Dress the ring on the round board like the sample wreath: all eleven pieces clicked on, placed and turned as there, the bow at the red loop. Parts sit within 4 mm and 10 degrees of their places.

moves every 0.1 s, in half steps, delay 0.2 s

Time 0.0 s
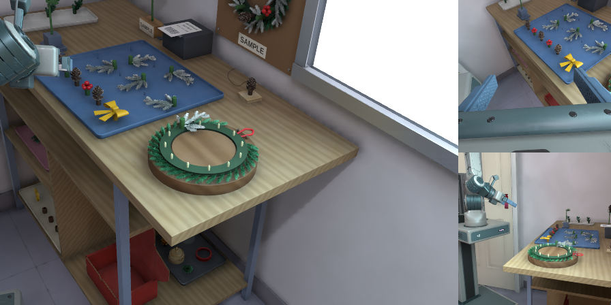C535 R423609459486550586599504514110e371516421

hold
R502500499
R507502502498502501500
R518506505496506501500
R530512510496512501500
R542516515495518504500e517504510
R553520519493522504500e521504517
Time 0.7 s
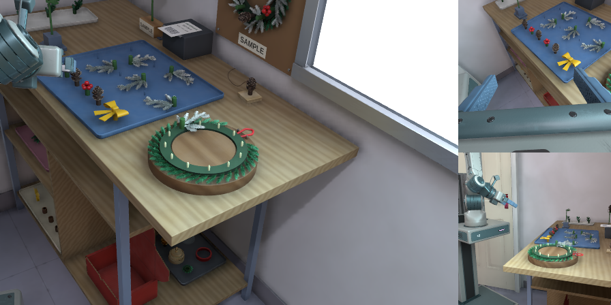C535 R425609460488551585599504512110e371516421

R562522522489526505500e522506521
R571526524487530506500e525508522
R575528525488532508500e526508528
R580530526488536508500e527510532
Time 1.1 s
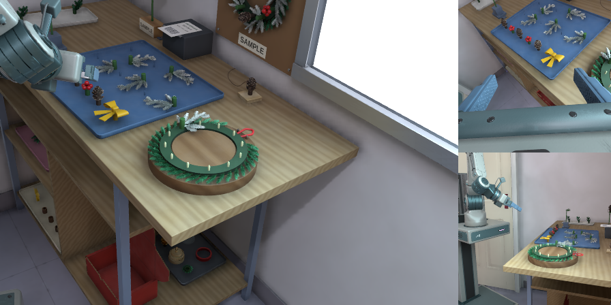C535 R436613463499555583600508496110e376517424

R582530525487538506500e525510537
R580530526487540504500e520510542
R577528524487540504500e517510547
R575524523487540506500e513510548
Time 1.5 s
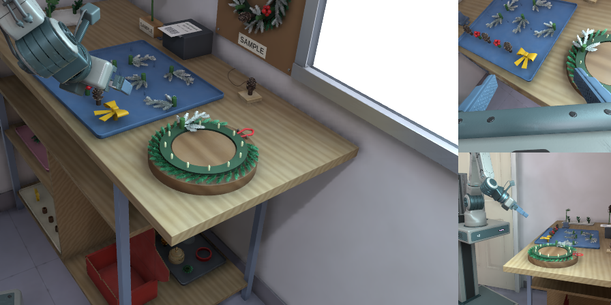C535 R452619468516562577595512471110e381519430

R570520520488538503500e511510549
R562516520490536501500e507508548
R553510519492534500500e502508545
R544506517492530500500e499508540
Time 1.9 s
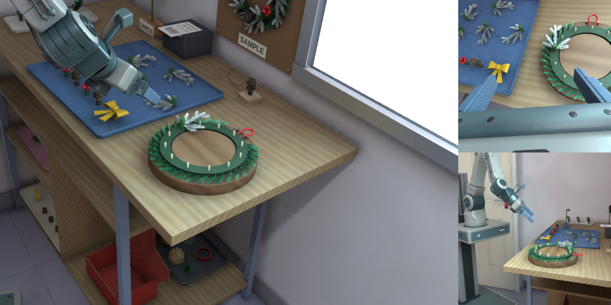C535 R467624473532569565584511447110e385521439

R537502513494524500500e495506535
R528502511495518497500e497506528
R521500507497514497500e498504521
R512500505499510498500
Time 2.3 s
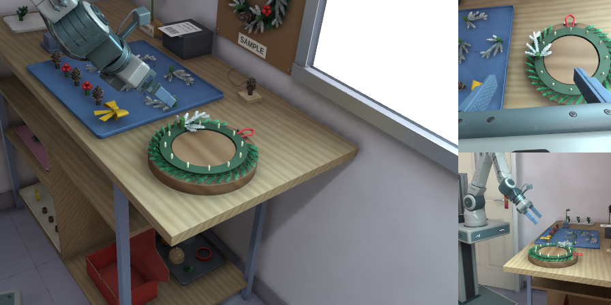C535 R475625476543572555572509431110e385523447

hold
hold
hold
R494504524500500500460
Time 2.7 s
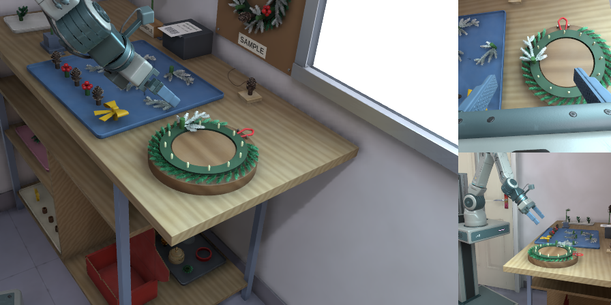C535 R477625477547572551568508427110e385523450

R488512553498502501500
R479520583
R475526598498504501510
R473528605498506501500
R474528609498508501500
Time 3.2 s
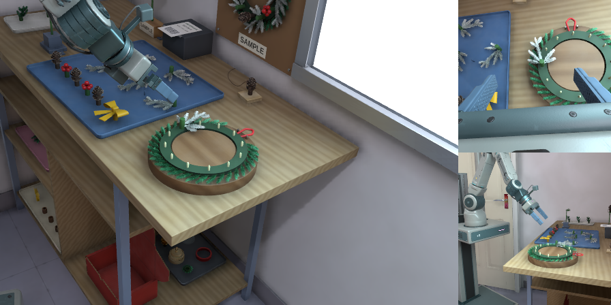C535 R475627486547572551567507427110e384524453

R474528609496510501500e485520560
R473530607496510501500
R475530606496514499500
R475530604496516499500
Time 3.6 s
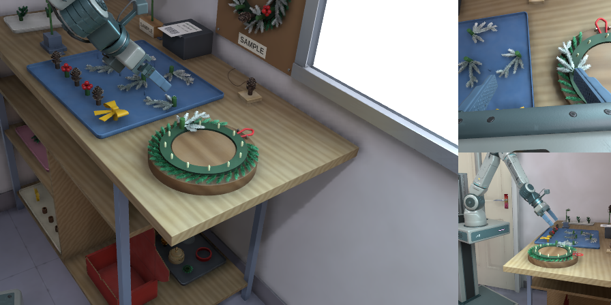C535 R470633508549573547564507423110e382527463

R475532604494518502500
R475532604494520502500
R476534602494522502500
R474538603494522502500
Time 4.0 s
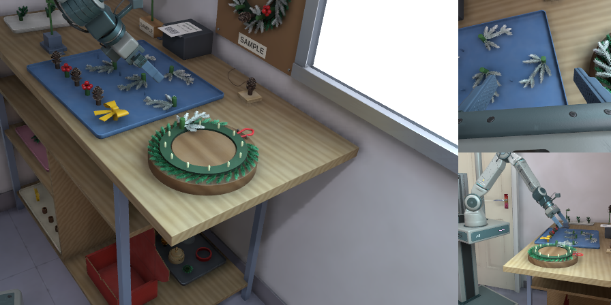C535 R465640529553575539555505417110e379533477

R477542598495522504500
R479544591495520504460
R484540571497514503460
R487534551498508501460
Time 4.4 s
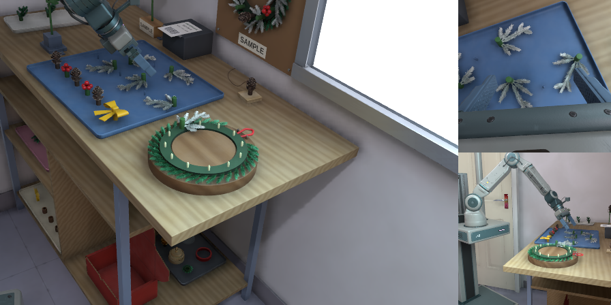C535 R460647550556578528542502409110e380542489

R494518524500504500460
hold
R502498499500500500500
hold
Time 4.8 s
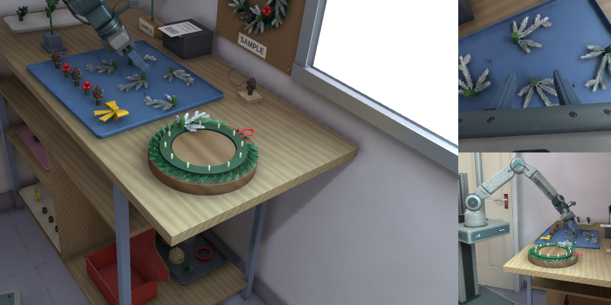C535 R458654561557579522535501406037e381551496

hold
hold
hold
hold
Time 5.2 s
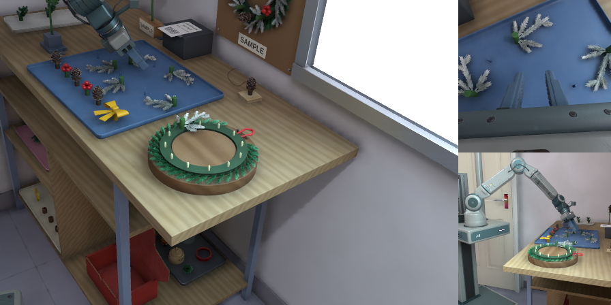C535 R458654561557579522535501406030e381551496

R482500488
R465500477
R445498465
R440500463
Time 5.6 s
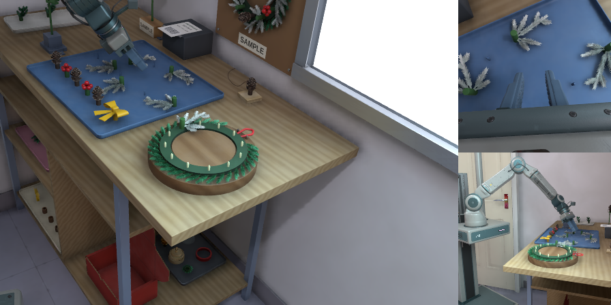C535 R456655559557579522535501406030e380550496

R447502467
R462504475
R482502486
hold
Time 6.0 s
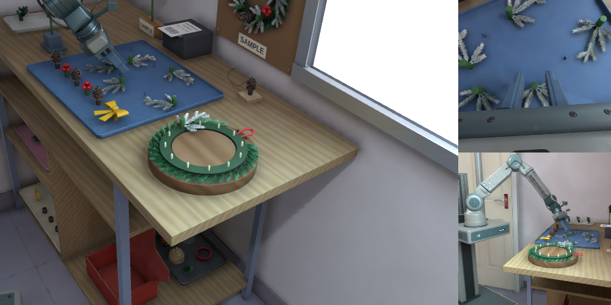C535 R445655553557579522535501406030e369545496

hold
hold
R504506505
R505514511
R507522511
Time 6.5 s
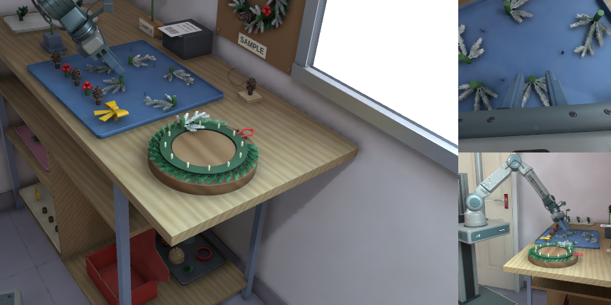C535 R443655552557579522535501406030e366545496

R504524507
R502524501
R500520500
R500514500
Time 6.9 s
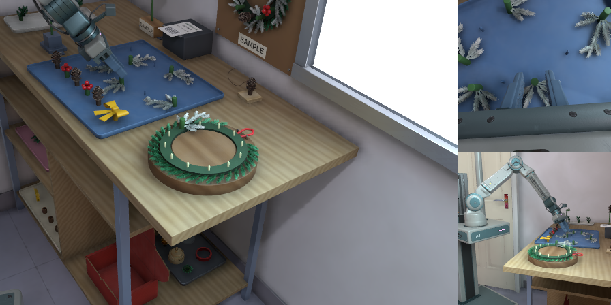C535 R445659554557579522535501406030e367548499

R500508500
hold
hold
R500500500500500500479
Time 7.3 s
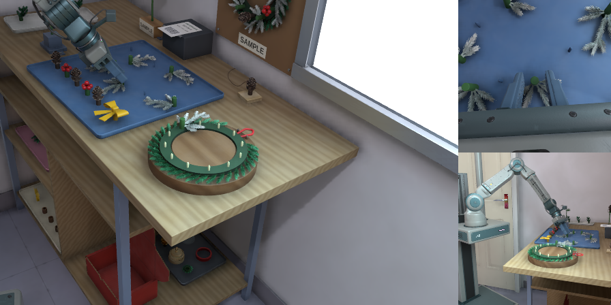C535 R445662554557579522535501406030e367550501

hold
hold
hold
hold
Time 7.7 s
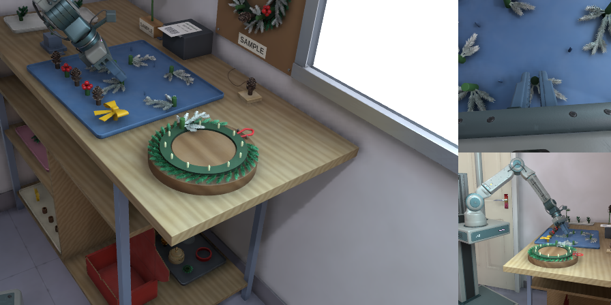C535 R445662554557579522535501406011e367551501

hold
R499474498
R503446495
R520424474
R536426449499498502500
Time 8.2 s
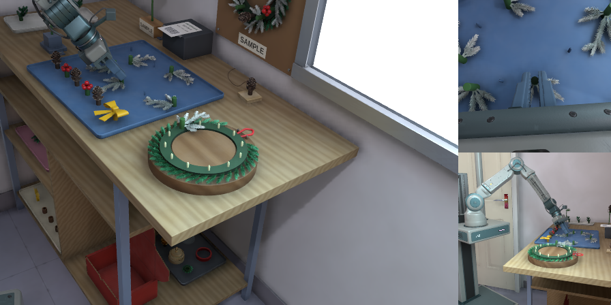C535 R444659554557579522535501406010e367550500

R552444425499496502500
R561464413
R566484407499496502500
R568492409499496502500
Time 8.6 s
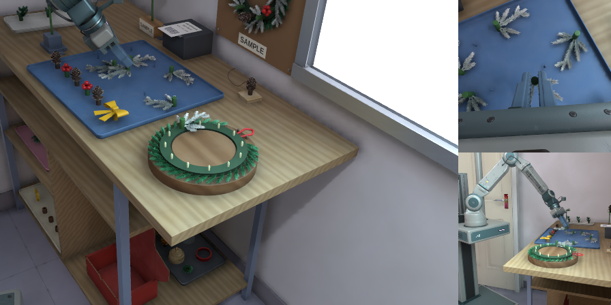C535 R452646543556580522536501407010e373538487

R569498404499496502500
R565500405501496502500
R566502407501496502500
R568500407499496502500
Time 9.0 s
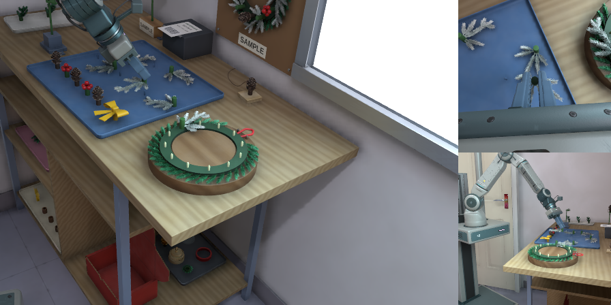C535 R466644524555581523539500408009e382534476

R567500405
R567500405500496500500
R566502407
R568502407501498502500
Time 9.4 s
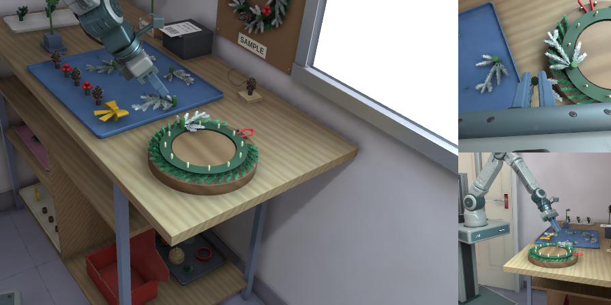C535 R479644505553581524541500409009e394533462

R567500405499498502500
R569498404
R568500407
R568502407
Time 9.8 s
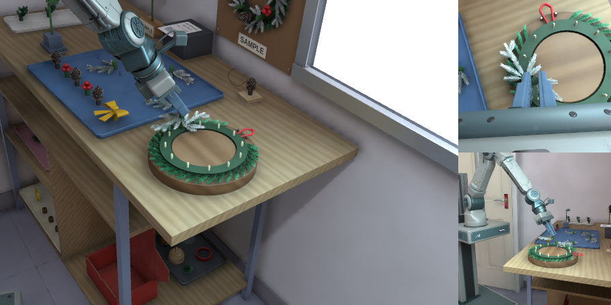C535 R492644486552582524543500410009e406534442

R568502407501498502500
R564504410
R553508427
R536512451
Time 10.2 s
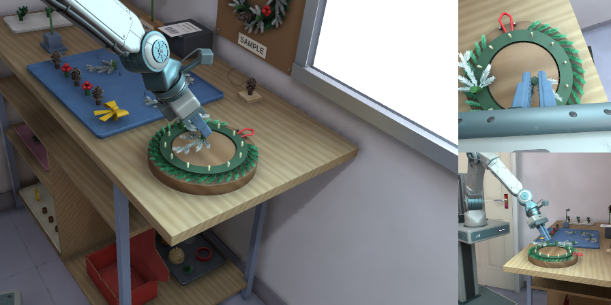C535 R505644468552582525543500410009e415541419

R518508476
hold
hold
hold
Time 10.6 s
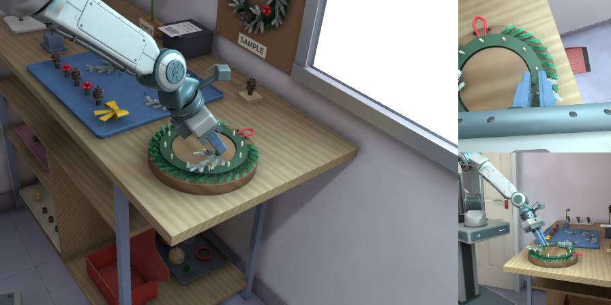C535 R512646458552582525543500410009e419548407

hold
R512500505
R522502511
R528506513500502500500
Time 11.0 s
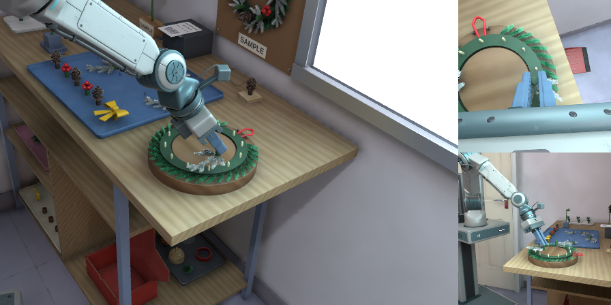C535 R512646458552582525543500410009e419548407

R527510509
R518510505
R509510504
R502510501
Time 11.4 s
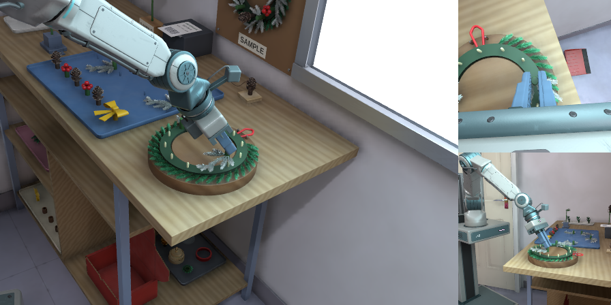C535 R517647460552582524542500409009e422552408

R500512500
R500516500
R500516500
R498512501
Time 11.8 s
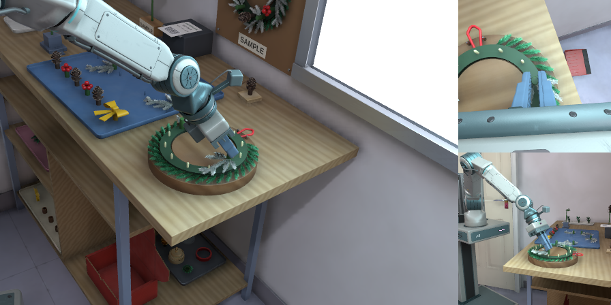C535 R518650460552582524542500409009e423554408

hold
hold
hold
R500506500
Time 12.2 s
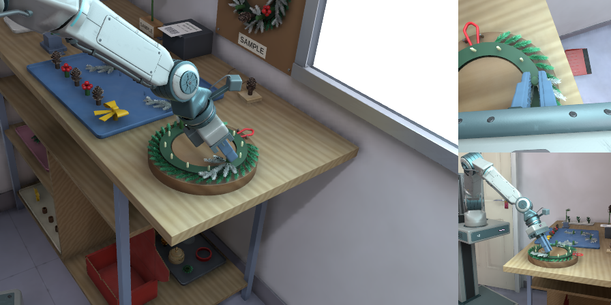C535 R518652460552582524542500409010e424554409

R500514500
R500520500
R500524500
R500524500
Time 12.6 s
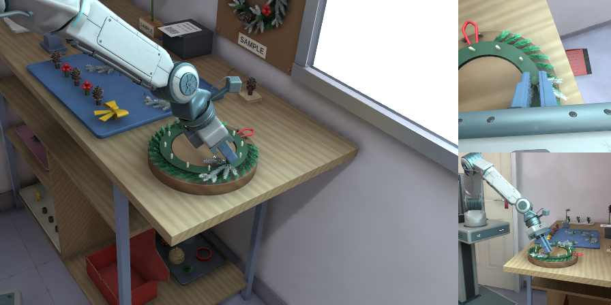C535 R518653460552582524542500409011e424555410

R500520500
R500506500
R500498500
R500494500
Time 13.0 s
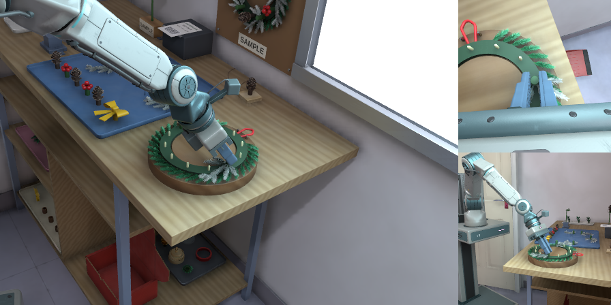C535 R518654460553581524542500409011e425555410

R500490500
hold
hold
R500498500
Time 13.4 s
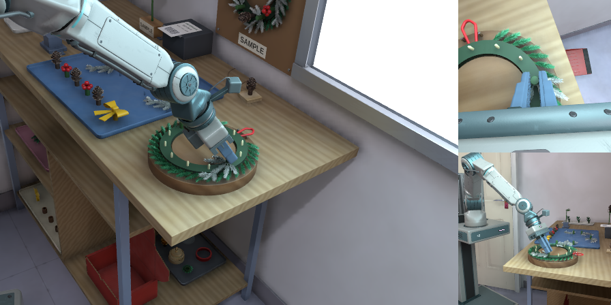C535 R518653460552582524542500409011e424555410

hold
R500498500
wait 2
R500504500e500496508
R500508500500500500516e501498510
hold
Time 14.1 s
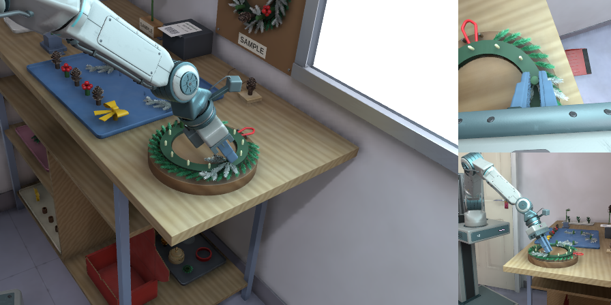C535 R518652460552582524542500409011e424555410

hold
hold
hold
hold
R495478505
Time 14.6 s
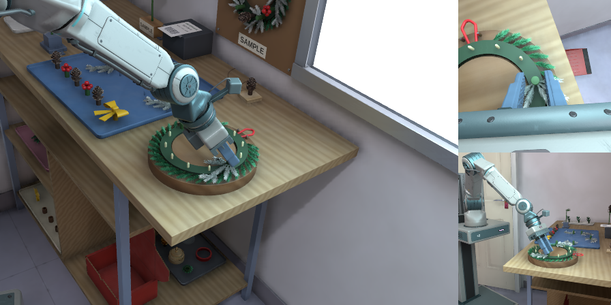C535 R518653460552582524542500409027e424554411

R490458517500500500503
R475454546
R460472573500502500500
R451486594499502498500
R448492597
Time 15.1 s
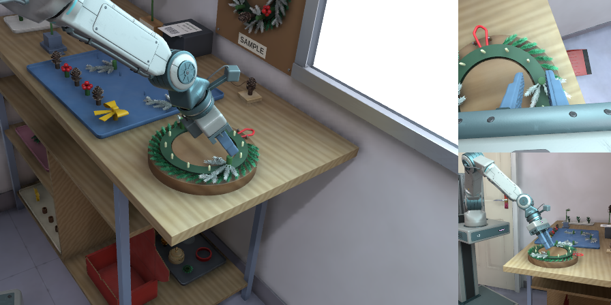C535 R516647464552582524542500409030e422551412

R448498597499502498500
R449500595
R450500597498504499500
R449500595
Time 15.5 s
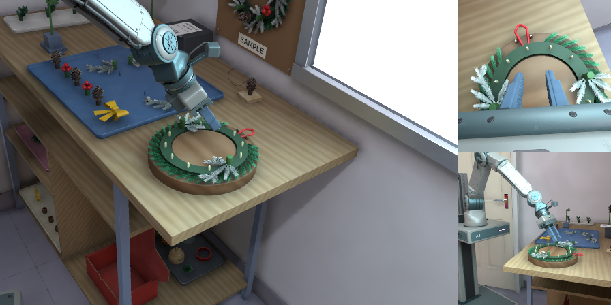C535 R506646483553581524541499409030e417543431

R448500597
R449500595500502500500
R449504595499502498500e468502579
R449510595499502498500e470508579
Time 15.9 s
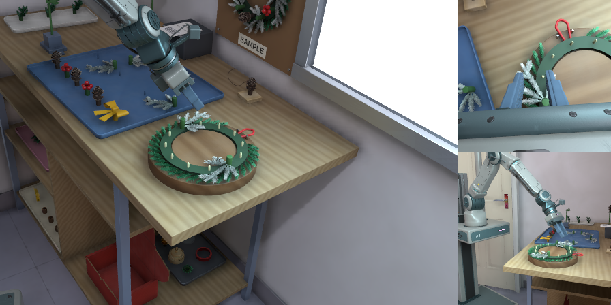C535 R496646503554581522540498408030e412541449

R451522592e474518578
R458532582498502501500
R469540560
R481536536
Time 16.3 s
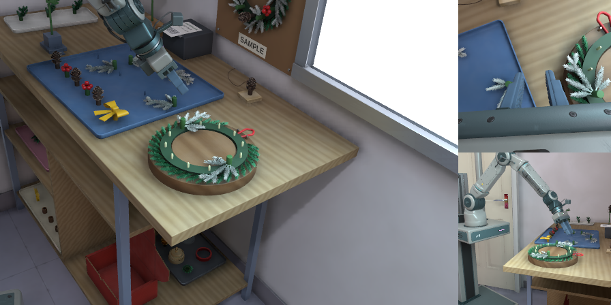C535 R486648522555581521539498408030e406542464

R492522515
hold
R500502500
hold
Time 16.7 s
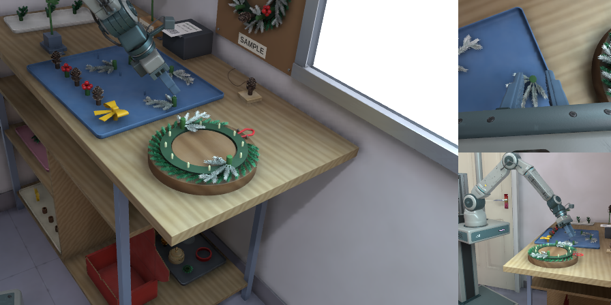C535 R481655531554581520538497408030e405547473

hold
hold
R503506503
R506512507
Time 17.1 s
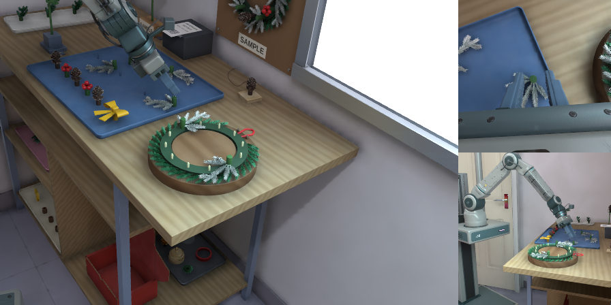C535 R481655531554581520538497408030e405547473

R504522507
R504524505
R501522502
R502518499
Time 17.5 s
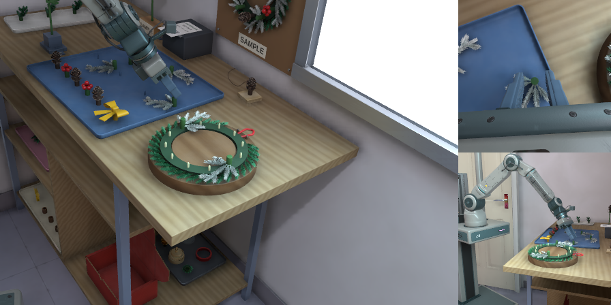C535 R482658532554582520538497408030e406549474

R500514500
hold
hold
R501500498
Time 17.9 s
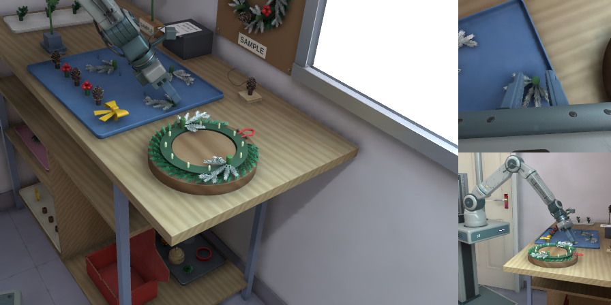C535 R482662533554581520538497408030e406551477

R499500498499500498479
hold
hold
hold
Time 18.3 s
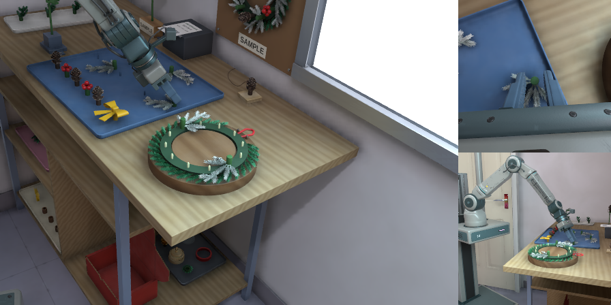C535 R482662532555581520538497408012e406551477

hold
R500500500500500500497
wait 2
R500474500
R501448496
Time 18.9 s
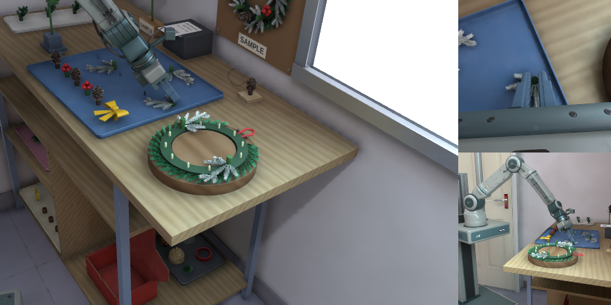C535 R482662533555581520538497408010e405551478

R505424472
R505426445501500502500
R508440417
R510460400501502502496
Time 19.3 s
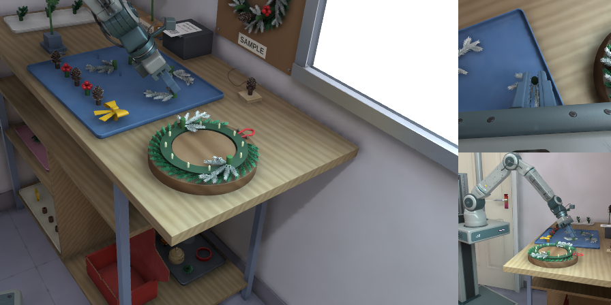C535 R482653531555581520538497408009e405546472

R511480391501502502509
R513490391
R515498388501500502490
R515500388501502502509
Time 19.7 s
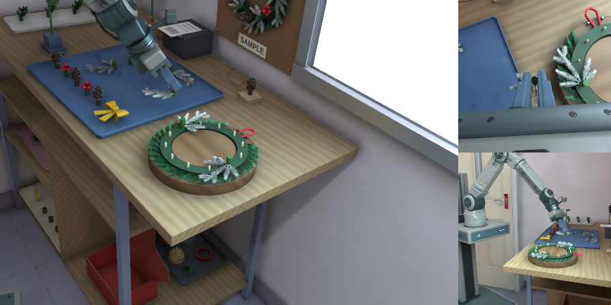C535 R484644512555581520537498407008e403537458

R514500386
R513500389501502502490
R511500389501502504509
R513500389501502504490
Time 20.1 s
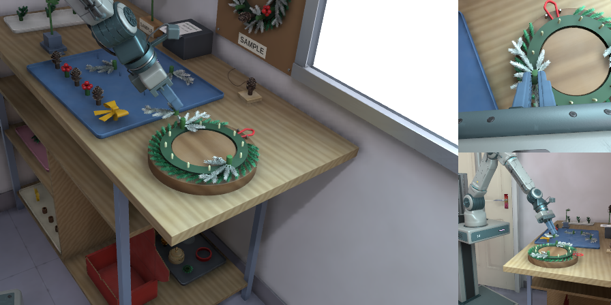C535 R487643490554582520537498407009e402533447

R513502391501502502500
R511504397501502502509
R509508419
R507512442
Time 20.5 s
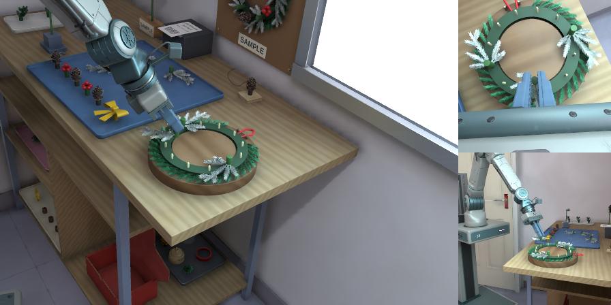C535 R489643467553582519535499407008e403531430

R503510472
R502504491
hold
hold
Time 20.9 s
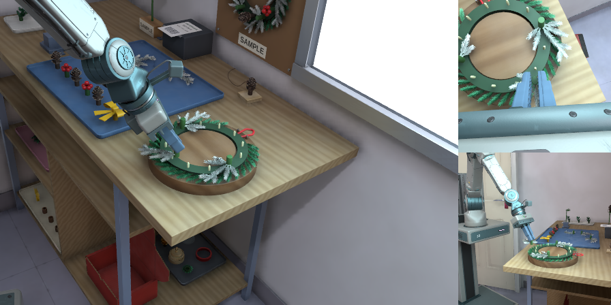C535 R491645455553583519535500406009e404532421

hold
R512502505
R524506510
R530512512
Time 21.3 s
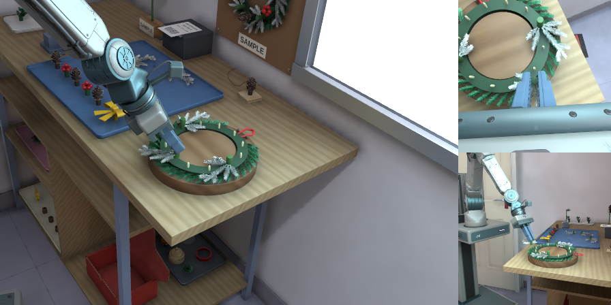C535 R491645455553583519535499406009e404532420

R528512511
R517512508
R509512504
R502514501
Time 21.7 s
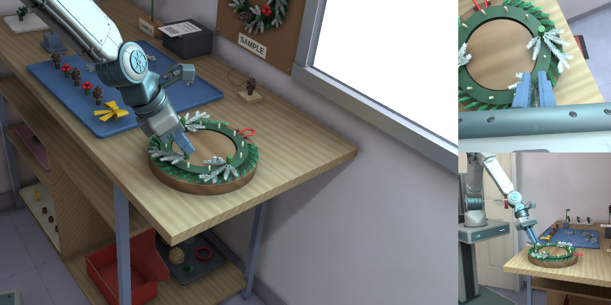C535 R496647457553583519535500406009e409536419

R500514500
R500514500
R500514500
R500510500
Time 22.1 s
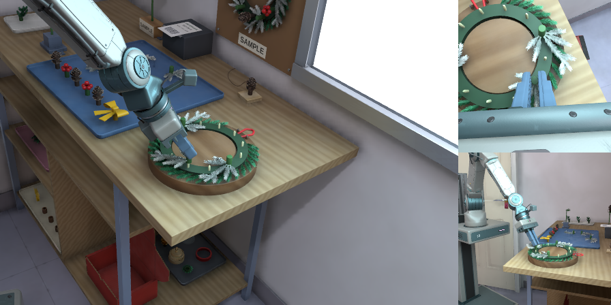C535 R497650457553583519535500406009e410537422

R499510498
hold
hold
R500498500
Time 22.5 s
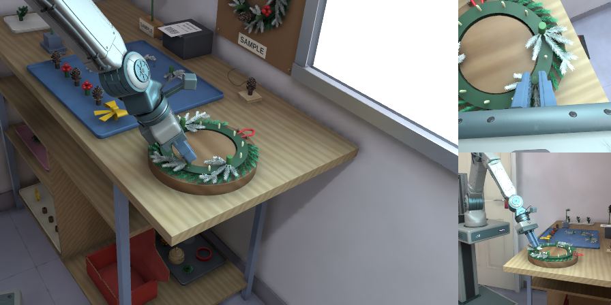C535 R497652457553583519535500406010e411537425

hold
R500500500
R500506500
R500514500
R500520500
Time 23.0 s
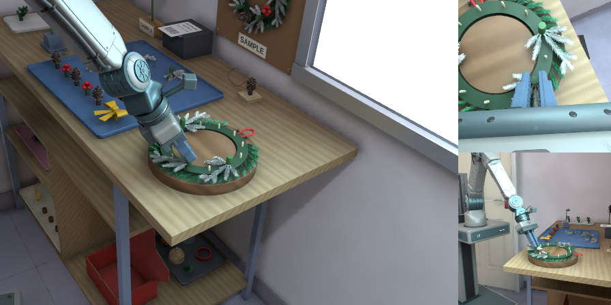C535 R497652457553583519535500406011e411537425

R500524500
R502524499
R500520500
R500508500
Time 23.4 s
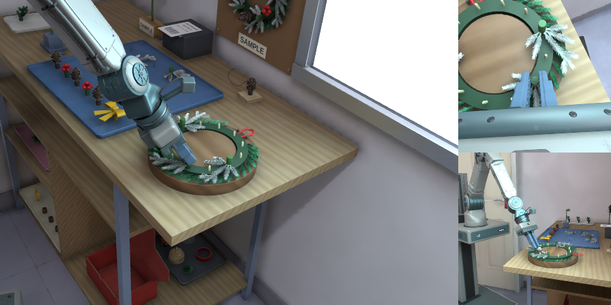C535 R497654457554582520535500406012e411538431

R500500500
R500494500
R500490500
hold
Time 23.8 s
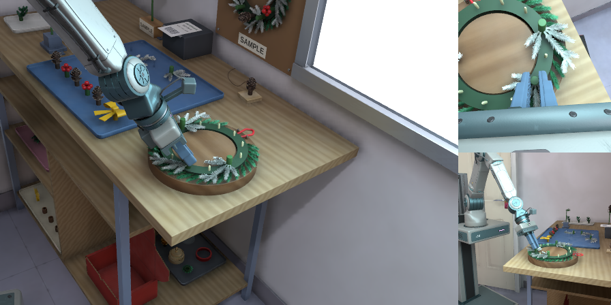C535 R497654457553583519535500406011e412538430

hold
hold
R500502500
R500506500500500500516
R500506500
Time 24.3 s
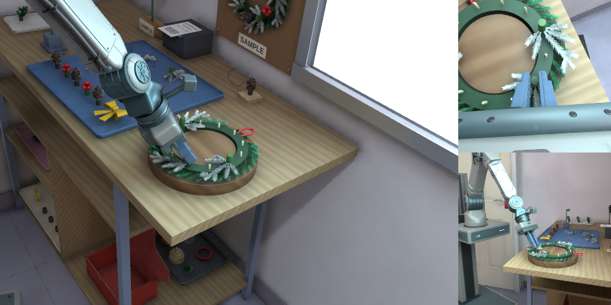C535 R497653457553583519535499406011e411538427

hold
hold
hold
hold
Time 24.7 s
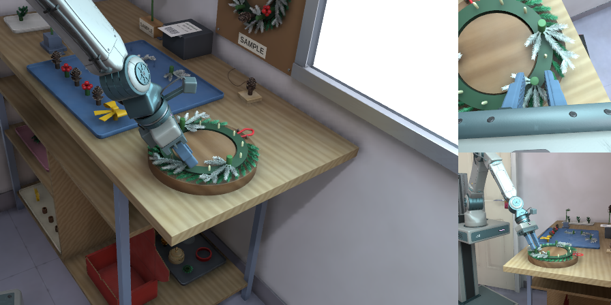C535 R497654457553583519535499406027e412538428

R498480509
R496460522500498500503
R490454553502494499500
R482470586502492499500
R479488612502490499500
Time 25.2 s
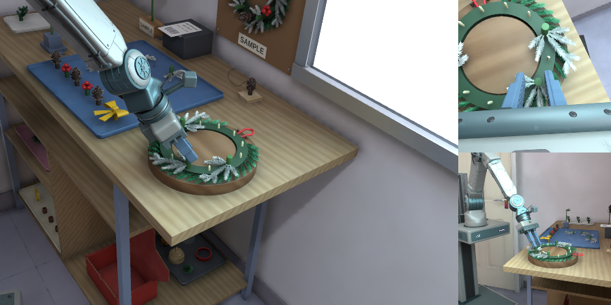C535 R497650459553583519535499406027e411537424

R478496616500490500500
R478500610502490499500
R477500612502488499500
R476500615501486498500
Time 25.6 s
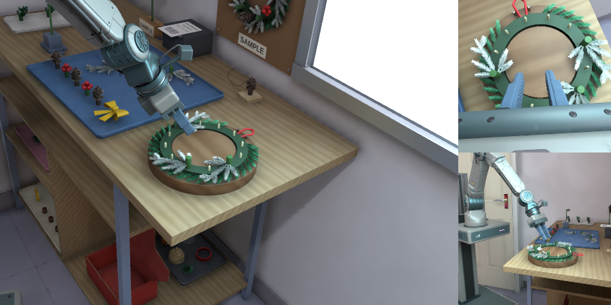C535 R493646478552583523541500409030e410536430

R478500614501486498500
R478500614502486499500
R478500614502486499500
R478500614504484499500
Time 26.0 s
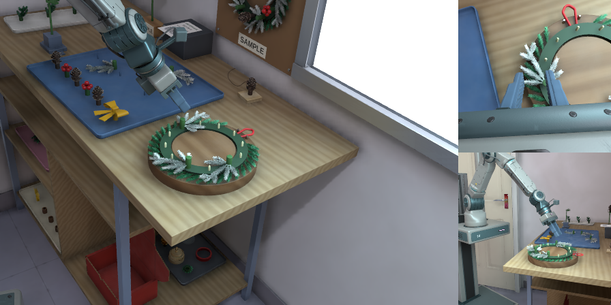C535 R489646501550582528549501413030e411538442

R476500615504484499500
R478500614504484499500
R479500612502486499500
R478500614502486499500
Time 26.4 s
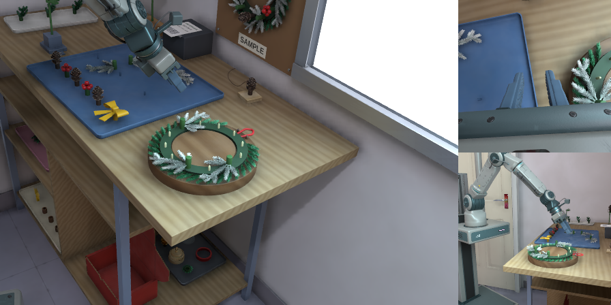C535 R484646524547581535557502418030e414543450

R478500614502488499500
R476502615502488499500
R477508612502488499500
R478520608502490499500
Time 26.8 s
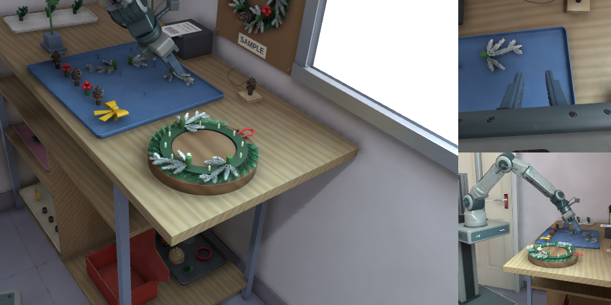C535 R480646547544581540565503424030e418551459

R481532597502492499500
R485538573501494498500
R490536546502496499500
R495524520502498499500
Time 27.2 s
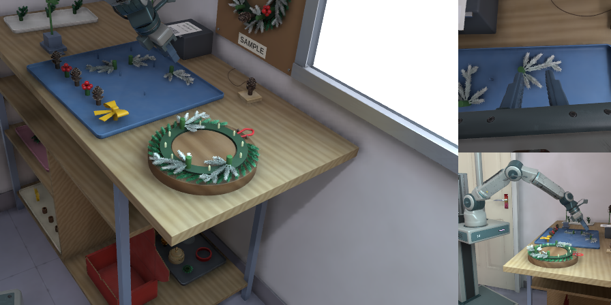C535 R476650568541580543570503428030e420563471

hold
hold
hold
hold
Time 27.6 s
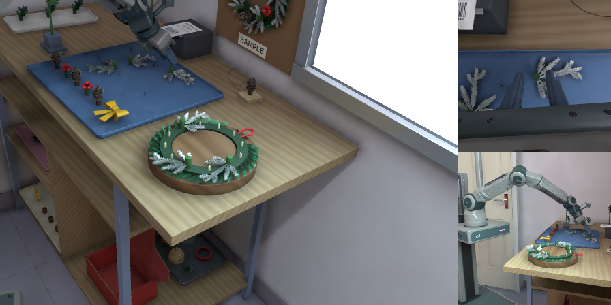C535 R475655574540580545571504430030e420568476

R505504505
R510512508
R511522509
R505524505
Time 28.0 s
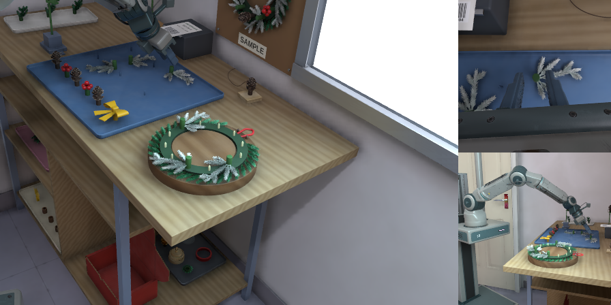C535 R475656575540580545571504430030e420569476

R502522501
R500520500
R500514500
R500508500
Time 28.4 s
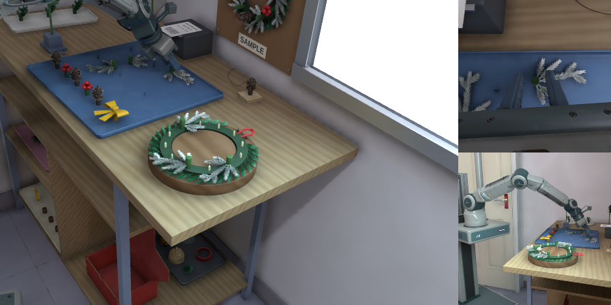C535 R477660576540580545571504430030e421573477

hold
R500502500
R500500500500500500479
hold
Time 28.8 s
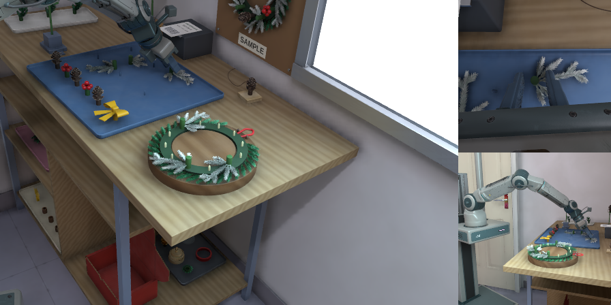C535 R477662576540580545571504430030e421574478

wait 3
R500500500500500500497
hold
hold
R499474498
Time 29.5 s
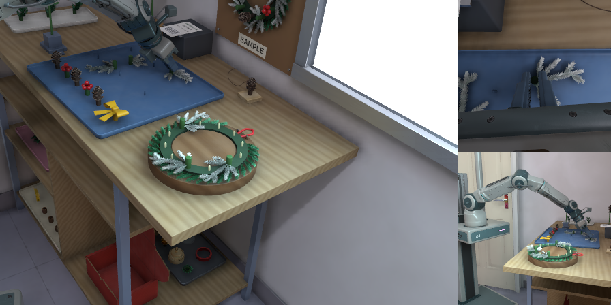C535 R477662576540580545571504430010e421574478

R502448493
R514426469500506500500
R527430441500510500500
R541446416499514498500
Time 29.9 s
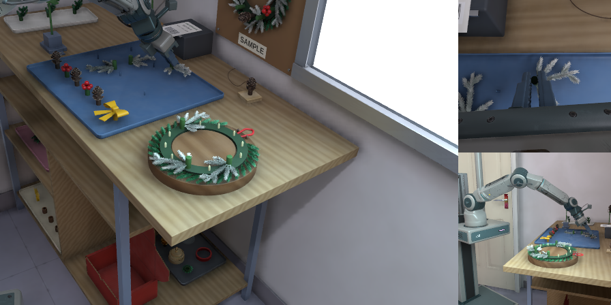C535 R477655575540580545571504430009e421571476

R546468402499514498496
R548486395498516501509
R549494393498516501500
R549498393498518501490
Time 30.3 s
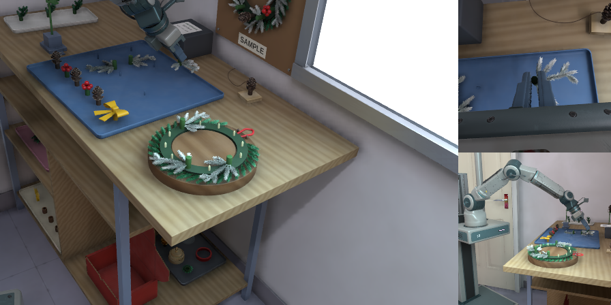C535 R485646558545579541564503423008e421561466

R549500393498520499509
R549500393498522499500
R549500393498522501490
R549500391500522500509
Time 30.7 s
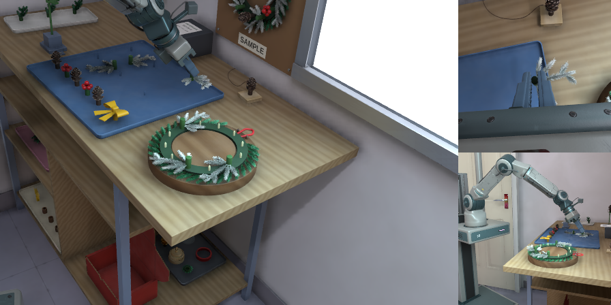C535 R494646537550580534554502416009e421554456

R549500391498522501490
R547500394498520499500
R550500395498518501500
R549500393500516500500
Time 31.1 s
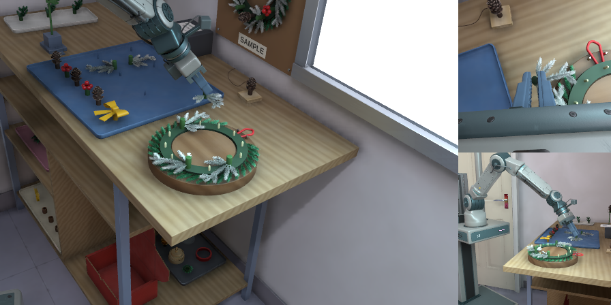C535 R504646515554580525541501409008e421550448

R542498405500514500500
R524498446
R508500483
hold
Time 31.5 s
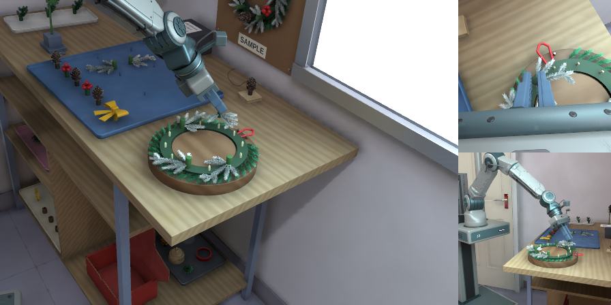C535 R512646495557580519531501405007e422549439

R500500500
hold
R500498500
hold
R504500493
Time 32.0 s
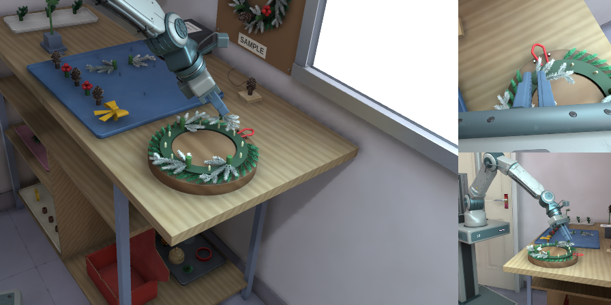C535 R513646494557580519531501405007e422549438

R512500474500502500500
R522500452500506500500
R530500436500510500500
R530500436500510500500
R525500447500508500500
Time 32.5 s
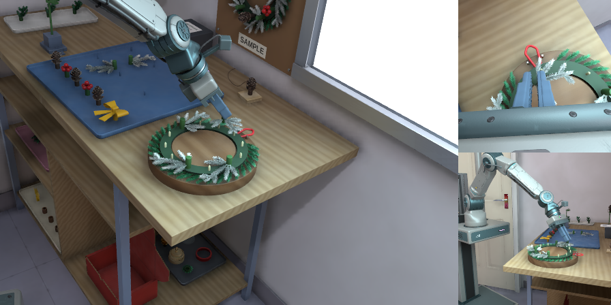C535 R515646490557580518529500404007e422550436

R516500467
R506500486
hold
hold
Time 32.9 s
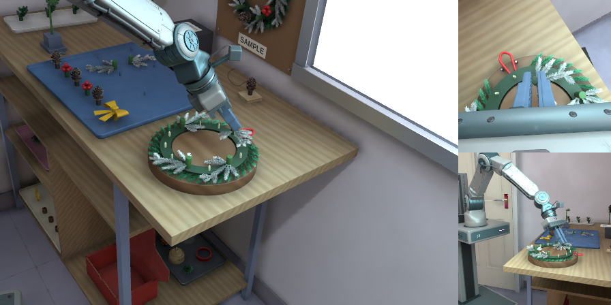C535 R520646479558580515524501403007e423551430

hold
R511502503
R522506506
R527510507
R525512508
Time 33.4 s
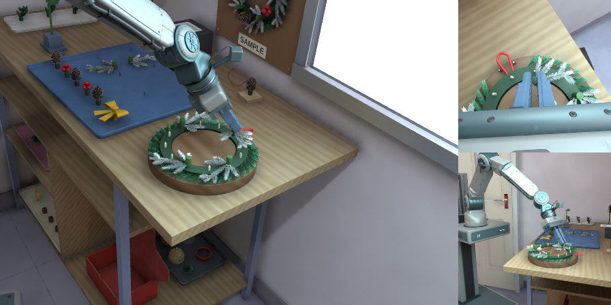C535 R520646479558580515524500403007e424551430

R514512506
R507512504
R502512499
R499512498
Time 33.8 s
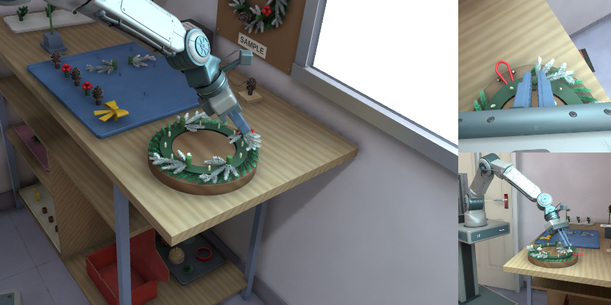C535 R525648480558580515524501403007e427556430

R500516500
R500516500
R500510500
R500508500498500501500
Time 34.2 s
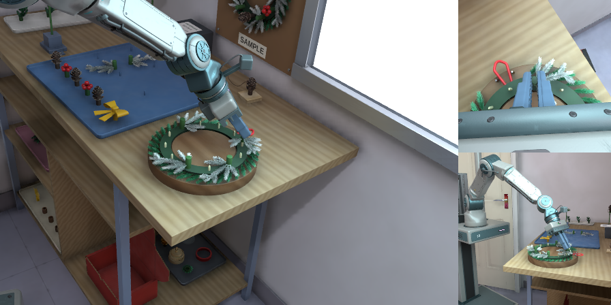C535 R525651480558580515524501403007e428557431

R500508500
R500504500500500500509
hold
hold
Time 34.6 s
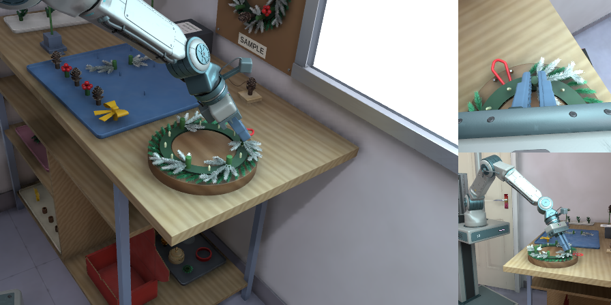C535 R525652480558580514524500403010e428558432

hold
R500506500
R500512500
R500520500
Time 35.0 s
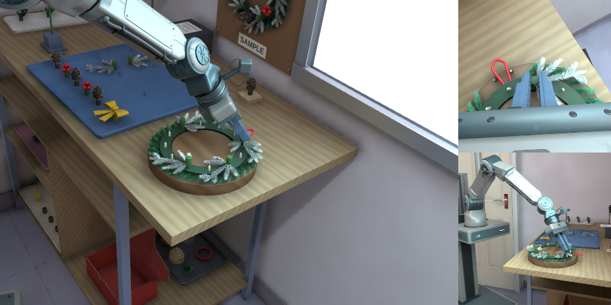C535 R525652480558580514524500403011e428558432

R500524500
R500524500
R500522500499500502506
R500512500
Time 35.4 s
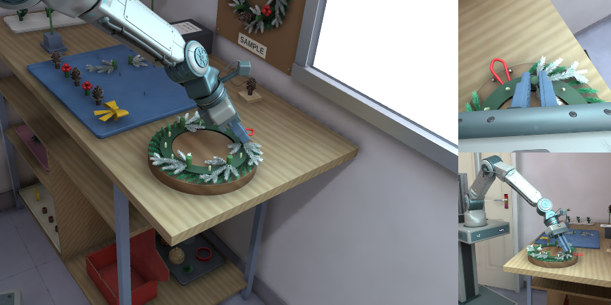C535 R525653480559579515524500403011e429558433

R500504500
R500498500
R500494500
hold
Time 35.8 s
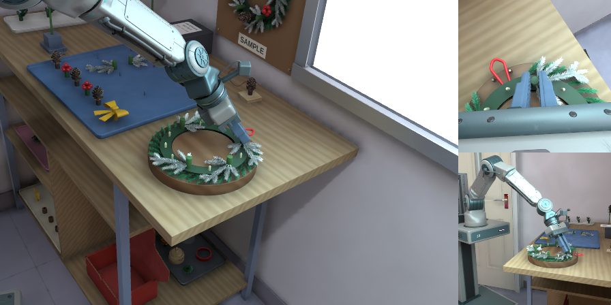C535 R525654480559580514524500403011e428558433

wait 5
R499498498
hold
hold
hold
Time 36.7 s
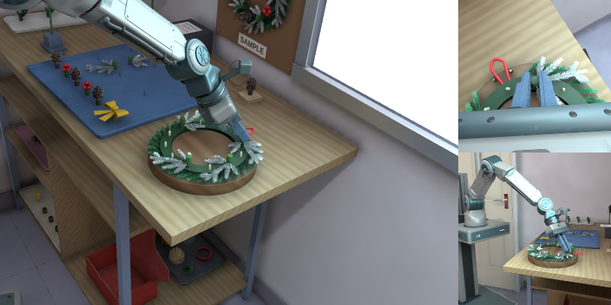C535 R525653480558580514524500403011e428558432

R500502500
R500506500500500500516
hold
hold
hold
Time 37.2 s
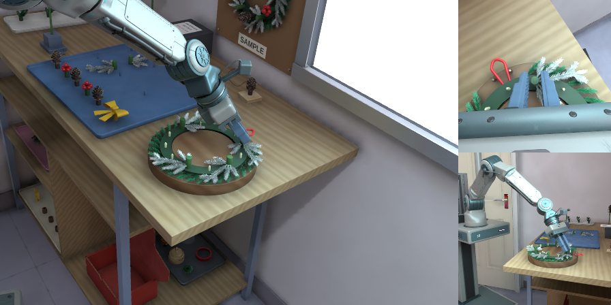C535 R525653480558580514524500403027e429558432

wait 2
R492480510500498500500
R480460526500494500503
R457460555500490500500
R435478580501486502500
R423494598501482502500
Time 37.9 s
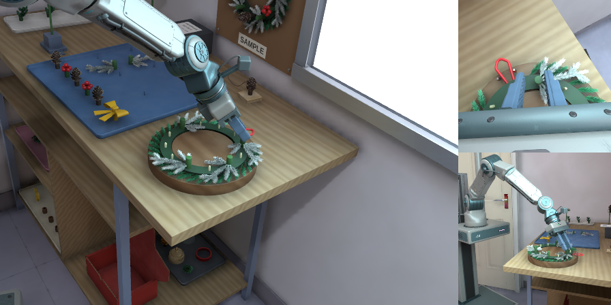C535 R524650482558580515525500403027e427556432

R421498598501482502500
R423500598500480500500
R423502598499478502500
R424500600499474502500
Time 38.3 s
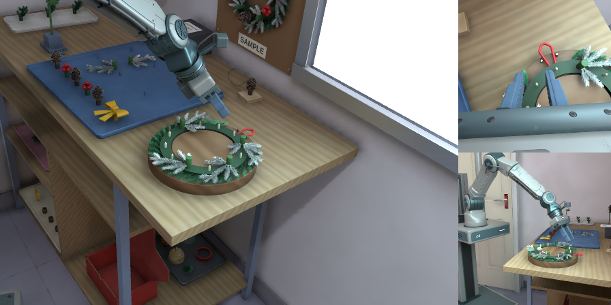C535 R510647500556580522536501407030e422550439

R421500598501474502500
R422500600501472502500
R422500600501472502500
R424500600501470502500
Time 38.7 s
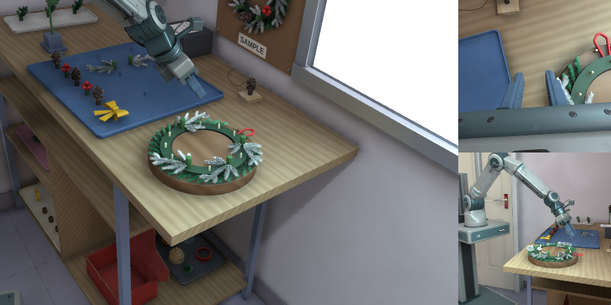C535 R495647520551581530551500414030e419549447

R421500598501470502500
R420500601501470502500
R422500600501472502500
R424500600501474502500
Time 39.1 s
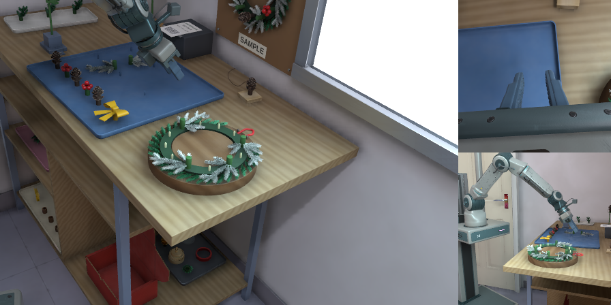C535 R480647540543581539567501426030e419550453

R423500598498476501500
R423502598498478501500
R421504598501480502500
R425514595501482502500
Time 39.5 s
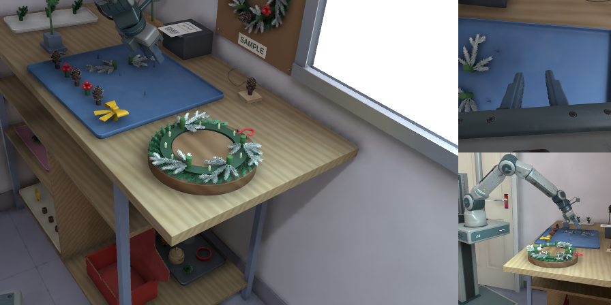C535 R465647560534582546579501439030e419555461

R431524588500482500500
R446534569500486500500
R465536545502490499500
R484524519
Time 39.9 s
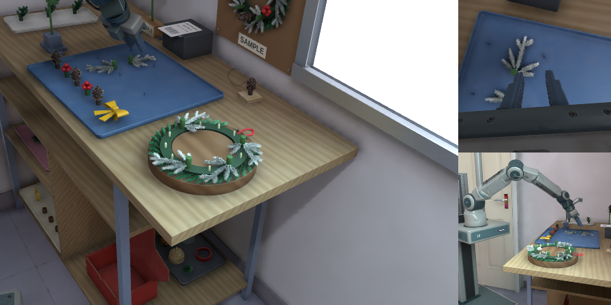C535 R450650579527583549586502450030e418562473

R495510505
hold
hold
hold
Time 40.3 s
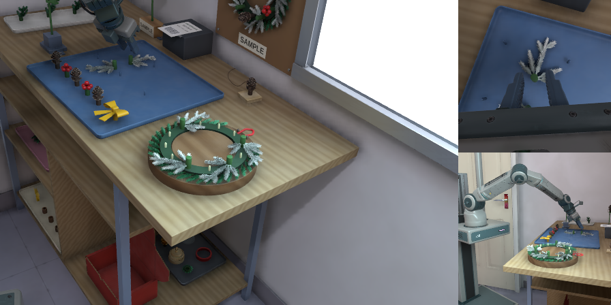C535 R445655586525582551589502454030e417566478

R500506506
R501512512
R501522512
R502526508
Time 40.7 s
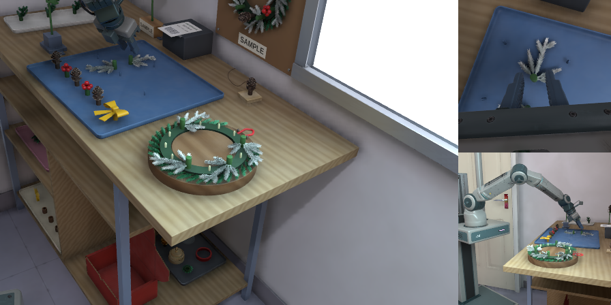C535 R445655586525582551589502454030e417566478

R501526502
R501522502
R500514500
R500508500
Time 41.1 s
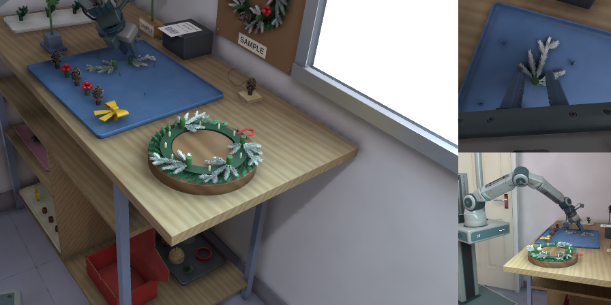C535 R446660587525582551589502454030e417570481

hold
hold
R500500500501500502497
hold
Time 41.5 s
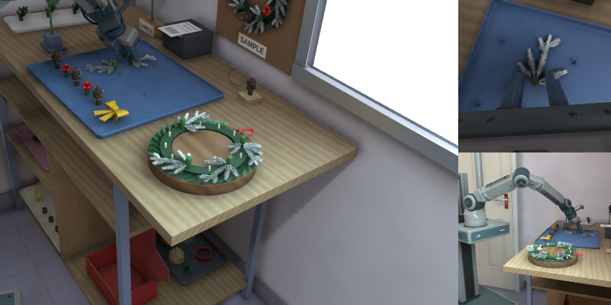C535 R446662588525582551589502454030e417571482

R499500498500500500497
hold
R500500500500500500497
hold
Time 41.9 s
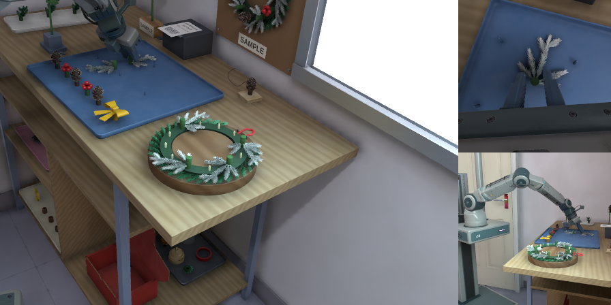C535 R446662588525582551589502454024e417571481

R502500499500500500497
hold
R498500501500500500497
hold
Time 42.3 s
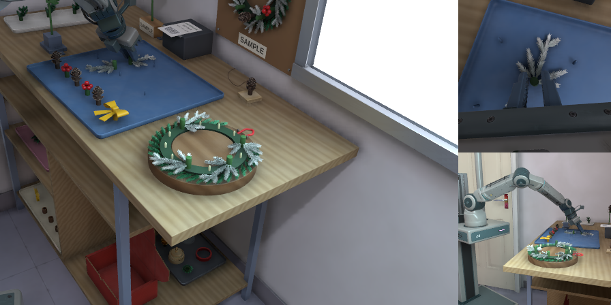C535 R446662588525582551589502454018e417571481

R500500500500500500497
hold
R500500500500500500497
hold
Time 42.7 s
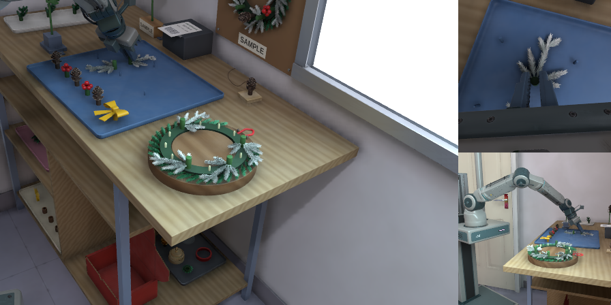C535 R446662588525582551589502454012e417571481

hold
hold
R501472498500502500497
R504446493
R519424472500508500500
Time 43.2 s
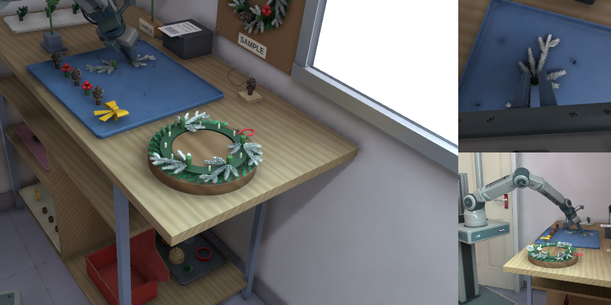C535 R446662588525582551588502453010e417571482

R538428444500514500500
R555446421500520500500
R562466408499522498500
R567486403499524498500e491450453
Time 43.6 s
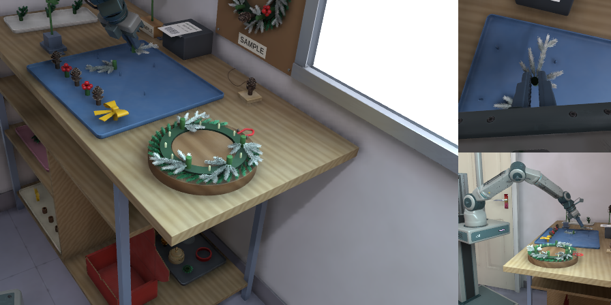C535 R451648580528582550585502448009e417563475

R568494400499526498500
R569498398500528500500
R569500398500530500500
R569500398499532498500
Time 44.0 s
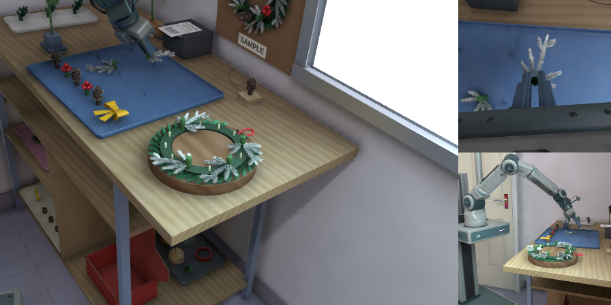C535 R463645561537582544575501434009e416553465

R567500398499534498500
R567500398499534498500
R569500398499534498500
R567500398499530498500
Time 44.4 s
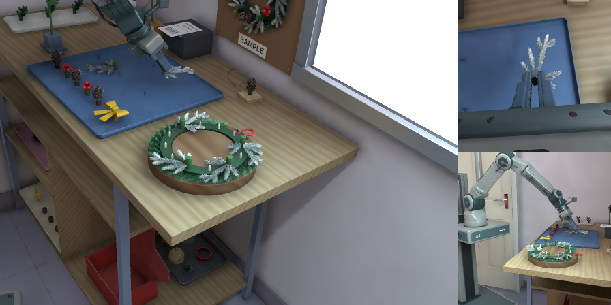C535 R477645540546581535559501419009e414547458

R568498400499528498500
R567500398499526498500
R566500401499526498500
R566500401499522498497
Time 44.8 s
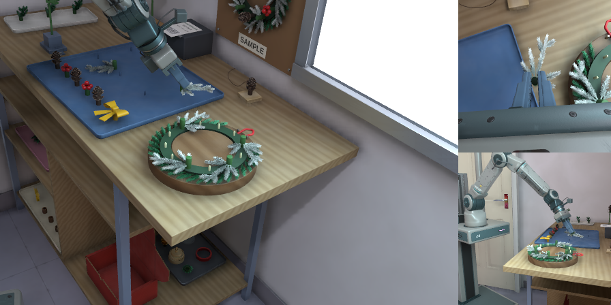C535 R490646520553581525541501409009e413544453

R562498408500520500500
R551500422498514501500
R537500446498510501500
R519500472
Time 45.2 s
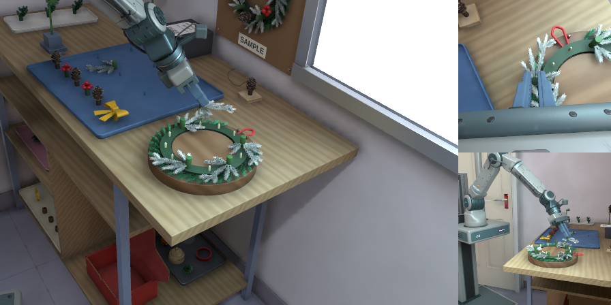C535 R503645501557581516527501404008e416544446

R508500490
hold
hold
hold
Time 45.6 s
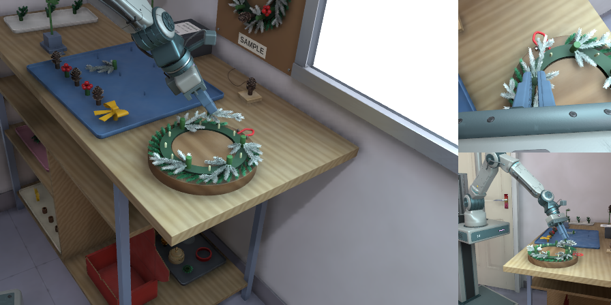C535 R506646495557581514524500403008e418545443

hold
R511502503
R524504506
R531512508
R527514507
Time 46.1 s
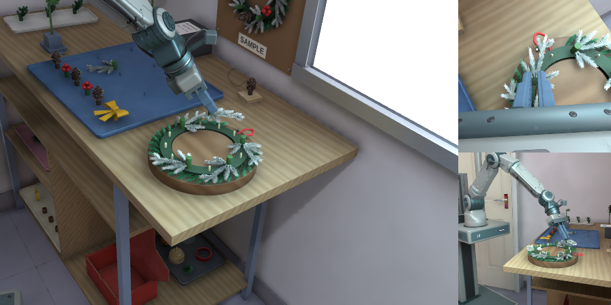C535 R507646496557581514524500403008e418546443

R516514506
R507512502
R500512500
R498514501
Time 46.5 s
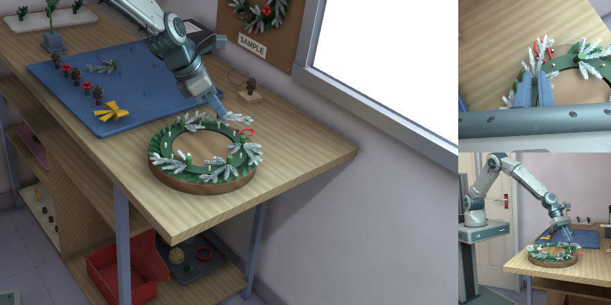C535 R512648497557581514524500403008e422550443

R500516500
R500516500
R499510498
R499508498
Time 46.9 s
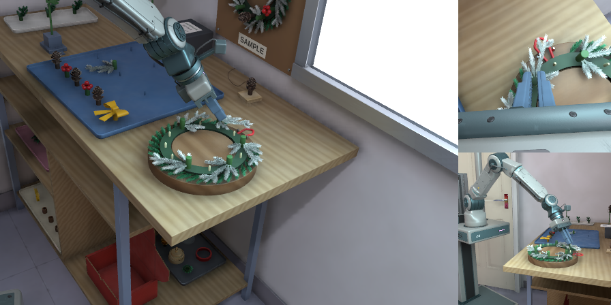C535 R512651497557581514524500403008e422552444

R500506500500500500500
R502506499500500500507
R500498500
hold
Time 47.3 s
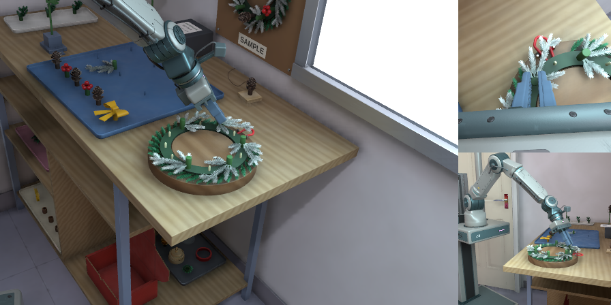C535 R512653497557581514524500403009e423552445

hold
R500500500500500500507
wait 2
R500506500
R500514500
R500520500
R500522500
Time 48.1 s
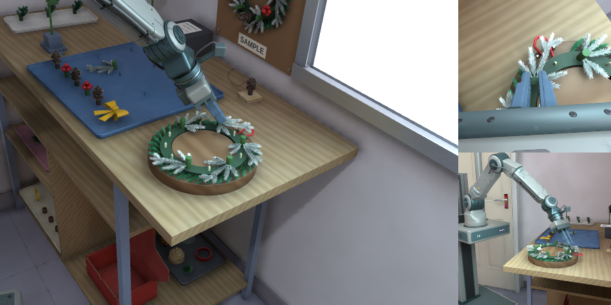C535 R512653497557581514524500403011e423552445

R500522500
R500520500
R500512500
R500504500
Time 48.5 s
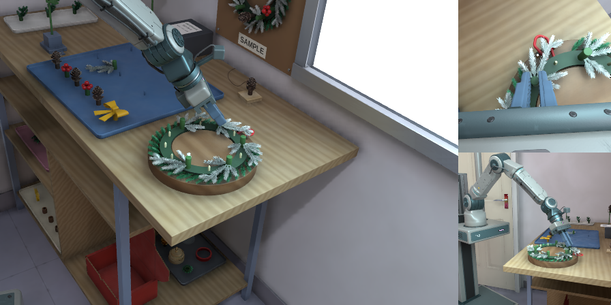C535 R512654497559580515524500403011e423553446

R500498500
R500494500
hold
hold
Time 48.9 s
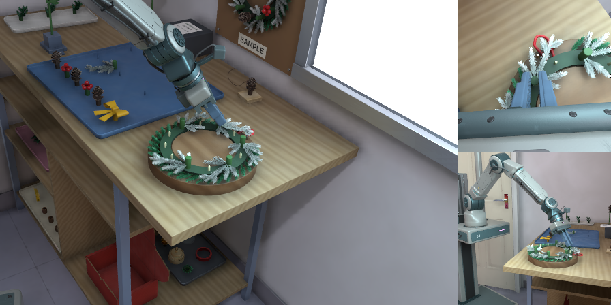C535 R512654497558580514524500403011e423553446

hold
R499502498
R499504498500500500516
hold
R500502500
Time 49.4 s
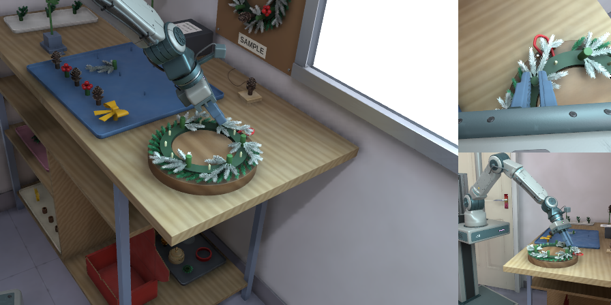C535 R512653497558581514524500403011e423553445

hold
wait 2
R492480508500496500500
R481462520500494500503
R456462543500488500500
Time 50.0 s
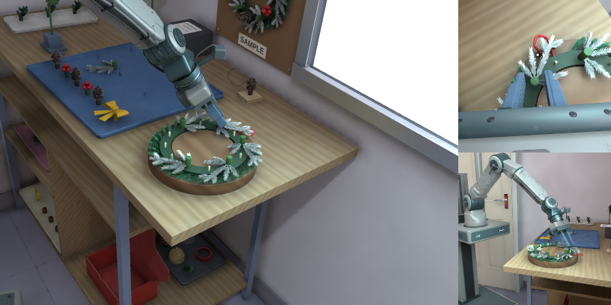C535 R512654497557581514524500403027e423553445

R433480564498482501500
R419494582498476501500
R415498584498472501500
R415500584501470502500
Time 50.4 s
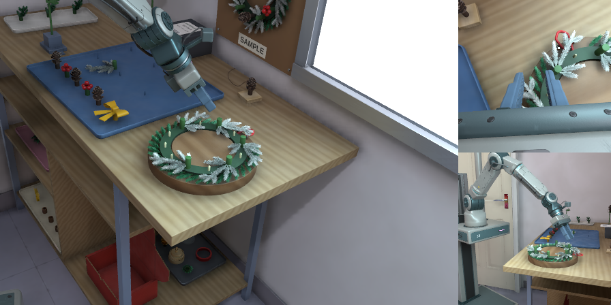C535 R502648507556581519534499406030e419548446

R417500583501468502500
R417500583498464501500
R415500584498462501500
R417500583498462501500
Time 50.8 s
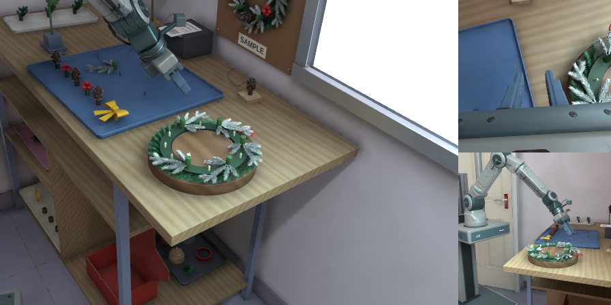C535 R486648524550581530552499415030e414545451

R417500583498460501500
R417502583498460501500
R417502581500462500500
R417500583500464500500
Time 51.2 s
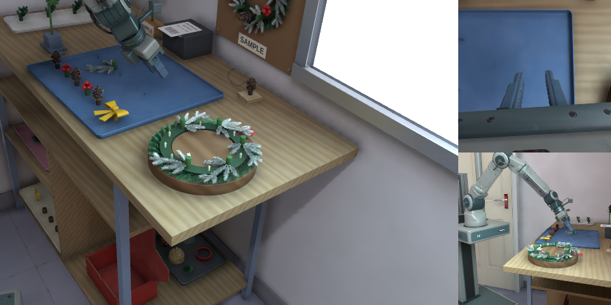C535 R469648541541582541573497432030e413545455

R416500585498464501500
R416502585498466501500
R417504581500470500500
R420512578500474500500
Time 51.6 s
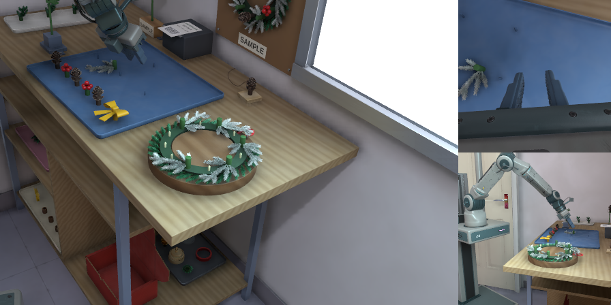C535 R453648558530582549588497452030e415548459

R425524575500478500500
R445534557500482500500
R464534535500488500500
R485520514
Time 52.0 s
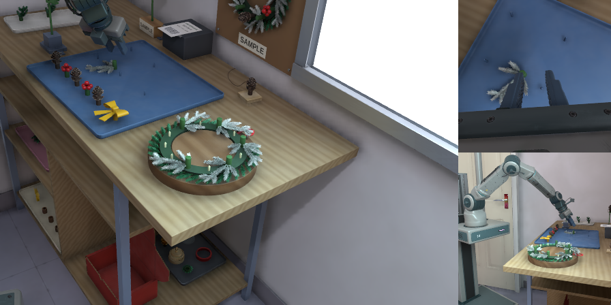C535 R438651573521582553595496468030e415554467

R493508504501498502500
R498500501
hold
hold
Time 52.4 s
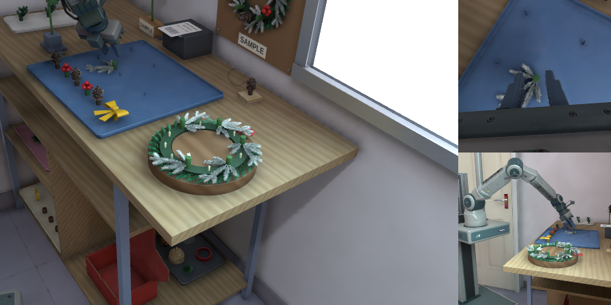C535 R434655576518582554596497472030e416558472

R503506503
R508514508
R508524508
R504526505
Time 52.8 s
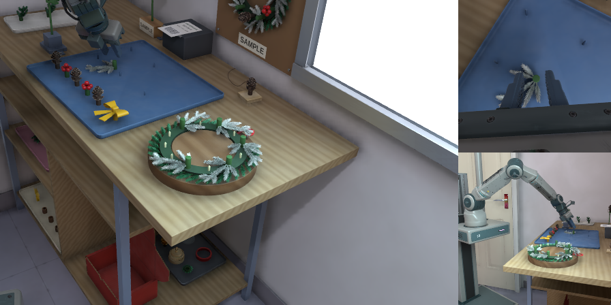C535 R435655577518582554596497472030e416558472

R501526502
R500520500
R502514499
R499508498
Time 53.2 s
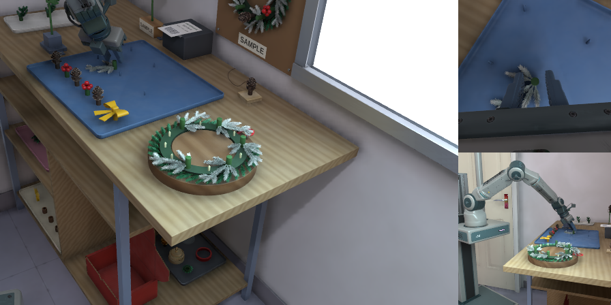C535 R436660578518582554596497472030e417562474

hold
hold
R500500500
R500500500500500500497
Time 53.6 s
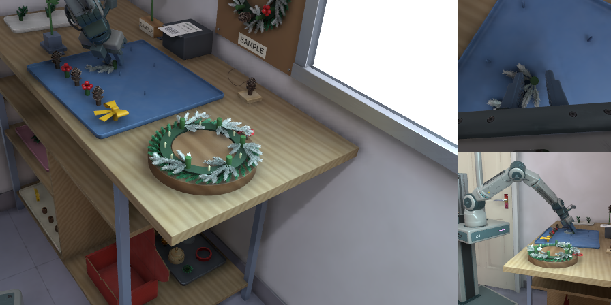C535 R436662578518582554596497472030e417562475

hold
R500500500500500500497
hold
R500500500500500500497
hold
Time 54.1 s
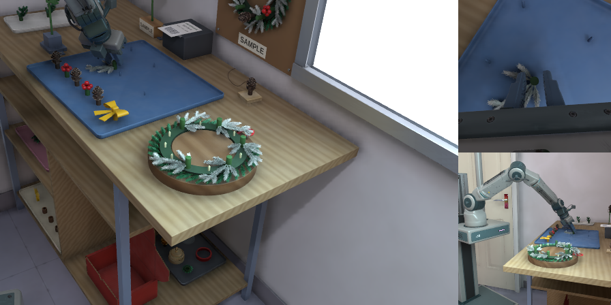C535 R436662578518582554596497472024e417562475

R500500500500500500497
hold
R500500500500500500497
hold
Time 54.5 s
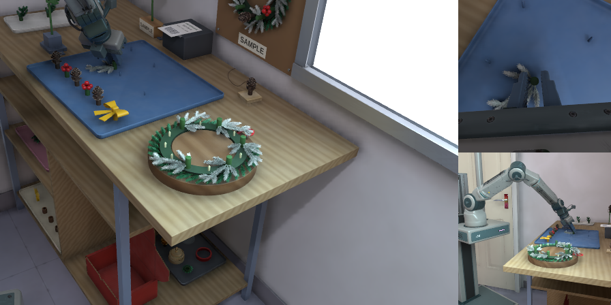C535 R436662578518582554596497472018e417563475

R500498500500500500497
hold
R499500498500500500497
R499500498
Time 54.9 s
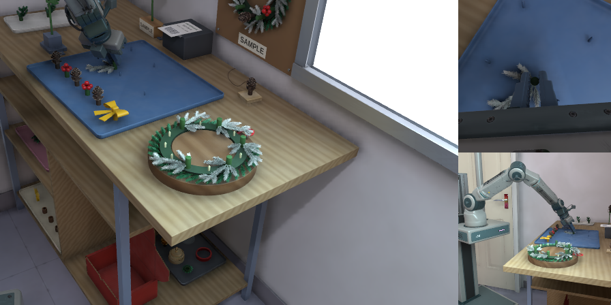C535 R436662578518582554596497472012e417563475

hold
hold
R502472499500502500497
R504442493500506500500
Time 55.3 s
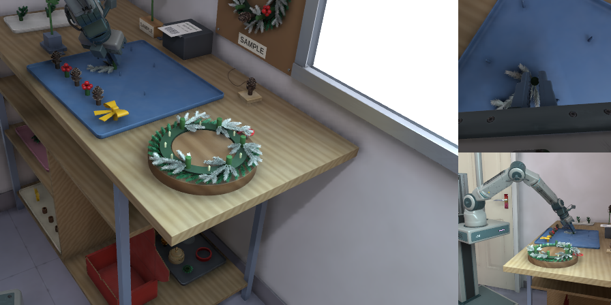C535 R436662578518582554596497472011e417562475

R517424464500518500500
R528430430500528500500
R542450403500536500500
R546470390500538500500
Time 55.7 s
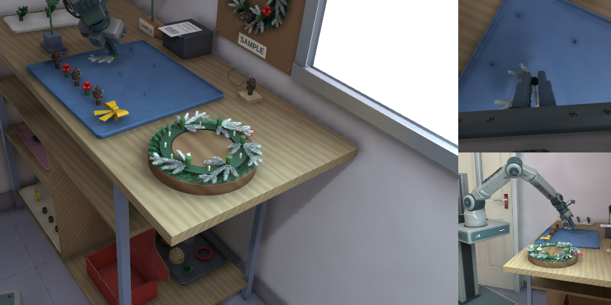C535 R438651573522582552593497465009e415557471

R546488390500540500500
R544496397500542500500
R542498403500544500500
R539500408501544502500
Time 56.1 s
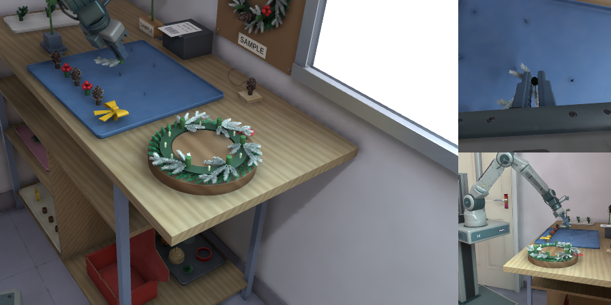C535 R446646552535582545581497442009e406542462

R538500413501542502500
R537500415498542501500
R535500416498542501500
R533500416500544500500
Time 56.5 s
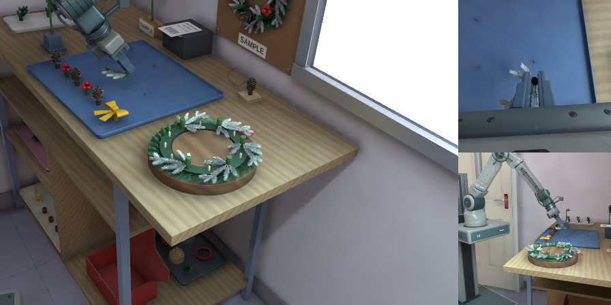C535 R454646534545583534561499421009e400535459

R534500414500544500500
R536500413500542500500
R537500409500542500500
R540500404500542500500
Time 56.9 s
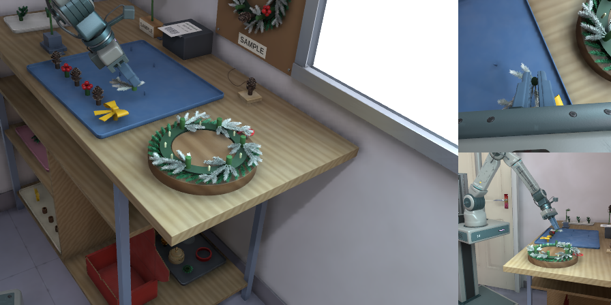C535 R460646517553583519535499406009e397532457

R542498395500542500500
R542500391500540500500
R545500386500538500500
R542500391500534500500
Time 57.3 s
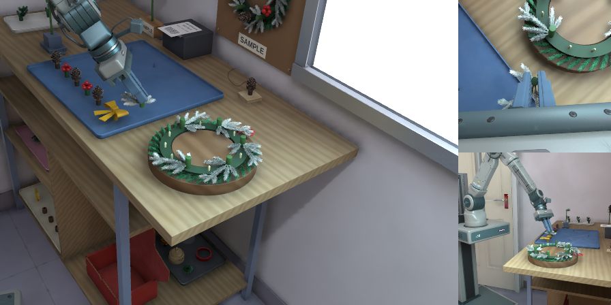C535 R468646498556583504507500400009e397531453

R537500409500528500500
R526498435500520500500
R513498465
R505498486500504500500
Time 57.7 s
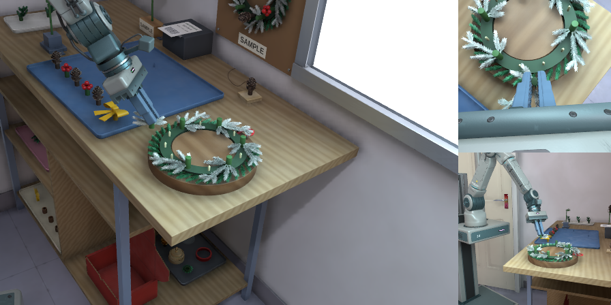C535 R476646477555583492485500401009e398530447

hold
hold
hold
hold
R501500502
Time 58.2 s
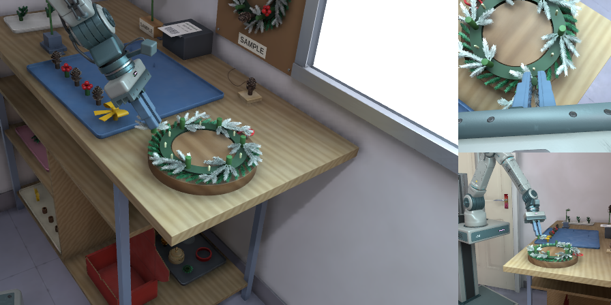C535 R477646474555583490482500402009e399530446

R501502502
hold
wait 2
R512502499
R524504497
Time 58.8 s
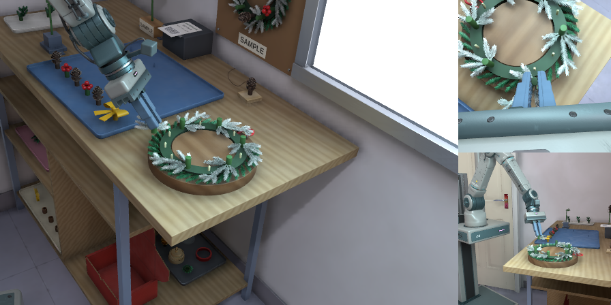C535 R477646475555583490482500402009e399530446

R532508495
R528512494
R518512497
R508512498
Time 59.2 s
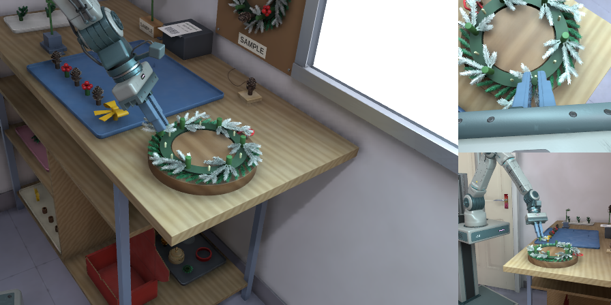C535 R481647474555583490482500402009e401532446

R502512499
R500512500
R500516500
R500516500
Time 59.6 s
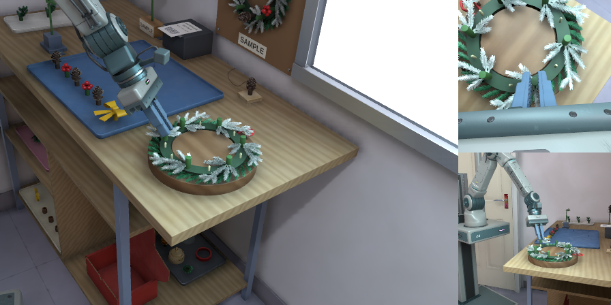C535 R483650474555583490482500402010e404534447

R500512500
hold
hold
hold
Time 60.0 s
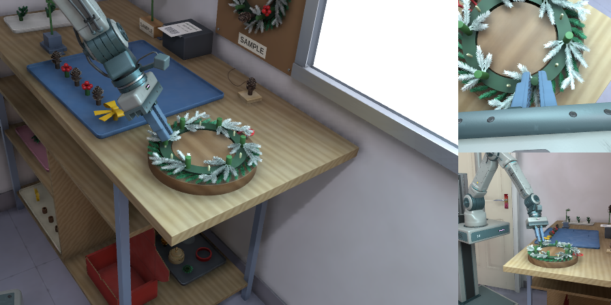C535 R483652474555583490482500402011e405535448

R500506500
R500514500
R500520500
R500522500500500500506
hold
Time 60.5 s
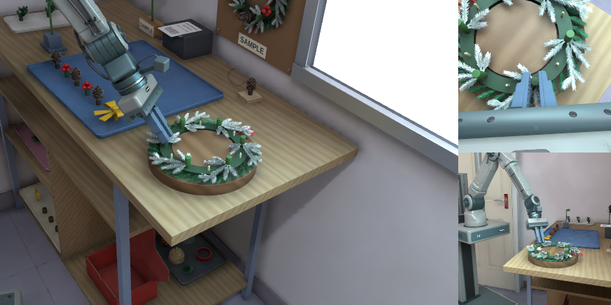C535 R483654474555583490482500402011e406536448

hold
R500510500501500504500
R500500500
R500496500
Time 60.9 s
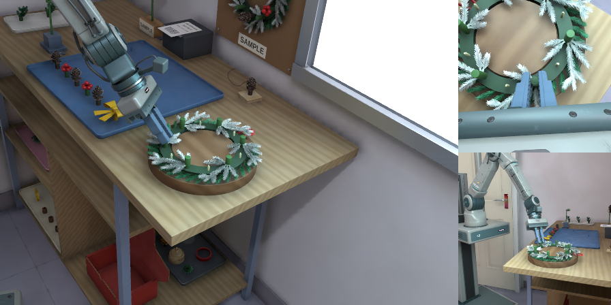C535 R483654474556582490482500402011e406536449

R500492500
hold
hold
R500498500
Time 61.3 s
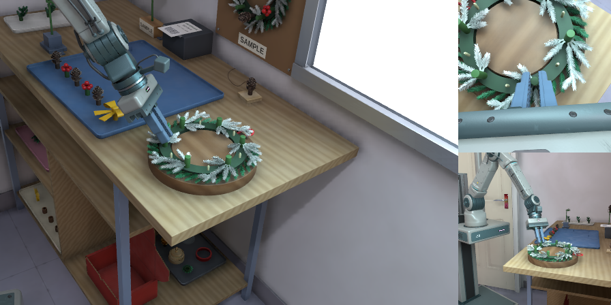C535 R483654474554583490482500402011e406536448

hold
hold
R500502500
R500506500500500500516
R500506500
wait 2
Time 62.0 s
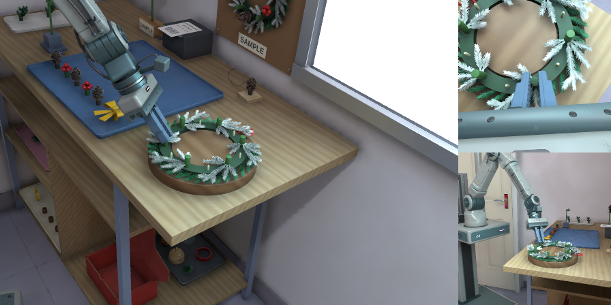C535 R483654474554583490482500402019e406536448

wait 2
R493482506500504500500
R483464515500508500507
R463462537499516498500
R443478557499524498500
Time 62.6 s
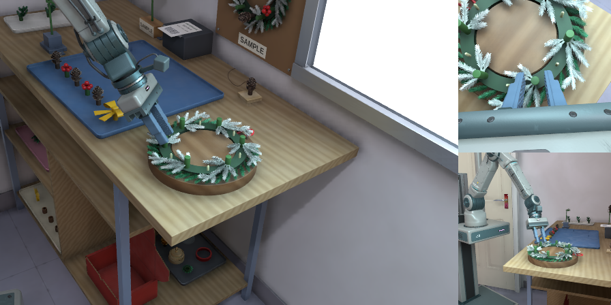C535 R482652474554583489480500402028e406536448

R432492569498530501500
R432496569498534501500
R435500564500538500500
R438500563499538498500
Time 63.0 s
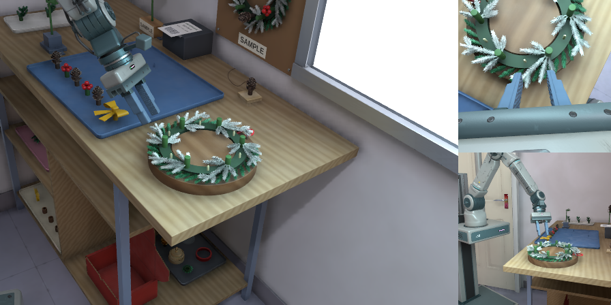C535 R471648486552583480464500407034e400533453

R438500561499538498500
R437502563500536500500
R435508566500534500500
R435514566500530500500
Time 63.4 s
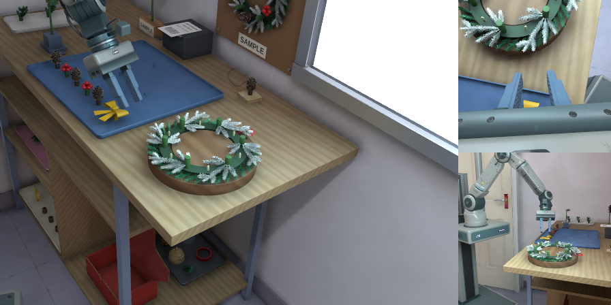C535 R459648498545583467441500419034e399536464

R449522549500522500500
R465524532500514500500
R485516514500508500500
hold
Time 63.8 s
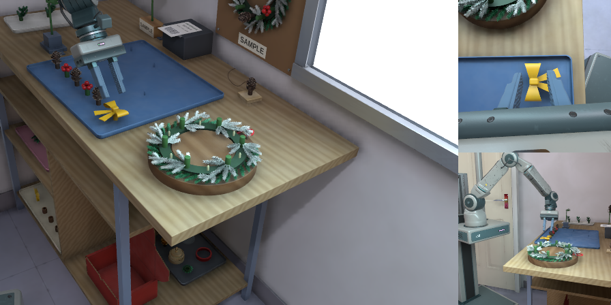C535 R447651510538583460427500431034e398542474

R500500500
hold
hold
hold
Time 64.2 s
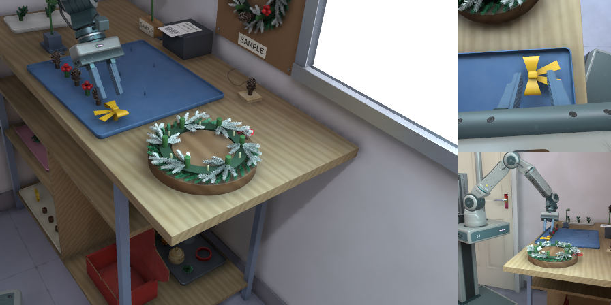C535 R446653511537583459426500433034e398544476

R507506494500502500500
R514512490500504500500
R514522490500506500500
R509526495
R504528499500502500500
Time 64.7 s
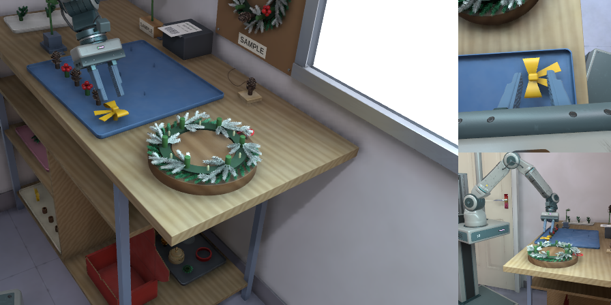C535 R447654510537583458425500434034e399545476

R502522499
R499516498
R500508500
R500504500
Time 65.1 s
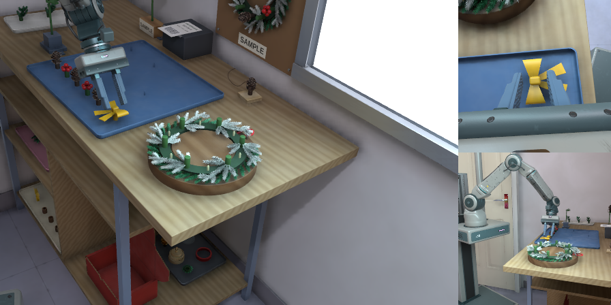C535 R448659510536583457423500436034e401548478

hold
R499500498500500500479
hold
hold
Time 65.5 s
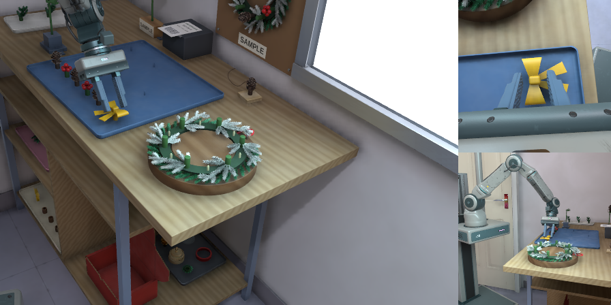C535 R448660510536583457423500436034e402548479

R500500500
hold
hold
R500476500
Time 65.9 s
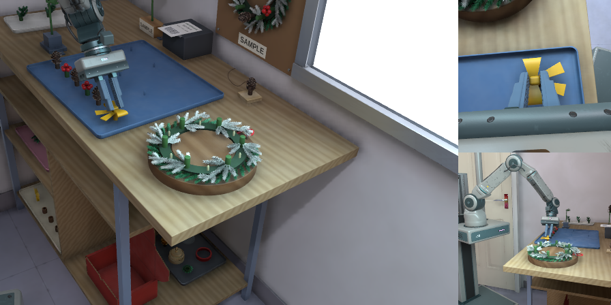C535 R448660510536583457423500436015e402548478

R504450499
R523426492
R547424483500502500500
R574440475
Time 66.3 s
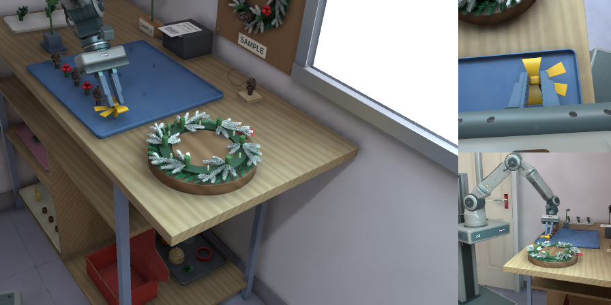C535 R449656510536583457423500436016e400546477

R591458471
R601480466
R604490465500502500500
R604496463
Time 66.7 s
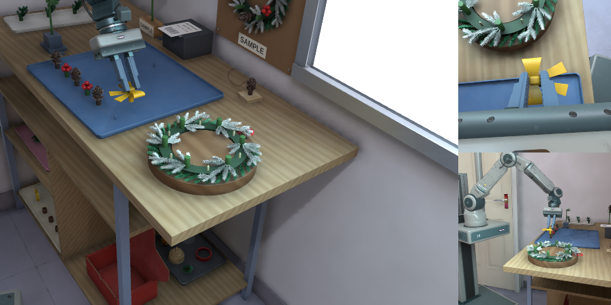C535 R461643505535583457423500436016e402543470

R603498466
R603500466500500500500
R603502466
R603502466
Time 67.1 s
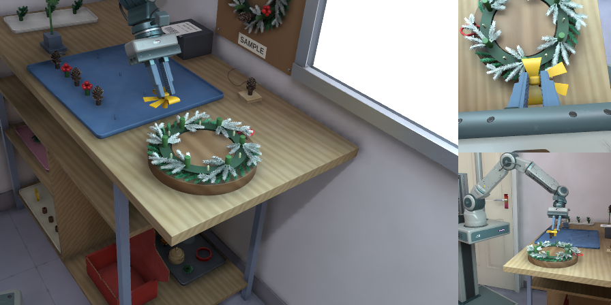C535 R482642498535583457422500437016e410548467

R595504470
R575508477
R552510484
R526506491
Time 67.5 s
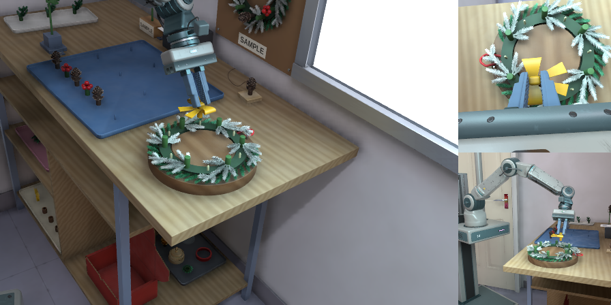C535 R502642491534583457422499437016e420558464

R509502495
hold
hold
R500500500500502500500
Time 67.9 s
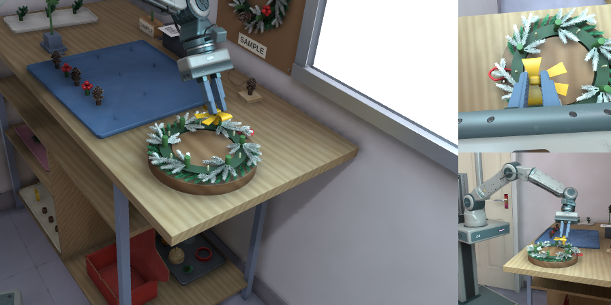C535 R509644488535583457422500437016e423563464

hold
hold
hold
R519500503
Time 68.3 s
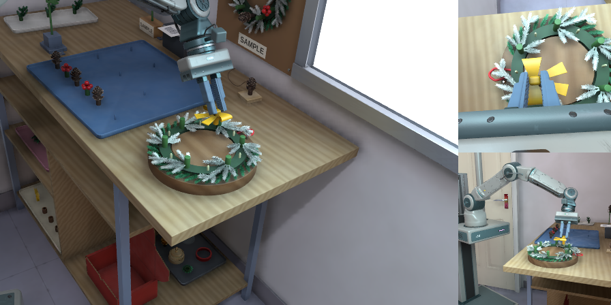C535 R509644488534583456422500438016e423563464

R539504506
R552510508500502500500
R548514508
R533514506
R519516501
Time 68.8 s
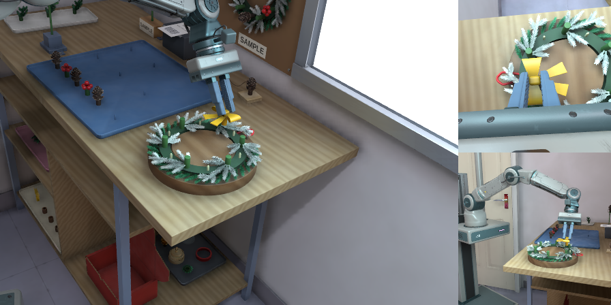C535 R515645489534583456421499438016e427570466

R506514500
R502514499
R500514500
R500516500
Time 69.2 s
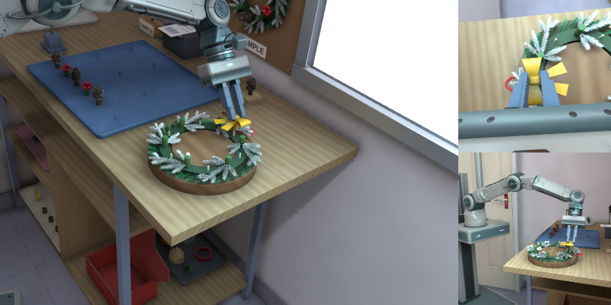C535 R520648489534583456421500439016e429578467

R500516500
hold
hold
R499510496
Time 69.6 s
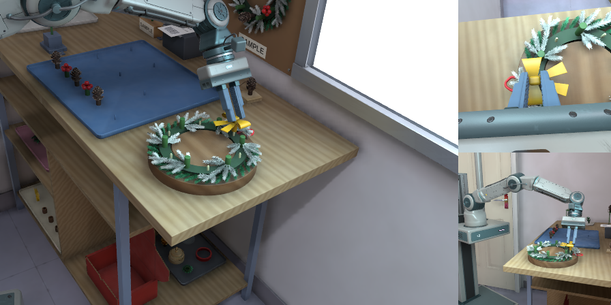C535 R520648489535583456421500439016e429578467

R498506494
R498506492
R497506490
hold
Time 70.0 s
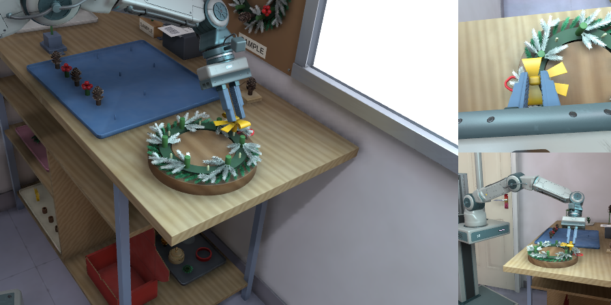C535 R520648489535583456421501438016e429577467

hold
hold
R499510498
R500522500
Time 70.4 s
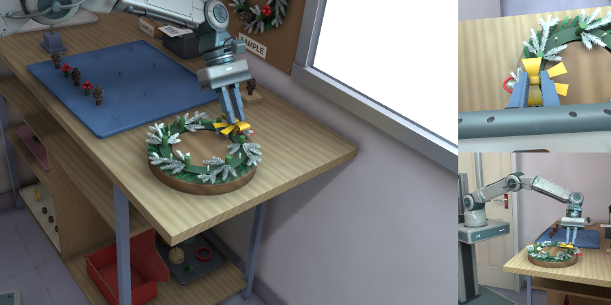C535 R520649489535583457421500438016e429577466

R501528502
R501526502
R500526500
R500524500
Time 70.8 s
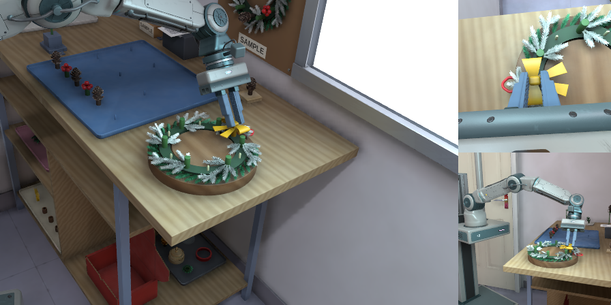C535 R520651489535583456421500439016e430579467

R500516500
R500506500
R500500500
R500496500
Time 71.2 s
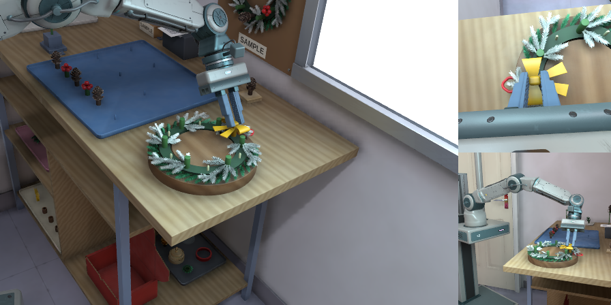C535 R520651489535582456421500439016e430579467

hold
hold
hold
hold
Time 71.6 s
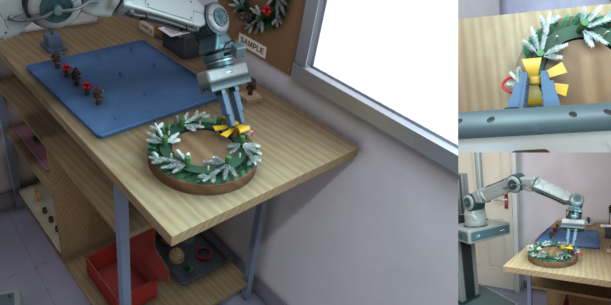C535 R520651489534583456421500439016e430578467

hold
R500496500
R500494500
hold
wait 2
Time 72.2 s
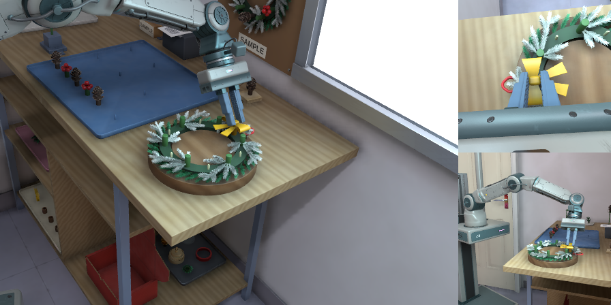C535 R520650489534583456421500439016e430578467

hold
hold
R499498498
hold
hold
R498500499
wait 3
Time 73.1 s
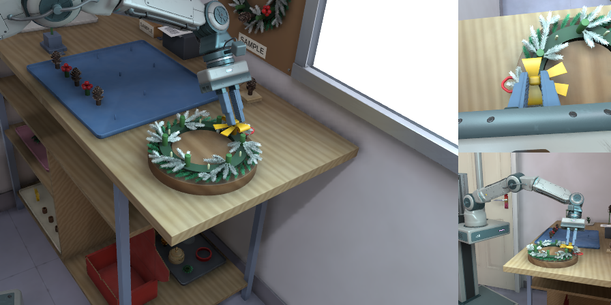C535 R520650489534583456421500439016e429578467

R499504498
R499508498501502502515
hold
hold
hold
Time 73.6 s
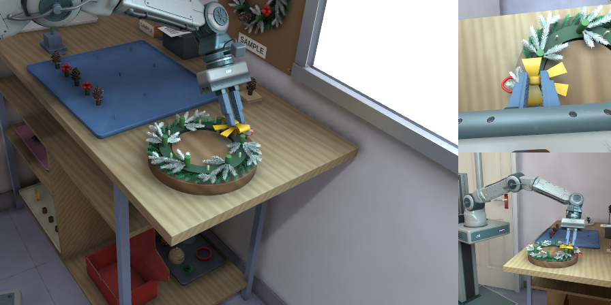C535 R520651488534583456421500439025e430578466

hold
hold
R489480505500492500500
R476462511500484500511
R453460519500474500500
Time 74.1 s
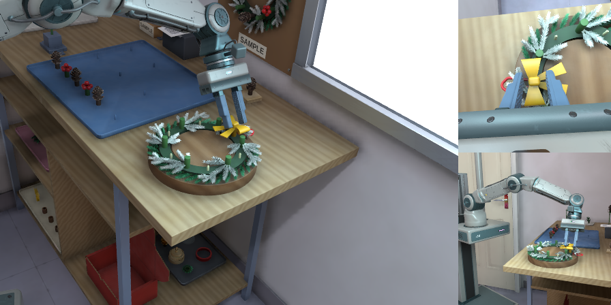C535 R520651488533583456421500439031e430579467

R434480524500466500500
R427494528500460500500
R427496528500460500500
R433500527501460502500
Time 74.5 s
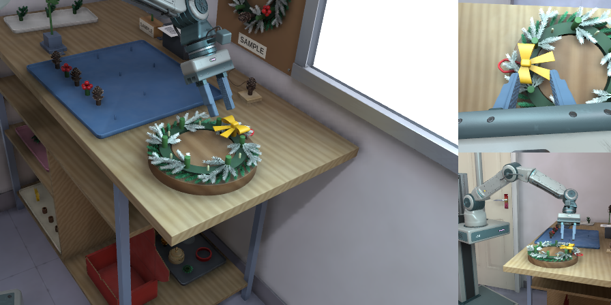C535 R510646493542583463434500425042e424564464

R439502525501460502500
R442500522501460502500
R446500521501460502500
R448500521501460502500
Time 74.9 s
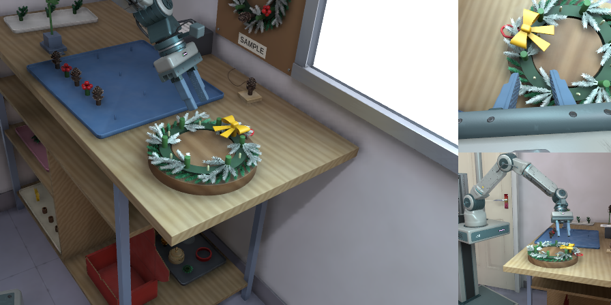C535 R497645498550583477458500409042e416550460

R451500520500460500500
R451500520500458500500
R451500520501458502500
R453500519501460502500
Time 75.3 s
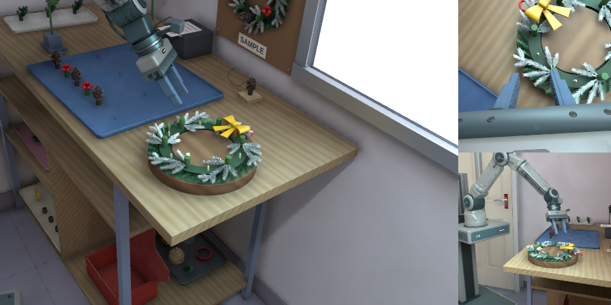C535 R487645503555583491484500401042e409542457

R455500519501460502500
R455502519500460500500
R455500517500460500500
R455500519501460502500
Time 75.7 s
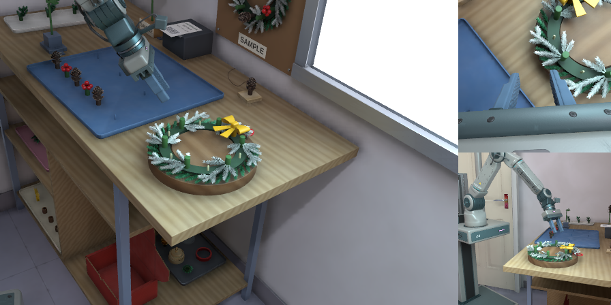C535 R477645507555583507513500401042e404536454

R453500519501460502500
R453502519501460502500
R451500520502460499500
R451500520502460499500
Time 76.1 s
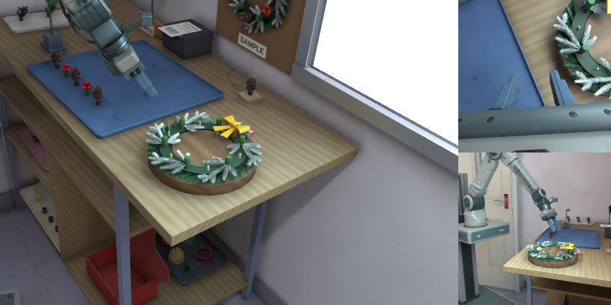C535 R468645511551583522540500408042e401533451

R450500522501458502500
R446502523501458502500
R444500524500460500500
R437500526500460500500
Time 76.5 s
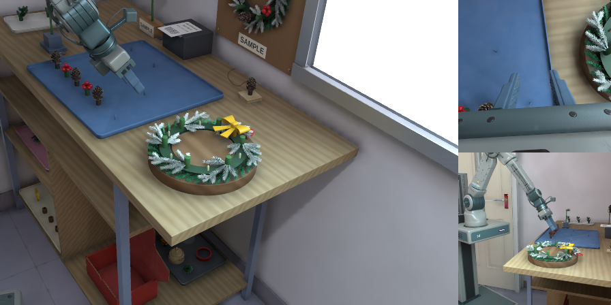C535 R458645515543583535564500423042e397530449

R435502526500460500500
R431508529501460502500
R429516528501460502500
R437524526501464502500
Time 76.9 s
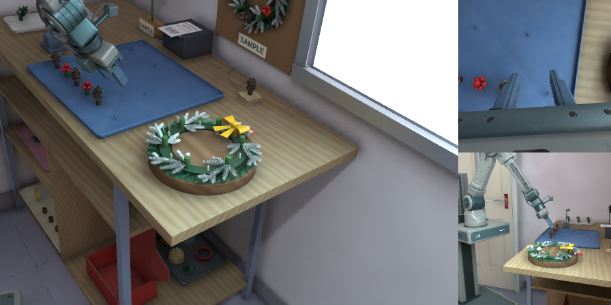C535 R446645521532583546583499444042e396529447

R453528519500472500500
R476520511500484500500
R489508505
hold
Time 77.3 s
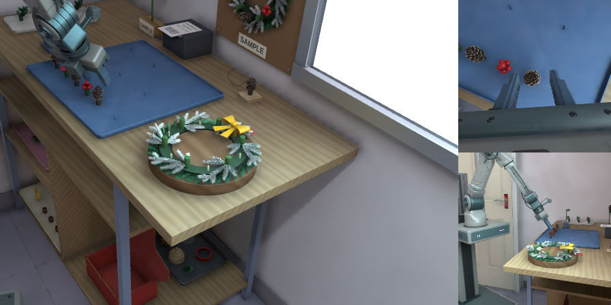C535 R435650525520583551593500463042e403532443

hold
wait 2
R504510505
R505524511500502500500
R505538509500504500500
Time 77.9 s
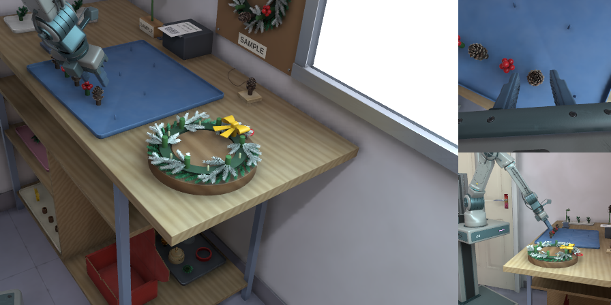C535 R434650526520583552593500464042e405533442

R504540505500506500500
R501536502
R501530502
R500522500
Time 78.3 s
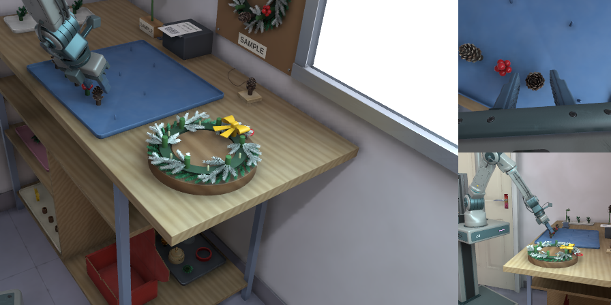C535 R435657527521583551593500462042e413541440

R499512498502500499500
hold
R500502500
hold
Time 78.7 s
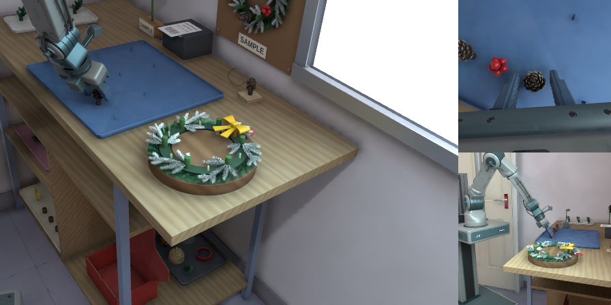C535 R435661527521583551592500461042e419546439

R500500500500500500460
R499500498500500500460
R499500498500500500473
R500500500
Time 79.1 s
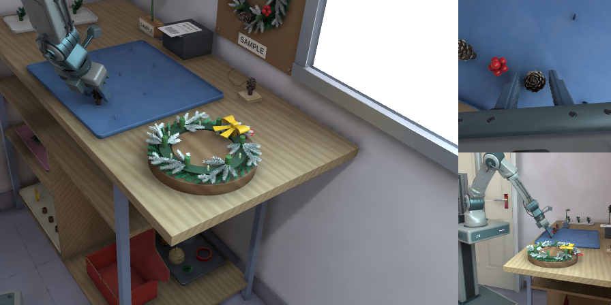C535 R435662527522583551592500461027e420547438

hold
hold
R502472499500502500500
R507444494500508500500
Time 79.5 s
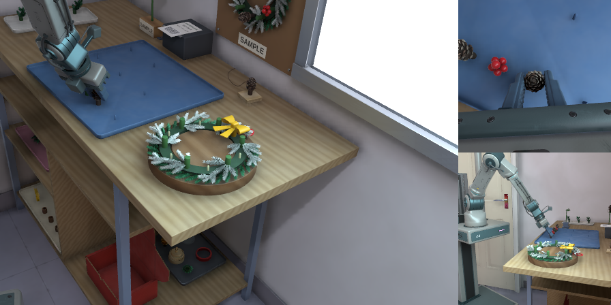C535 R435662527521583551592500461026e420547438

R528428480500520500500
R550434463498532501500
R572452451500540500500
R575468448499542498500
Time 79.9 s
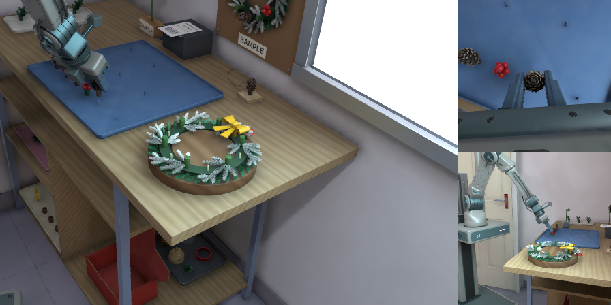C535 R437653526524583550590500456026e411538440

R574488446500542500500
R574494446500542500500
R573498449499542498500
R574498446498542499500
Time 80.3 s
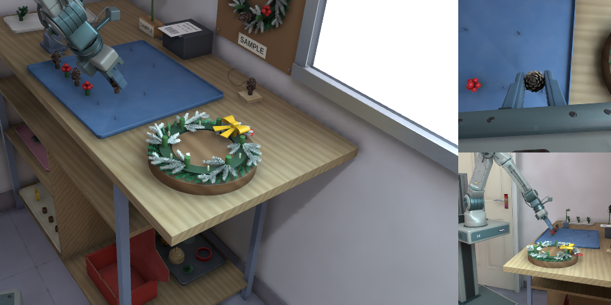C535 R451646516537583542574500433026e402531440

R578500445500540500500
R583500440500540500500
R592500433499538498500
R597500430498536499500
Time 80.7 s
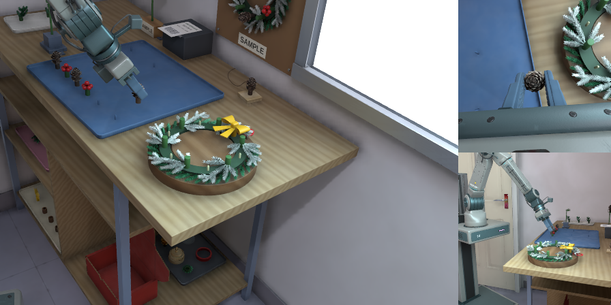C535 R466645505547583529553500415026e404532438

R599500429500532500500e536526473
R599500429500526500500e538530467
R599500429500520500500e540532464
R597500432499518498500e538534465
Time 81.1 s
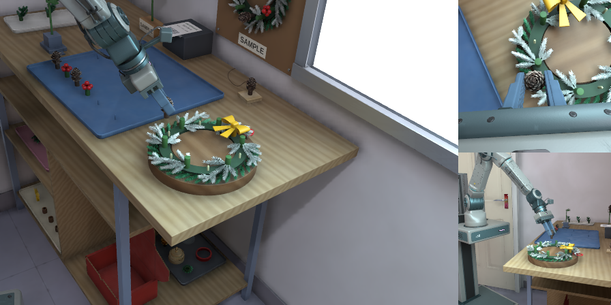C535 R484646491553583517530500405026e409536435

R598498434499514498500e539538462
R592500435500512500500
R575498448500508500500
R554500462
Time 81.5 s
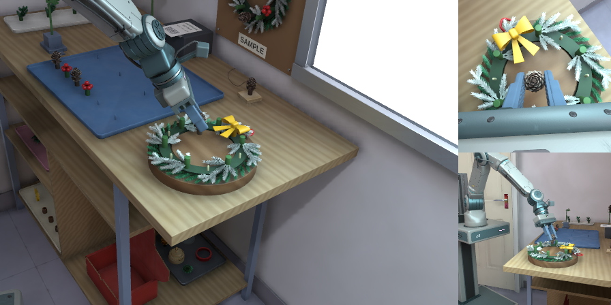C535 R504646477555583509517500401026e417543427

R528498482499502498500
hold
hold
hold
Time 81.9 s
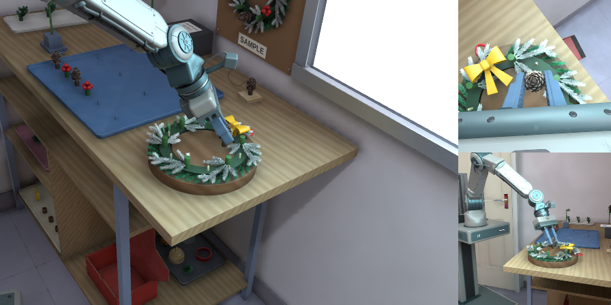C535 R516646468555583507513500401026e422549422

hold
R515502502
R530502502
R538506502
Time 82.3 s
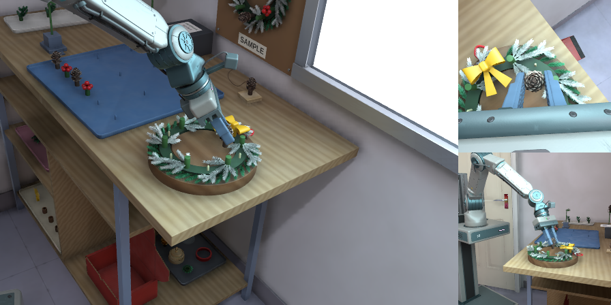C535 R516646468555583507513500401026e422549422

R535506501500498500500
R525506501
R515510502
R505512503
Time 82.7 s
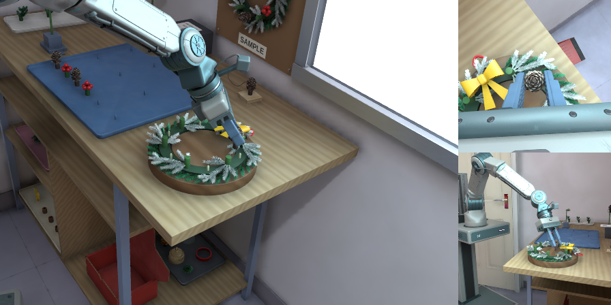C535 R522646468555583507513500401026e426554422

R501514502
R500514500
R499516498
hold
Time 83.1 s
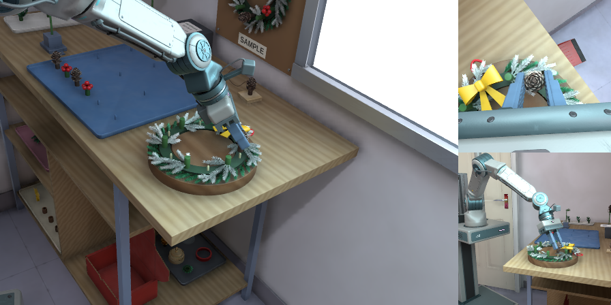C535 R524649469555583507514500401026e427556422

R500504500
hold
hold
R500506500
R500514500
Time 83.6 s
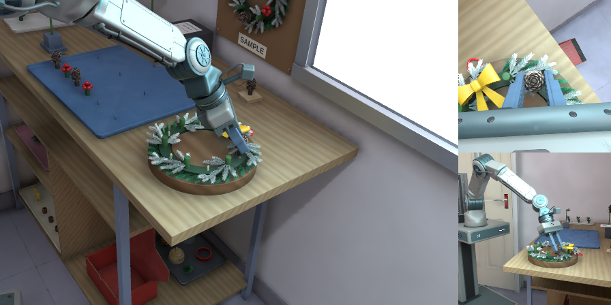C535 R524651468555583507514500401026e428557422

R500522500
R498522501
R498518501
R499516498
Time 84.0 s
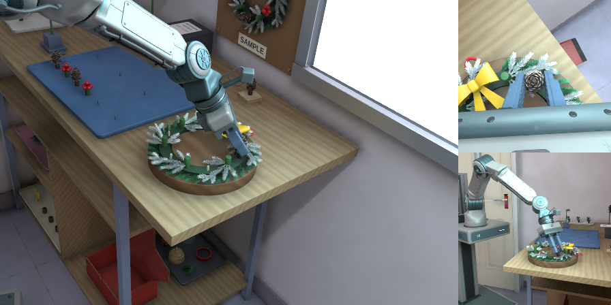C535 R524653469555583507514500401026e429558423

R499508498
R499500498
R499494498
R500490500
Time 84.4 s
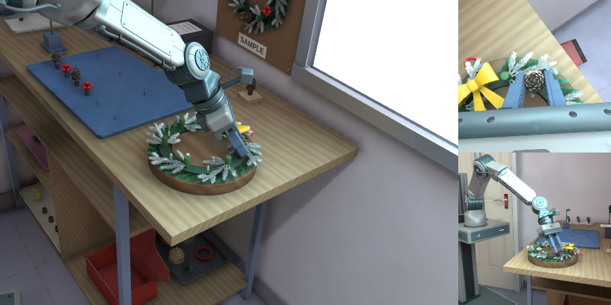C535 R524653469556583508514500401026e429558423

R500490500
hold
hold
R498498501
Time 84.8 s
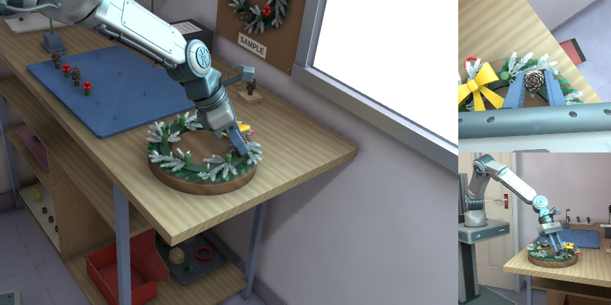C535 R524652469555583507514499401026e428558423

hold
R498502501
R500508500
R500512500500500500513
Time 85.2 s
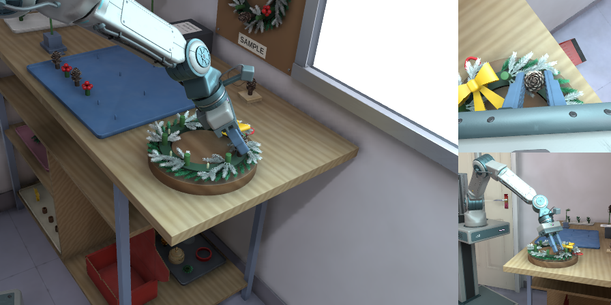C535 R524651468555583507514499401026e428557423

hold
hold
hold
hold
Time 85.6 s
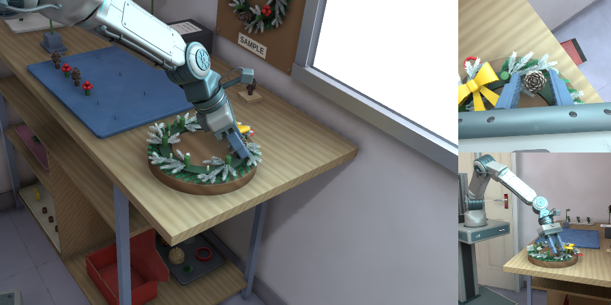C535 R524653469555583507514499401039e429558423

hold
R500472500
R495444504
R472428518502494499500
R444438538501486502503
R420460555501482502500
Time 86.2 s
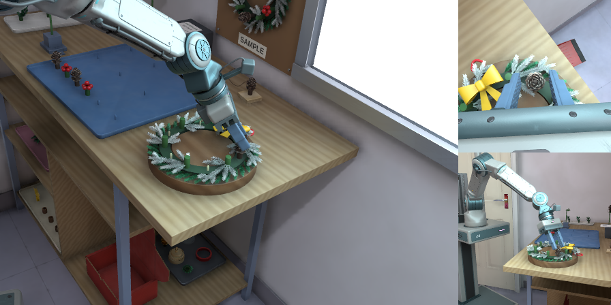C535 R523646469555583507514499401039e427556422

R407482567500480500500
R399496571500478500500
R399500571500476500500
R399500569501474502500
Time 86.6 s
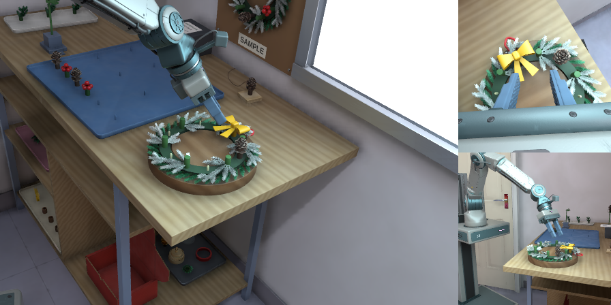C535 R507639481554583515526500403042e419546423

R399500569501470502500
R399500571501468502500
R399500571500466500500
R397502572500466500500
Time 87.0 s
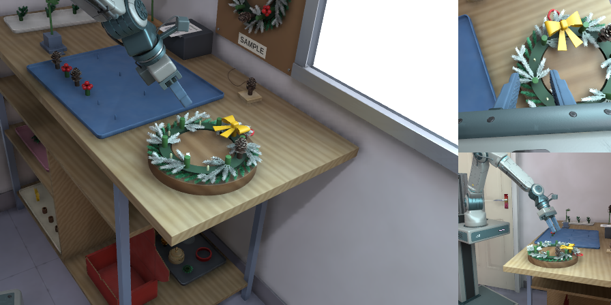C535 R487639495550583524544500410042e412538428

R397500572500464500500
R399500569501466502500
R399500571501466502500
R399500571501466502500e492496517
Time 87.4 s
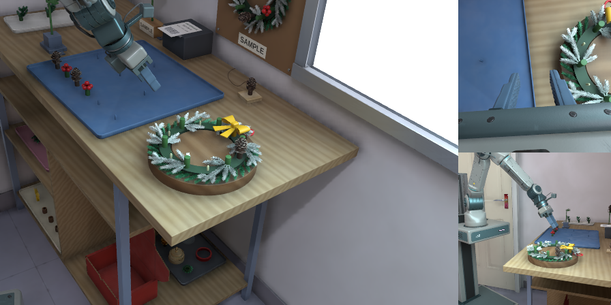C535 R467639510543583535564499423042e406533433

R398500574500466500500e493498521
R399502569500468500500e493500527
R397502572500470500500e491498534
R399506571501474502500e493502541
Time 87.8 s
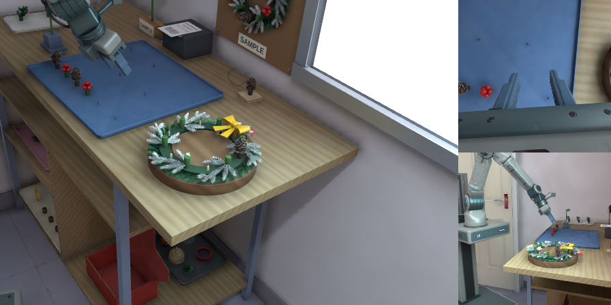C535 R447639524534583544580500440042e403532437

R401514571501476502500
R407528567500478500500
R413540561500480500500
R436546545500484500500
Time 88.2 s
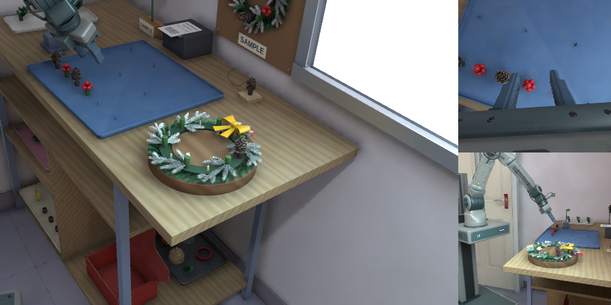C535 R427641539525583549589500455042e402532445

R460544528501488502500
R482528511
hold
hold
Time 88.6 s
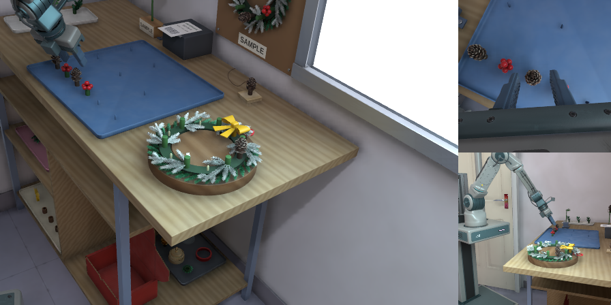C535 R416650547519584551593500464042e405537455

hold
hold
hold
R502512506
R503524512
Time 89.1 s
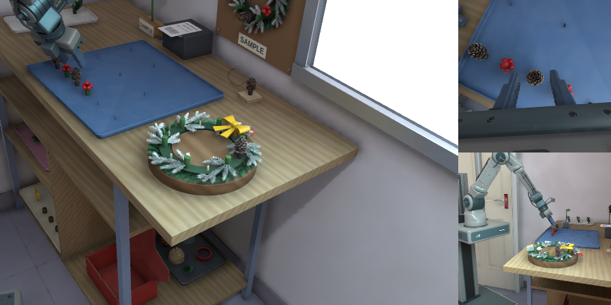C535 R415650548519583552594500465042e406538456

R503536512500498500500
R504538507
R501536502
R500532500
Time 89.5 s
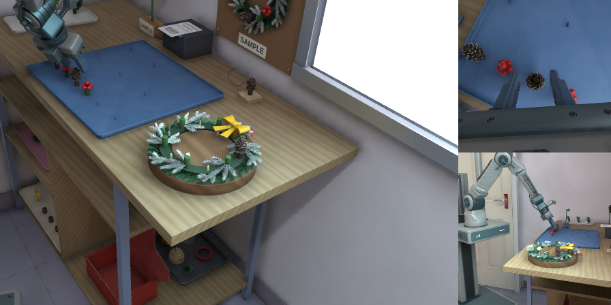C535 R416655549519584552594500465042e409542458

R499520498
R499512498
hold
hold
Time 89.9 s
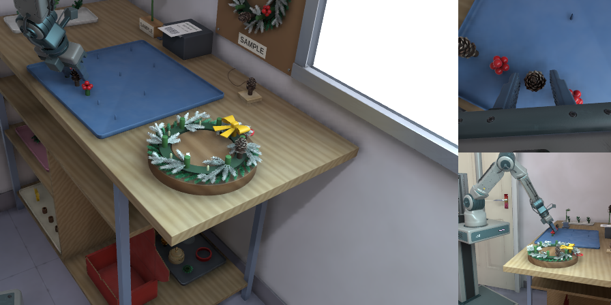C535 R416661549519583552594500465042e415548459

R500500500
R500500500500500500460
R500500500500500500460
R500500500500500500460
R500500500500500500490
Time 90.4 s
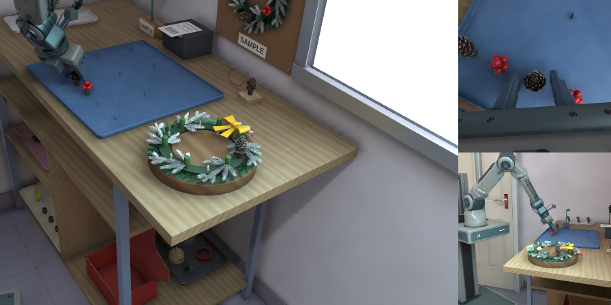C535 R416661549519583552594500465029e415549459

R500500500500500500490
R500500500500500500490
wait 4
R501472498500502500500
R507444494500506500500
R530424479499514498500
R556428464500522500500e450440460
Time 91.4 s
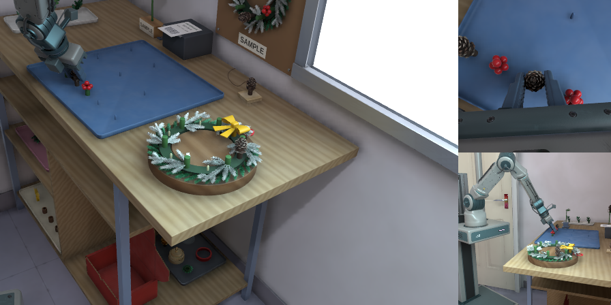C535 R416660549519584552594501465026e414547459

R585446447500530500500
R597468438500536500500
R600486435500538500500
R596494436500540500500
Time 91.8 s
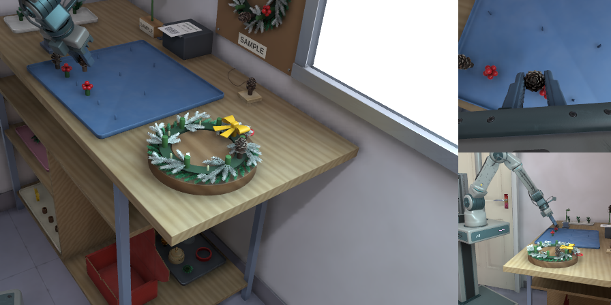C535 R426646543526583549588500453026e404535452

R593498437500540500500
R587500441499542498500
R586500445499542498500
R586500443498542501500
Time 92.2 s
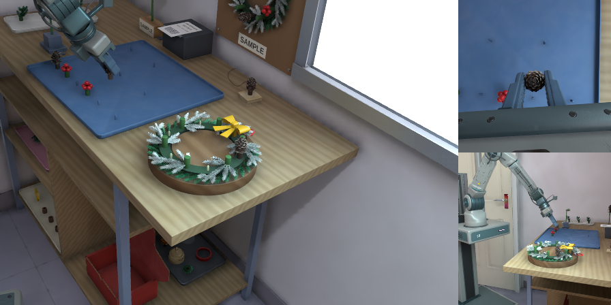C535 R445644530538583540572501431026e404534446

R588498443500540500500
R591500440500540500500e523516485
R595500437499540498500e527520484
R600500433500538500500
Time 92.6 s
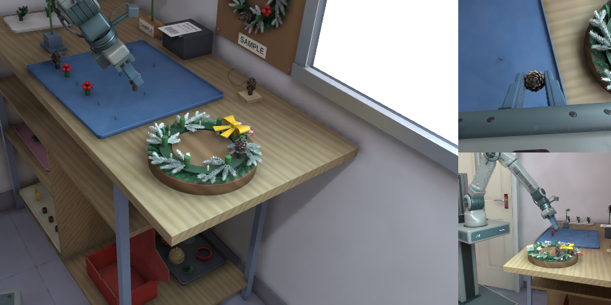C535 R462644518547584528550501413026e406535444

R600498433499534498500
R595500437500530500500
R577500450500524500500
R556500462500516500500
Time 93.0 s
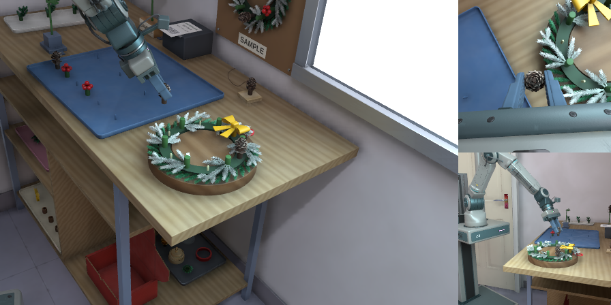C535 R481644505553584515526501403026e412539440

R528498482499508498500
R511500493
hold
hold
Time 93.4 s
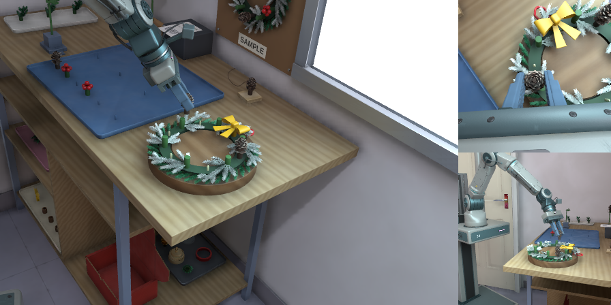C535 R493645496554584508514501401026e416543438

hold
R514500505
R529504507
R537510506
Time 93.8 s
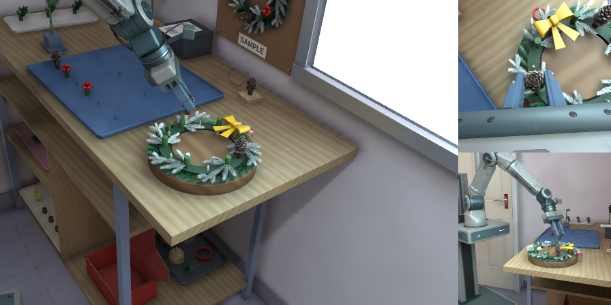C535 R494645497555583508513500401026e416543438

R533514506
R522514504
R509514504
R502514501
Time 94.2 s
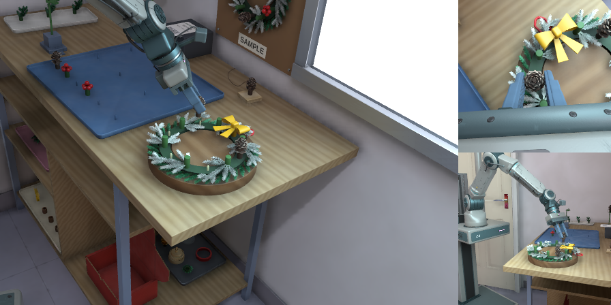C535 R500647498554584508513500401026e420547439

R500512500
R500516500
R500516500
R500512500
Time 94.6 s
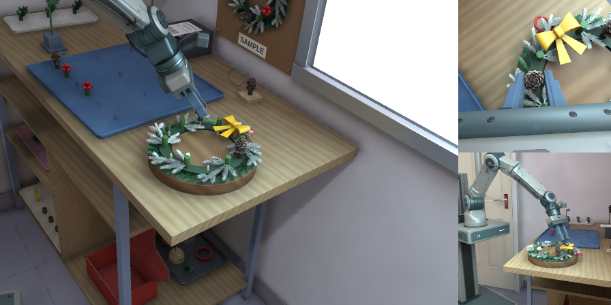C535 R501649498555583508513500401026e421549440

hold
hold
hold
R500506500
R500512500
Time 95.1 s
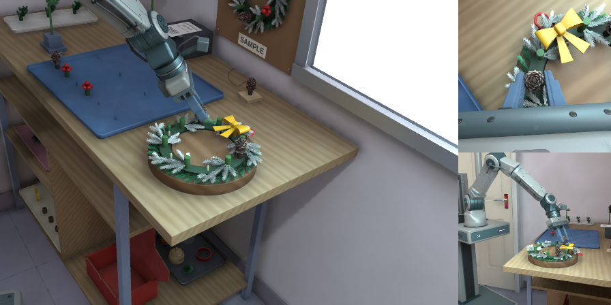C535 R501651498555583508513500401026e422550440

R500520500
R499522498
R499524498
R500520500
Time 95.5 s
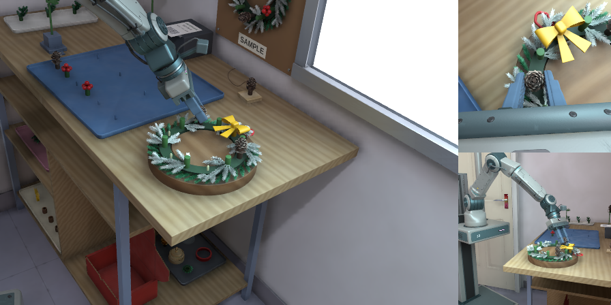C535 R501653498555583508513501401026e422550441

R500512500
R500504500
R500498500
R500494500
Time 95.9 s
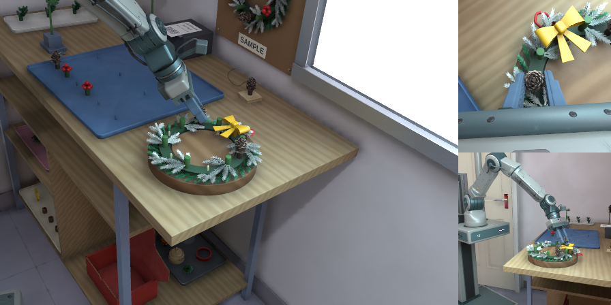C535 R501653498555583508513501401026e422550441

hold
hold
hold
R499500498
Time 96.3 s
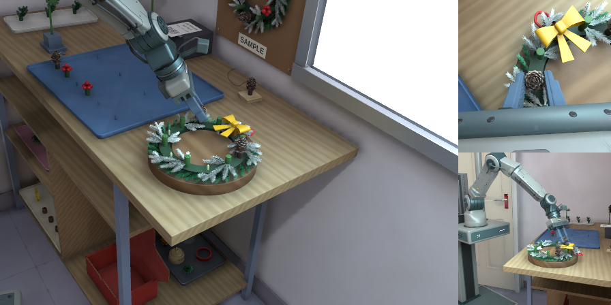C535 R501652498554584508513501401026e422550441

R499504498498500501513
hold
hold
hold
hold
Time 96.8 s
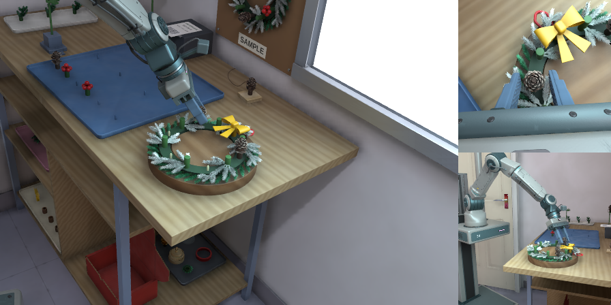C535 R501653498554584507513500401039e422551441

hold
R500472500
R495444504
R465434516502496499500
R430450532500492500500
R403472547500486500500
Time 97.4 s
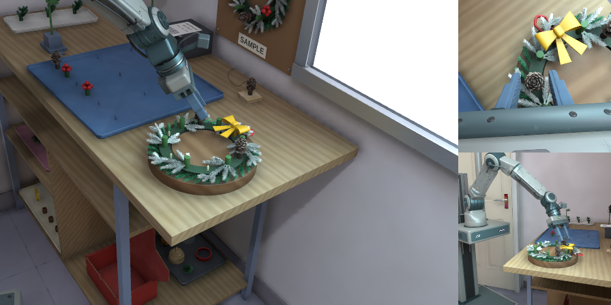C535 R501648498554584507513500401039e420548440

R394488552500482500500
R390500551500476500500e460466513
R388500552500472500500
R392500551501466502500
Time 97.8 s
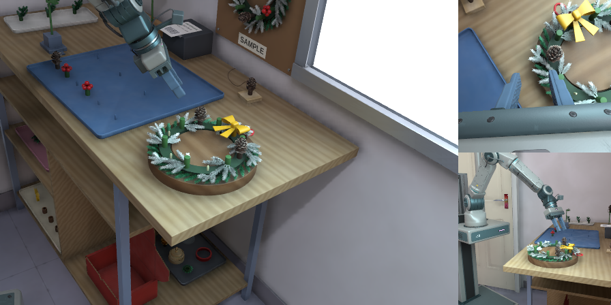C535 R484641506554583512522500402039e411539442

R397500549501460502500
R410502543499458502500
R419502537498458501500
R429502534501458502500
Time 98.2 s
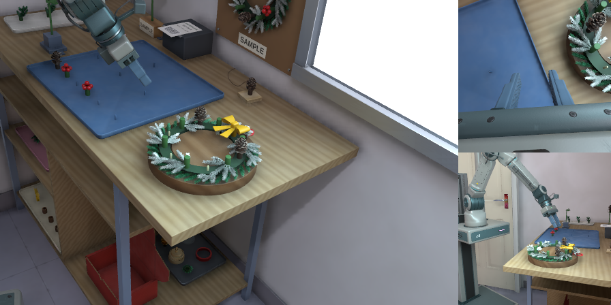C535 R463641517549583524543500410039e404533443

R434504531501458502500
R440506529501458502500
R440510529500458500500
R439514527500458500500
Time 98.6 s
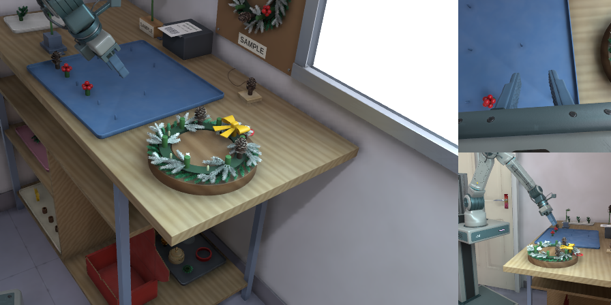C535 R448641524540584537567500426039e401531443

R438520530501458502500e518512499
R438530530501458502500e528520503
R441540529501458502500
R450546522500462500500
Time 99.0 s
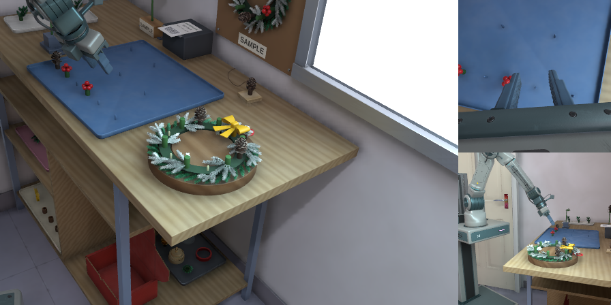C535 R436644530528584547586500448039e402532443

R463544516500470500500
R479530508500484500500
R493512504501494502500
hold
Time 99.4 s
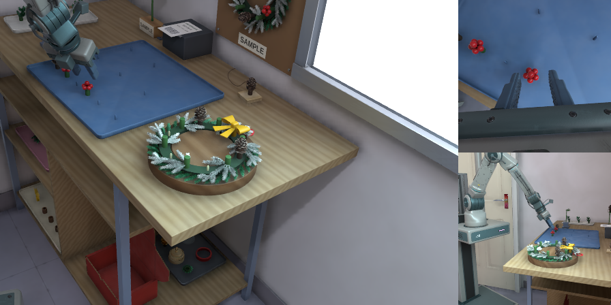C535 R426652535516584552596500472039e409538445

R502498499500500500500
hold
R501504504
R501512512
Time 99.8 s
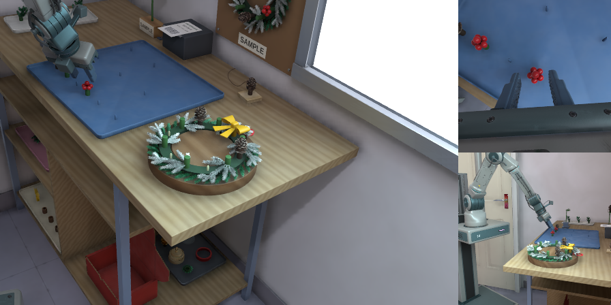C535 R425654536514584553597500475039e410539446

R502520516500498500500
R504528513
R502530506
R501528502
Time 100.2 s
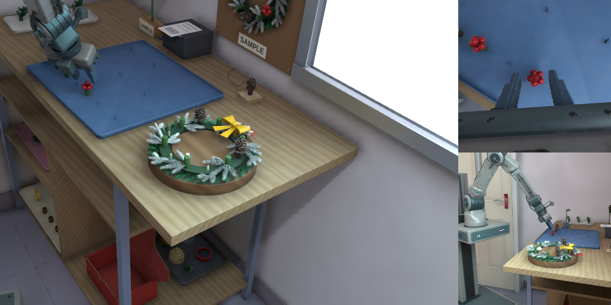C535 R425656537514584553597500475039e413541447

R501520502
R500514500
hold
hold
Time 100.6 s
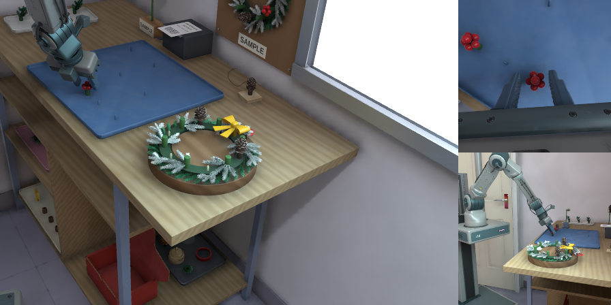C535 R425661538513584553597500475039e419548447

R500500500
R500500500500500500461
hold
hold
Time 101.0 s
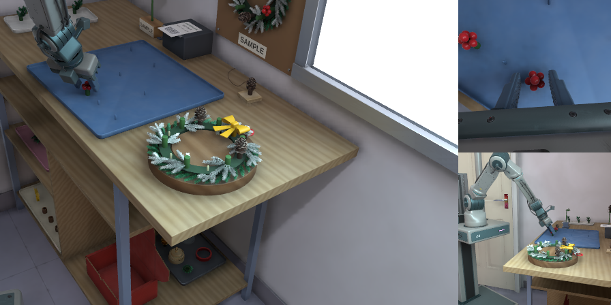C535 R425662538513584553597500475039e420549447

hold
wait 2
R500474500
R505448495500504500500
R522428475500514500500e423422492
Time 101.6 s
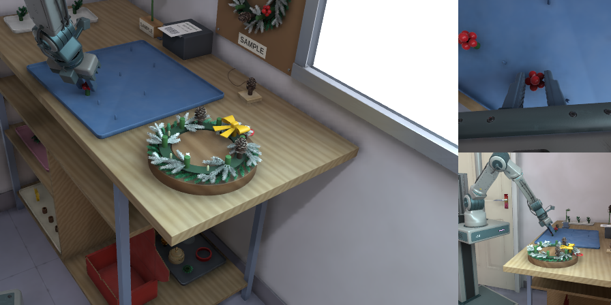C535 R426662538513584553597500475026e420549447

R543430453500522500500e429430474
R564446431500528500500e446446461
R573468420500532500500
R578486414500536500500
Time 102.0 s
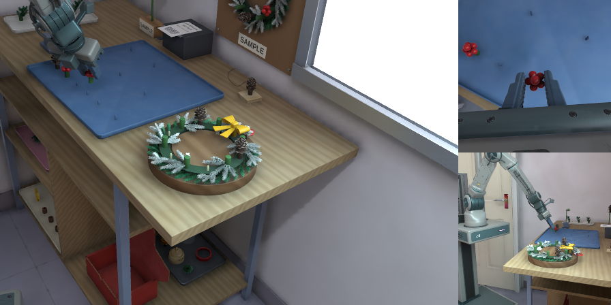C535 R431649532519584551594500466026e407536445

R580496414500538500500
R575498419498540501500
R572498424498540499500
R567498428499540498500
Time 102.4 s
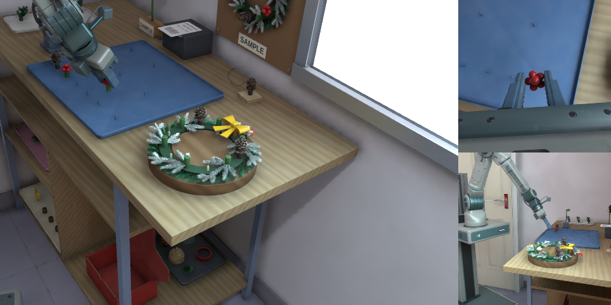C535 R446646515530584545583500444026e401530438

R565500428499540498500
R566500430500540500500
R564500431500540500500
R565500428500540500500
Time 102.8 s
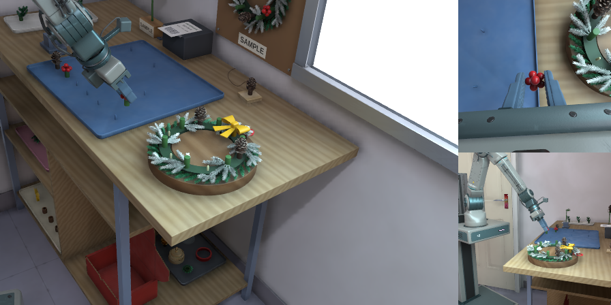C535 R459646500542584535564500423026e401530433

R567500426499538498500
R570500423498538499500
R573500420498540501500
R577498417500538500500e520516476
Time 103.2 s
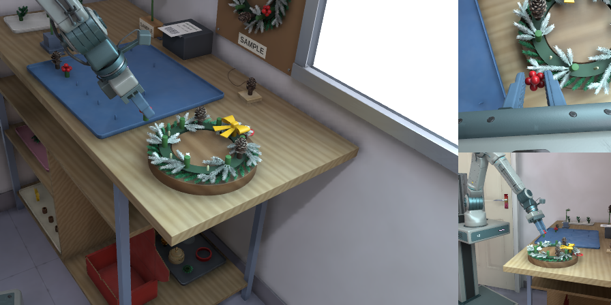C535 R472646486549584523542500409026e402530430

R578500414500536500500e525520470
R578500414500532500500
R575498417499528498500
R559500434499522498500
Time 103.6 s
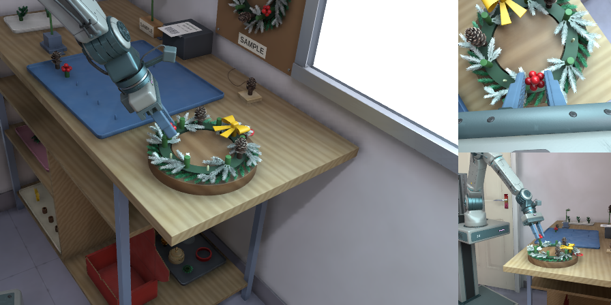C535 R488646468553584509517500401026e406533426

R543498453500516500500
R523498477500508500500
hold
R499500498
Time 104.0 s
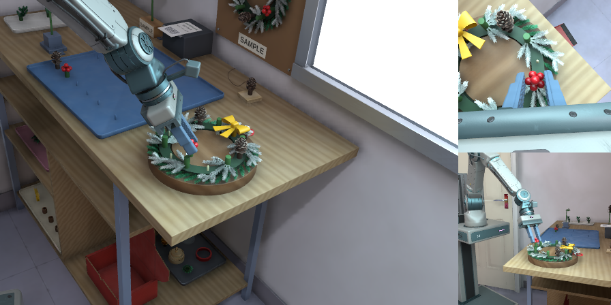C535 R498646456554584502503500400026e410537421

hold
hold
R515502500
R530504502
R538508502
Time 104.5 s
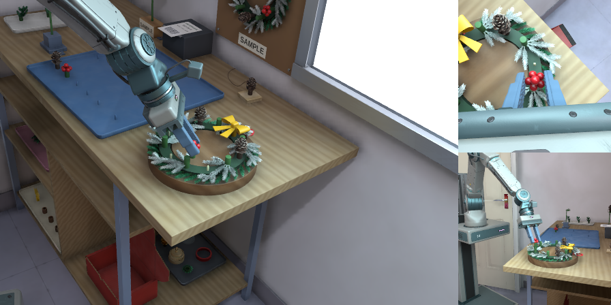C535 R499646455554584501502500400026e411537421

R535508501500498500500
R525508501
R515510500
R504512501
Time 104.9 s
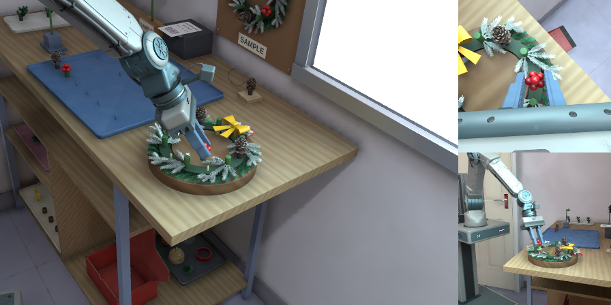C535 R505647456554584501503500400026e415542420

R500512500
R500514500
R500516500
R500512500
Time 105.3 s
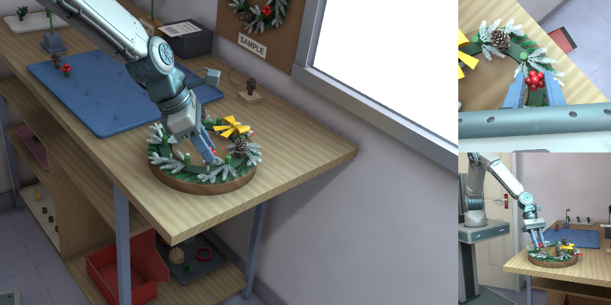C535 R507649456554584502503500400026e417543420

hold
hold
hold
R498506501
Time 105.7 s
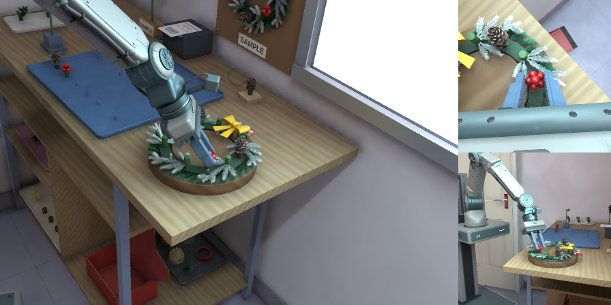C535 R507652456554584502503500400026e418544421

R498514501
R500522500
R500522500
R500518500
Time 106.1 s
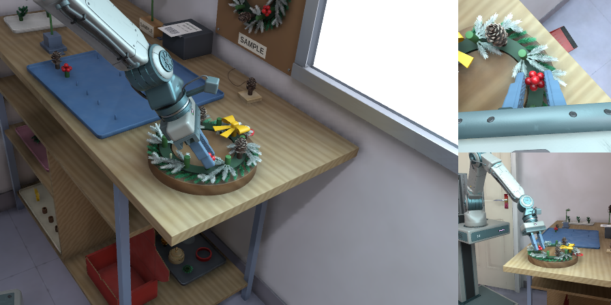C535 R507653456554584502503500400026e418545421

R498516499
R498508499
R498498499
R500494500
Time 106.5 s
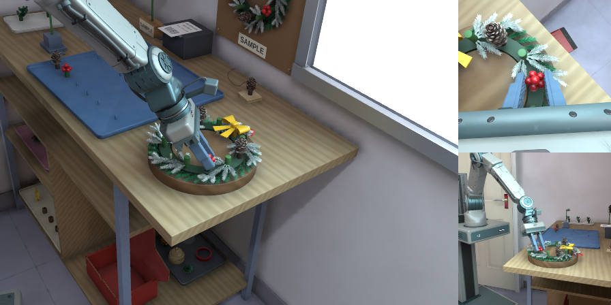C535 R507654456555583501503500400026e419545422

R500490500
R498488501
hold
R498494499
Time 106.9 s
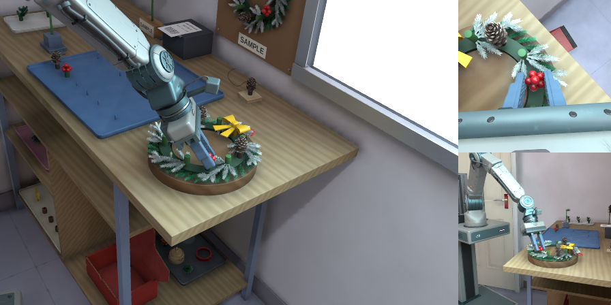C535 R507653456554584501503499400026e418545421

hold
hold
R500500500
R500504500502500499511
R500504500
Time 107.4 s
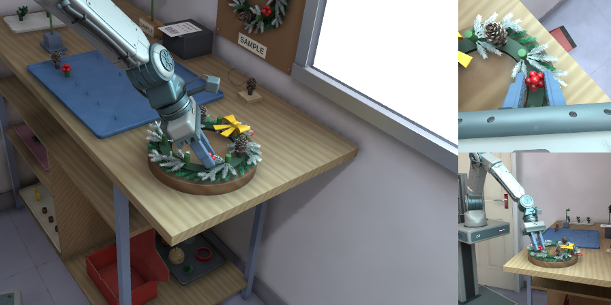C535 R507653456554584501503499400026e418545421

R498504499
hold
R500500500
hold
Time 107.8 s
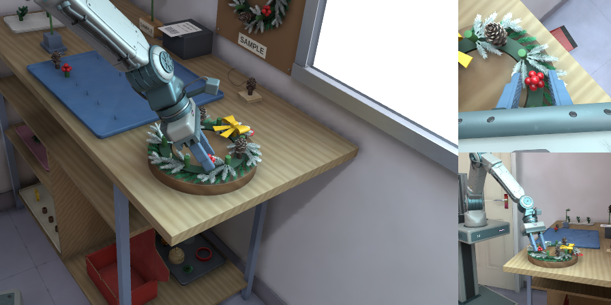C535 R507653455554584502503500400037e418545421

hold
hold
R500472500
R495448505500498500503
R470438527500492500500
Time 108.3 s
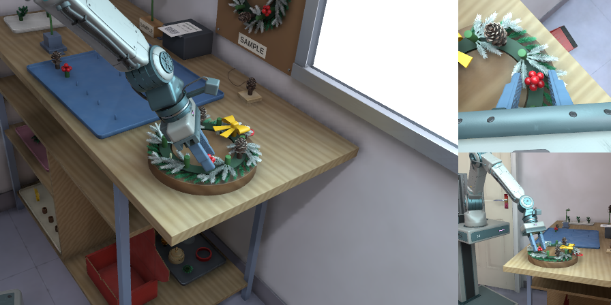C535 R507653456554584502503500400037e418545421

R443454555500484500500
R424474577500478500500
R417490583500476500500
R415498582500476500500e470474527
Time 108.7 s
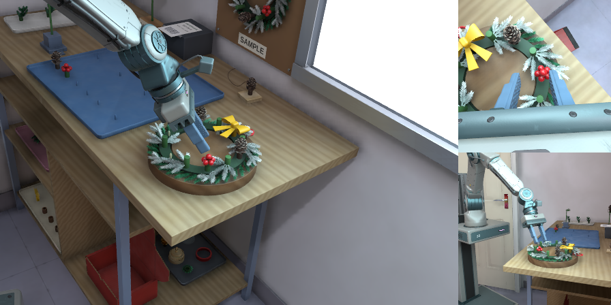C535 R502643461554584504508500400040e412539421

R415500584500474500500e472478526
R415500584501472502500
R415502584501470502500
R413500584500466500500
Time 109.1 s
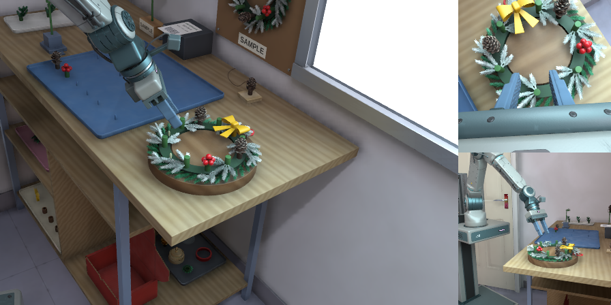C535 R485642478553584513525500403040e406533427

R413500584500464500500
R413500584501464502500
R415502584501462502500
R416500585500462500500
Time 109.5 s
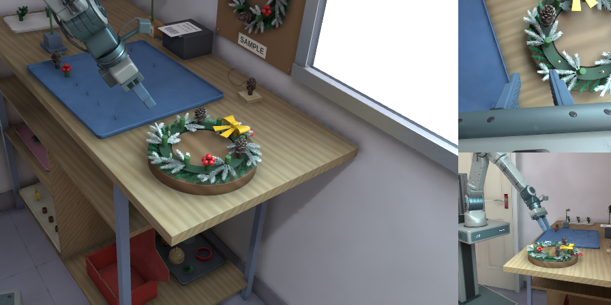C535 R468642495548584525546499411040e401530433

R414500586500460500500
R414500586501462502500e502504522
R413502584501462502500e508508521
R413502584501464502500
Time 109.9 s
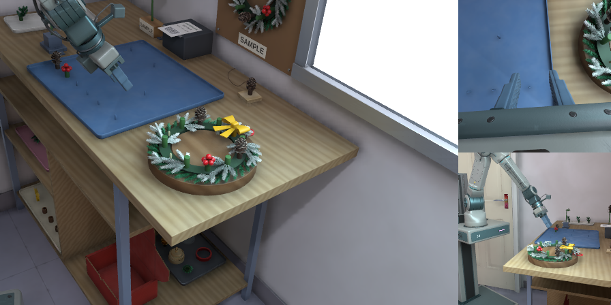C535 R451642512540584536567499426040e398529438

R413500584500466500500
R416500585500468500500
R417502583500470500500
R417508583501472502500
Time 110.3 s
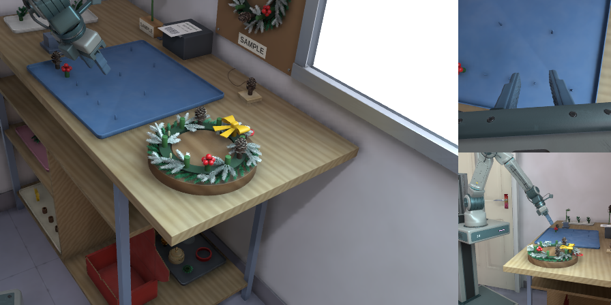C535 R434642529530584545584500445040e400530443

R417516583502474501500
R422530578502476499500
R428542570500480500500e520542565
R448546552500484500500
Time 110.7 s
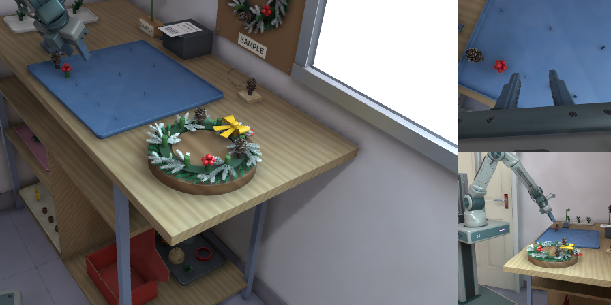C535 R418644546520584550593500462040e402534452

R467542532500488500500
R487526514
hold
R500500500
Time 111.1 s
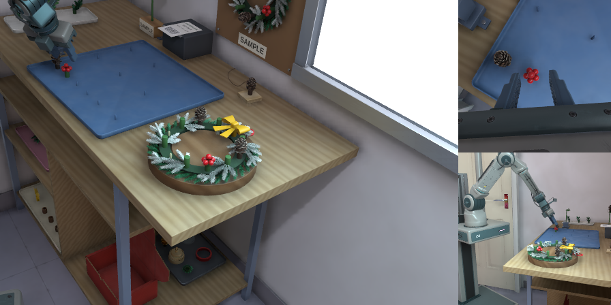C535 R407652558514584552596500474040e406542463

hold
hold
R502508506
R501516512500498500500
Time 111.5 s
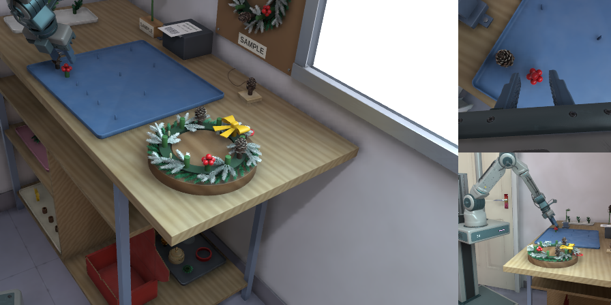C535 R406654558514584552597500474040e407543464

R501526512
R500530506
R501530502
R501524502
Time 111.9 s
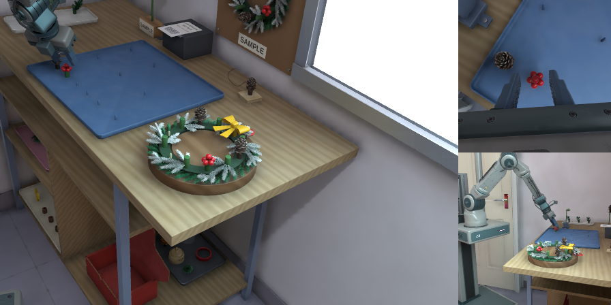C535 R406656560513584552597500475040e408546466

R500516500
R500510500
hold
hold
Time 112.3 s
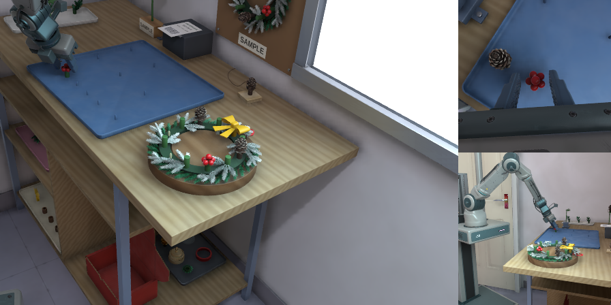C535 R406661560513584552597500475040e411550468

hold
R499498498502498499460
hold
hold
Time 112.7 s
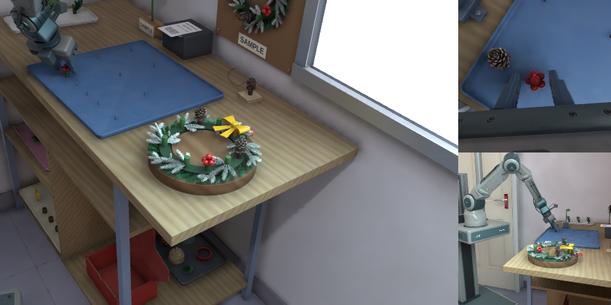C535 R406662560513584552597500475040e411550469

hold
R500500500
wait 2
R501472498498504501500
R507444494500508500500
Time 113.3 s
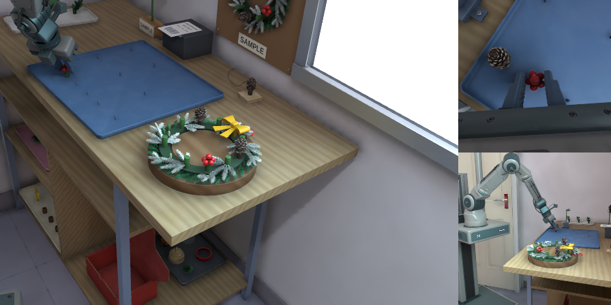C535 R406662560513584553597500476026e412551468

R526422472500516500500
R550428447500524500500
R573446426500532500500
R580468416500538500500e484460440
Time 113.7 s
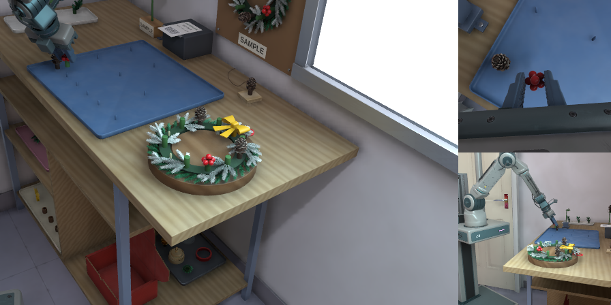C535 R409651557517584552595500469026e406543465

R582486415500542500500
R579496418500542500500
R576500423499542498500
R571500426498542499500
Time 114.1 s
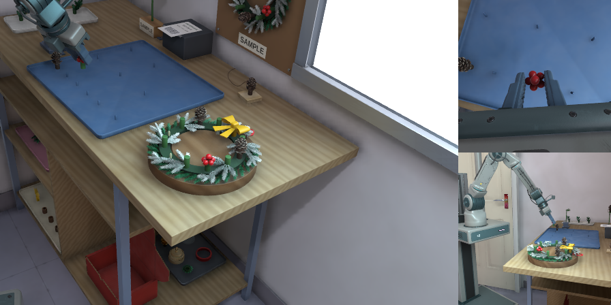C535 R425645541529584546584501445026e401534453

R570498429498542499500
R566500430500542500500
R566500430500542500500
R567500428500542500500
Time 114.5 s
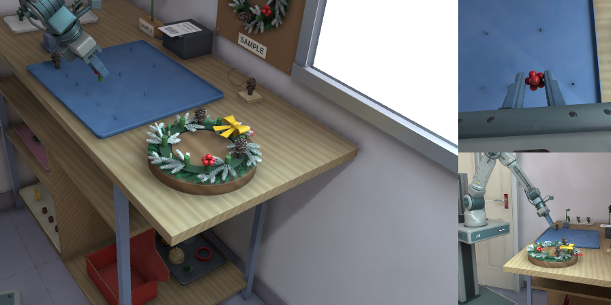C535 R439645526541584535565500424026e400531448

R569498427499542498500e507502479
R572500422499542498500
R579500418499540498500
R582500413500540500500
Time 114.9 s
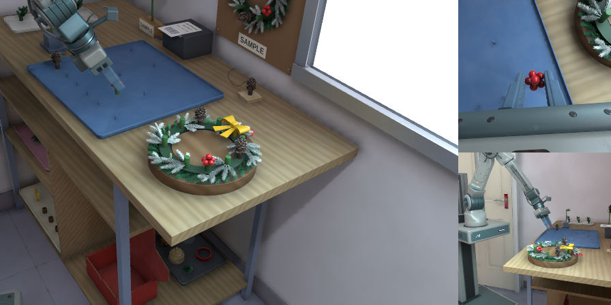C535 R452645511550584522540500408026e400530444

R584500413500538500500
R580500414498534501500
R565500428498526501500
R548500449500518500500
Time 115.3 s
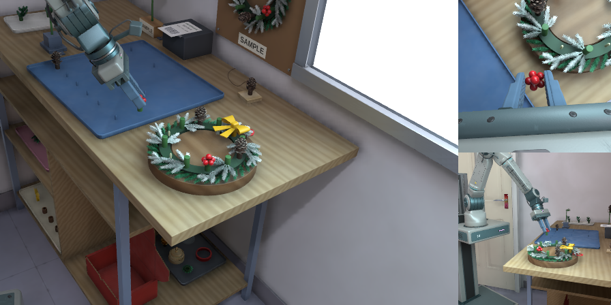C535 R468645494554584508514500401026e403532439

R526498472
R510498491
R500498500499500498500
hold
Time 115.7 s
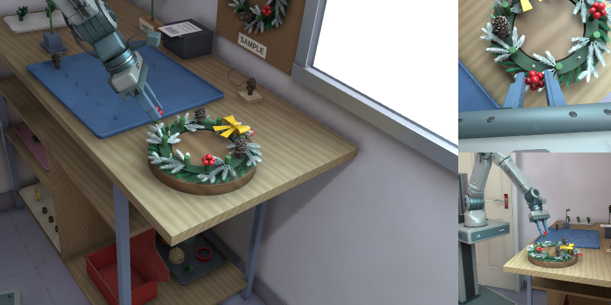C535 R477645484554584502504500400026e405533436

hold
hold
R513502503
R528506505
R536512504
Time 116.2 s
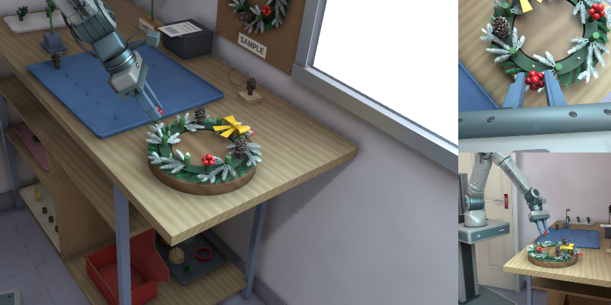C535 R477645484554584502504500400026e405533436

R532516504
R521516502500502500500
R511514501
R504512501
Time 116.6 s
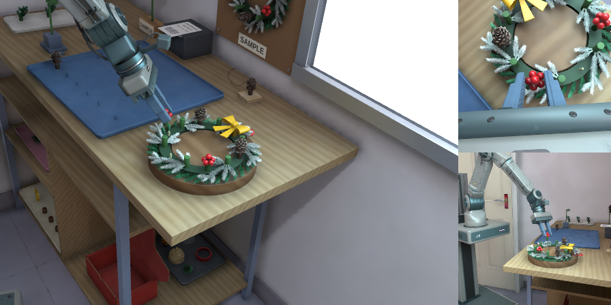C535 R483647485554584502504500400026e409536436

R500514500
R500516500
R498516501e512510497
R500510500e509506495
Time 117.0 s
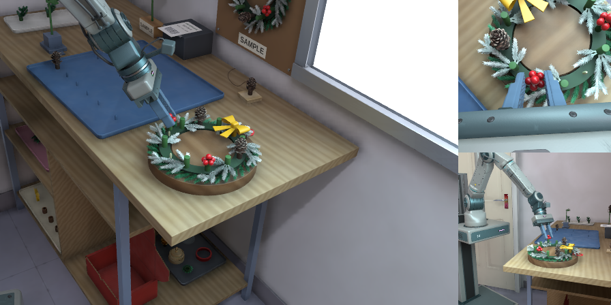C535 R484650485554584501503500400026e411538437

R499506498
hold
hold
hold
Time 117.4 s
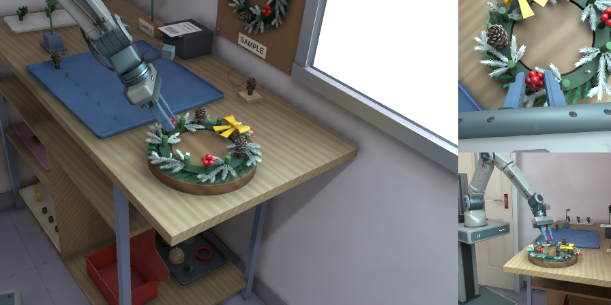C535 R484652485554584501503500400026e413540437

R500506500
R500514500
R500520500
R500522500
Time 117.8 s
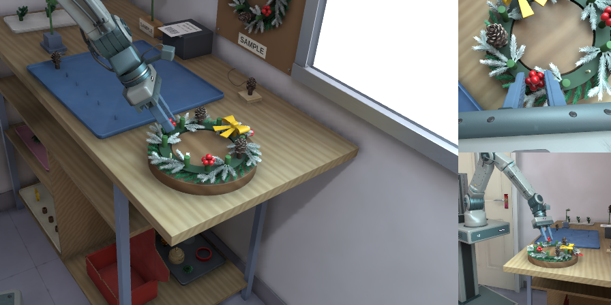C535 R484653485554584501503500400026e413540437

R500522500
hold
R500512500
R500504500
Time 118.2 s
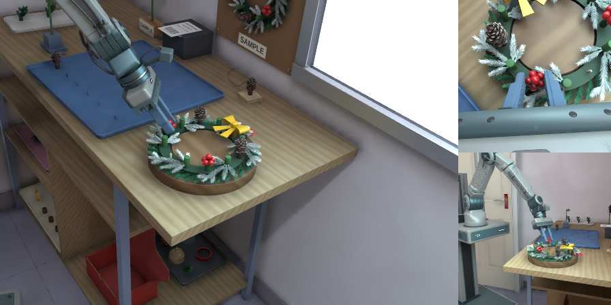C535 R484654485556583501503500400026e414541438

R500498500
R500494500
hold
hold
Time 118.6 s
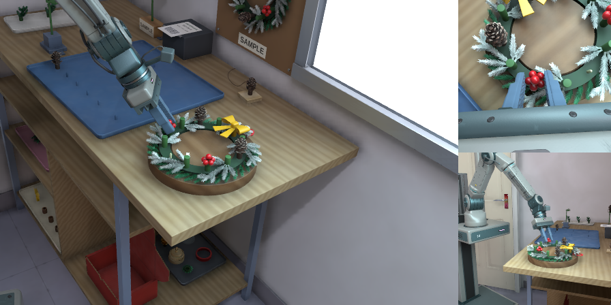C535 R484654485554584501503500400026e414540437

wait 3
R498502501
R498504501500500500511
R498504501
R499502498
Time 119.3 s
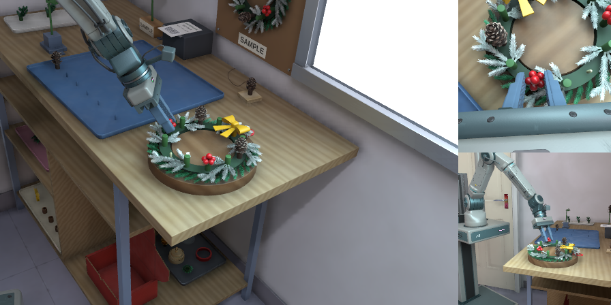C535 R484653485554584501503500400026e414540437

hold
hold
R500500500
hold
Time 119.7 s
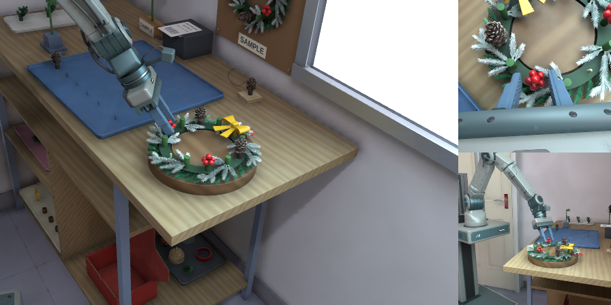C535 R484654485554584501503500400037e414540437

hold
R500472500
R493448506500498500505
R467446530499490498500
R437466559500482500500
R418484581500476500500
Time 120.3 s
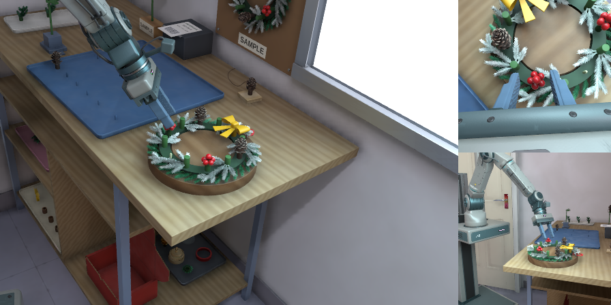C535 R483647486554584502504500400042e411538436

R415494582500474500500
R413500582500470500500
R413500582501468502500e486494523
R413500582501466502500e487496520
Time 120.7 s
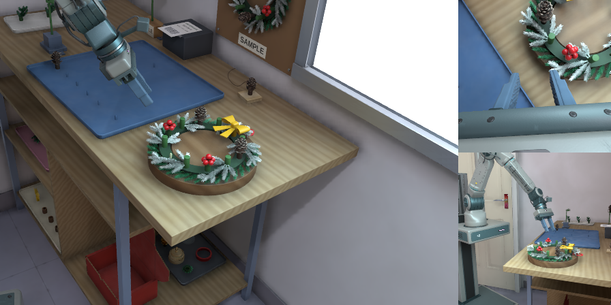C535 R467644501553584511520500402042e405533441

R413500582500464500500e489498522
R413500584500460500500
R413500582500460500500
R416502579501460502500
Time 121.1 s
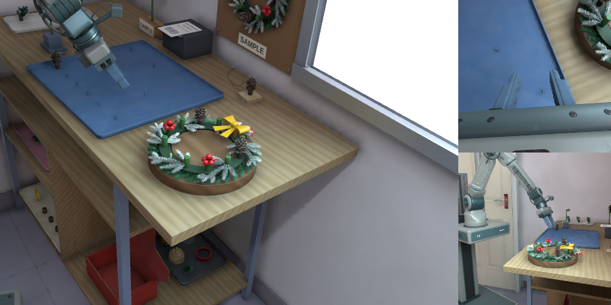C535 R450644518549584523543499410042e402532446

R416500579501458502500
R417500581501458502500
R415500582502460499500
R411500585502462499500
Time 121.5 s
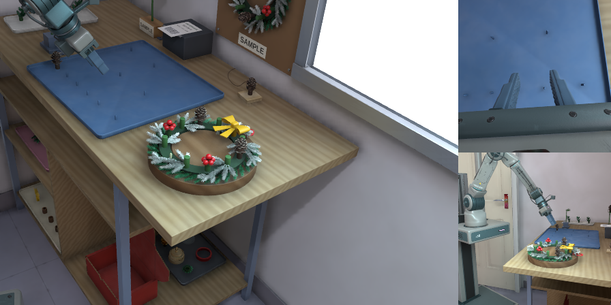C535 R433644534540584536567499425042e400533451

R411500583501464502500
R411500583501468502500e506524544
R415502582500470500500
R415510582500472500500
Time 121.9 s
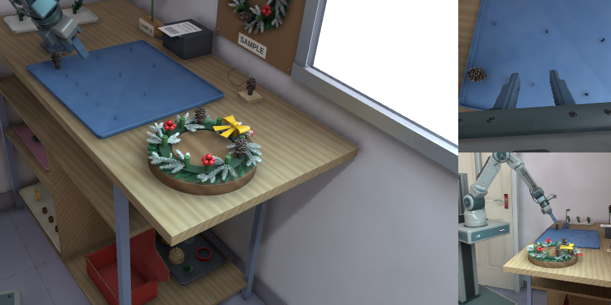C535 R416644551530584545583500445042e400535459

R419518576500476500500
R437528559501482502500
R461530538502486501500
R482520517
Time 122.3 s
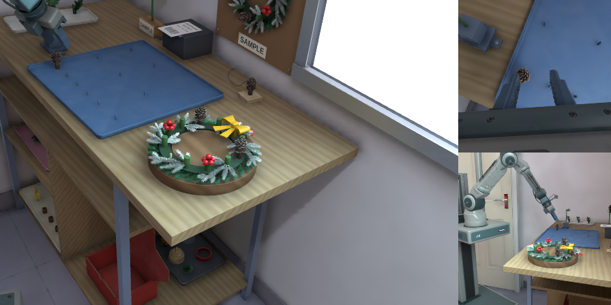C535 R399647567522584549592500460042e401541469

R493508504
R499500498500500500500
R501500498
hold
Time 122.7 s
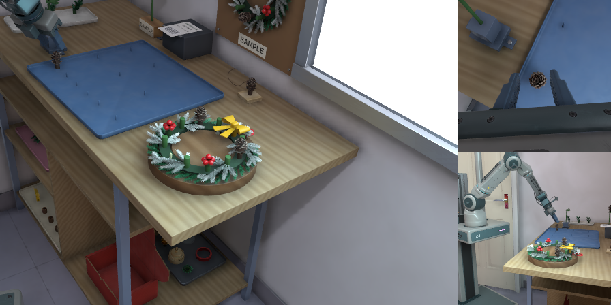C535 R396650571519584551594500465042e401545475

R502506501
R507518502500502500500
R507530502
R504538501500504500500
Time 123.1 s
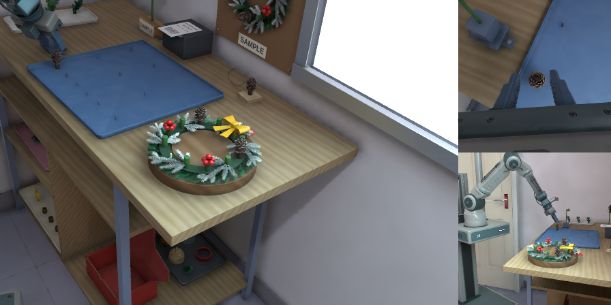C535 R396651571519584551594500465042e402545475

R502536499
R502534499
R500524500
R498516501
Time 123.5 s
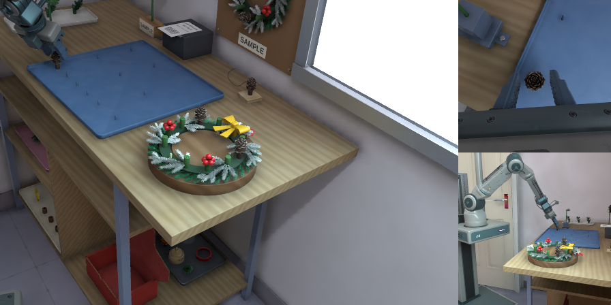C535 R397658571520584550593500463042e403550478

R500506500
hold
hold
R500500500500500500460
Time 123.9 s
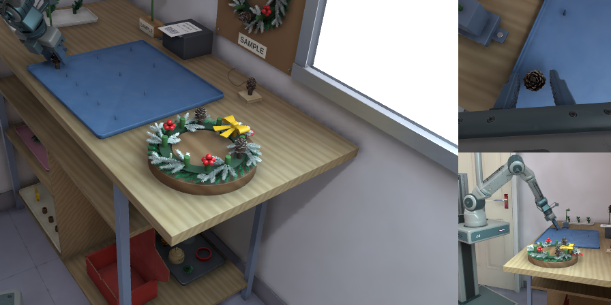C535 R397661571520584550593500463042e404552480

R500500500500500500460
R500500500500500500472
hold
hold
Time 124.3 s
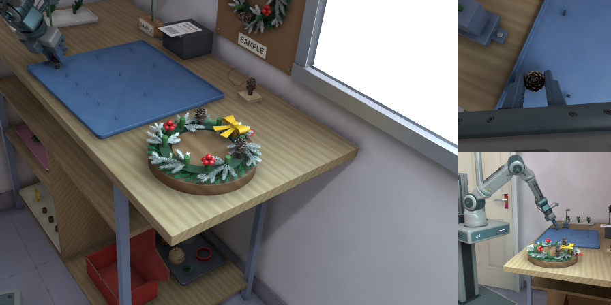C535 R397661571520584551593500463026e405552480

hold
R501474498500502500500
R504446493500504500500
R523426471500510500500e484446450
R543430445500514500500e488442433
R564448422500520500500e492444425
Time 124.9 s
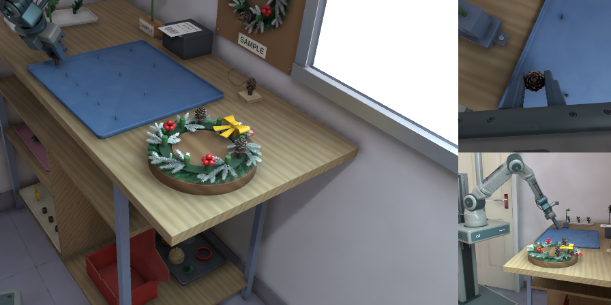C535 R397656571521584550592500462026e403548477

R569468411500522500500
R573488405498524501500
R575496405498524501500
R575498405500526500500
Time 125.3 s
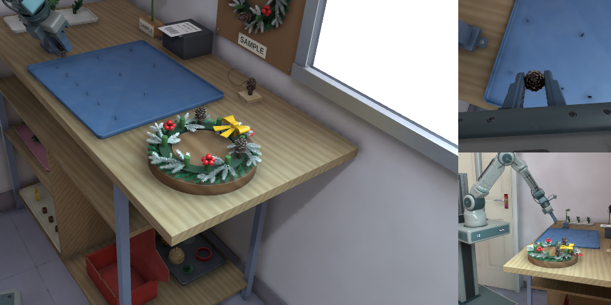C535 R408645557526584548587501451026e400538464

R575500403500528500500
R575500403499532498500
R575500405499532498500e495484454
R573500405500534500500e498488455
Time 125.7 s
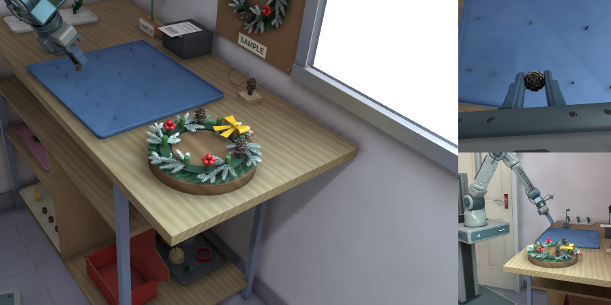C535 R423645538534584542577501436026e398532452

R575500403498534501500e497490457
R575500403498534501500
R575500405500534500500
R575500403500532500500
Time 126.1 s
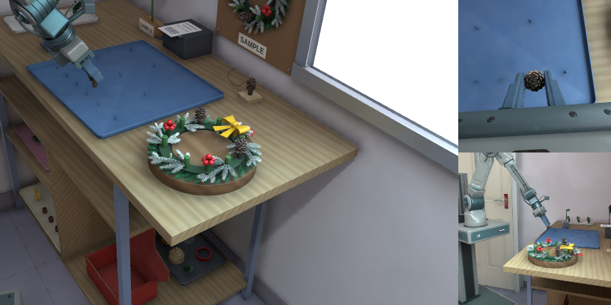C535 R437645518543584533560501420026e397529443

R575500403500530500500
R573500403499528498500
R573500405500528500500
R573500405500526500500
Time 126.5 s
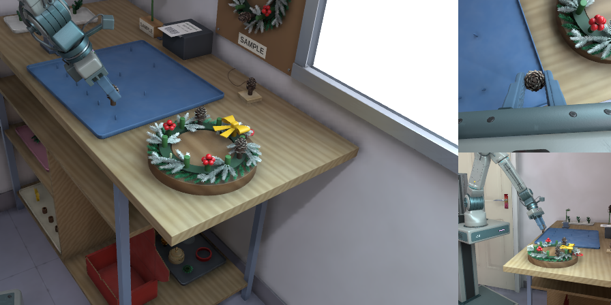C535 R452645499549584523542501409026e396527436

R573500405500524500500
R571500406498522501500e515508465
R569500411498518501500
R558500426500514500500
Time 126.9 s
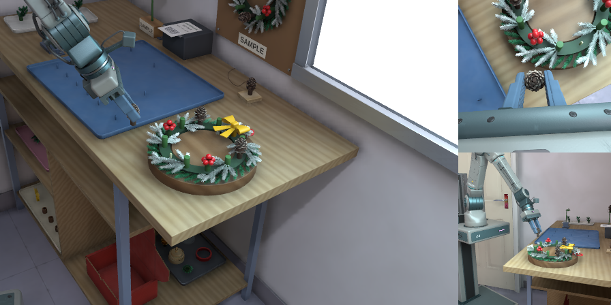C535 R467645479552584514525501403026e397527431

R541500447499510498500
R522498473499506498500
hold
hold
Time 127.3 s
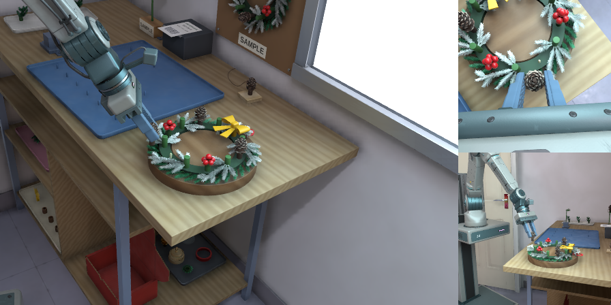C535 R478645464553584508514500401026e400529425

hold
hold
hold
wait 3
R515502502
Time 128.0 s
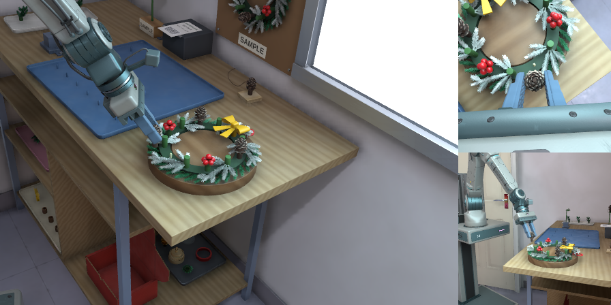C535 R479645463554584507513500401026e400529425

R530506504
R539510506
R536510504
R526510503
R513512503
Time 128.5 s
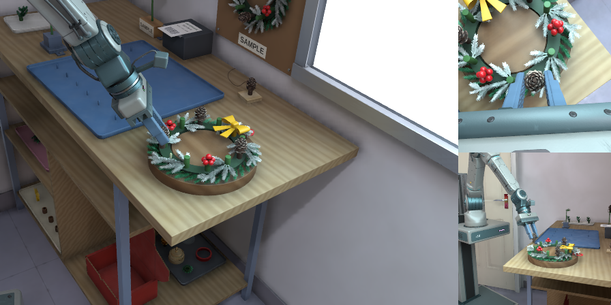C535 R484646463554584507513500401026e404532425

R504512501
R500512500
R500516500
R500516500
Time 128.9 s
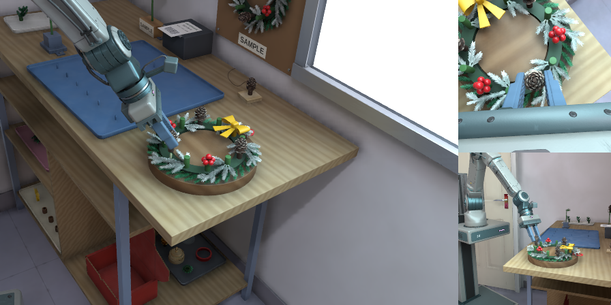C535 R487648464554584507513500401026e407534425

R500510500
R500504500
hold
hold
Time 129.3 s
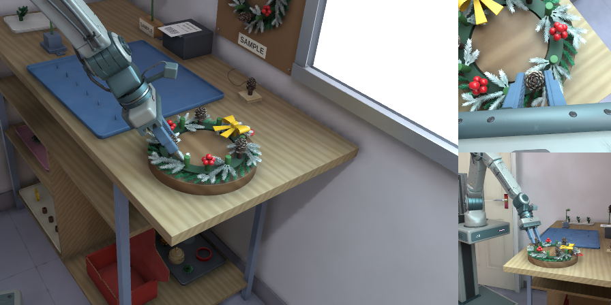C535 R487651464554584507513500401026e409536425

hold
R500506500
R500514500
R500520500
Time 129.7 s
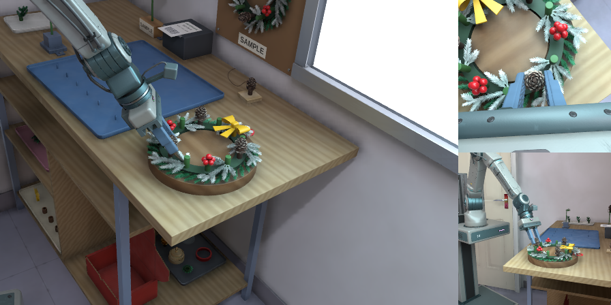C535 R487651464554584507513500401026e409536425

R500522500
R500522500
R500520500
R500512500
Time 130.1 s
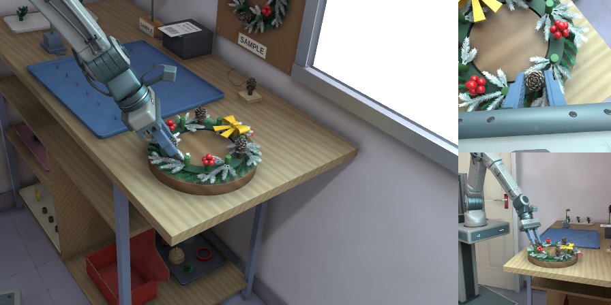C535 R487653464555583507513500401026e410537425

R500504500
R500498500
R500494500
hold
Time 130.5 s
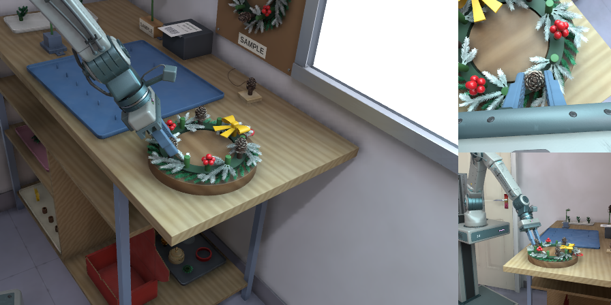C535 R487653464554584507513500401026e410537425

R500496500
hold
hold
hold
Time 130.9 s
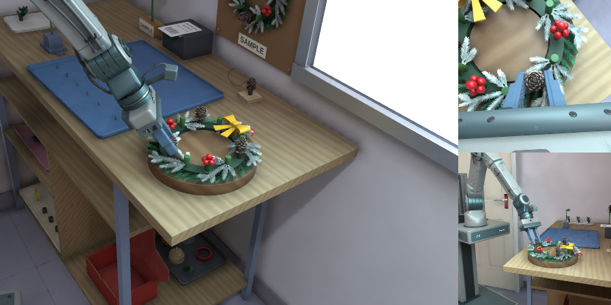C535 R487652464554584507513500401026e409536425

hold
R499496498
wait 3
R500502500
R500506500500500500513
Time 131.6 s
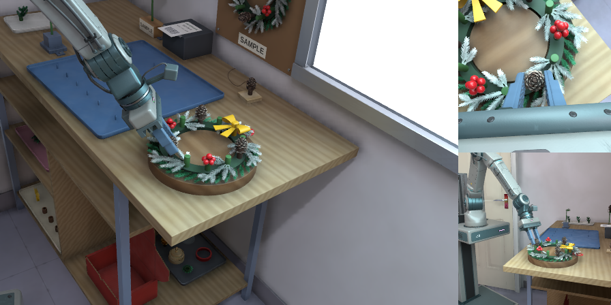C535 R487652464554584507514500401026e409536425

R500506500
hold
hold
hold
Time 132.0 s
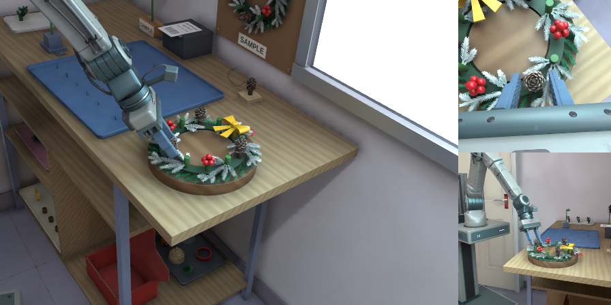C535 R487653464554584507514500401039e410536425

hold
R500474500
R498448499500500500540
R486418495500500500540
R469412492500500500540
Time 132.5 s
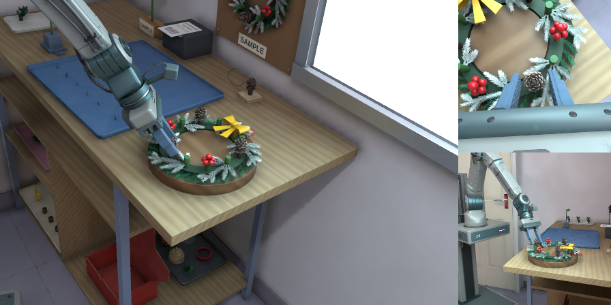C535 R488650464554584507513500401039e409536425

R444416484500500500511
R421432478
R408448476
R408460476
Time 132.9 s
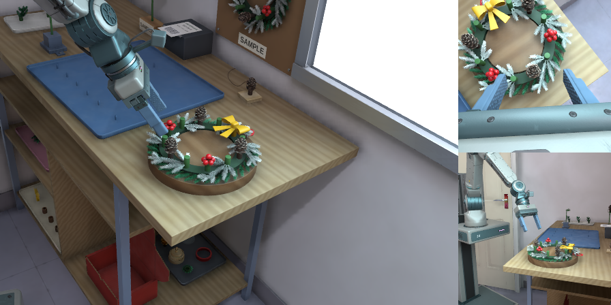C535 R480633462554584507513500401080e395526423

R424474480
R446486484
R473496491501500502500
hold
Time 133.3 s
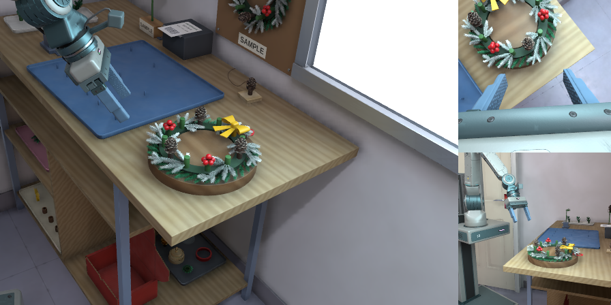C535 R463626458554584507514500401080e375517424

R500500500
hold
hold
hold
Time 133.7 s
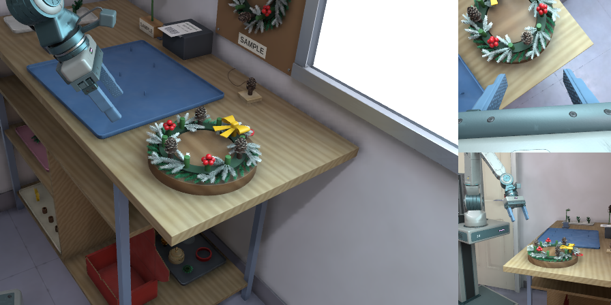C535 R461625457554584507514500401080e371516425

R500500500
hold
hold
hold
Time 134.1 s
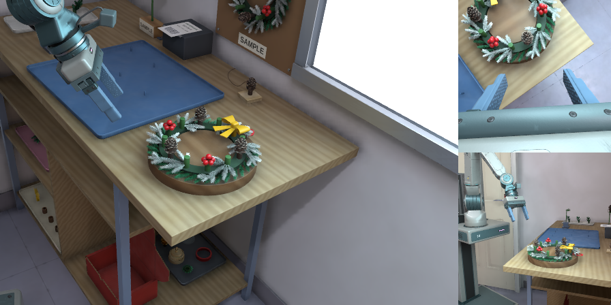C535 R461625457554584507514500401080e371516425

hold
hold
hold
hold
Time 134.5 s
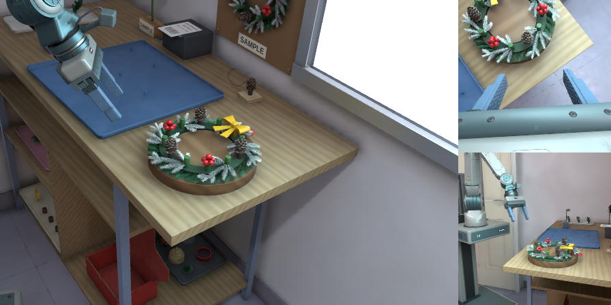C535 R461625457554584507514500401080e371516425

done
